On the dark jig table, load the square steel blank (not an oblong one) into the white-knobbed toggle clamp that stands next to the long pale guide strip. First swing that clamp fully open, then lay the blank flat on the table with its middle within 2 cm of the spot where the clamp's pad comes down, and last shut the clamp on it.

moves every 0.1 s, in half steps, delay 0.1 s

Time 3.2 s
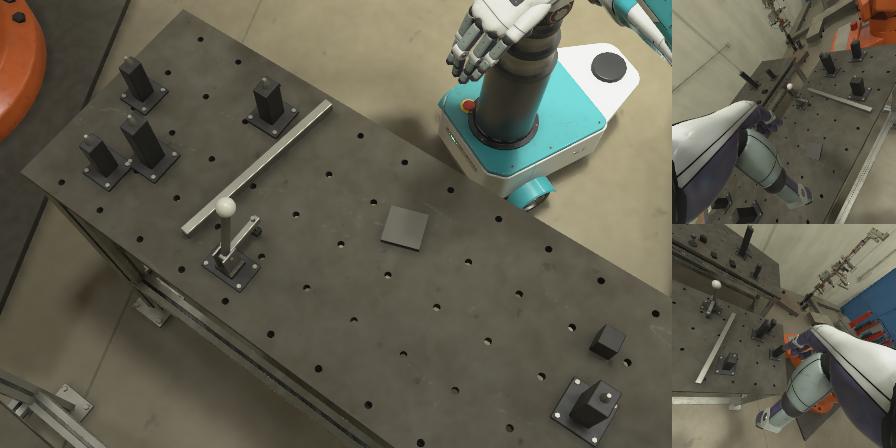C566 R475699470500600500411500454093t515490622i521603619m504605623r487605619l472601598e494686557 L545701406500600500589500546093t515510622i521397619m504395623r487394619l472398598e625707395

hold
R500504500 L500504500e492508496
R498516501e490524495 L498514501e480528490
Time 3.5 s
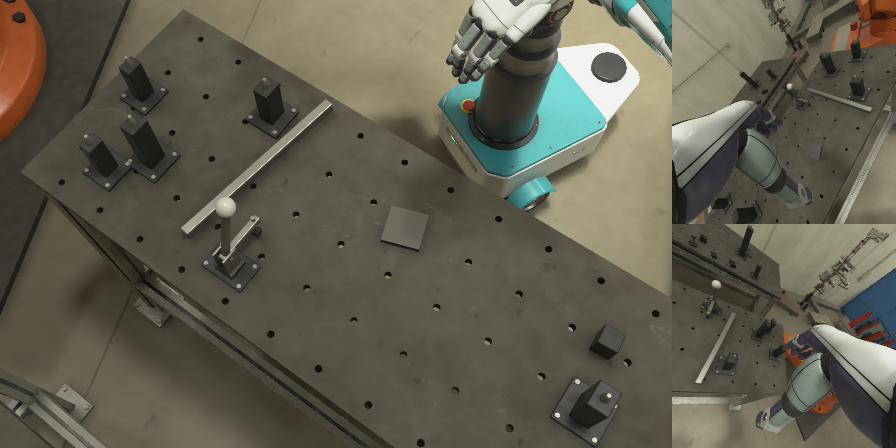C566 R475699470500600500411500454093t515490622i521603619m504605623r487605619l472601598e494686557 L545701406500600500589500546093t515510622i521397619m504395623r487394619l472398598e625707395

R496530499e482544491 L497528499e470546484
R495542497e480554490 L497542497e467560483
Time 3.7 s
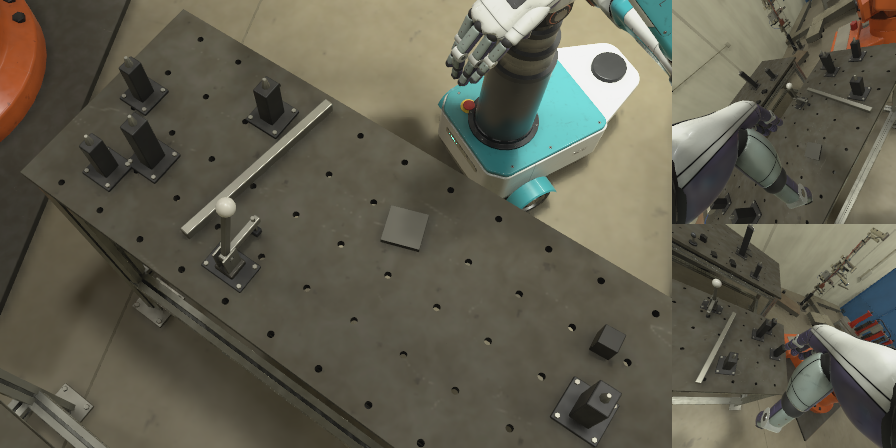C566 R475701470500600500411500454093t515490622i521603619m504605623r487605619l472601598e493688556 L545703406500600500589500546093t515510622i521397619m504395623r487394619l472398598e623710394

R499548498e478558490 L497550499e469566482
R500554500502500499500e477560493 L500554500501500497500e472566484
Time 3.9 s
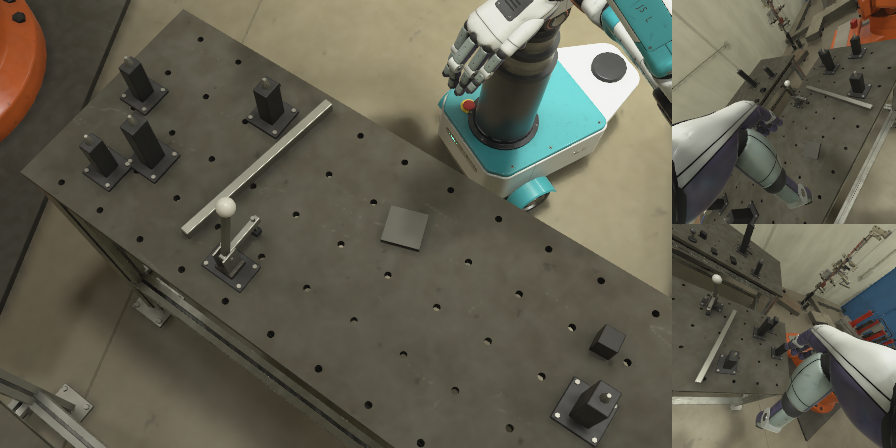C566 R474707469500600500411500454093t515490622i521603619m504605623r487605619l472601598e490694555 L545708406500600500589500546093t515510622i521397619m504395623r487394619l472398598e620717392

R498548501e481552493 L500548500e475558487
R500542500499500498500e484548495 L500540500e478552490
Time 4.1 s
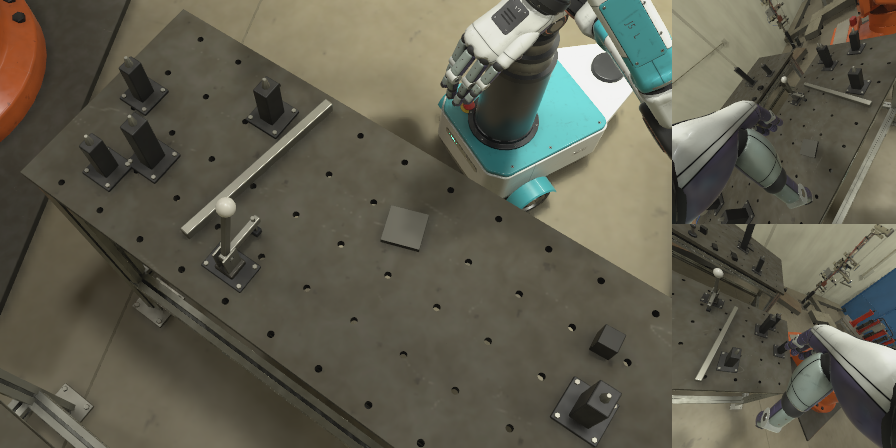C566 R474713469500600501411501454093t515490622i521603619m504605623r487605619l472601598e488700554 L545715406501600501589499546093t515510622i521397619m504395623r487394619l472398598e617724390

R503542501e484550495 L500540500e482550491
R501546502e481552493 L500546500e489550493
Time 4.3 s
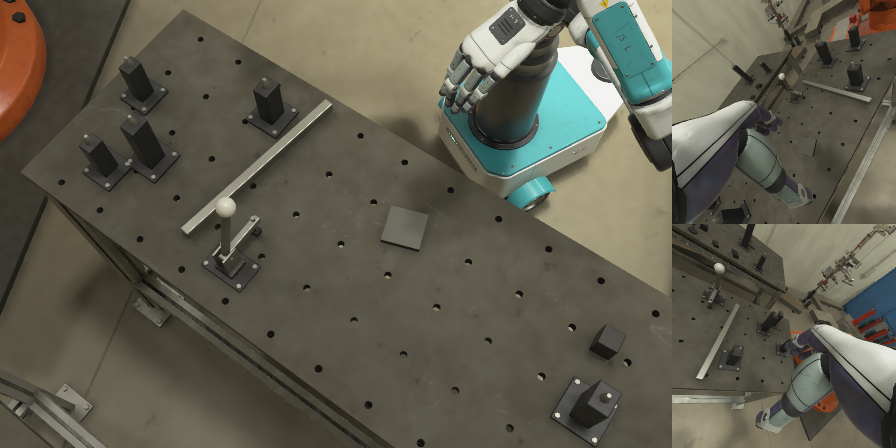C566 R474718469501600500411501454093t515490622i521603619m504605623r487605619l472601598e486706554 L545719406501600501589499546093t515510622i521397619m504395623r487394619l472398598e614730389

R500542500e482550491 L500544500e494546494
R502538499e484548490 L503540501e496542495
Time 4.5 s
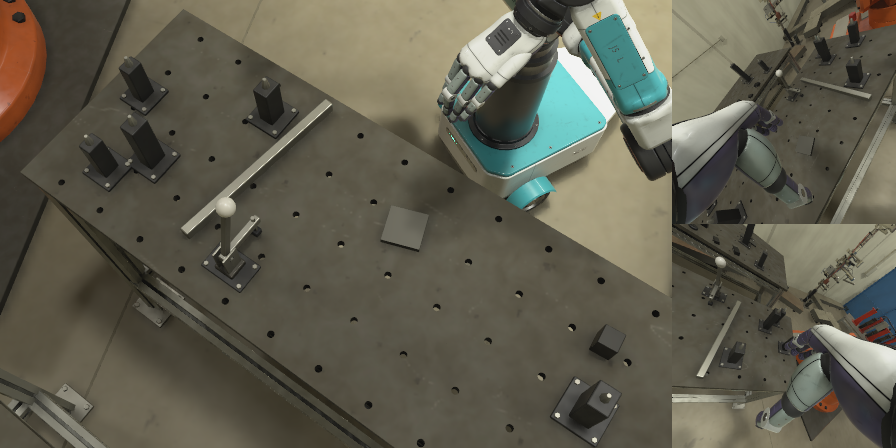C566 R474723469501600500411501454093t515490622i521603619m504605623r487605619l472601598e484712553 L544724405501600501589498546093t515510622i521397619m504395623r487394619l472398598e613736388

R503538501e484548490 L503538503e499540496
R503542501e482550491 L501542502500500500500e499542496
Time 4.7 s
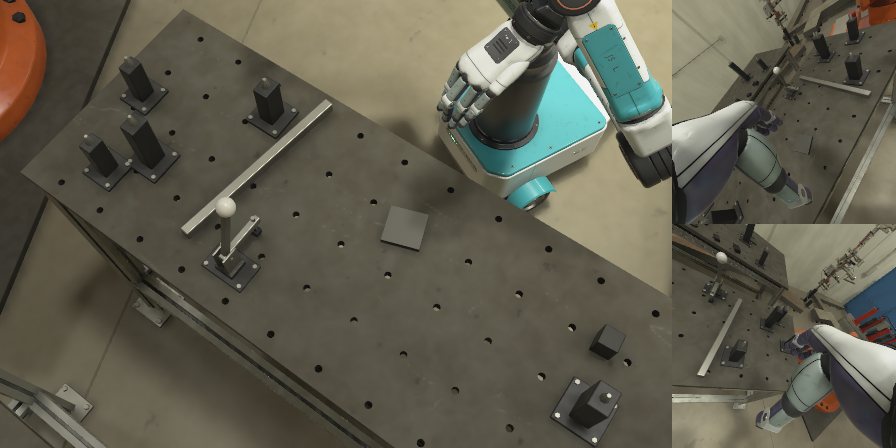C566 R474727469501600500411501454093t515490622i521603619m504605623r487605619l472601598e482717552 L545729406501600501589499546093t515510622i521397619m504395623r487394619l472398598e613740388

R503540501e482550491 L503542501e499544496
R505534503e484546490 L505534503e496540495
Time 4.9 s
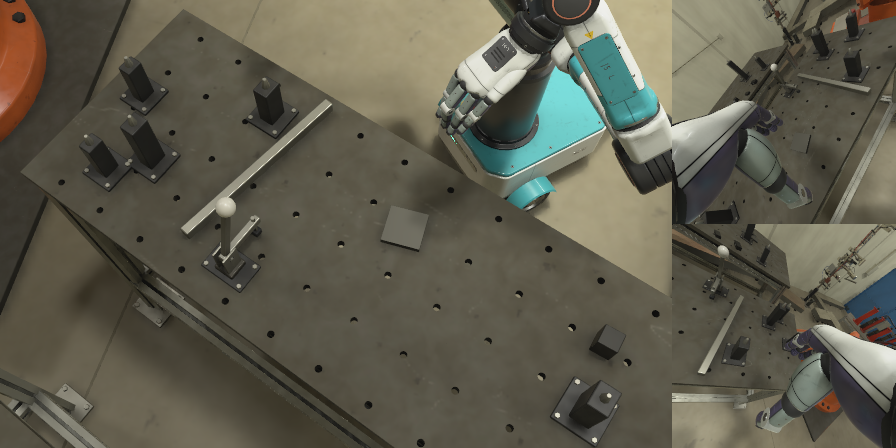C566 R474732469501600500411501454093t515490622i521603619m504605623r487605619l472601598e480723552 L544734406501600501589499546093t515510622i521397619m504395623r487394619l472398598e612745387

R505522503501500502500e488536489 L505520503499500503500e493530498
R505506503e493522492 L505508503
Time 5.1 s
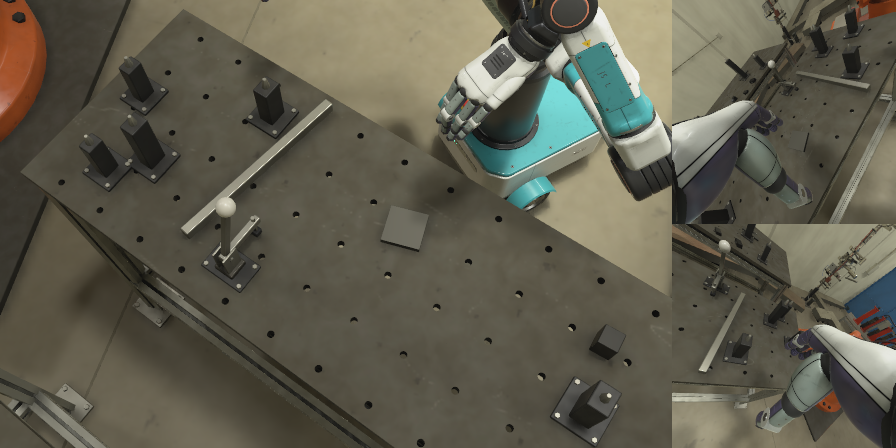C566 R475736469501600500411501454093t515490622i521603619m504605623r487605619l472601598e478728550 L545737406501600501589499546093t515510622i521397619m504395623r487394619l472398598e612749387

R505498503e498506494
Re501498502
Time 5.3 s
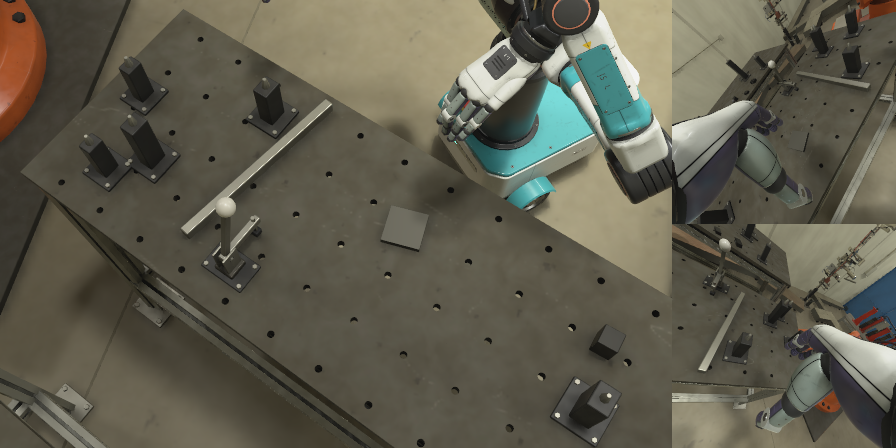C566 R475736470500600500411500454093t515490622i521603619m504605623r487605619l472601598e478731549 L545738406500600500589500546093t515510622i521397619m504395623r487394619l472398598e612751387

hold
L498502501
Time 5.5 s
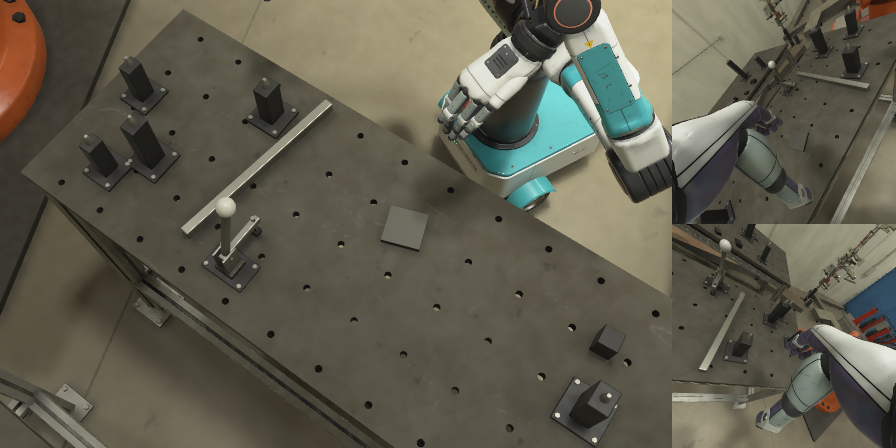C566 R475735470500600500411500454093t515490622i521603619m504605623r487605619l472601598e478730549 L546737406500600500589500546093t515510622i521397619m504395623r487394619l472398598e612751387

hold
L481502500500498500500
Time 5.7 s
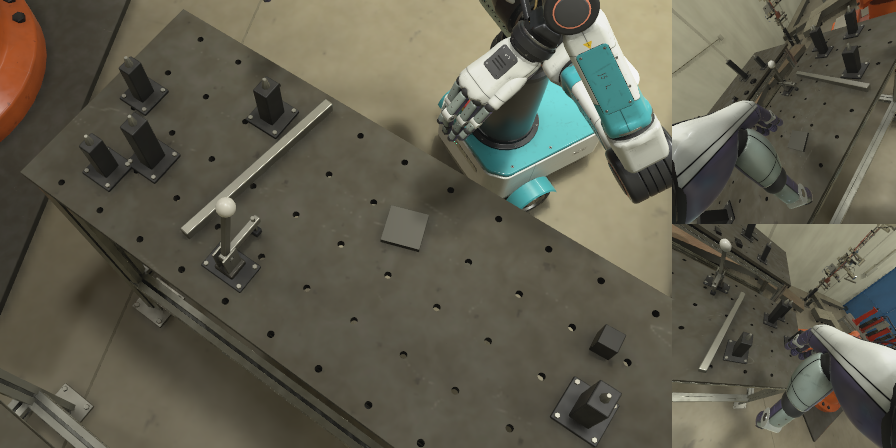C566 R475736470500600500411500454093t515490622i521603619m504605623r487605619l472601598e478730549 L545738406500600500589500546093t515510622i521397619m504395623r487394619l472398598e612751387

L455508495499496503500
L426512492497494505500
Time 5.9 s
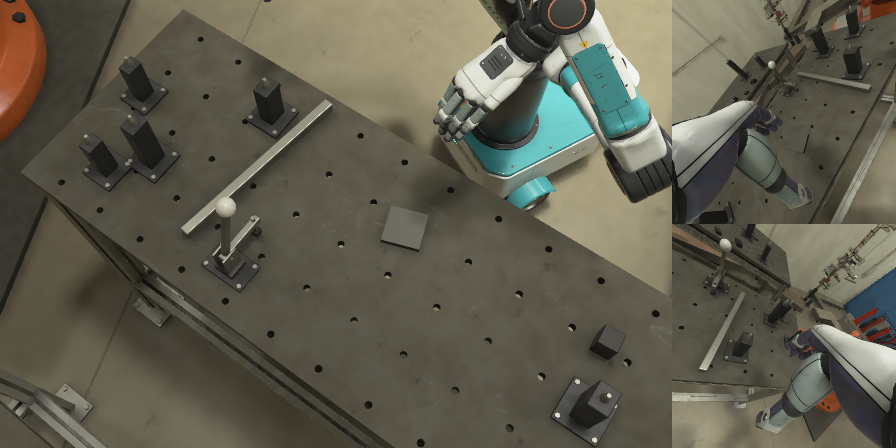C566 R475736470500600500411500454093t515490622i521603619m504605623r487605619l472601598e478730549 L542738406500600500588500547093t515510622i521397619m504395623r487394619l472398598e611751387

L409514491495492506500
L400516490494490506500e450482501
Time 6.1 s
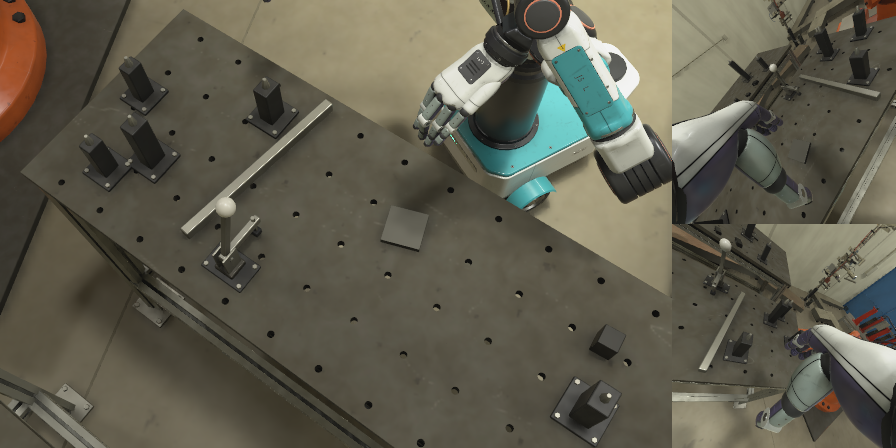C566 R475736470500600500411500454093t515490622i521603619m504605623r487605619l472601598e478730549 L533739405498600499587502549093t515510622i521397619m504395623r487394619l472398598e607750386

L398516488494490508500
L398514488494490508500
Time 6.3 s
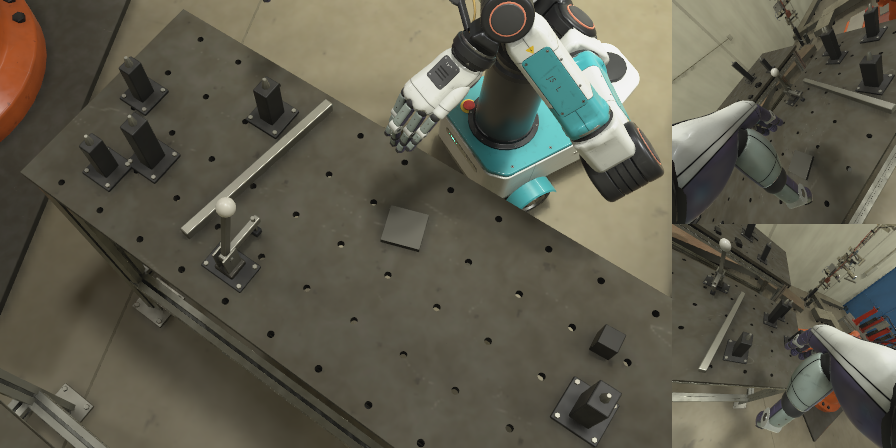C566 R475736470500600500411500454093t515490622i521603619m504605623r487605619l472601598e478730549 L522741403496600497585505553093t515510622i521397619m504395623r487394619l472398598e601748386

L395516487494490508500
L396516489495490510500
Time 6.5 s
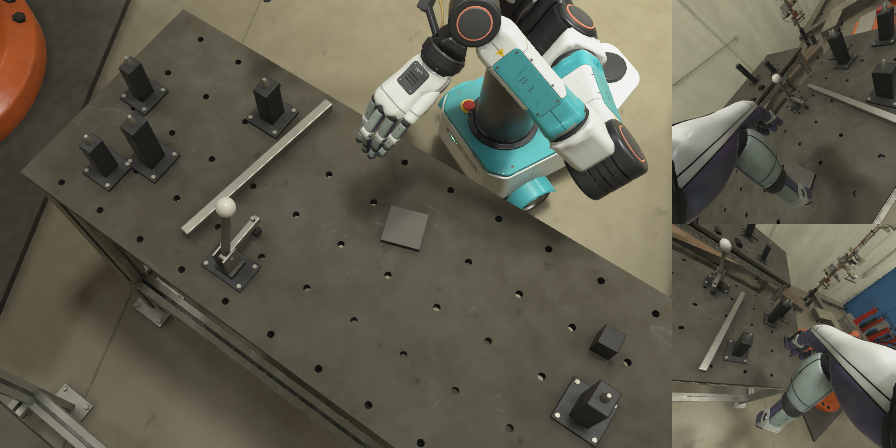C566 R475736470500600500411500454093t515490622i521603619m504605623r487605619l472601598e478730549 L511743402494600495583508555093t515510622i521397619m504395623r487394619l472398598e594747387

L396516489495490510500e438490511
L396516489494490508500
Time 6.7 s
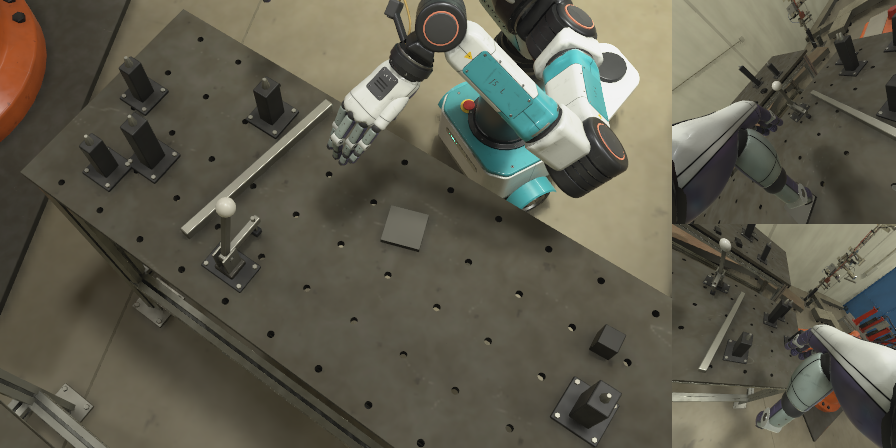C566 R475736470500600500411500454093t515490622i521603619m504605623r487605619l472601598e478730549 L502744401492599493581511558093t515510622i521397619m504395623r487394619l472398598e587746387

L396514489494490508500
L398514488494490508500
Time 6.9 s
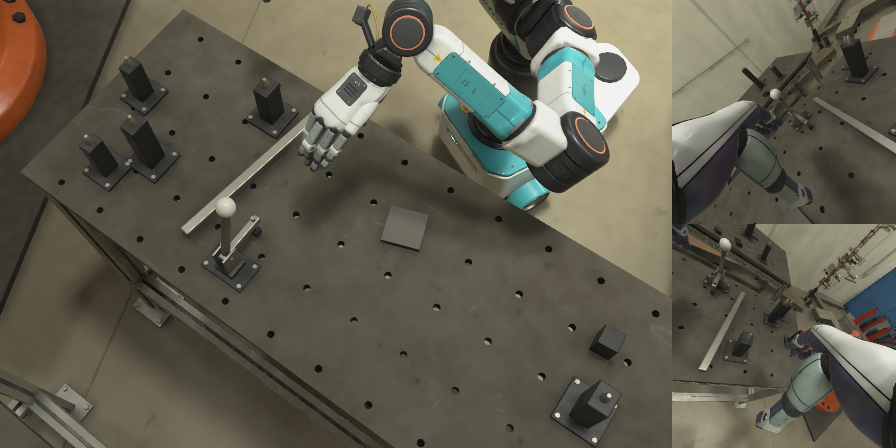C566 R475736470500600500411500454093t515490622i521603619m504605623r487605619l472601598e478730549 L490746399490599491579514560093t515510622i521397619m504395623r487394619l472398598e580745389

L402516487494490508500
L417522482494494508500e451500518
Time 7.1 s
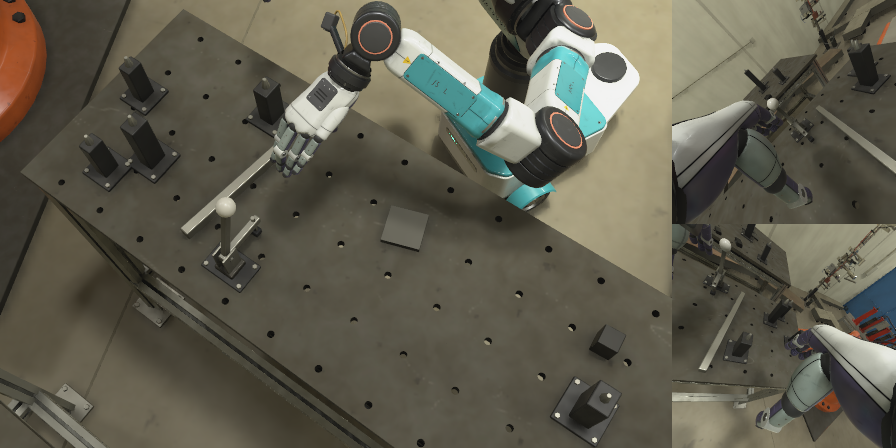C566 R475736470500600500411500454093t515490622i521603619m504605623r487605619l472601598e478730549 L476748398487598488575517564093t515510622i521397619m504395623r487394619l472398598e571744391

L437530474495496506500
L458532467
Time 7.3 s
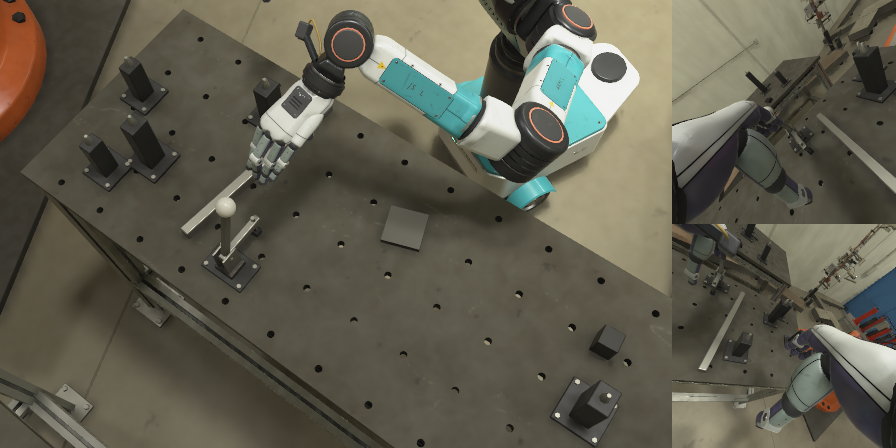C566 R475736470500600500411500454093t515490622i521603619m504605623r487605619l472601598e478730549 L468751395485598486574520565093t515510622i521397619m504395623r487394619l472398598e565744394

L471534467
L484522476
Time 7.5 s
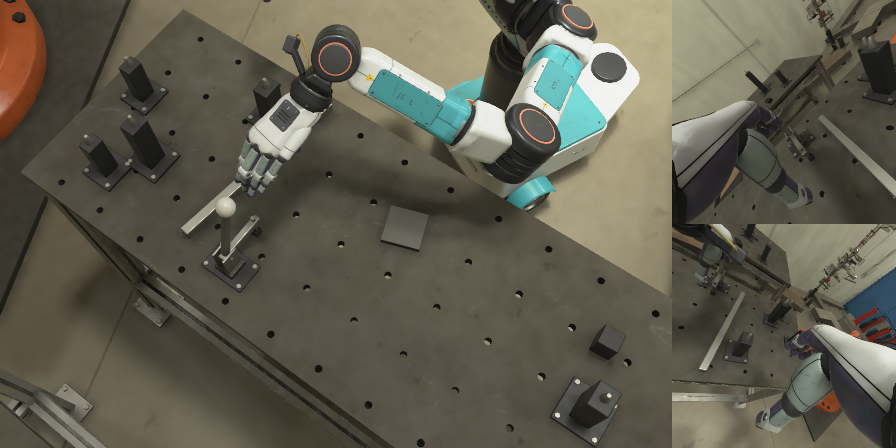C566 R475736470500600500411500454093t515490622i521603619m504605623r487605619l472601598e478730549 L463755392485598486573521565093t515510622i521397619m504395623r487394619l472398598e562746394

L494508489
hold
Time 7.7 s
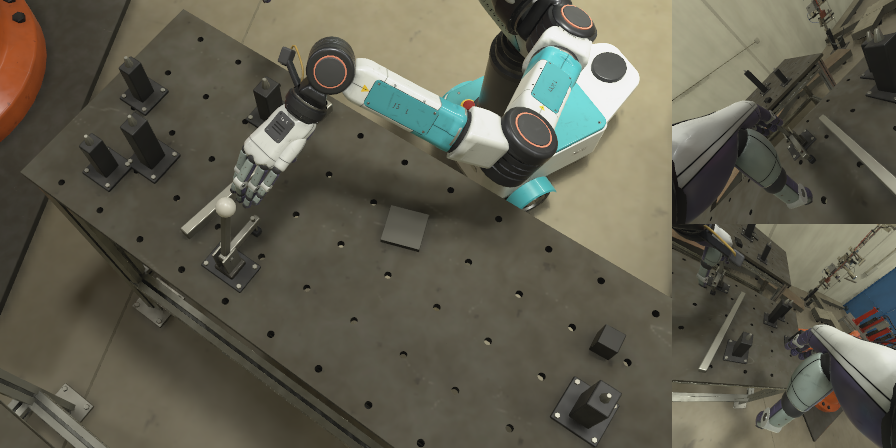C566 R475736470500600500411500454093t515490622i521603619m504605623r487605619l472601598e478730549 L462757390485598486573521565093t515510622i521397619m504395623r487394619l472398598e562748394

hold
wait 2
L503496501
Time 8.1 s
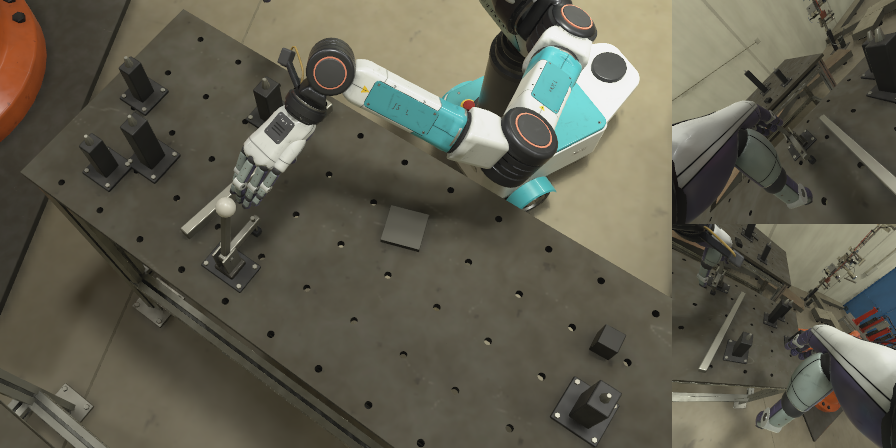C566 R475736470500600500411500454093t515490622i521603619m504605623r487605619l472601598e478730549 L462757390485598485573521565093t515510622i521397619m504395623r487394619l472398598e562748394

hold
L501496502
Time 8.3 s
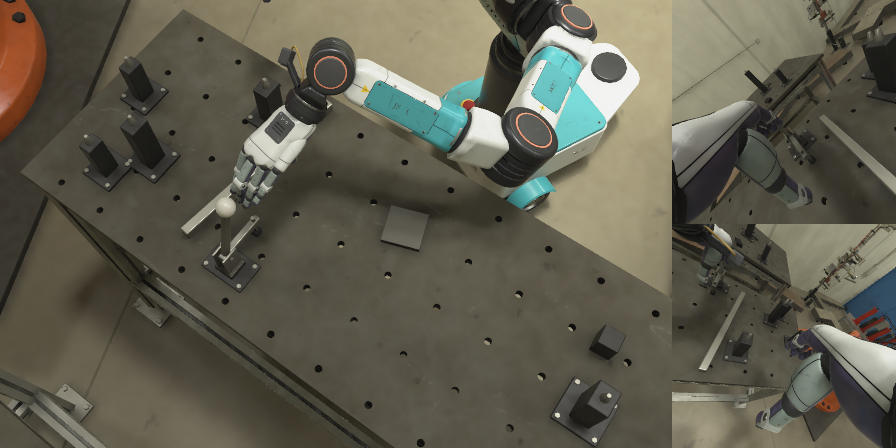C566 R475736470500600500411500454093t515490622i521603619m504605623r487605619l472601598e478730549 L462757390485598485573521565093t515510622i521397619m504395623r487394619l472398598e562748394

L501498502
hold
hold
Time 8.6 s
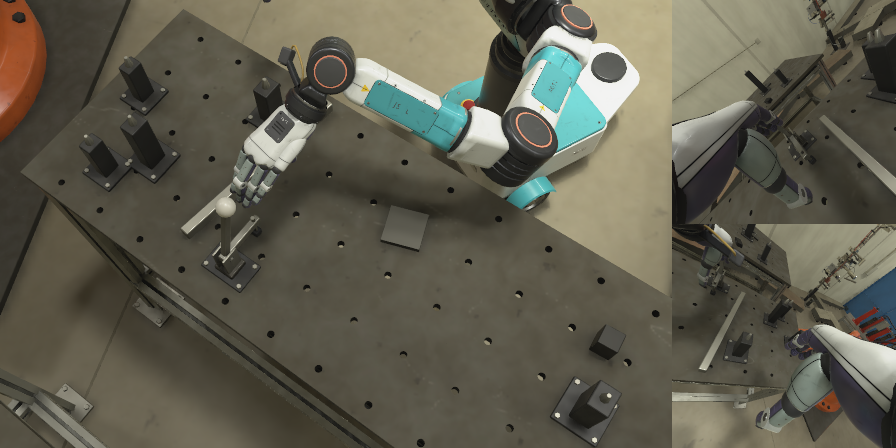C566 R475736470500600500411500454093t515490622i521603619m504605623r487605619l472601598e478730549 L462757390485598485573521565093t515510622i521397619m504395623r487394619l472398598e562748394

L494498489
L488496476
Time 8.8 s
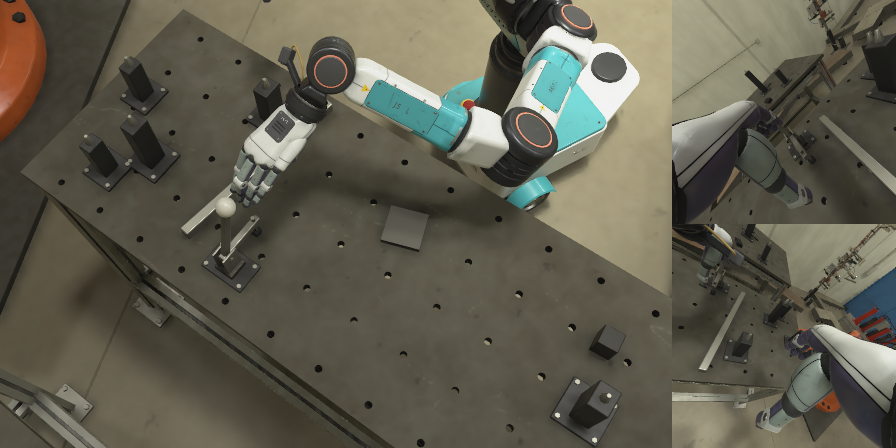C566 R475736470500600500411500454093t515490622i521603619m504605623r487605619l472601598e478730549 L462757390485598485573521565093t515510622i521397619m504395623r487394619l472398598e562748394

L486494475
L486492481
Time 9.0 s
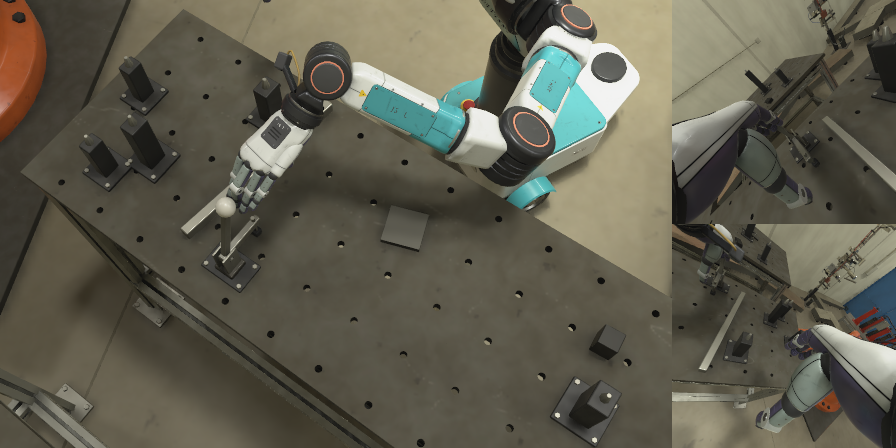C566 R475736470500600500411500454093t515490622i521603619m504605623r487605619l472601598e478730549 L460757386485598485573521565093t515510622i521397619m504396623r487394619l472398598e561748394

L485490480
L483492474499502503500m500490498
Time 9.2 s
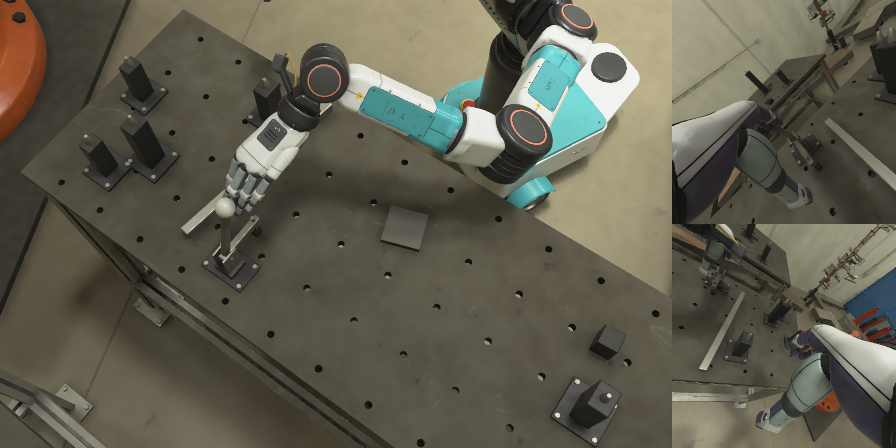C566 R475736470500600500411500454093t515490622i521603619m504605623r487605619l472601598e478730549 L459756386485598485573521565093t515510622i521397619m504403624r487394619l472398598e560748395

L481494466499504503500m499483497
L476496457497506503500m499476496r501495498
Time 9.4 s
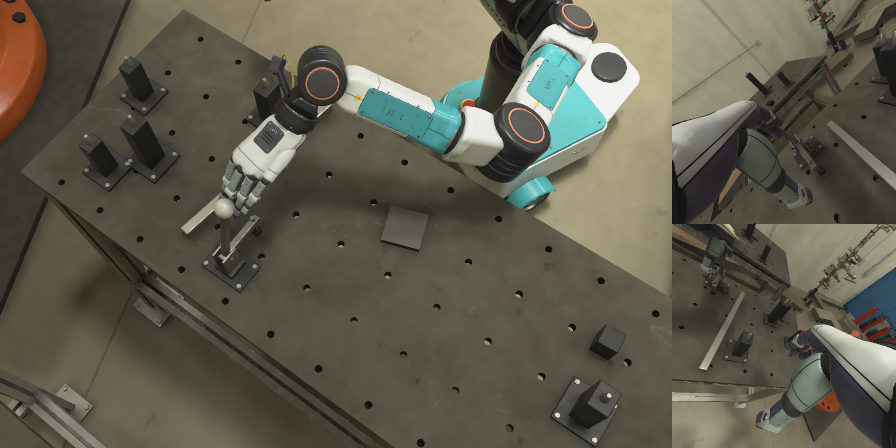C566 R475736470500600500411500454093t515490622i521603619m504605623r487605619l472601598e478730549 L458755384483597485574522564089t515510622i521397619m505415625r487400621l472398598e559748395

L470500444495510504500m498469495r501491497
L465506436495512504500m497464494r502489496
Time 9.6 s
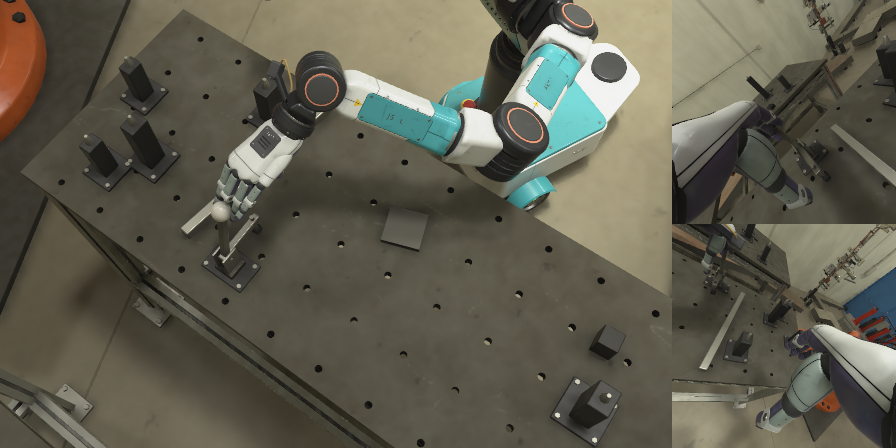C566 R476735470500600500411500454093t515490622i521603619m504605623r487605619l472601598e478730550 L456754380481597483575525562089t515510622i521397619m506416625r486401622l472398598e558748395

R499500498 L464512438495514504500m497470493r502492497e486510502
L469508449492516507500m498484495r500499500e492510502
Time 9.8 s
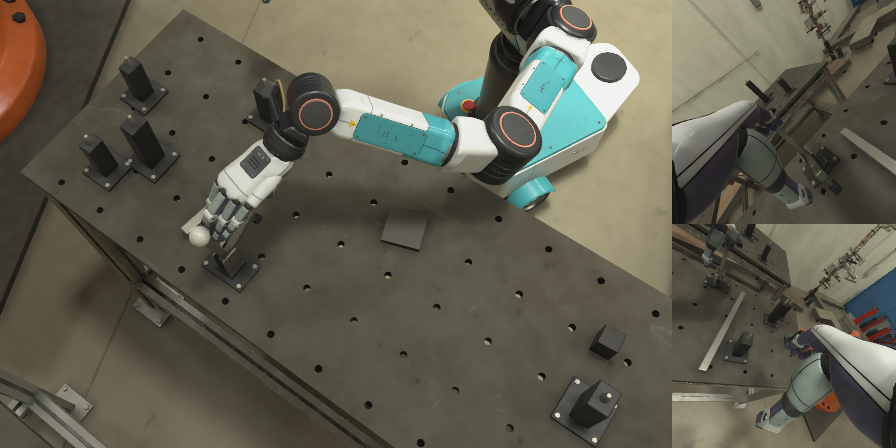C566 R475736469500600501411500454093t515490622i521603619m504605623r487605619l472601598e478730549 L451755372480596483577527558093t515510622i521397619m503391622r488393619l472398598e556749396

R503496501 L473512448490516509500m499488496r500502501
L473524448492516507500m500494498
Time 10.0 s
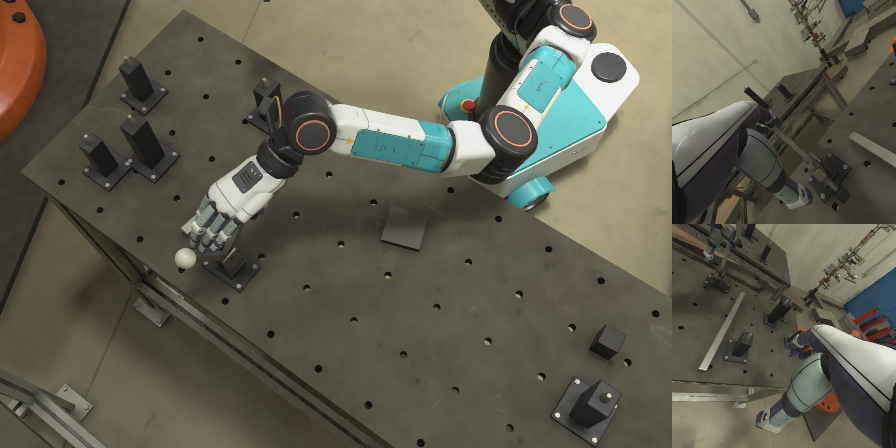C566 R475735470500600500411500454093t515490622i521603619m504605623r487605619l472601598e478730549 L448756367476595481580531552093t515510622i521397619m503383620r488391618l472398598e555750396

L474532450492516507500m500501500r500502501
L475532453492514507500m500504501
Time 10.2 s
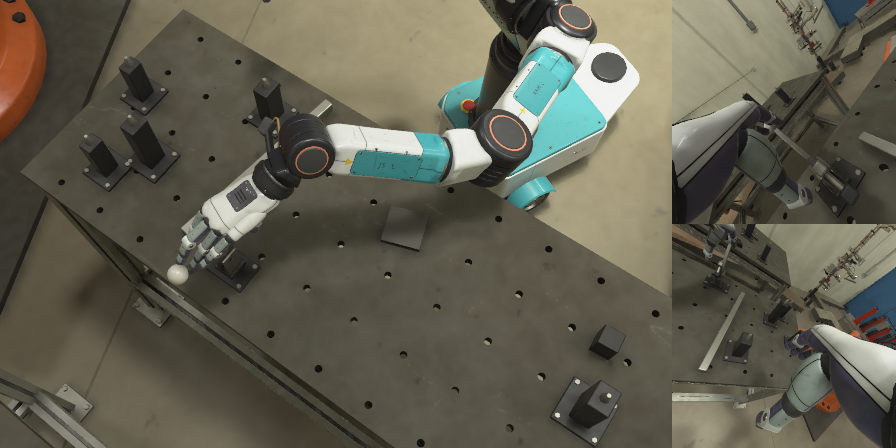C566 R475736470500600500411500454093t515490622i521603619m504605623r487605619l472601598e478730549 L445759361472594480582534546093t515510622i521397619m503379618r488394619l472398598e553753396

R503498501 L475538455495510506500m500506502
L477542461497508505500m500508503
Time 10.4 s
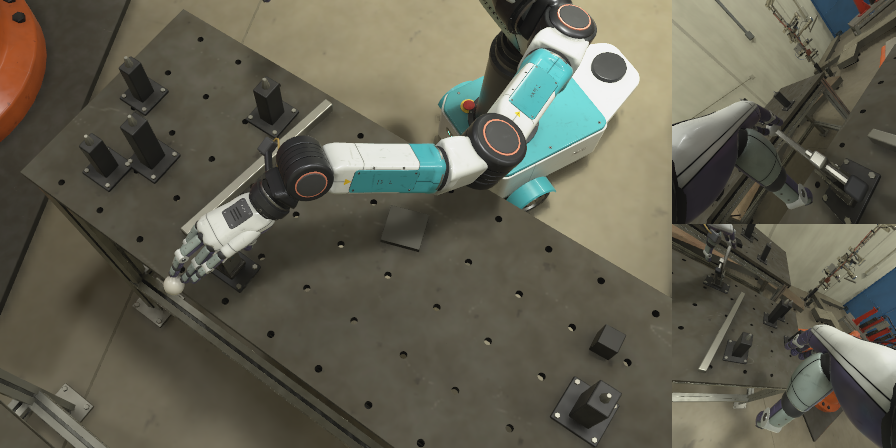C566 R475736470500600500411500454093t515490622i521603619m504605623r487605619l472601598e478730549 L442763356469593479584537540093t515510622i521397619m503382619r488394619l472398598e552756396

L480542471m500510503
L487536479m500510503
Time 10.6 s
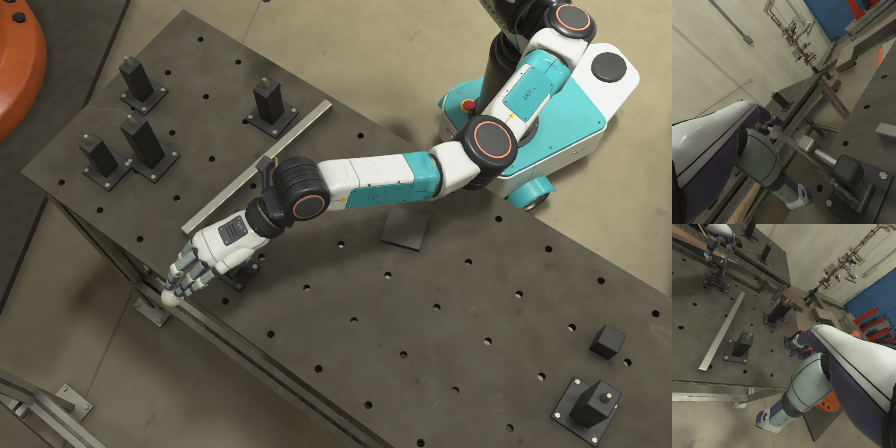C566 R475736470500600500411500454093t515490622i521603619m504605623r487605619l472601598e478730550 L439768352467592479584539538093t515510622i521397619m504386620r488394620l472398598e549758397

L490530488m500510503
L493526492m500508502
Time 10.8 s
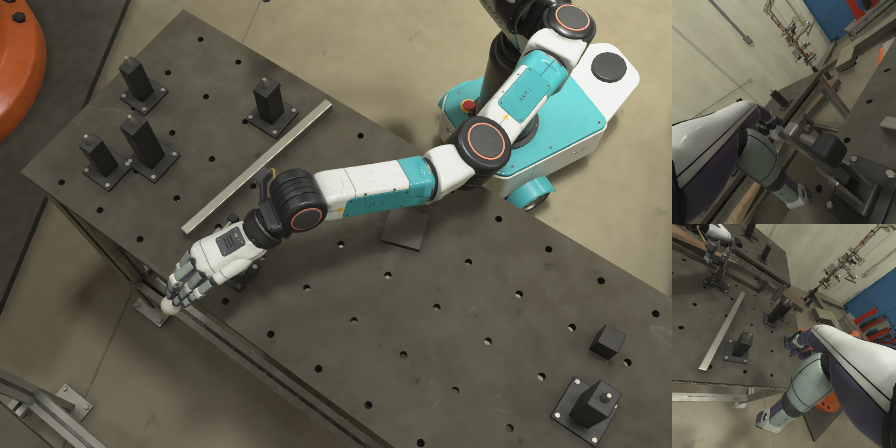C566 R475736470500600500411500454093t515490622i521603619m504605623r487605619l472601598e478730550 L438772350467592479584539538093t515510622i521397619m504392622r488394620l472398598e547760398

L496520493
L497516497
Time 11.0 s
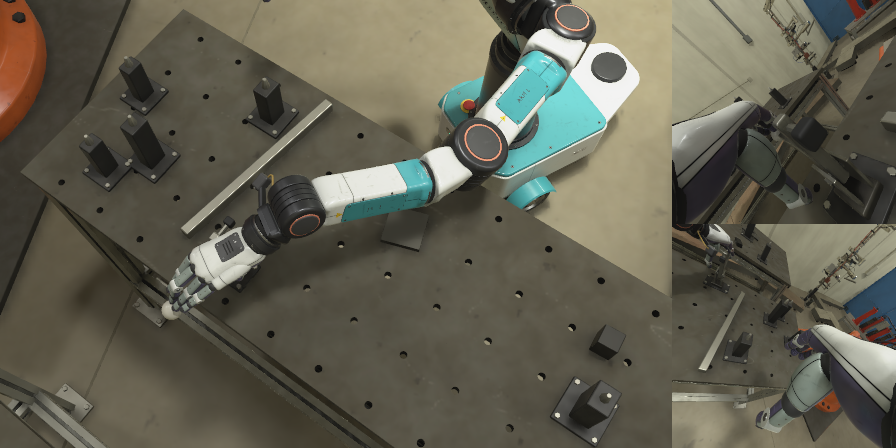C566 R475736470500600500411500454093t515490622i521603619m504605623r487605619l472601598e478730550 L437774349467592479584539538093t515510622i521397619m504396623r488394620l472398598e546762399

hold
hold
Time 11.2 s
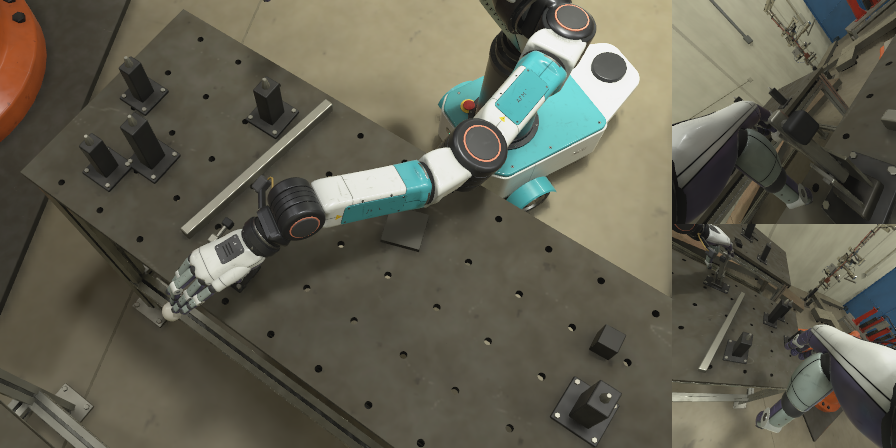C566 R475736470500600500411500454093t515490622i521603619m504605623r487605619l472601598e478730550 L437775349466592478584540538093t515510622i521397619m503396623r488394620l472398598e546763399

hold
Lm501501501
L502502499t500498500i500501500m501502500r500502500l500501501
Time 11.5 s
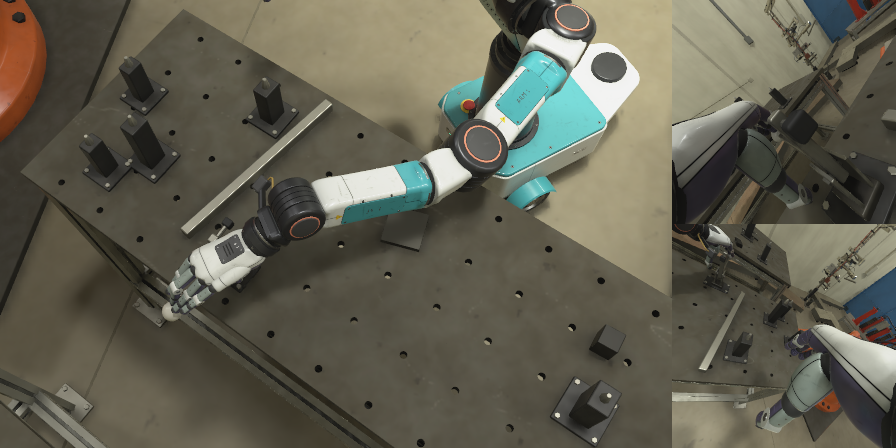C566 R475736470500600500411500454093t515490622i521603619m504605623r487605619l472601598e478730549 L437775349466591478584540538093t515510622i521397619m503397623r488394620l472398598e546763398

L506484506t500496501m501501500r500503500
L511462515t500490502i500504501m500503500
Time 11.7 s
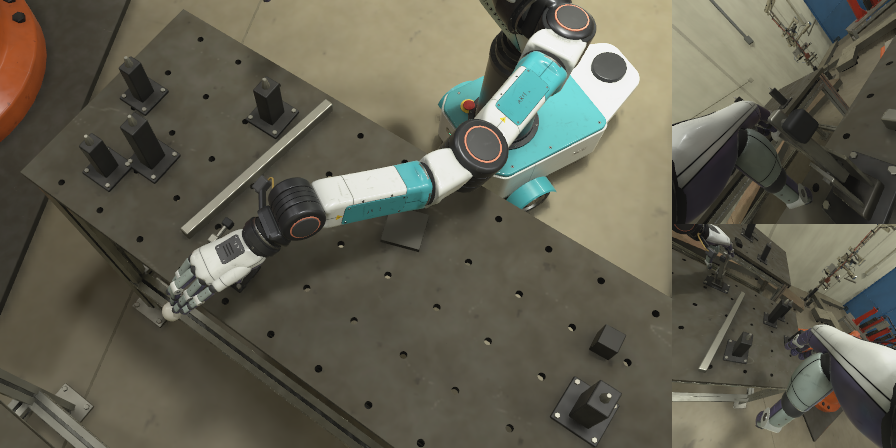C566 R475736470500600500411500454093t515490622i521603619m504605623r487605619l472601598e478730550 L437775349466592478584540538093t515509622i521397619m504397623r488395620l472399599e546763398

L524438530t500484502i500507502m500504500
L536432541501498497500t500485501i500507502e543466482
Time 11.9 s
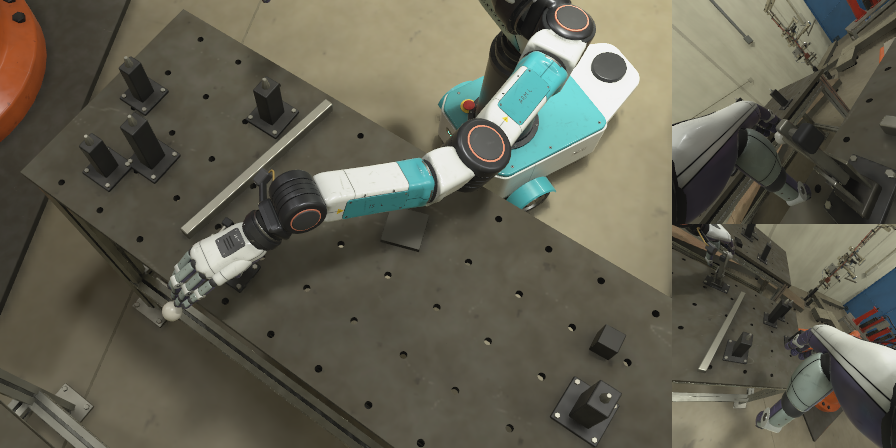C566 R475736470500600500411500454093t515490622i521603619m504605623r487605619l472601598e478730549 L438770351467592479584539538090t515504623i521399620m504398623r488397620l472400599e547761398

L557454541505490496500t500507498i500496499m500498500e560470471
L577484537508482493500t500511498i500497499m500498500r500501500l500501501
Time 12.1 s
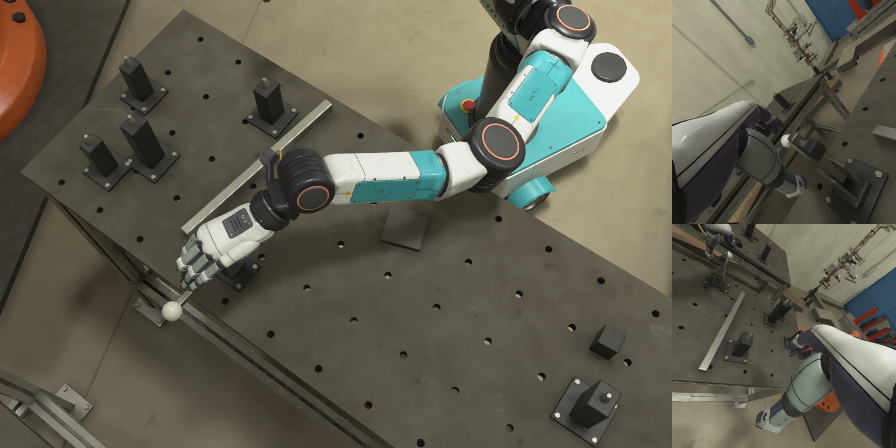C566 R475736470500600500411500454093t515490622i521603619m504605623r487605619l472601598e478730549 L443763356468592479583538540076t515494624i521404621m504401623r488397620l472400599e552758396

L589502531510476493500t500513498i500496499m500497500r499500500l500501500
L593510529514472491500t500505499i500499500
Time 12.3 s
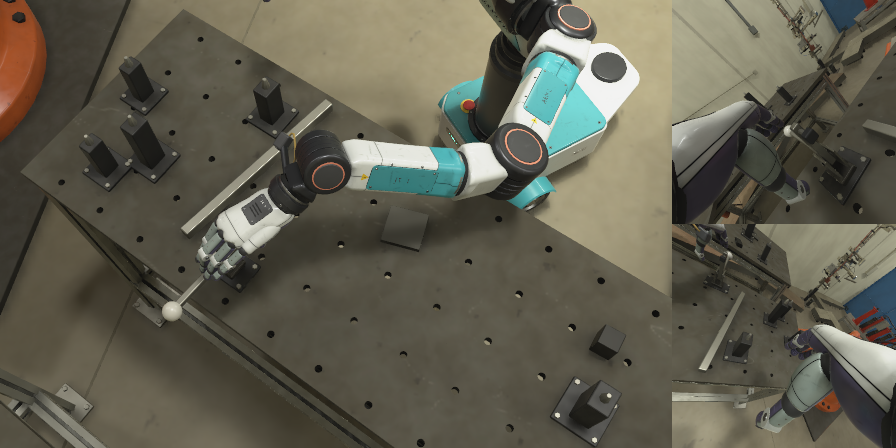C566 R475736470500600500411500454093t515490622i521603619m504605623r487605619l472601598e478730549 L452762359472594479581535547090t515504623i521399620m504399623r488398620l472400599e560756392

L593512529514470491500r500499500
L593512527514470491500
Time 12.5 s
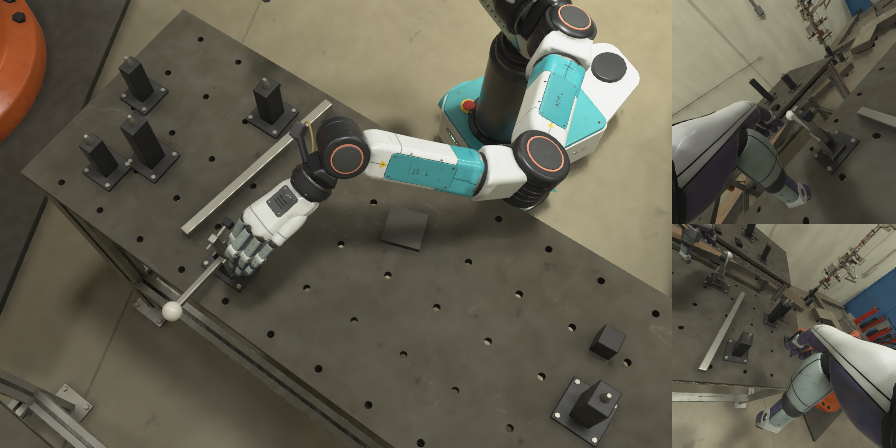C566 R475736470500600500411500454093t515490622i521603619m504605623r487605619l472601598e478730549 L463764363476595481576530558093t515507622i521399620m504398623r487397620l472400600e568757388

L593512527513470489500e555492487
L593512527513470489500
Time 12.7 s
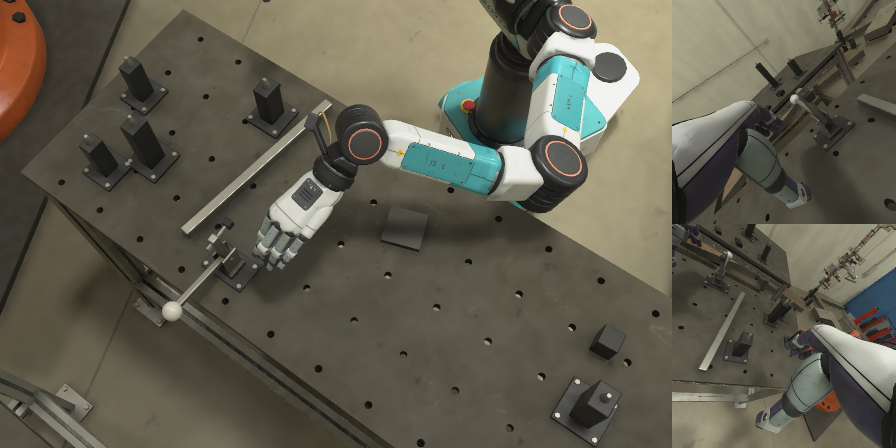C566 R475736470500600501411500454093t515490622i521603619m504605623r487605619l472601598e478730549 L473765366481597483569525567093t515507622i521398620m504398623r488397620l472400600e574757386

L593512529513472489500
L593512527515472489500
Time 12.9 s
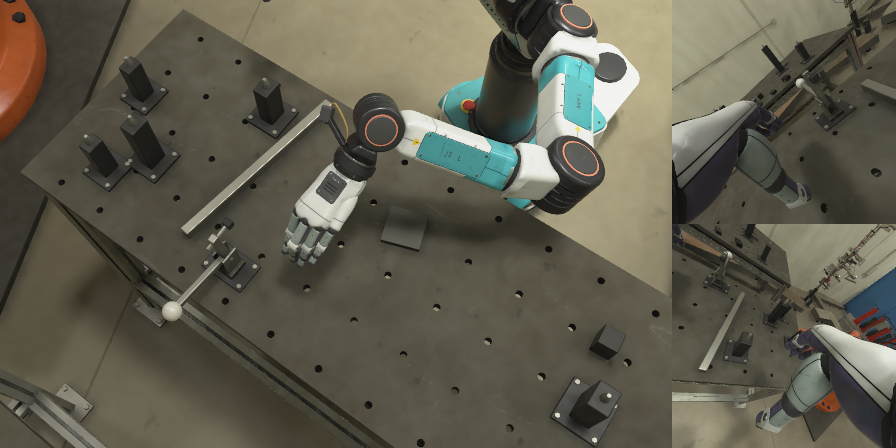C566 R475736470500600500411500454093t515490622i521603619m504605623r487605619l472601598e478730550 L483767369486598485562520576093t515507622i521398620m504398623r488397620l472400600e580756385

L593512527516470491500
L593512527514470491500
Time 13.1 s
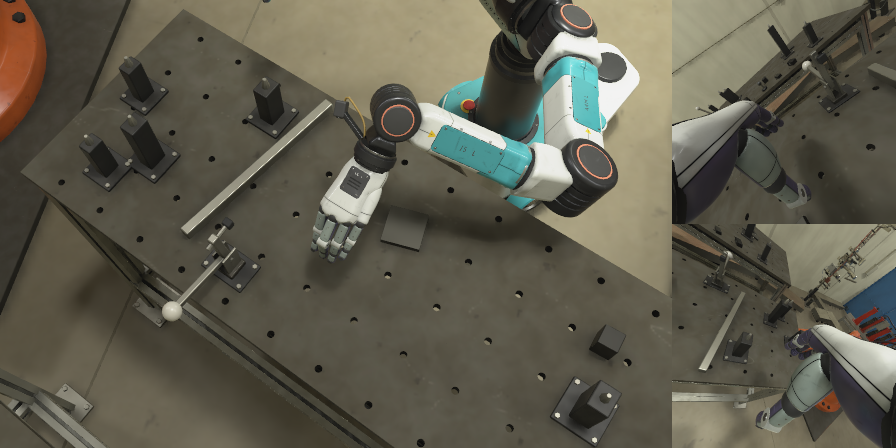C566 R475736470500600501411500454093t515490622i521603619m504605623r487605619l472601598e478730550 L493768372490599490554514583093t515507622i521398620m504398623r488397620l472400600e586757384

L593512527513472489500e544498499
L590516526513472489500
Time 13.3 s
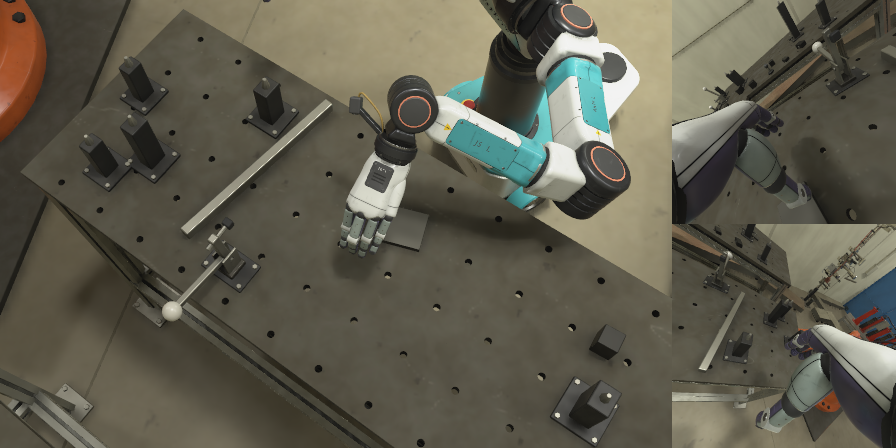C566 R475736470500600500411500454093t515490622i521603619m504605623r487605619l472601598e478730550 L504770375494600493545509589093t515507622i521398620m504398623r488397620l472400600e591758384

L574536523512478492500
L551556515508484493500
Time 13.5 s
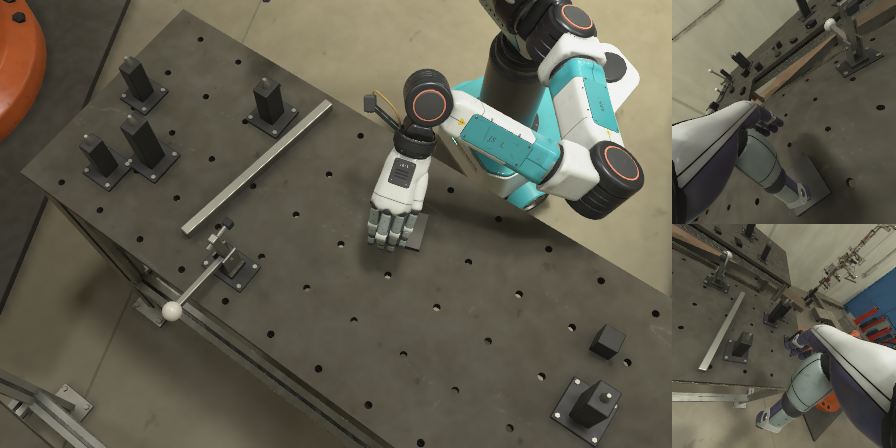C566 R475736470500600500411500454093t515490622i521603619m504605623r487605619l472601598e478730549 L513772378497600497536503593093t515507622i521398620m504398623r488397620l472400600e596758383

L526560509
L508550504
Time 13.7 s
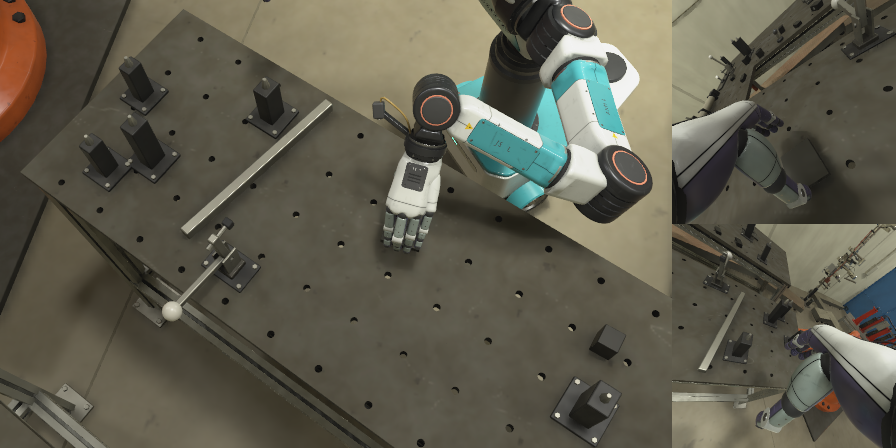C566 R475736470500600500411500454093t515490622i521603619m504605623r487605619l472601598e478730549 L518779379499600500531500595093t515507622i521398620m504398623r488397620l472400600e600761383

L502528499
hold
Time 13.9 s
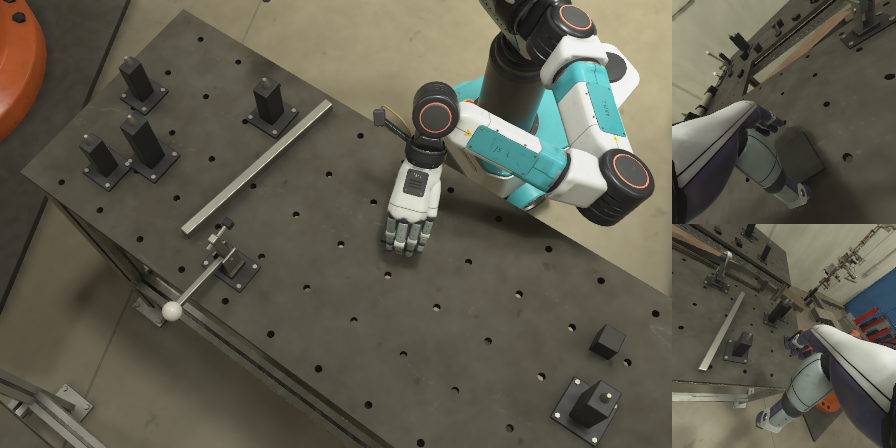C566 R475736470500600500411500454093t515490622i521603619m504605623r487605619l472601598e478730549 L518784380500600500531500595093t515507622i521398620m504398623r488397620l472400600e601763383

hold
L501498502
L501500502
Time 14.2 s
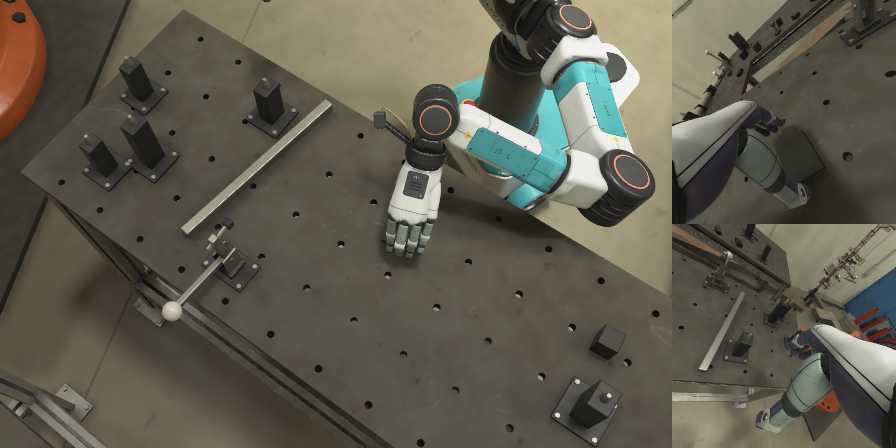C566 R475736470500600500411500454093t515490622i521603619m504605623r487605619l472601598e478730549 L518784379500600500531500595093t515507622i521398620m504398623r488397620l472400600e602763383

L501510502
L499520504
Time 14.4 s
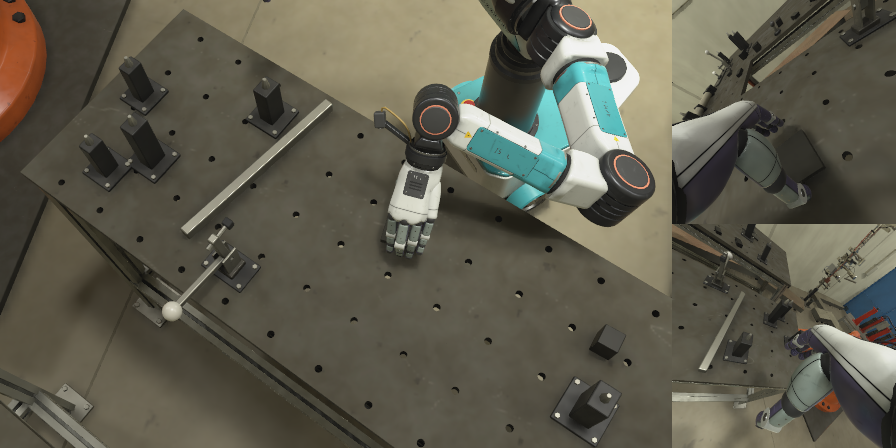C566 R475736470500600500411500454093t515490622i521603619m504605623r487605619l472601598e478730549 L518785380500600500531500595093t515507622i521398620m504398623r488397620l472400600e602763383

L499522504
L501520504
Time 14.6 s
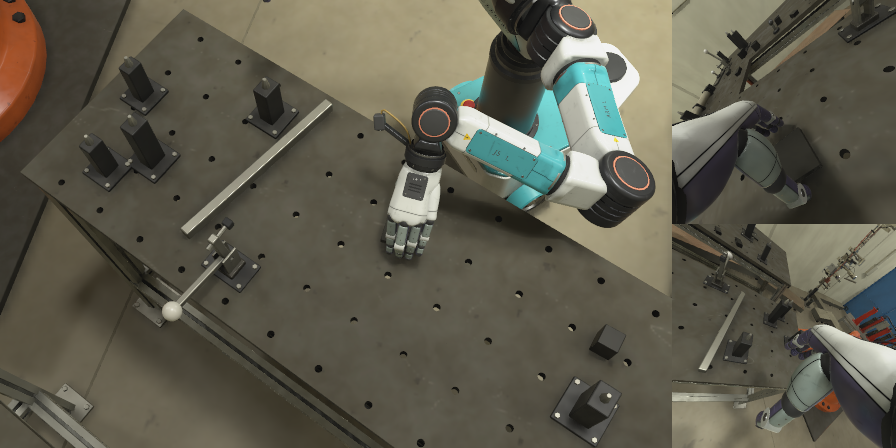C566 R475736470500600500411500454093t515490622i521603619m504605623r487605619l472601598e478730549 L518787380500600500531500595093t515507622i521398620m504398623r488397620l472400600e602764383

L501516502
L500512500
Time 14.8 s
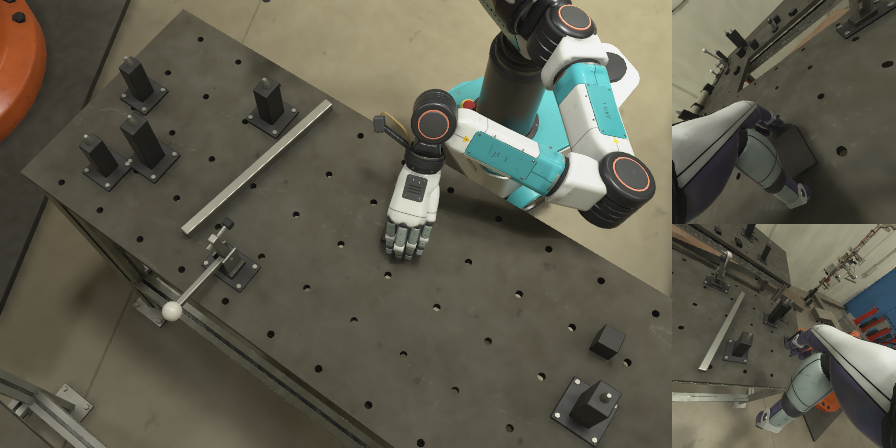C566 R475736470500600500411500454093t515490622i521603619m504605623r487605619l472601598e478730549 L518790380500600500531500595093t515507622i521398620m504398623r488397620l472400600e602765382

hold
L503502501
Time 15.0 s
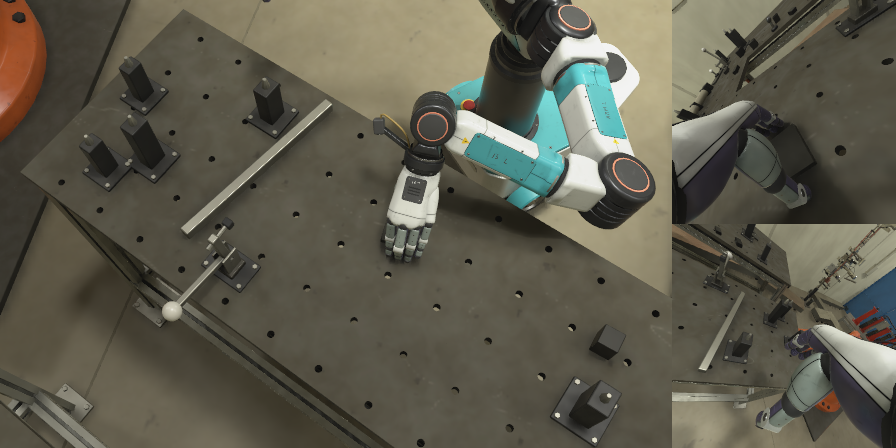C566 R475736470500600500411500454093t515490622i521603619m504605623r487605619l472601598e478730549 L518791380500600500531500595093t515507622i521398620m504398623r488397620l472400600e603766382

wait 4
Lt500496500i500503501m500503500r500503500l500502501
Lt500494500i500504501m500504500r500505500l500503502
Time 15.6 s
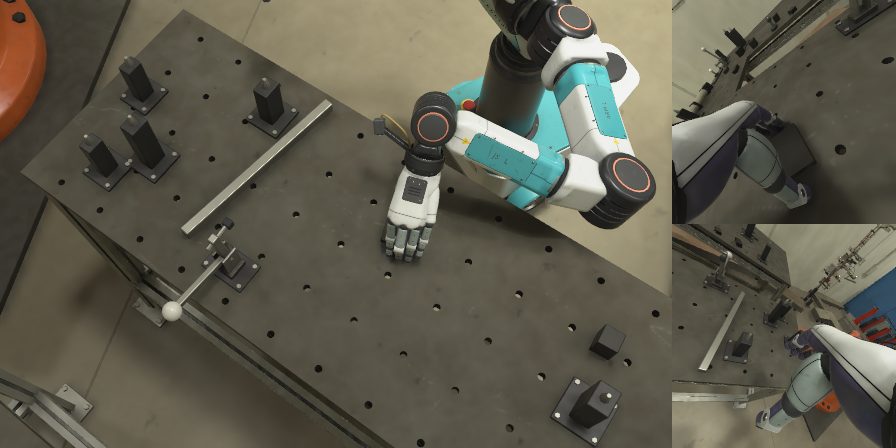C566 R475736470500600500411500454093t515490622i521603619m504605623r487605619l472601598e478730549 L518791380500600500531500595093t515507622i521398620m504398623r488397620l472400600e603766382

L500500500i500504501m500505500
Lt500494500i500504501m500505500r500504500
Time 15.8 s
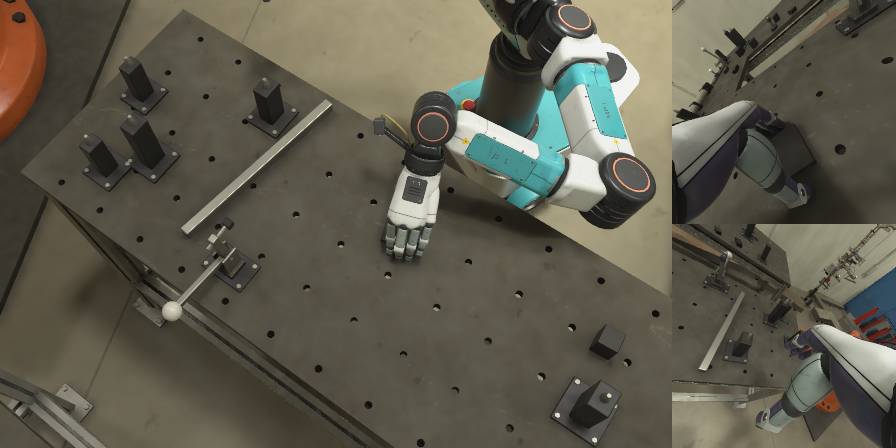C566 R475736470500600500411500454093t515490622i521603619m504605623r487605619l472601598e478730549 L518791380500600500531500595092t515506622i521400620m504399623r488398620l472401600e603766382

Lt500495500i500501500m500505500r500504500l500503501
Lt500495500m500505500r500504500l500504502
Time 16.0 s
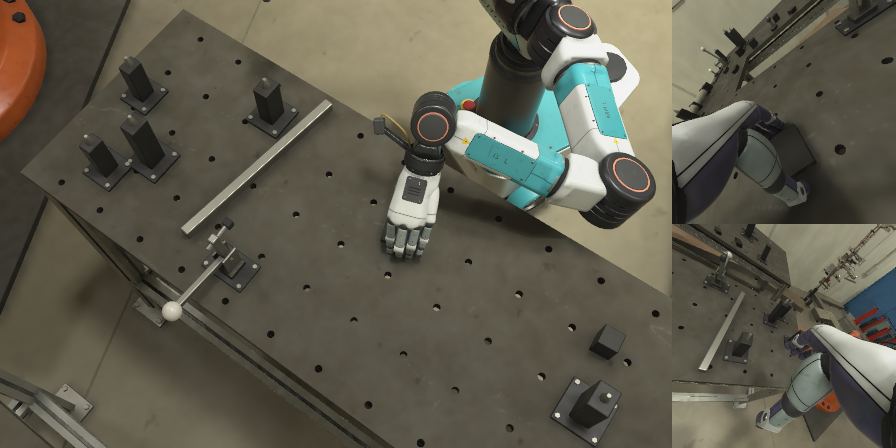C566 R475736470500600500411500454093t515490622i521603619m504605623r487605619l472601598e478730549 L518791380500600500531500595086t515503622i521403621m504402623r488402620l472403601e603766382

Lt500495500i500501500m500505500r500504500l500503501
Lt500495500i500505501m500505500r500504500l501500500
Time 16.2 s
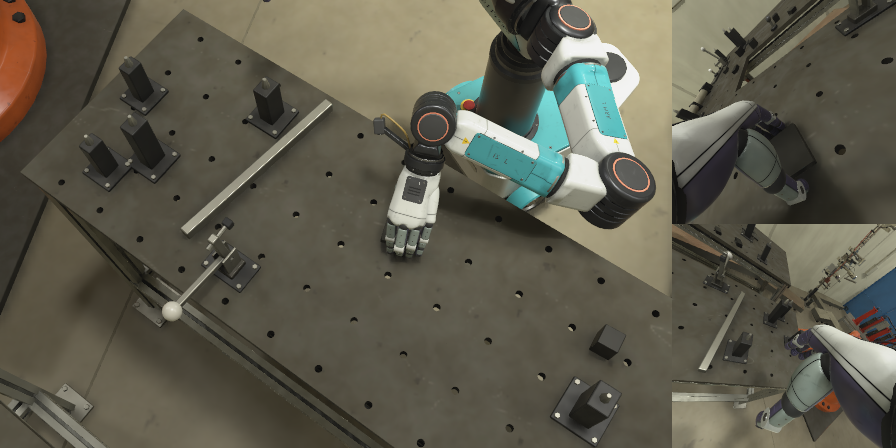C566 R475736470500600500411500454093t515490622i521603619m504605623r487605619l472601598e478730549 L518791380500600501531499595081t515500622i521404621m504405623r488405620l472406602e603766382

Li500508502m500505500r500504500l501502501
Lt500495500i500510502m500505500r500504500l500504501
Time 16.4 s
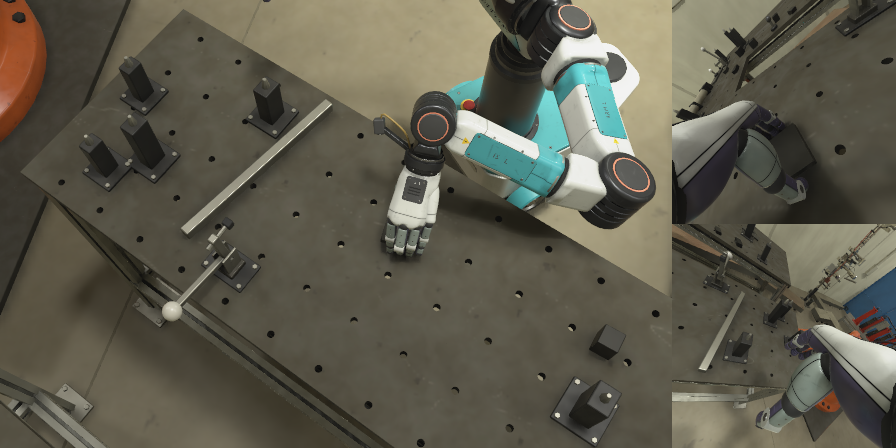C566 R475736470500600500411500454093t515490622i521603619m504605623r487605619l472601598e478730549 L518791380500600500531500595077t515499622i521405621m504408623r488407620l472407603e603766382

Li500511501m500505500r500504500
Lt500496500i500503500m499500500r500504500l500503501
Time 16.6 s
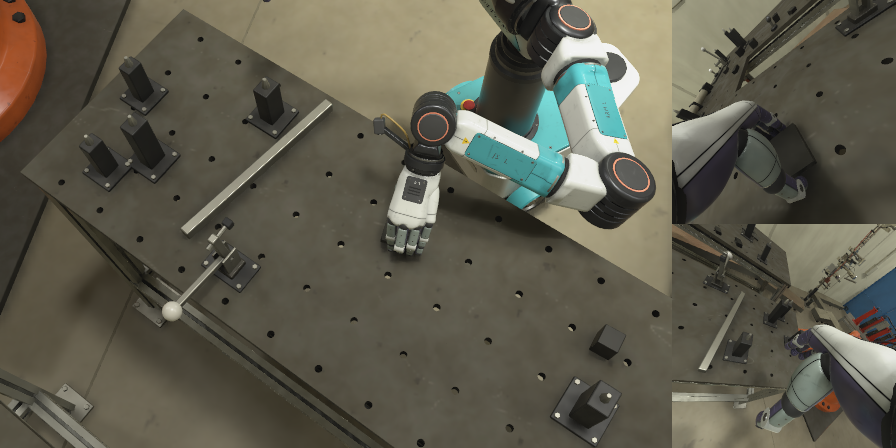C566 R475736470500600500411500454093t515490622i521603619m504605623r487605619l472601598e478730549 L518791380500600500531500595073t515498622i521409622m504409623r488409620l472407603e603766382

Lt500496500i500501500m500499500r500504500l500498500
Lt500493501i500504501m500502500r500506500l500499500
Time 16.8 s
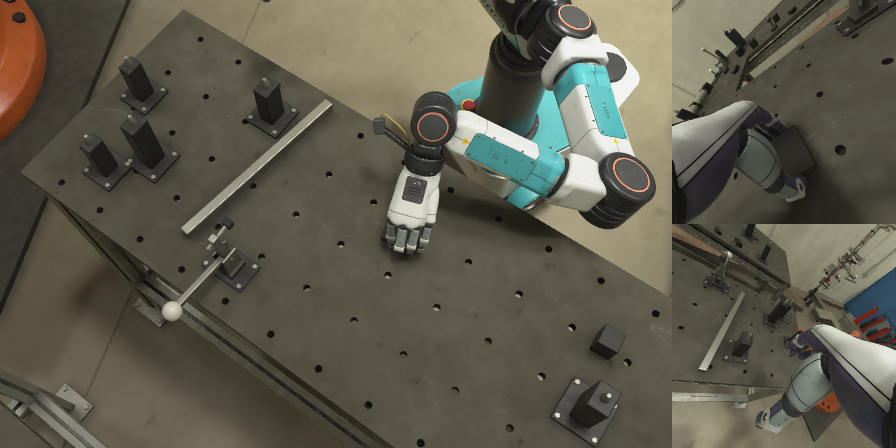C566 R475736470500600500411500454093t515490622i521603619m504605623r487605619l472601598e478730549 L518791380500600500531500595068t515496622i521414623m504412623r488412620l472411604e603766382

Lt501481499i499513501m500506500r500506500l500503501
Lt501469496i499520500m500510499r500504500l501507502
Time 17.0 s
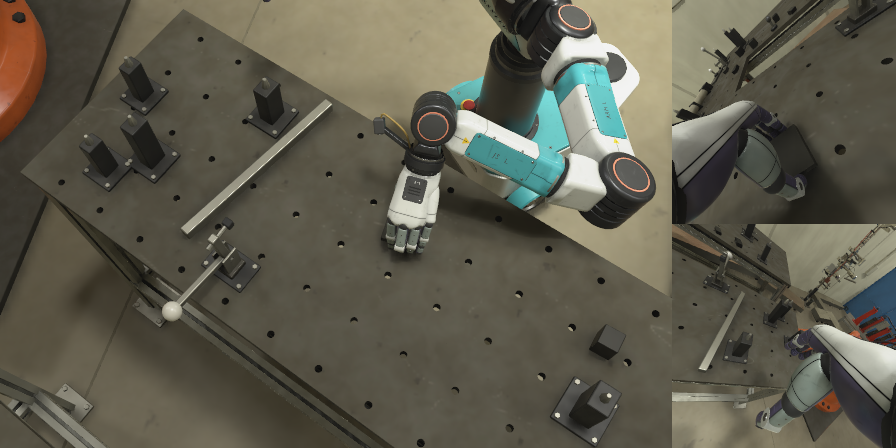C566 R475736470500600500411500454093t515490622i521603619m504605623r487605619l472601598e478730549 L518790381500600501531499595068t515495622i521412623m504411623r488413620l472409604e603766382

Lt502465494i499520499m500509499r500504500l501507502
Lt502464493i500520498m500510498l500505502
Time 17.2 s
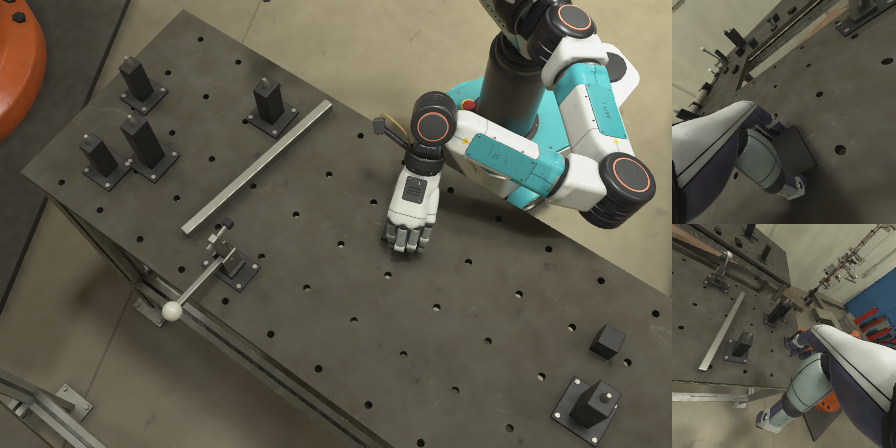C566 R475736470500600500411500454093t515490622i521603619m504605623r487605619l472601598e478730549 L518790380500600501531499595065t515495622i521415623m504414623r488414620l472413605e603766382

Li500520499m500509499l500504501
hold
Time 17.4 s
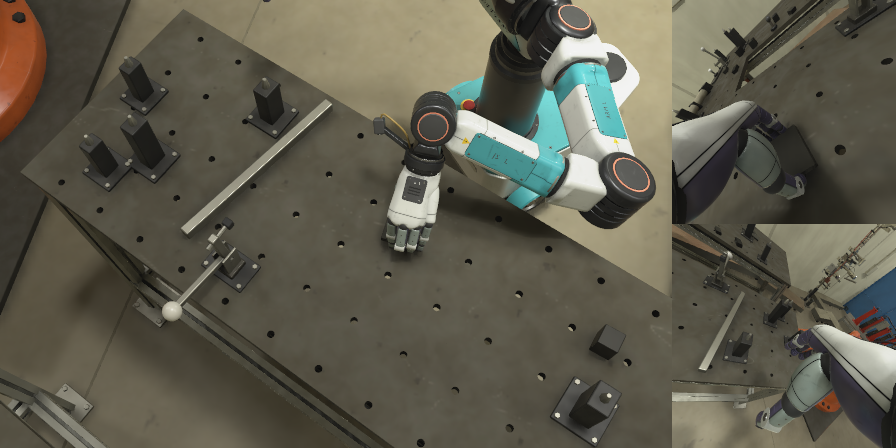C566 R475736470500600500411500454093t515490622i521603619m504605623r487605619l472601598e478730549 L518790381500600501531499595064t515494622i521415623m504414623r488414620l473416606e603766382

Li499521499m500510499
L500490500
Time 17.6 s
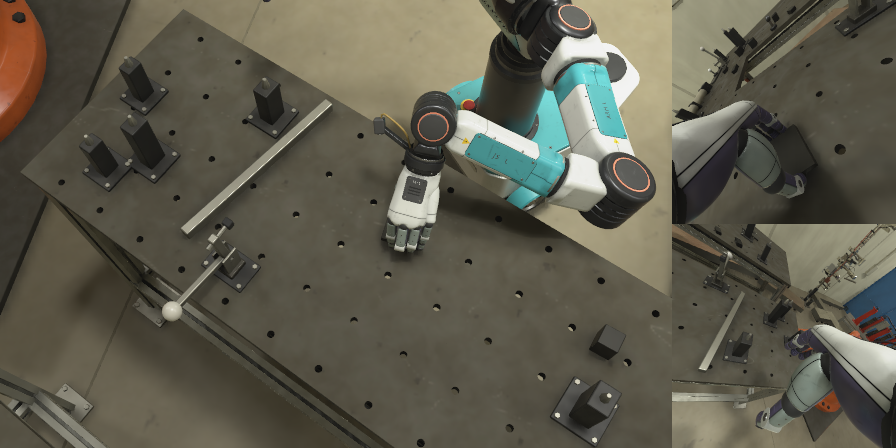C566 R475736470500600500411500454093t515490622i521603619m504605623r487605619l472601598e478730549 L518790381500600501531499595064t516493622i521414623m504414623r488414620l472419606e603766382

L500470500
L487450500498502501500e481478500
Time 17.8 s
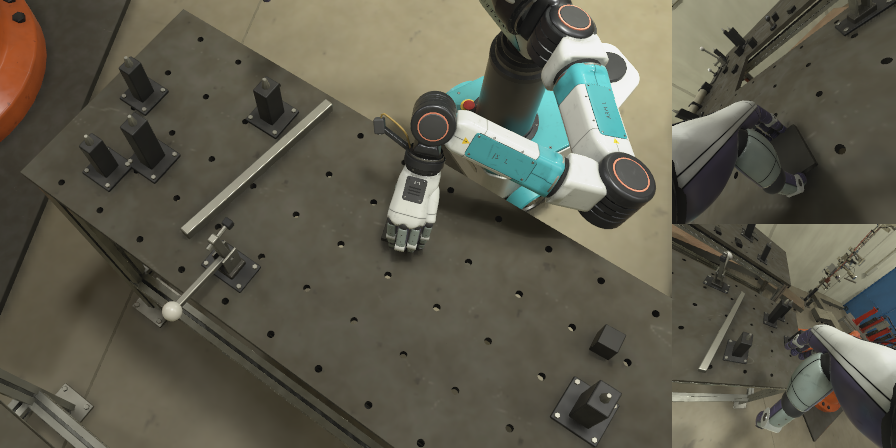C566 R475736470500600500411500454093t515490622i521603619m504605623r487605619l472601598e478730549 L518790381501600501531499595064t516493623i521414623m504414623r488414620l473419606e603765382

L463444503498506501500e461470502
L433458508498510501500e440472502
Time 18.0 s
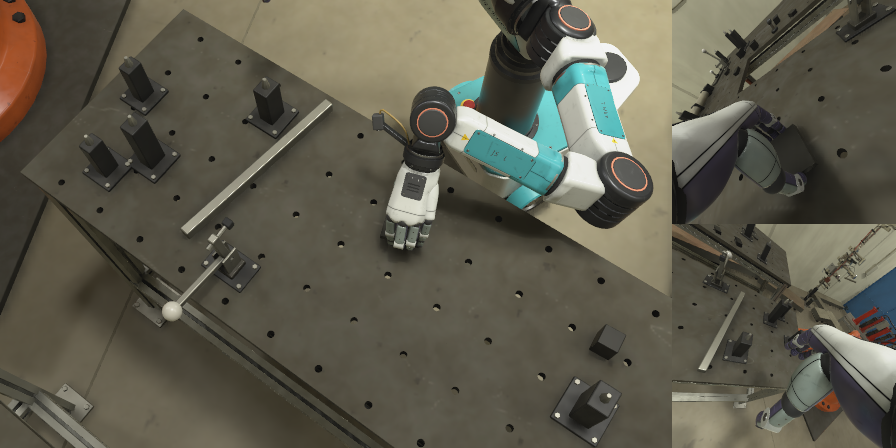C566 R475736470500600501411500454093t515490622i521603619m504605623r487605619l472601598e478730550 L517785381500600501532499595064t516493623i521414623m504414623r488414620l473419606e601764383

L413480509498512501500e428478504
L404492507500514500500e423482510
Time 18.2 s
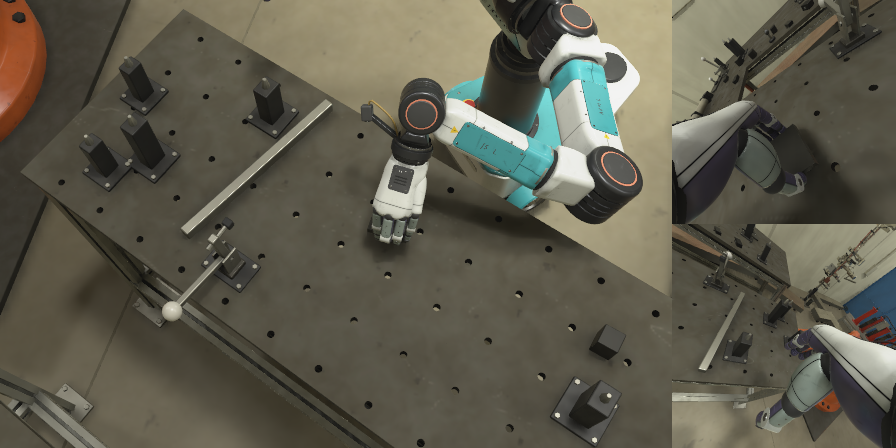C566 R475736470500600500411500454093t515490622i521603619m504605623r487605619l472601598e478730550 L510781381500600500535500594064t516493623i521414623m504414623r488414620l473419606e594760383

L402494508500516500500t500466493r500505500e420488513
L401494510499516503500e419490517
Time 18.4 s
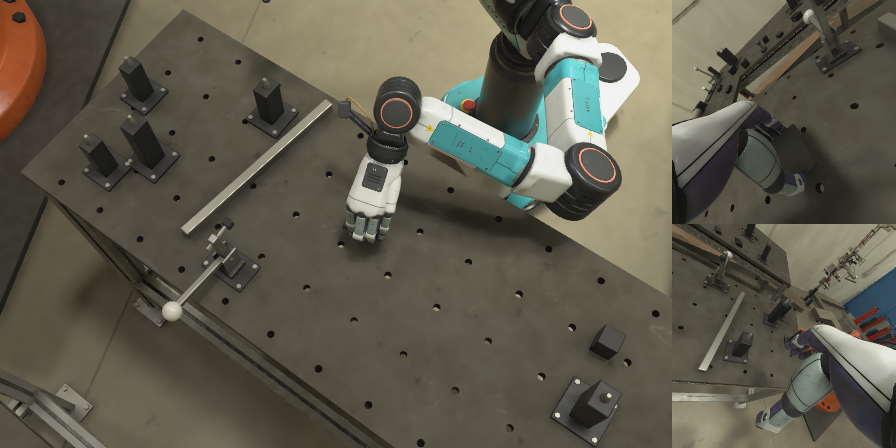C566 R475736469500600501411500454093t515490622i521603619m504605623r487605619l472601598e478730549 L499781382501600501540499592064t516493623i521414623m504414623r488414620l473419606e585758384

L398496509499516503500e421492521
L397494512499516503500e420486527
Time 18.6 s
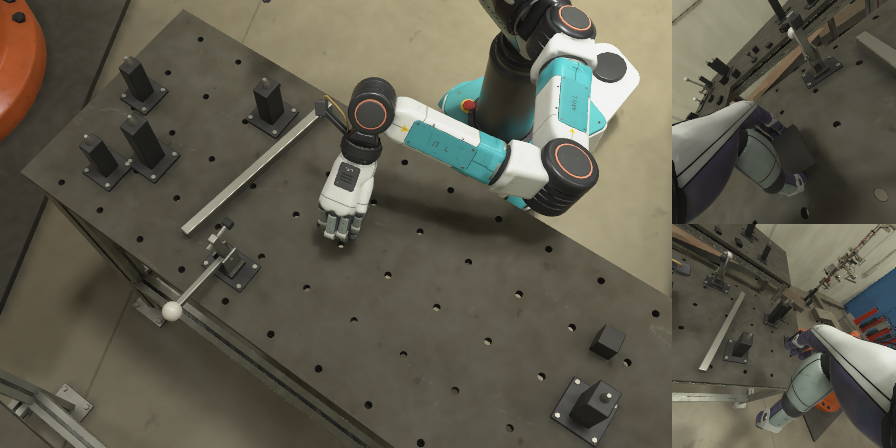C566 R475736469500600501411500454093t515490622i521603619m504605623r487605619l472601598e478730549 L488781383501600501546499589064t516493623i521414623m504414623r487414620l473419606e576757386

L399496511499516503500
L402498508499516503500
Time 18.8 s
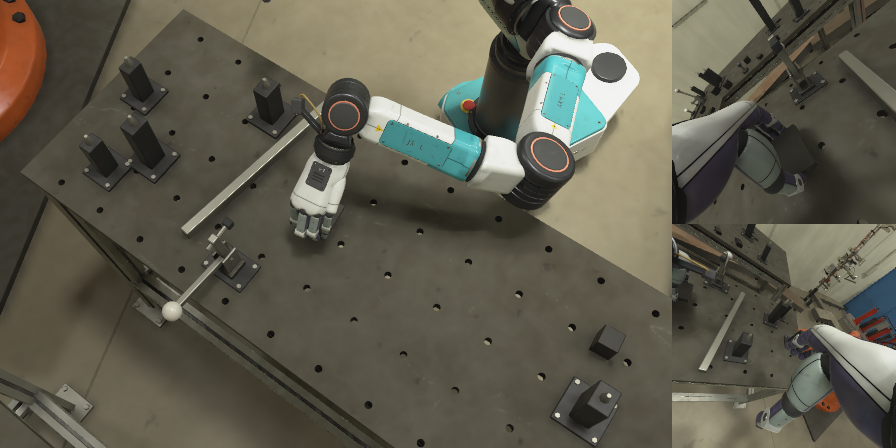C566 R475736469500600500411500454093t515490622i521603619m504605623r487605619l472601598e478730549 L477781384501600501551499586064t516493623i521414623m504414623r487414620l473419606e568756389

L407504504500514500500
L425512496500510500500t499466492i500522499r501505500
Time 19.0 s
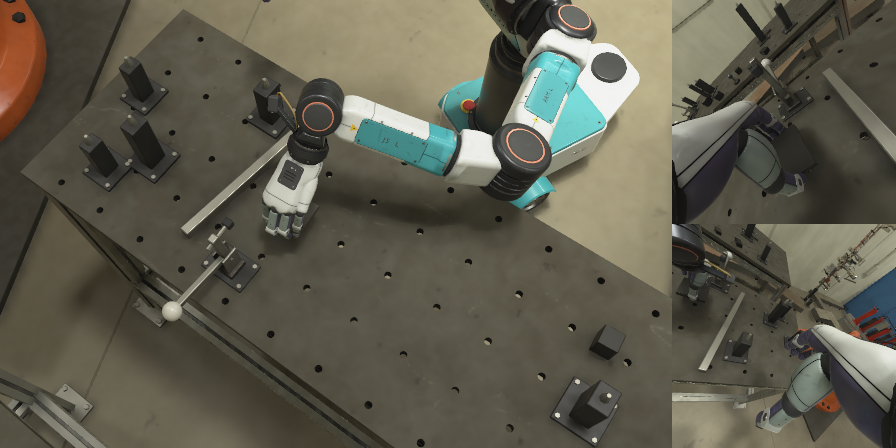C566 R475736470500600500411500454093t515490622i521603619m504605623r487605619l472601598e478730549 L466781385500600500556499583064t516493623i521414623m504414623r487414620l473419606e559756392

L456522487499506503500
L481528481
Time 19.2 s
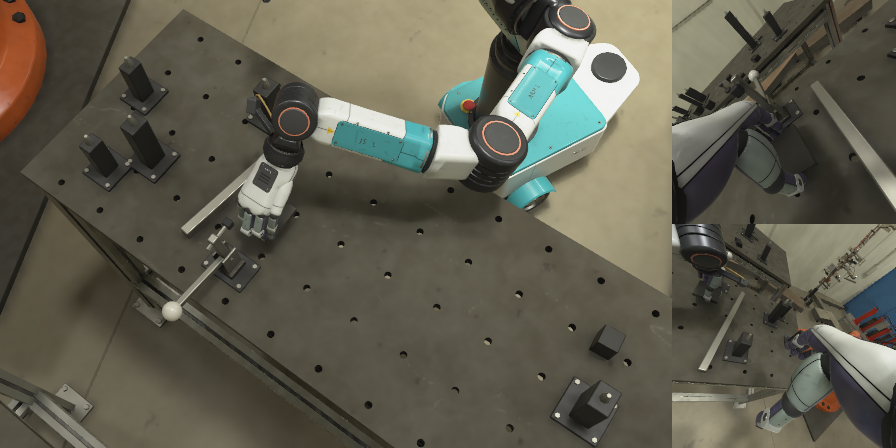C566 R475736470500600500411500454093t515490622i521603619m504605623r487605619l472601598e478730549 L459782385501600501559498581064t516493623i521414623m504414623r487414620l473419606e551756396

L491528486
L496520495e501506497
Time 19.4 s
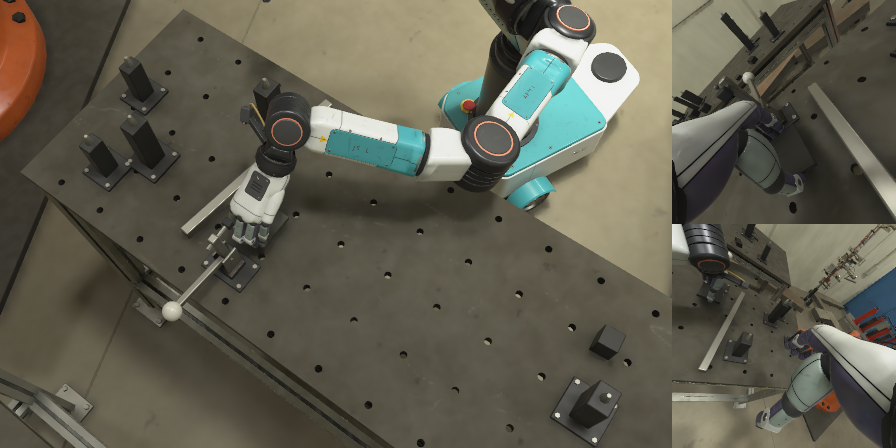C566 R475736469500600501411500454093t515490622i521603619m504605623r487605619l472601598e478730549 L455786382501600501560499580064t515493623i521414623m504414623r488413620l473419606e550758397

L499514498e501504497
L502506499e499502498
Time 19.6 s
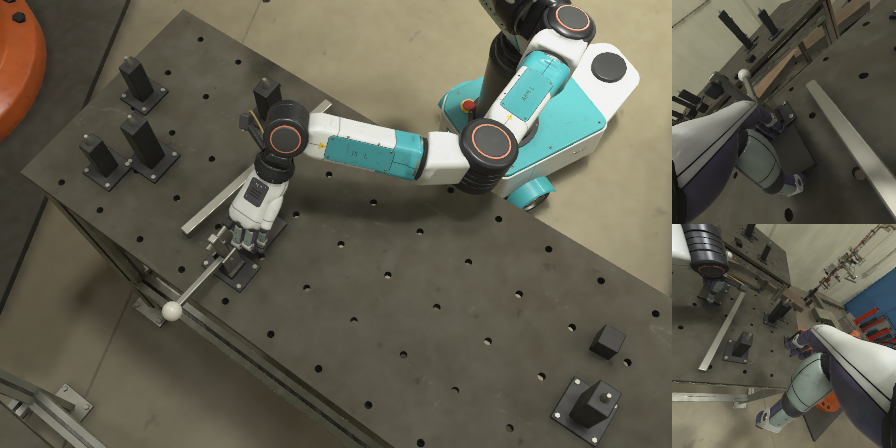C566 R475736470500600500411500454093t515490622i521603619m504605623r487605619l472601598e478730549 L454789382500600500560499580064t515493623i521414623m504414623r488413620l473419606e550759396

Le504498499
hold
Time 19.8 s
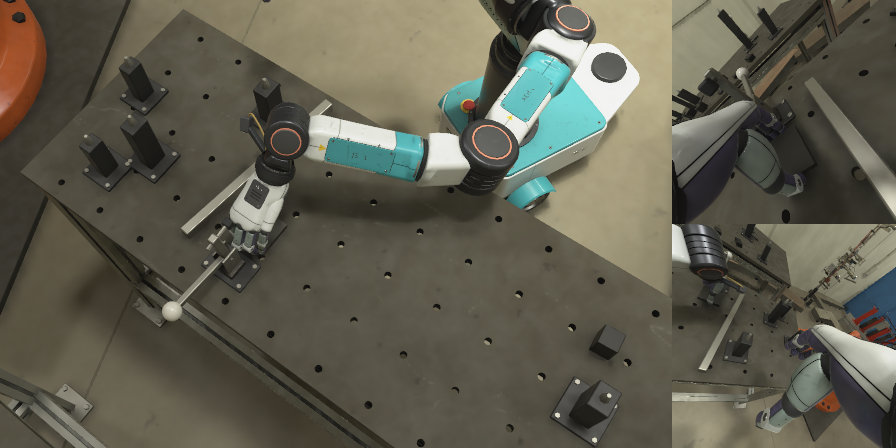C566 R475736470500600501411500454093t515490622i521603619m504605623r487605619l472601598e478730549 L454790381500600500560500580064t515493623i521414623m504414623r488413620l473419606e550760396

hold
hold
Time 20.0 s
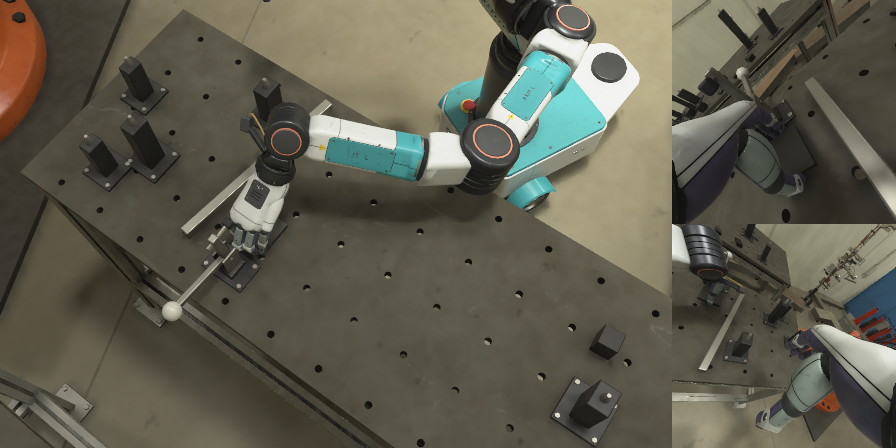C566 R475736470500600500411500454093t515490622i521603619m504605623r487605619l472601598e478730549 L454790381500600500560500580064t515493623i521414623m504414623r488413620l473419606e550759396

L501500502t500482498i500511500m500505499r500503500
Lt499500500i499500500m499500500r499500500
L503498503t500501500i500499500m500499500r500499500l500499500
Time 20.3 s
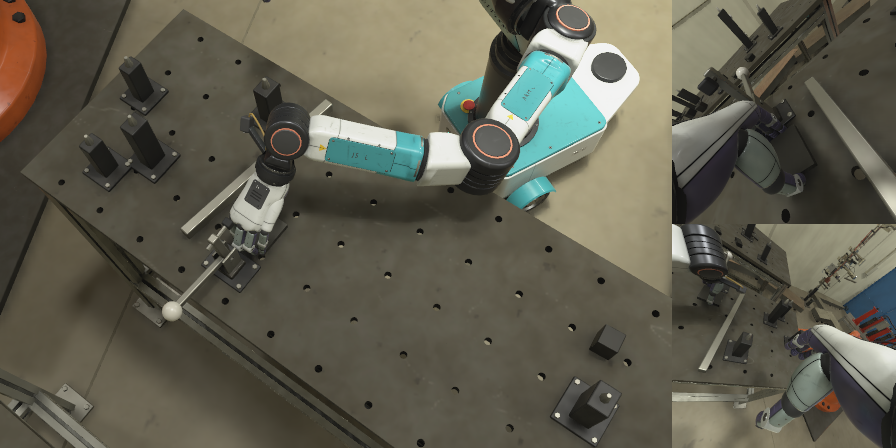C566 R475736470500600500411500454093t515490622i521603619m504605623r487605619l472601598e478730549 L454790382500600500560500580065t515493623i521413623m504413623r488413620l473419606e550759396

L504494505t500501500
L504482505t500501500i501500500m501500500r501499500l500498500
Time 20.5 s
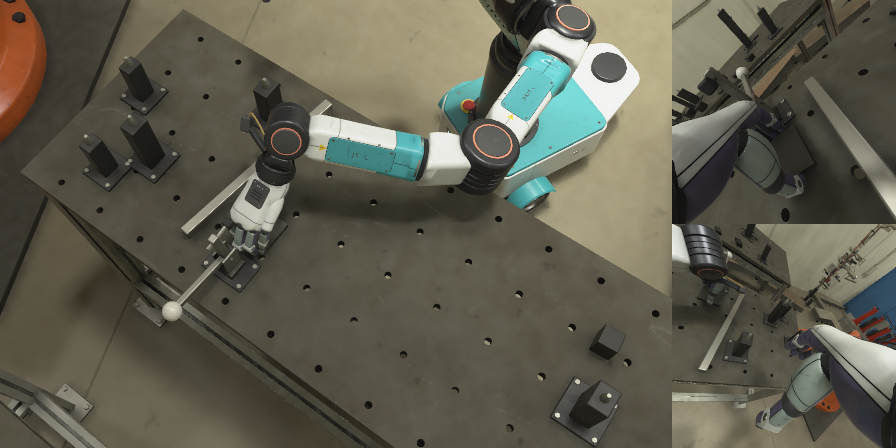C566 R475736470500600500411500454093t515490622i521603619m504605623r487605619l472601598e478730549 L454790382500600501560499580068t515495623i521412623m503412623r487412620l472418606e550759396

L506468505m500499500r500499500
L511460513t500504500i500496500m500495500r500495500l501495499
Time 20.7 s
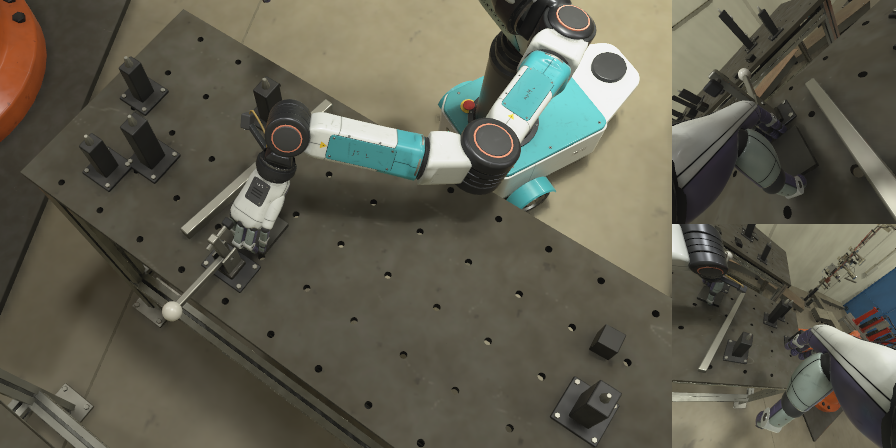C566 R475736470500600500411500454093t515490622i521603619m504605623r487605619l472601598e478730549 L454788382500600500560500580068t515495623i521412623m504412623r488412620l472418606e551759396

L517460522t500505499i500495499r500494500
L519464526t500503499r500496500l500495499
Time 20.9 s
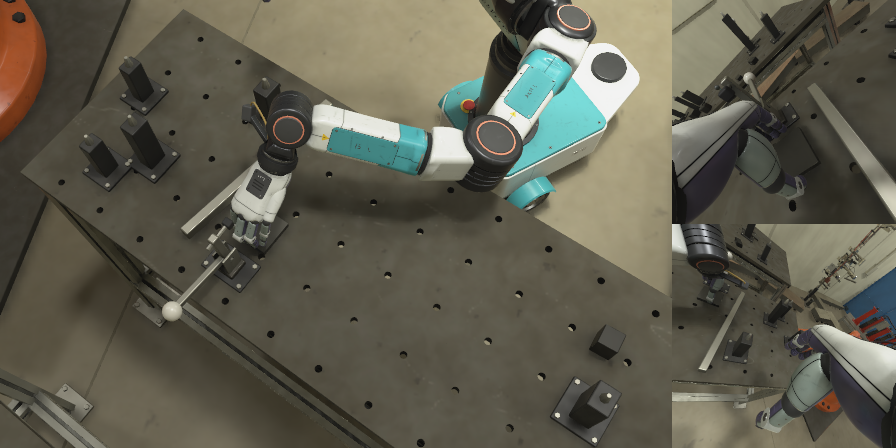C566 R475736470500600500411500454093t515490622i521603619m504605623r487605619l472601598e478730549 L456784384500600500560500580072t514497623i521410623m504409623r488409620l473415606e551757396

L517472522m500499500l499495499
L511484513t500499500l499494498
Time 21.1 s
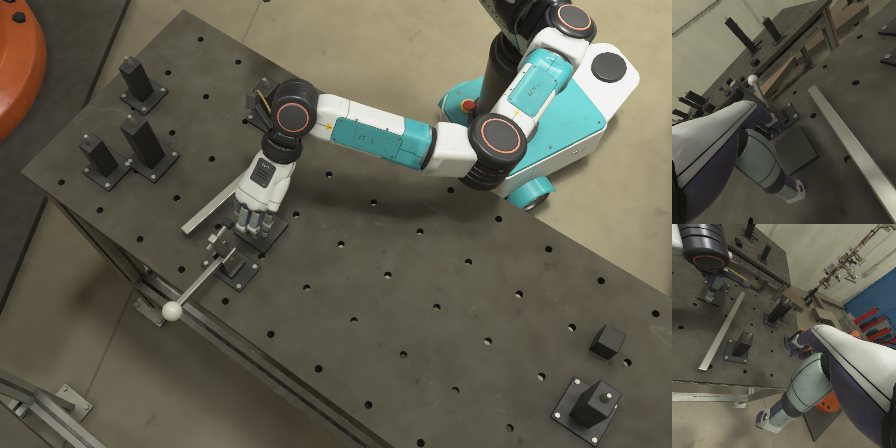C566 R475736470500600500411500454093t515490622i521603619m504605623r487605619l472601598e478730549 L457781386500600500560500580077t515499622i521407622m504407623r488406620l473413605e552755396

Ll499495498
Ll500497499
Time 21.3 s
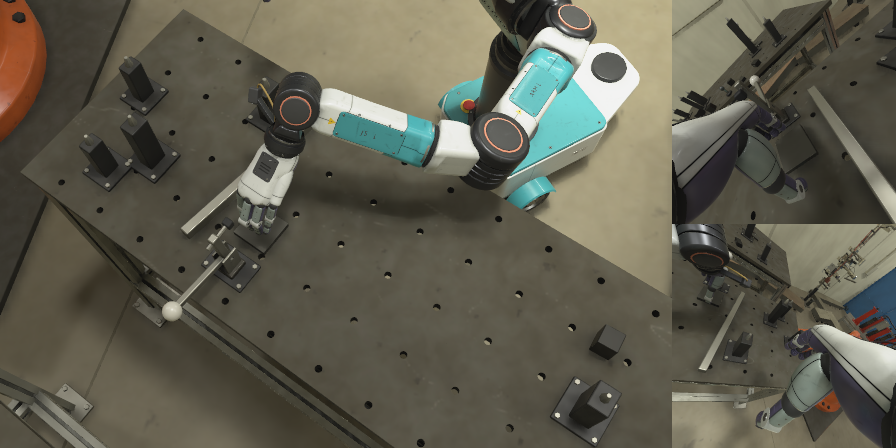C566 R475736470500600500411500454093t515490622i521603619m504605623r487605619l472601598e478730549 L459779388500600500560500580077t514499622i521407622m504407623r488406620l472409604e553755396

hold
L501496497t501498500i500502500m500501500r500501500l500502501
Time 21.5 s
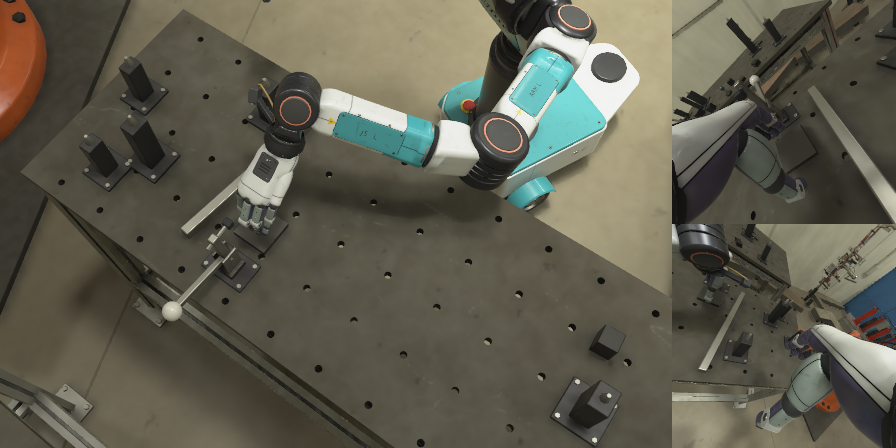C566 R475736470500600500411500454093t515490622i521603619m504605623r487605619l472601598e478730549 L459779388500600500560500580076t514498622i521407622m504407623r488406620l472407603e553755396

L511488488506496506500t501495500i500505501m500505500r500504500l500505502
L522478476512490513500t500491500i500508501m500508500r500508500l500507503
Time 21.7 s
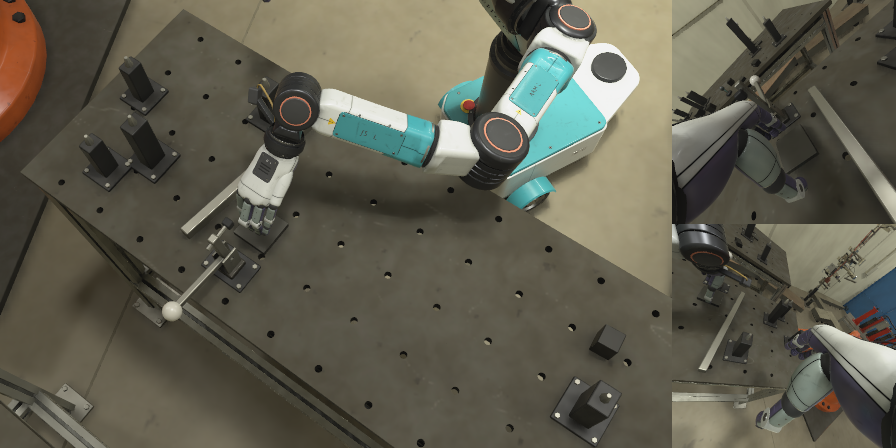C566 R475736470500600500411500454093t515490622i521603619m504605623r487605619l472601598e478730549 L459779388500600500560500580076t515498622i521407622m504407623r488407620l472408603e553755396

L533470464516486518500t500489500i500509501m500511500r500510500l500509503
R503498501 L537462457519484521500t500491500i500506500m500505500r500509500l500504501
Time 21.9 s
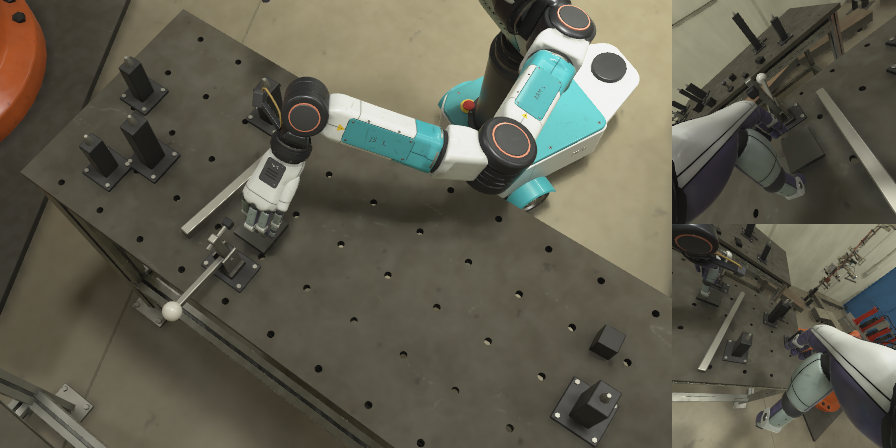C566 R475736470500600500411500454093t515490622i521603619m504605623r487605619l472601598e478730549 L461776384494600506556499583064t515492622i521413623m504413623r488412620l472413605e556755394

L540460454522484522500i500504500m500505500r500504500l500504501e554498477
R500500500 L536462455524484522500t500502500i500503500m500503500r500503500
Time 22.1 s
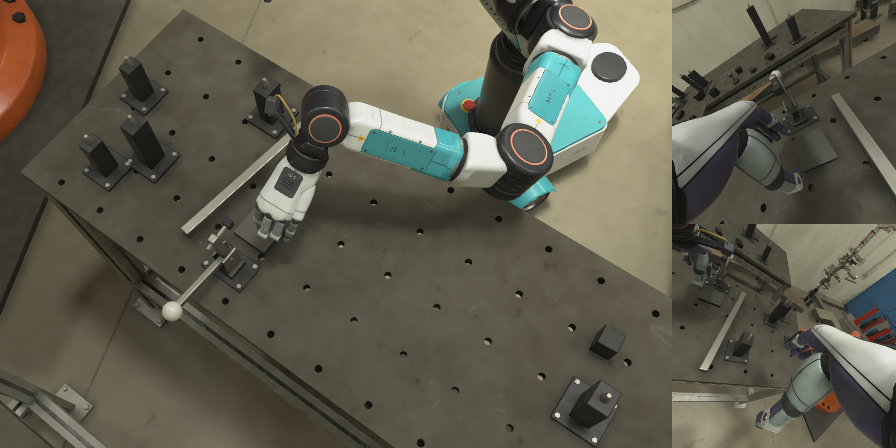C566 R475736470500600500411500454093t515490622i521603619m504605623r487605619l472601598e478730549 L466772379484598513551497586054t515487622i521417623m504417623r488417620l472416606e561756391

R503498501 L528462456522484522500t500502500
R501500502 L518466457522482522500t500500499
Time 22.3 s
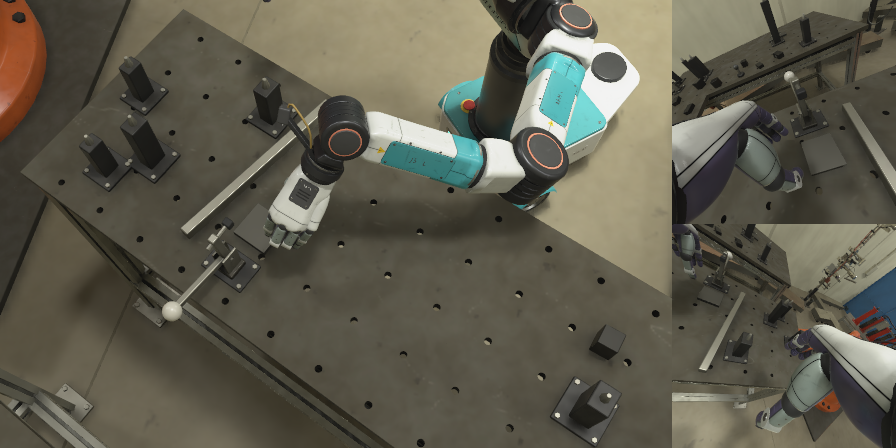C566 R475736470500600500411500454093t515490622i521603619m504605623r487605619l472601598e478730550 L469767375475595520546493588053t515487622i521419623m504419623r488418620l472418606e567755389

L508470458522482524500m500502500
R500498500 L500472460522482524500t500491499i500505500m500503499
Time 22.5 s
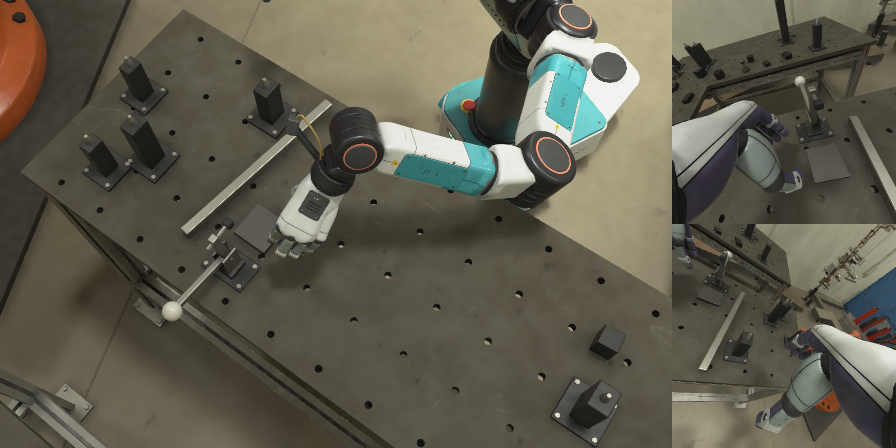C566 R475736470500600500411500454093t515490622i521603619m504605623r487605619l472601598e478730550 L470764370466590526541489591052t515487622i521420623m504420623r488419620l472418606e570756388

R502498499 L488476462522482522500t500499501i500501500m501500500
R502498499 L476480464522484522500t500496500i500501500m500501500
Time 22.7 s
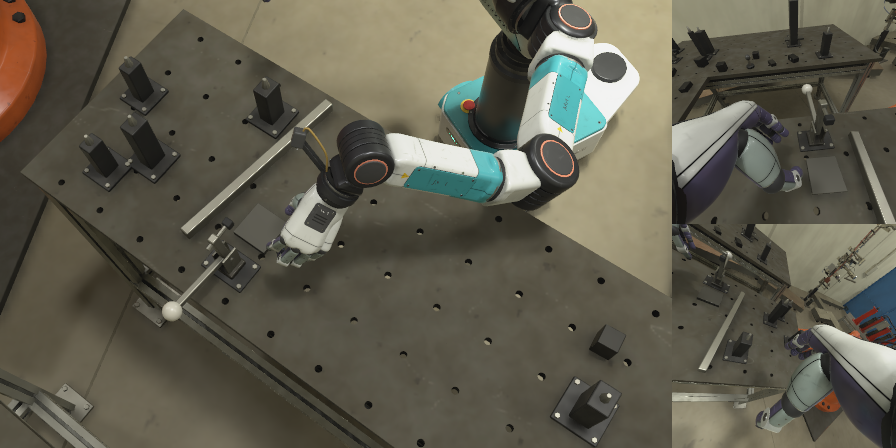C566 R475736470500600500411500454093t515490622i521603619m504605623r487605619l472601598e478730550 L469761366456584531536485592046t515483621i521422623m504421623r488419620l472418606e571757387

L464484467522484524500t500503500i500498499m500498500
L459484469522482524500t500502500i500498500
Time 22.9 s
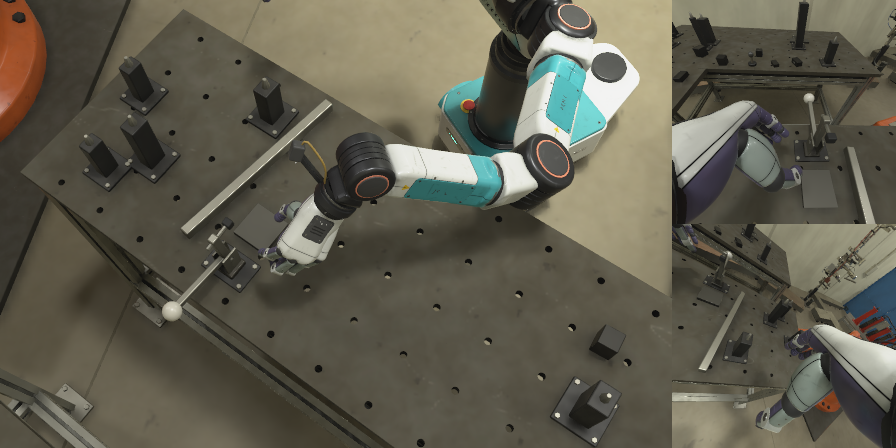C566 R475736470500600500411500454093t515490622i521603619m504605623r487605619l472601598e478730550 L465759362447577535532480593046t515483622i521422623m504421623r488419620l472418606e569757388

L457484470522482522500
L457486470520482523500
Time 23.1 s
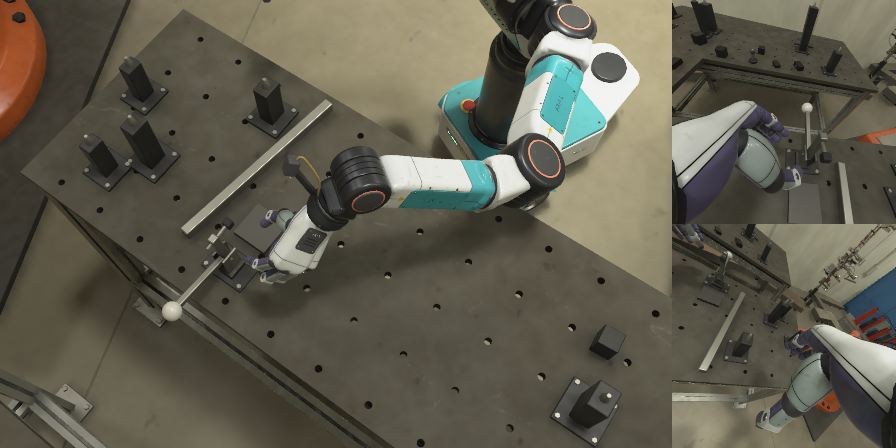C566 R475736469500600500411500454093t515490622i521603619m504605623r487605619l472601598e478730549 L461757359440571537529476593048t515484622i521421623m504420623r488419620l472418606e566758389

L457488470520482525500
L457492470522482524500
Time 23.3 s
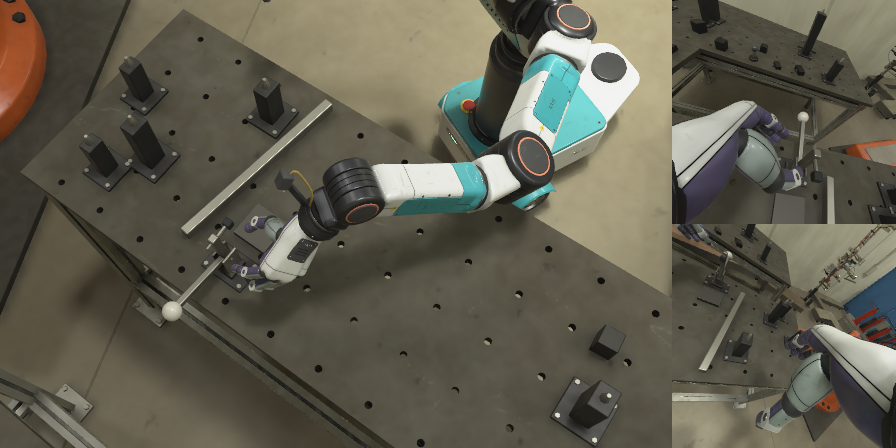C566 R475736470500600500411500454093t515490622i521603619m504605623r487605619l472601598e478730549 L455755355430560538524469592050t515485622i521420623m504420623r488419620l472418606e562758390

L456508474519484521500
L456532480516486516500
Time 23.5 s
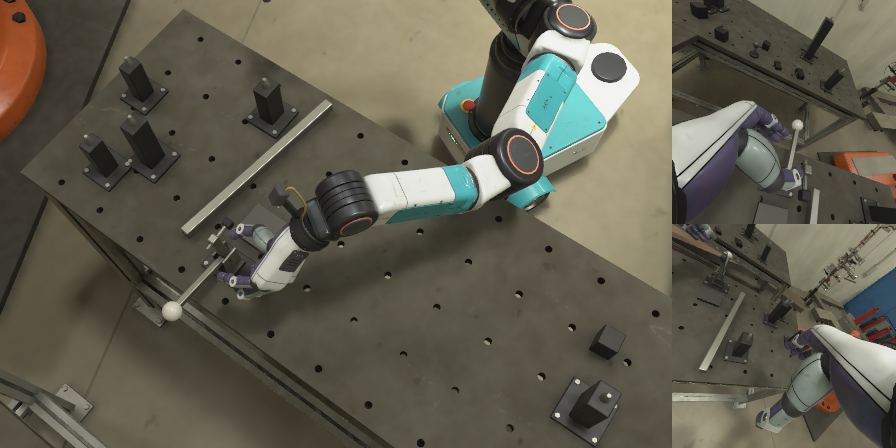C566 R475736470500600500411500454093t515490622i521603619m504605623r487605619l472601598e478730549 L450754352422550539521463590050t515485622i521420623m504420623r488419620l472418606e558759392

L462550487510490512500e489526504
L470560493507494508500
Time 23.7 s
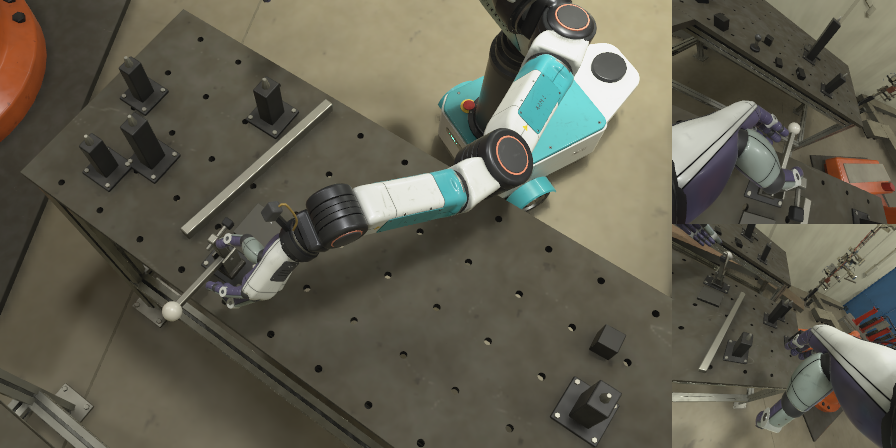C566 R475736470500600500411500454093t515490622i521603619m504605623r487605619l472601598e478730549 L445759350418544538519459589050t515485622i521420623m504420623r488419620l472418606e555761393

L475562495504496507500
L474560498504496505500
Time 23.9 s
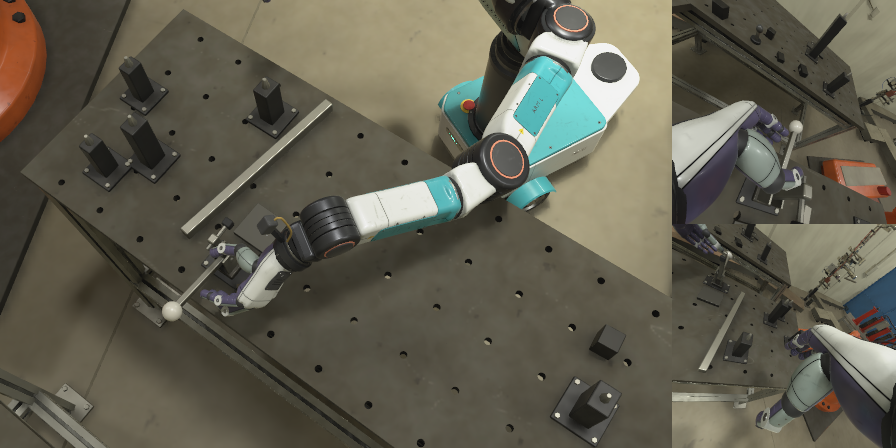C566 R475736470500600500411500454093t515490622i521603619m504605623r487605619l472601598e478730549 L442766349416541537519458589050t515485622i521420623m504420623r488419620l472418606e554764393

L471552503503496503500
L469540508503498503500
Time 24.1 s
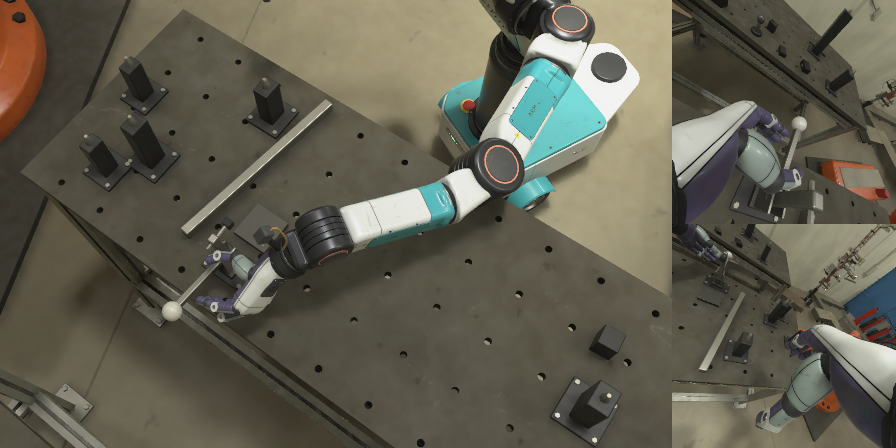C566 R475736470500600500411500454093t515490622i521603619m504605623r487605619l472601598e478730549 L439772349415539536518457588050t515485622i521420623m504420623r488419620l472418606e553768393

L466526513
L465518515
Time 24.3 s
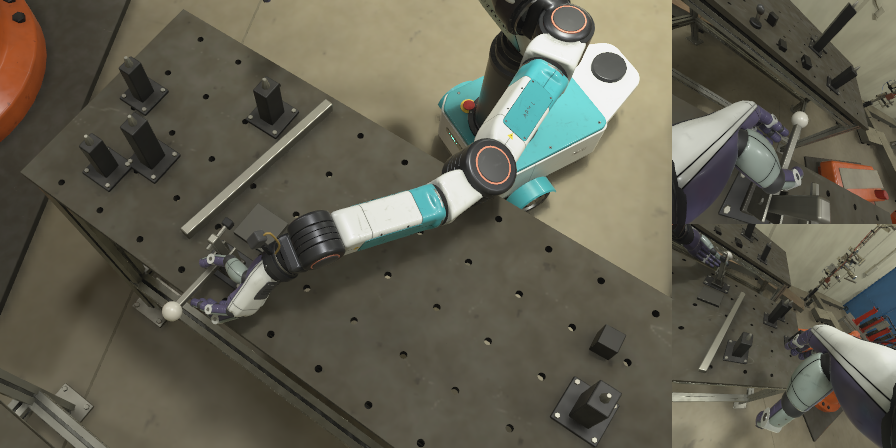C566 R475736470500600500411500454093t515490622i521603619m504605623r487605619l472601598e478730549 L435776350415537536518456588050t515485622i521420623m504420623r488419620l472418606e550770395

L467512517
L473508513i500501500
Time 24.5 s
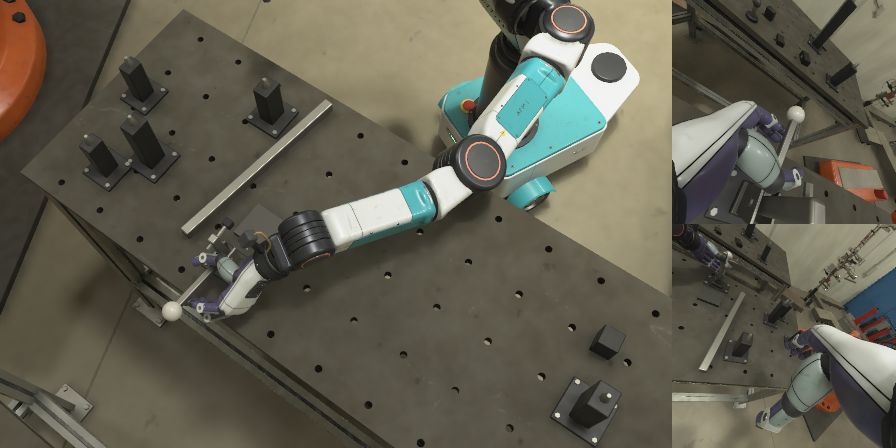C566 R475736470500600500411500454093t515490622i521603619m504605623r487605619l472601598e478730549 L431778351415537536518456588051t515485622i521419623m504420623r488419620l472418606e546770397

L483502507
hold
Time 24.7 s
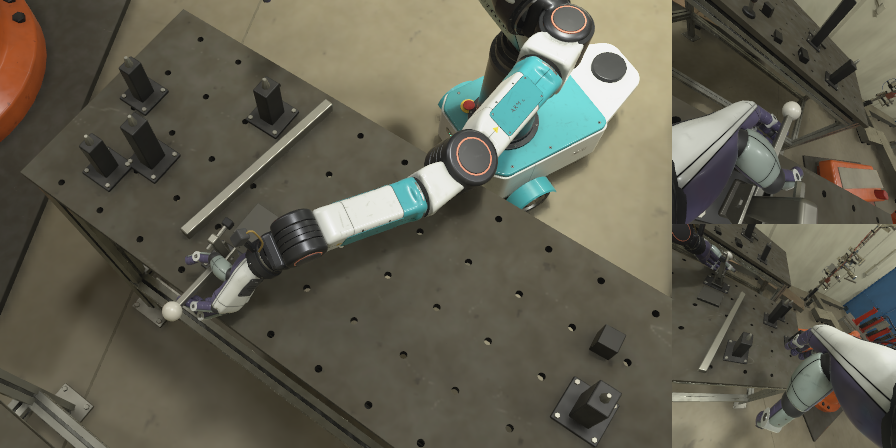C566 R475736469500600501411500454093t515490622i521603619m504605623r487605619l472601598e478730549 L429779352415537536518456588051t515485622i521419623m504420623r488419620l472418606e543770400

Li500502500
L501498502
L501496502
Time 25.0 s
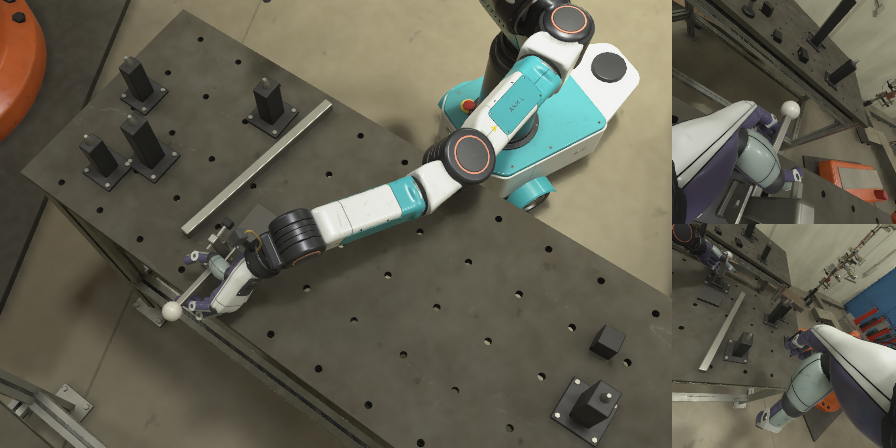C566 R475736469500600501411500454093t515490622i521603619m504605623r487605619l472601598e478730549 L428779352415537536518456588051t515485622i520419623m504420623r488419620l472418606e542770400

L501486504496500501500
L502474506493500504500i501502499
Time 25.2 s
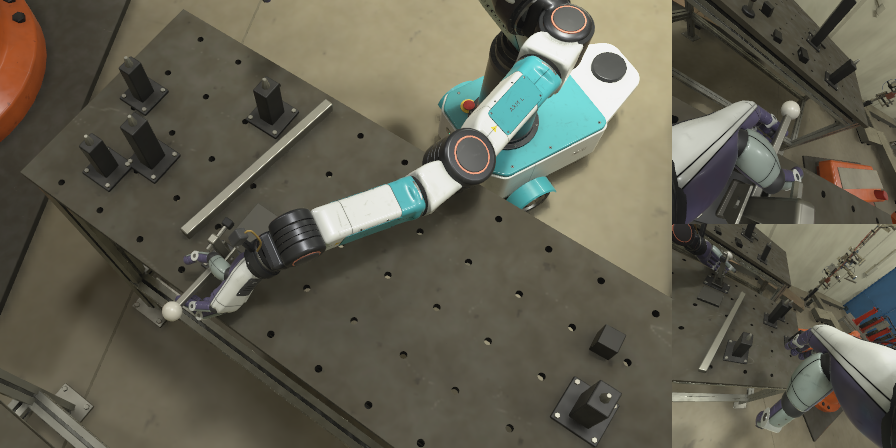C566 R475736469500600500411500454093t515490622i521603619m504605623r487605619l472601598e478730549 L428779352415537536518456588051t515485622i520419623m504420623r488419620l472418606e542770400

L502462508490500507500
L506458511488500508500i501503500
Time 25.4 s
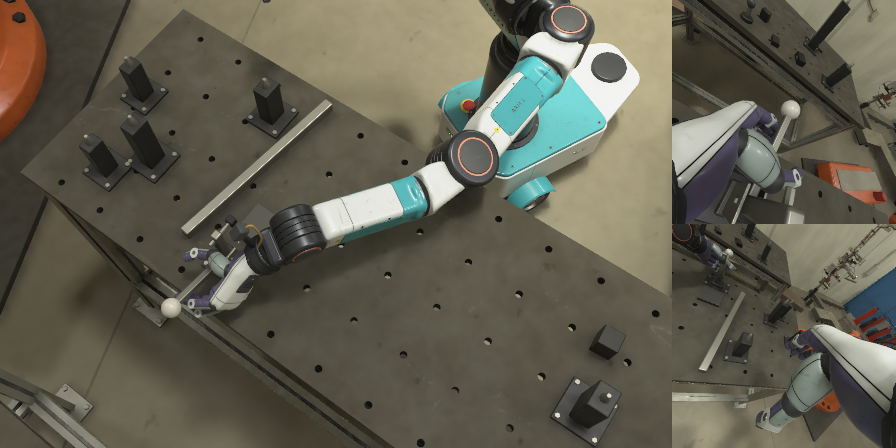C566 R475736469500600501411500454093t515490622i521603619m504605623r487605619l472601598e478730549 L428776353414537535519459589051t515485622i520419623m504420623r488419620l472418606e544770399

L509454516487500511500e535494477
L512454519485500511500
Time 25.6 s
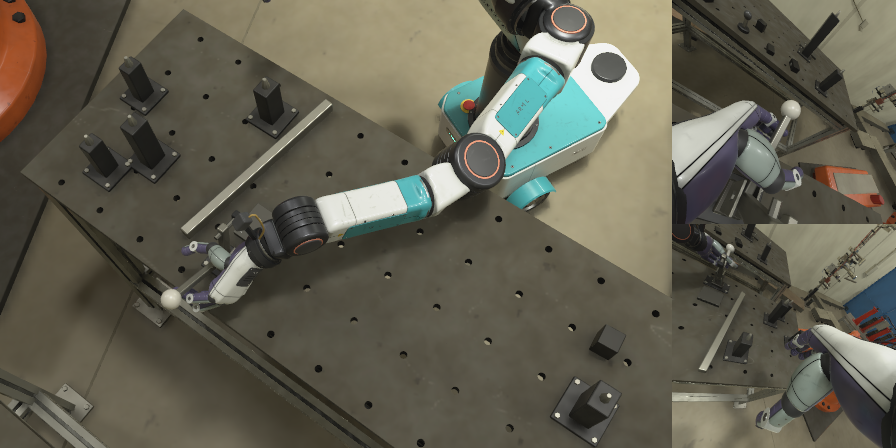C566 R475736469500600500411500454093t515490622i521603619m504605623r487605619l472601598e478730549 L429772354412535533520464591051t515485622i521420622m504420623r488419620l472418606e546770397

L515454527483500512500i501503500
R501500502 L518458530483500512500
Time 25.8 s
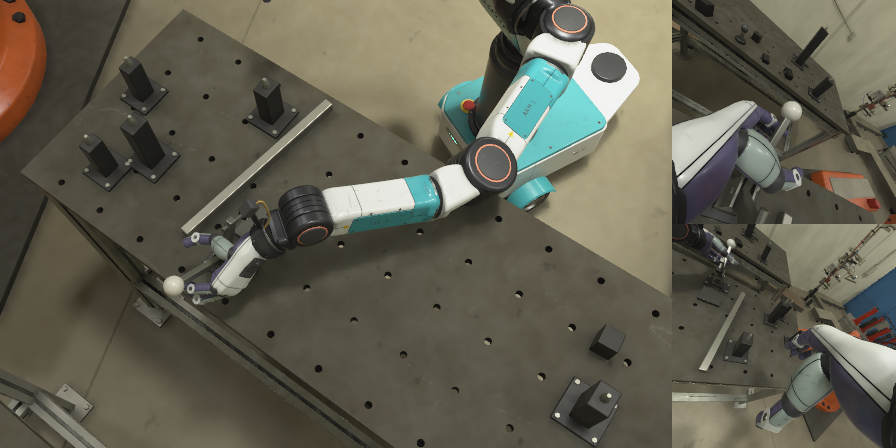C566 R475736469500600500411500454093t515490622i521603619m504605623r487605619l472601598e478730549 L430767356411533531521470593051t515485622i521419623m504420623r488419620l472418606e550769395

L521464533485502511500i501503500
L524468536485502511500
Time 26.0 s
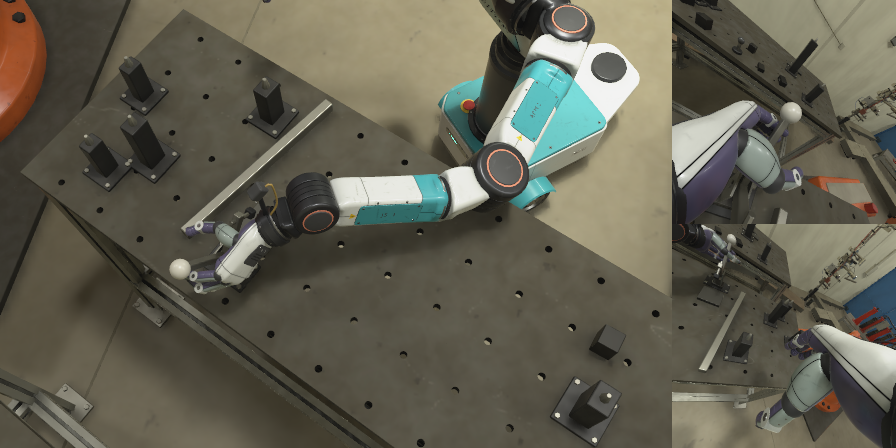C566 R475736469500600501411500454093t515490622i521603619m504605623r487605619l472601598e478730549 L432764358410532529522476595050t515485622i521420623m504420623r488419620l472418606e555769392

L524474536485500511500
L524480536487500511500
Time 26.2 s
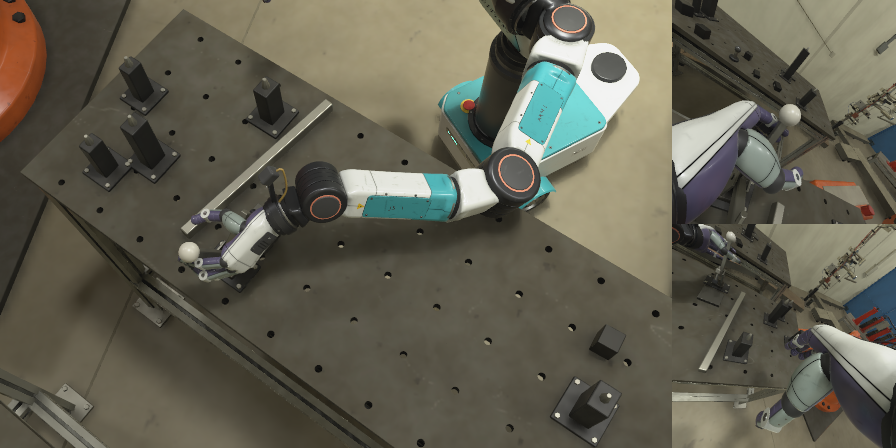C566 R475736469500600501411500454093t515490622i521603619m504605623r487605619l472601598e478730549 L435759363408529527523484596050t515485622i521420623m504420623r488419620l472418606e559770390

L522486531488502510500e531502486
L520490525490502507500
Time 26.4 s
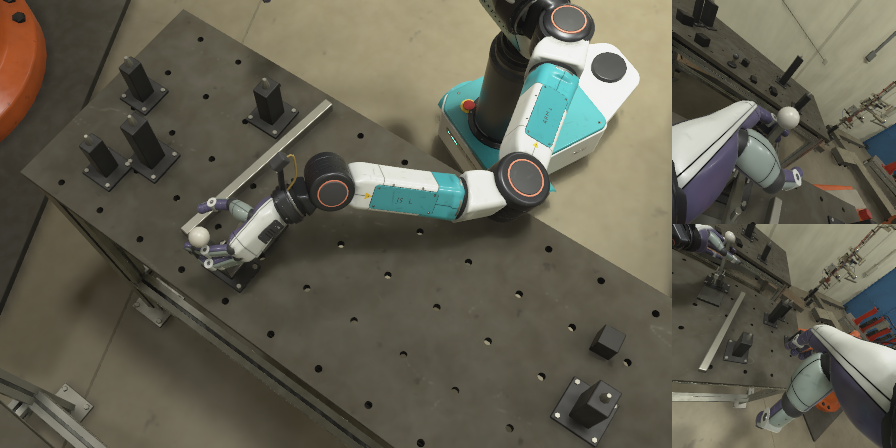C566 R475736470500600500411500454093t515490622i521603619m504605623r487605619l472601598e478730549 L437758367407526526524489597050t515485622i522421623m504420623r488419620l472418606e563771388

L517492520493500504500i500501501l501501500
L511494515495500504500l501501500
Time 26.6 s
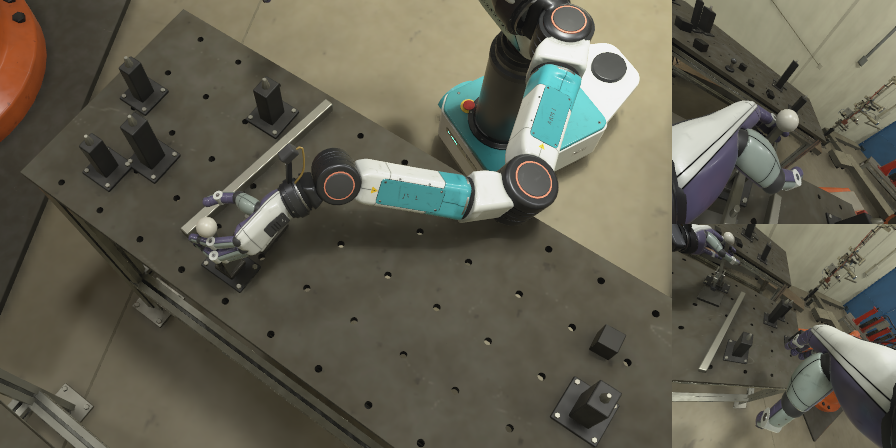C566 R475736470500600501411500454093t515490622i521603619m504605623r487605619l472601598e478730549 L439757369407525525524493597050t515485622i522421623m504420623r488419620l472417606e567771387

L508496512
L508496512l501501500
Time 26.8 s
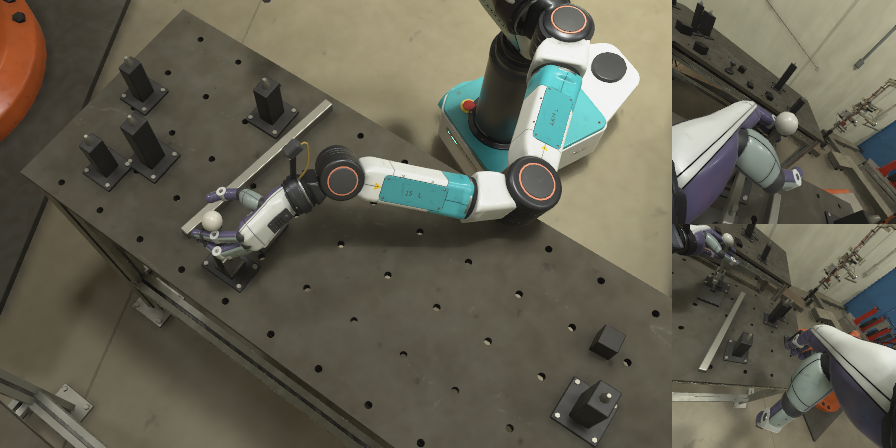C566 R475736470500600500411500454093t515490622i521603619m504605623r487605619l472601598e478730549 L440756371406524525525495597050t515485622i522421624m504420623r488419620l472417606e568772386

L507496510i500499499l500501500
L506496506l500499500
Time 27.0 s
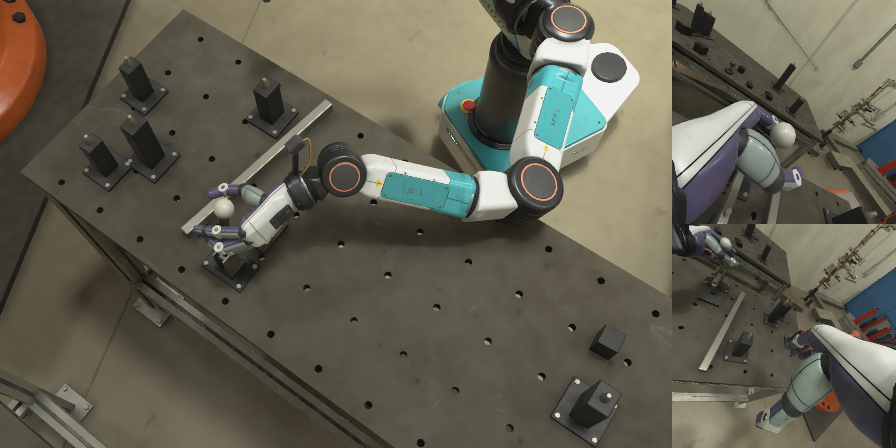C566 R475736470500600500411500454093t515490622i521603619m504605623r487605619l472601598e478730549 L441756372406524525525495597050t515485622i522422624m504420623r488419620l473418606e569772386

L505496503i499498499
Ll499499500
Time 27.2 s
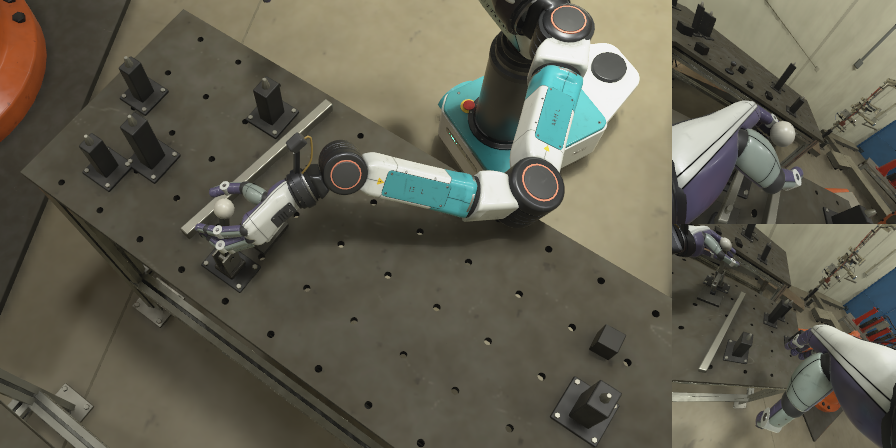C566 R475736470500600500411500454093t515490622i521603619m504605623r487605619l472601598e478730549 L442756373406524525525495597050t515485622i522421623m504420623r488419620l473417606e569772386

L503498501l500501500
hold
L504498499t500502500i500498500m500498500r500498500l501500500
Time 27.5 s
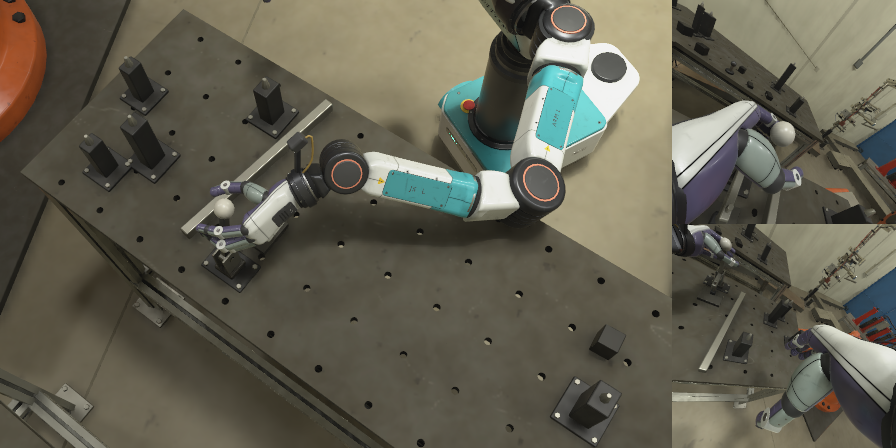C566 R475736470500600500411500454093t515490622i521603619m504605623r487605619l472601598e478730549 L442756373406524525525495597050t515485622i521420623m504420623r488419620l472417606e569772386

L516494491t500505500i500495500m500495500r500495500l500498500
L535486485t500508500i500493500m500492500r500492500l500493498
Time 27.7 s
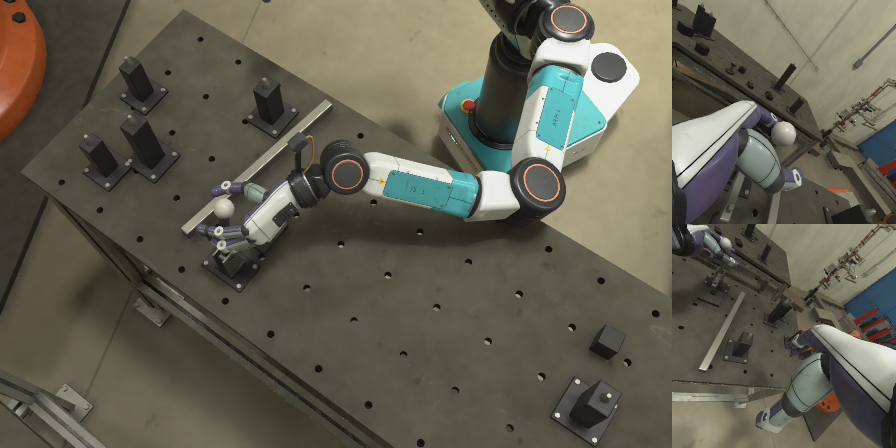C566 R475736470500600500411500454093t515490622i521603619m504605623r487605619l472601598e478730549 L442756372406524525525495597052t515486622i521419623m504419623r488419620l473417606e570772385

L555474489t500511500i500491500m500490500r500490500l499490497
L568464497t500511500i500489499m500489500r500489500l499490496
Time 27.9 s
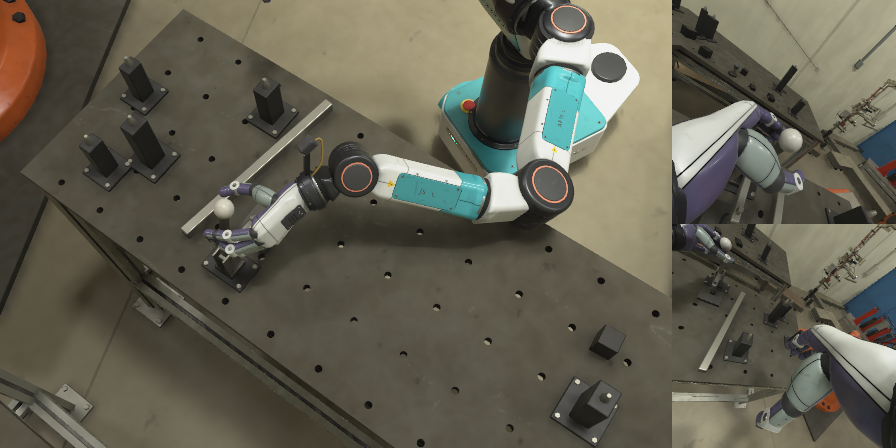C566 R475736470500600500411500454093t515490622i521603619m504605623r487605619l472601598e478730549 L447754370406524525524495597062t515491622i521414623m504414623r488413620l473413605e573772385

L576456508t500512500i500489498m500488500r500488500l500492497
L576450514t500511500i500489497m500488500r500489500l500492496e558480492
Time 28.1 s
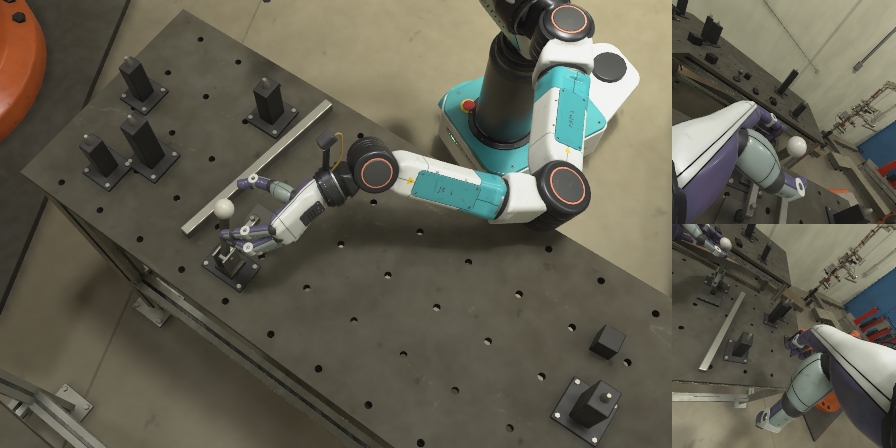C566 R475736470500600500411500454093t515490622i521603619m504605623r487605619l472601598e478730549 L455750370406524525524495597076t515498622i521407622m504407623r488407620l472407603e579771383

L574448516t500510500i500491497m500490500r500490499l500493496e555478495
L570452516e554482498
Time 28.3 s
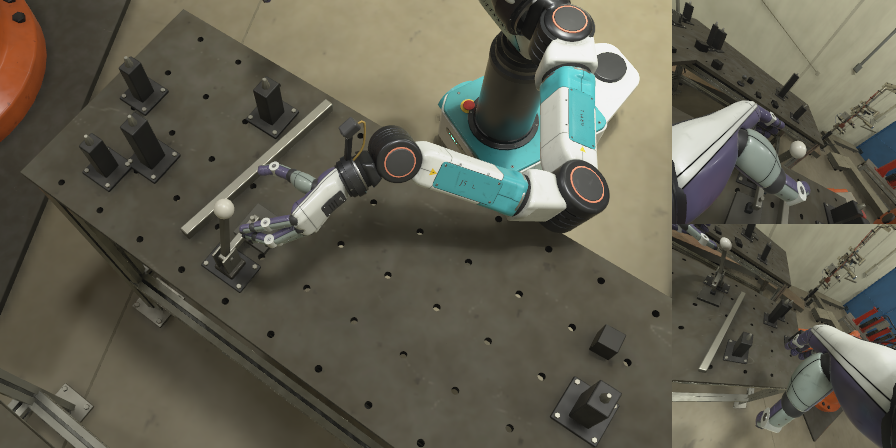C566 R475736470500600500411500454093t515490622i521603619m504605623r487605619l472601598e478730549 L463744372406524525524495597090t515505622i521401620m504399623r488399620l472402600e586769382

L556460512r500497500e542488499
L541472510
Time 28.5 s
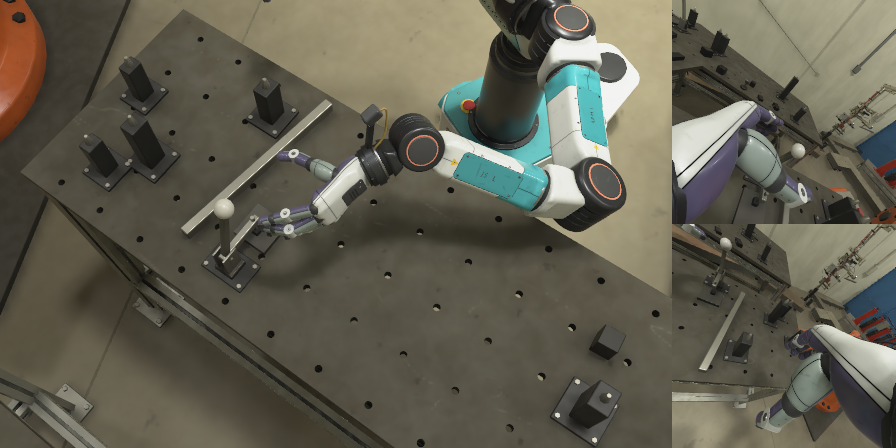C566 R475736470500600500411500454093t515490622i521603619m504605623r487605619l472601598e478730549 L471739374406524525524495597093t515509622i521397619m504396623r488395619l472399599e592768382

L521486506
hold
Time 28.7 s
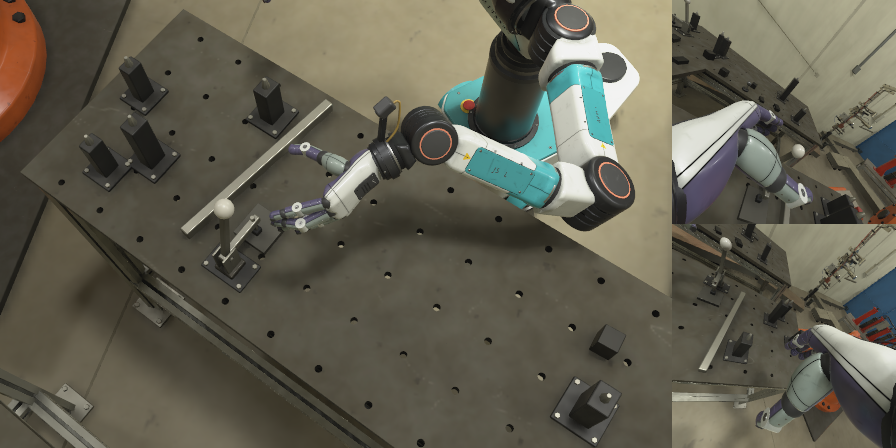C566 R475736470500600501411500454093t515490622i521603619m504605623r487605619l472601598e478730549 L474737375406524525524495597093t515510622i521397619m504395623r488394620l472399599e595767382

hold
hold
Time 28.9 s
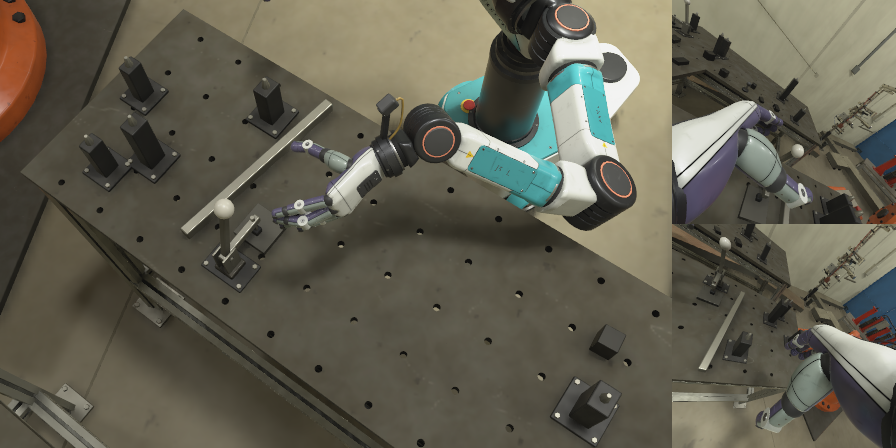C566 R475736470500600500411500454093t515490622i521603619m504605623r487605619l472601598e478730550 L474736375406524525525495597093t515510622i521397619m504395623r488395620l472399599e595767382

L502498499
hold
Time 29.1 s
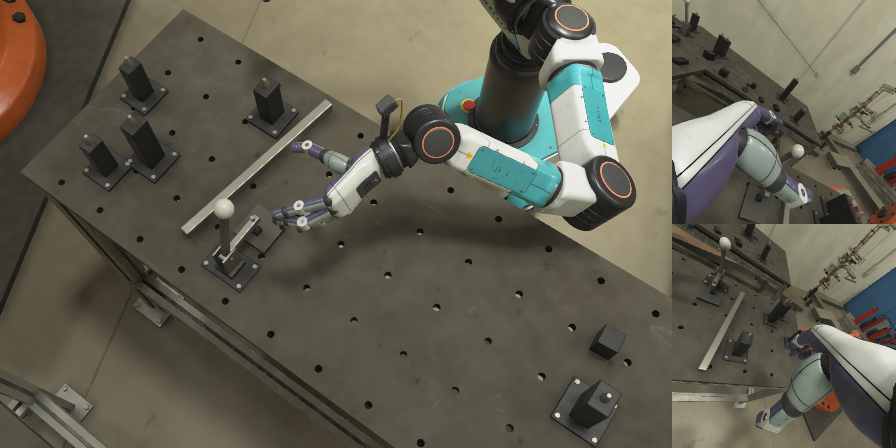C566 R475736470500600500411500454093t515490622i521603619m504605623r487605619l472601598e478730550 L474737375406524525525495597093t515510622i521397619m504395623r488395620l472399599e595767382

L502498499
L502498499
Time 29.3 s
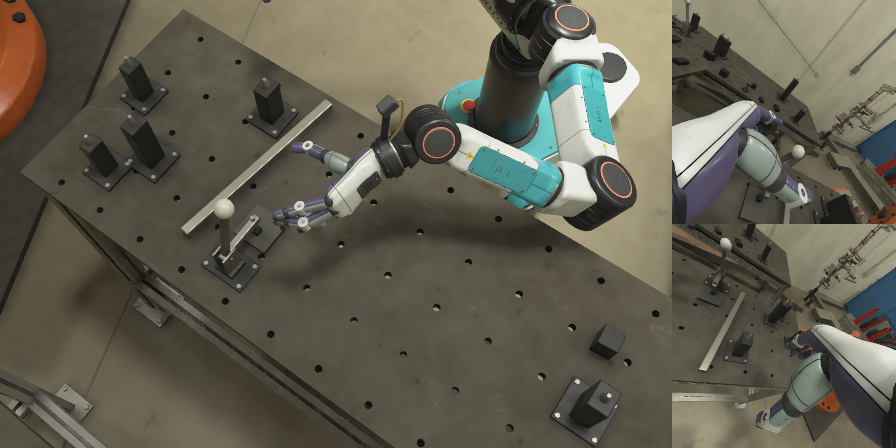C566 R475736469500600500411500454093t515490622i521603619m504605623r487605619l472601598e478730549 L474736374406524525524495597093t515510622i521397619m504395623r488395620l472399599e595767382

R501498504 L501498502
L501498502
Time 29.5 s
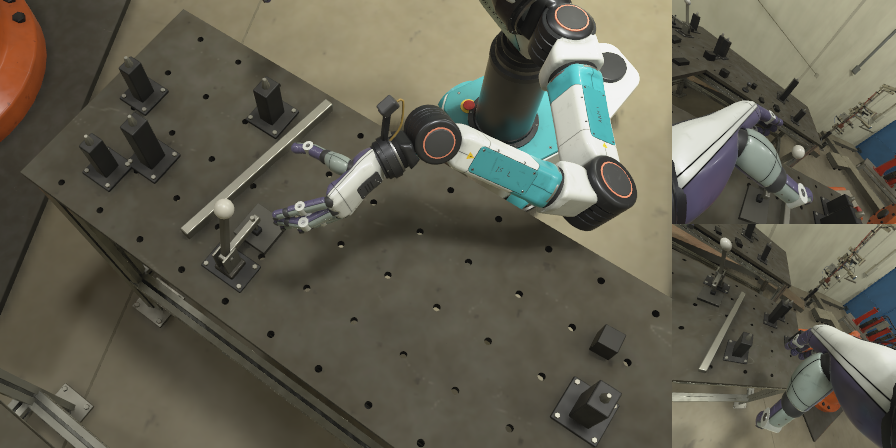C566 R475736470500600500411500454093t515490622i521603619m504605623r487605619l472601598e478730549 L475736374406524525524495597093t515510622i521397619m504395623r488395620l472399599e596767382

hold
R500500500
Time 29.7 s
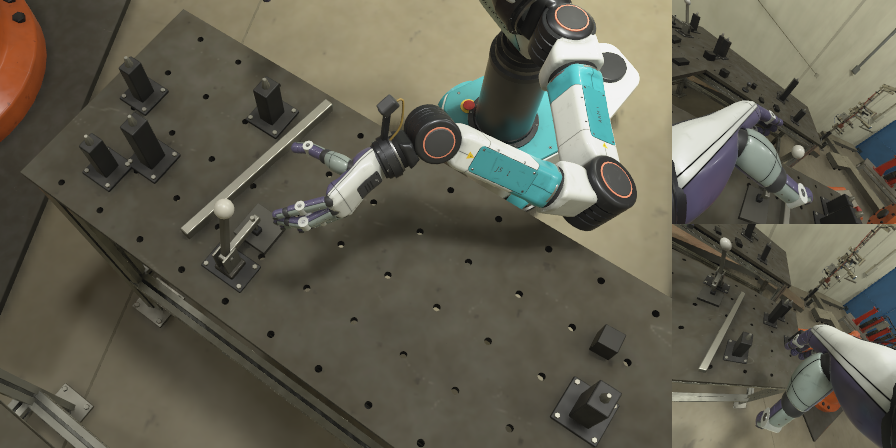C566 R475736470500600500411500454093t515490622i521603619m504605623r487605619l472601598e478730550 L474736374406524525525495597093t515510622i521397619m504395623r488395620l472399599e596767382

hold
hold
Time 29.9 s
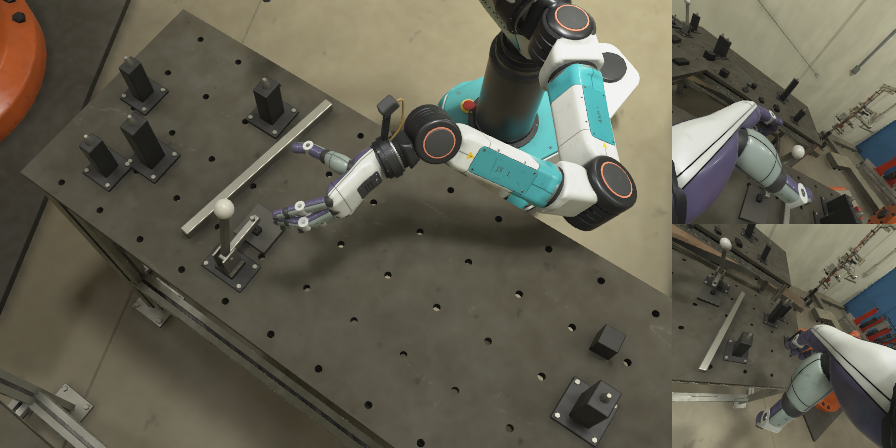C566 R475736470500600500411500454093t515490622i521603619m504605623r487605619l472601598e478730550 L475736374406524525525495597093t515510622i521397619m504395623r488395620l472399598e596767382

hold
hold
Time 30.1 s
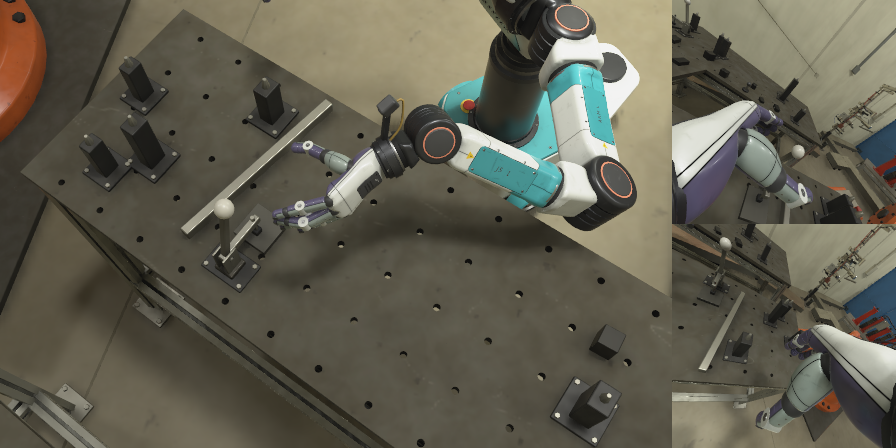C566 R475736470500600500411500454093t515490622i521603619m504605623r487605619l472601598e478730550 L474736374406524525525495597093t515510622i521397619m504395623r488395620l472399598e596767382

hold
hold
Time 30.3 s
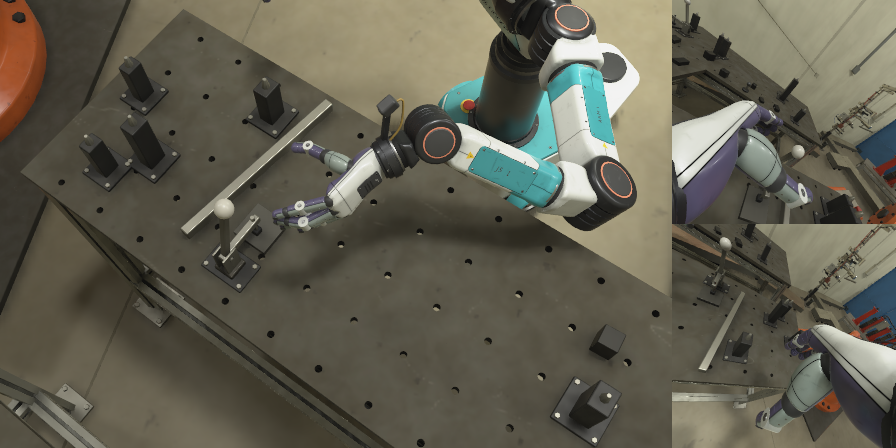C566 R475736470500600500411500454093t515490622i521603619m504605623r487605619l472601598e478730550 L474736374406524525525495597093t515510622i521397619m504395623r488395620l472399598e596767382

hold
hold
hold
hold
hold
hold
hold
hold
hold
hold
hold
hold
hold
hold
hold
hold
hold
hold
hold
hold
hold
hold
hold
hold
hold
hold
hold
hold
hold
hold
hold
hold
hold
hold
hold
hold
hold
hold
hold
hold
hold
hold
hold
hold
hold
hold
hold
L502498499
R500498500
R501498502 L498500501
R501498502 L499498503
hold
hold
R502500499 L504498499
hold
hold
L501500502
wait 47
L503496501
hold
L498500501
hold
hold
L501498502
hold
L504498501
hold
L502498499
done
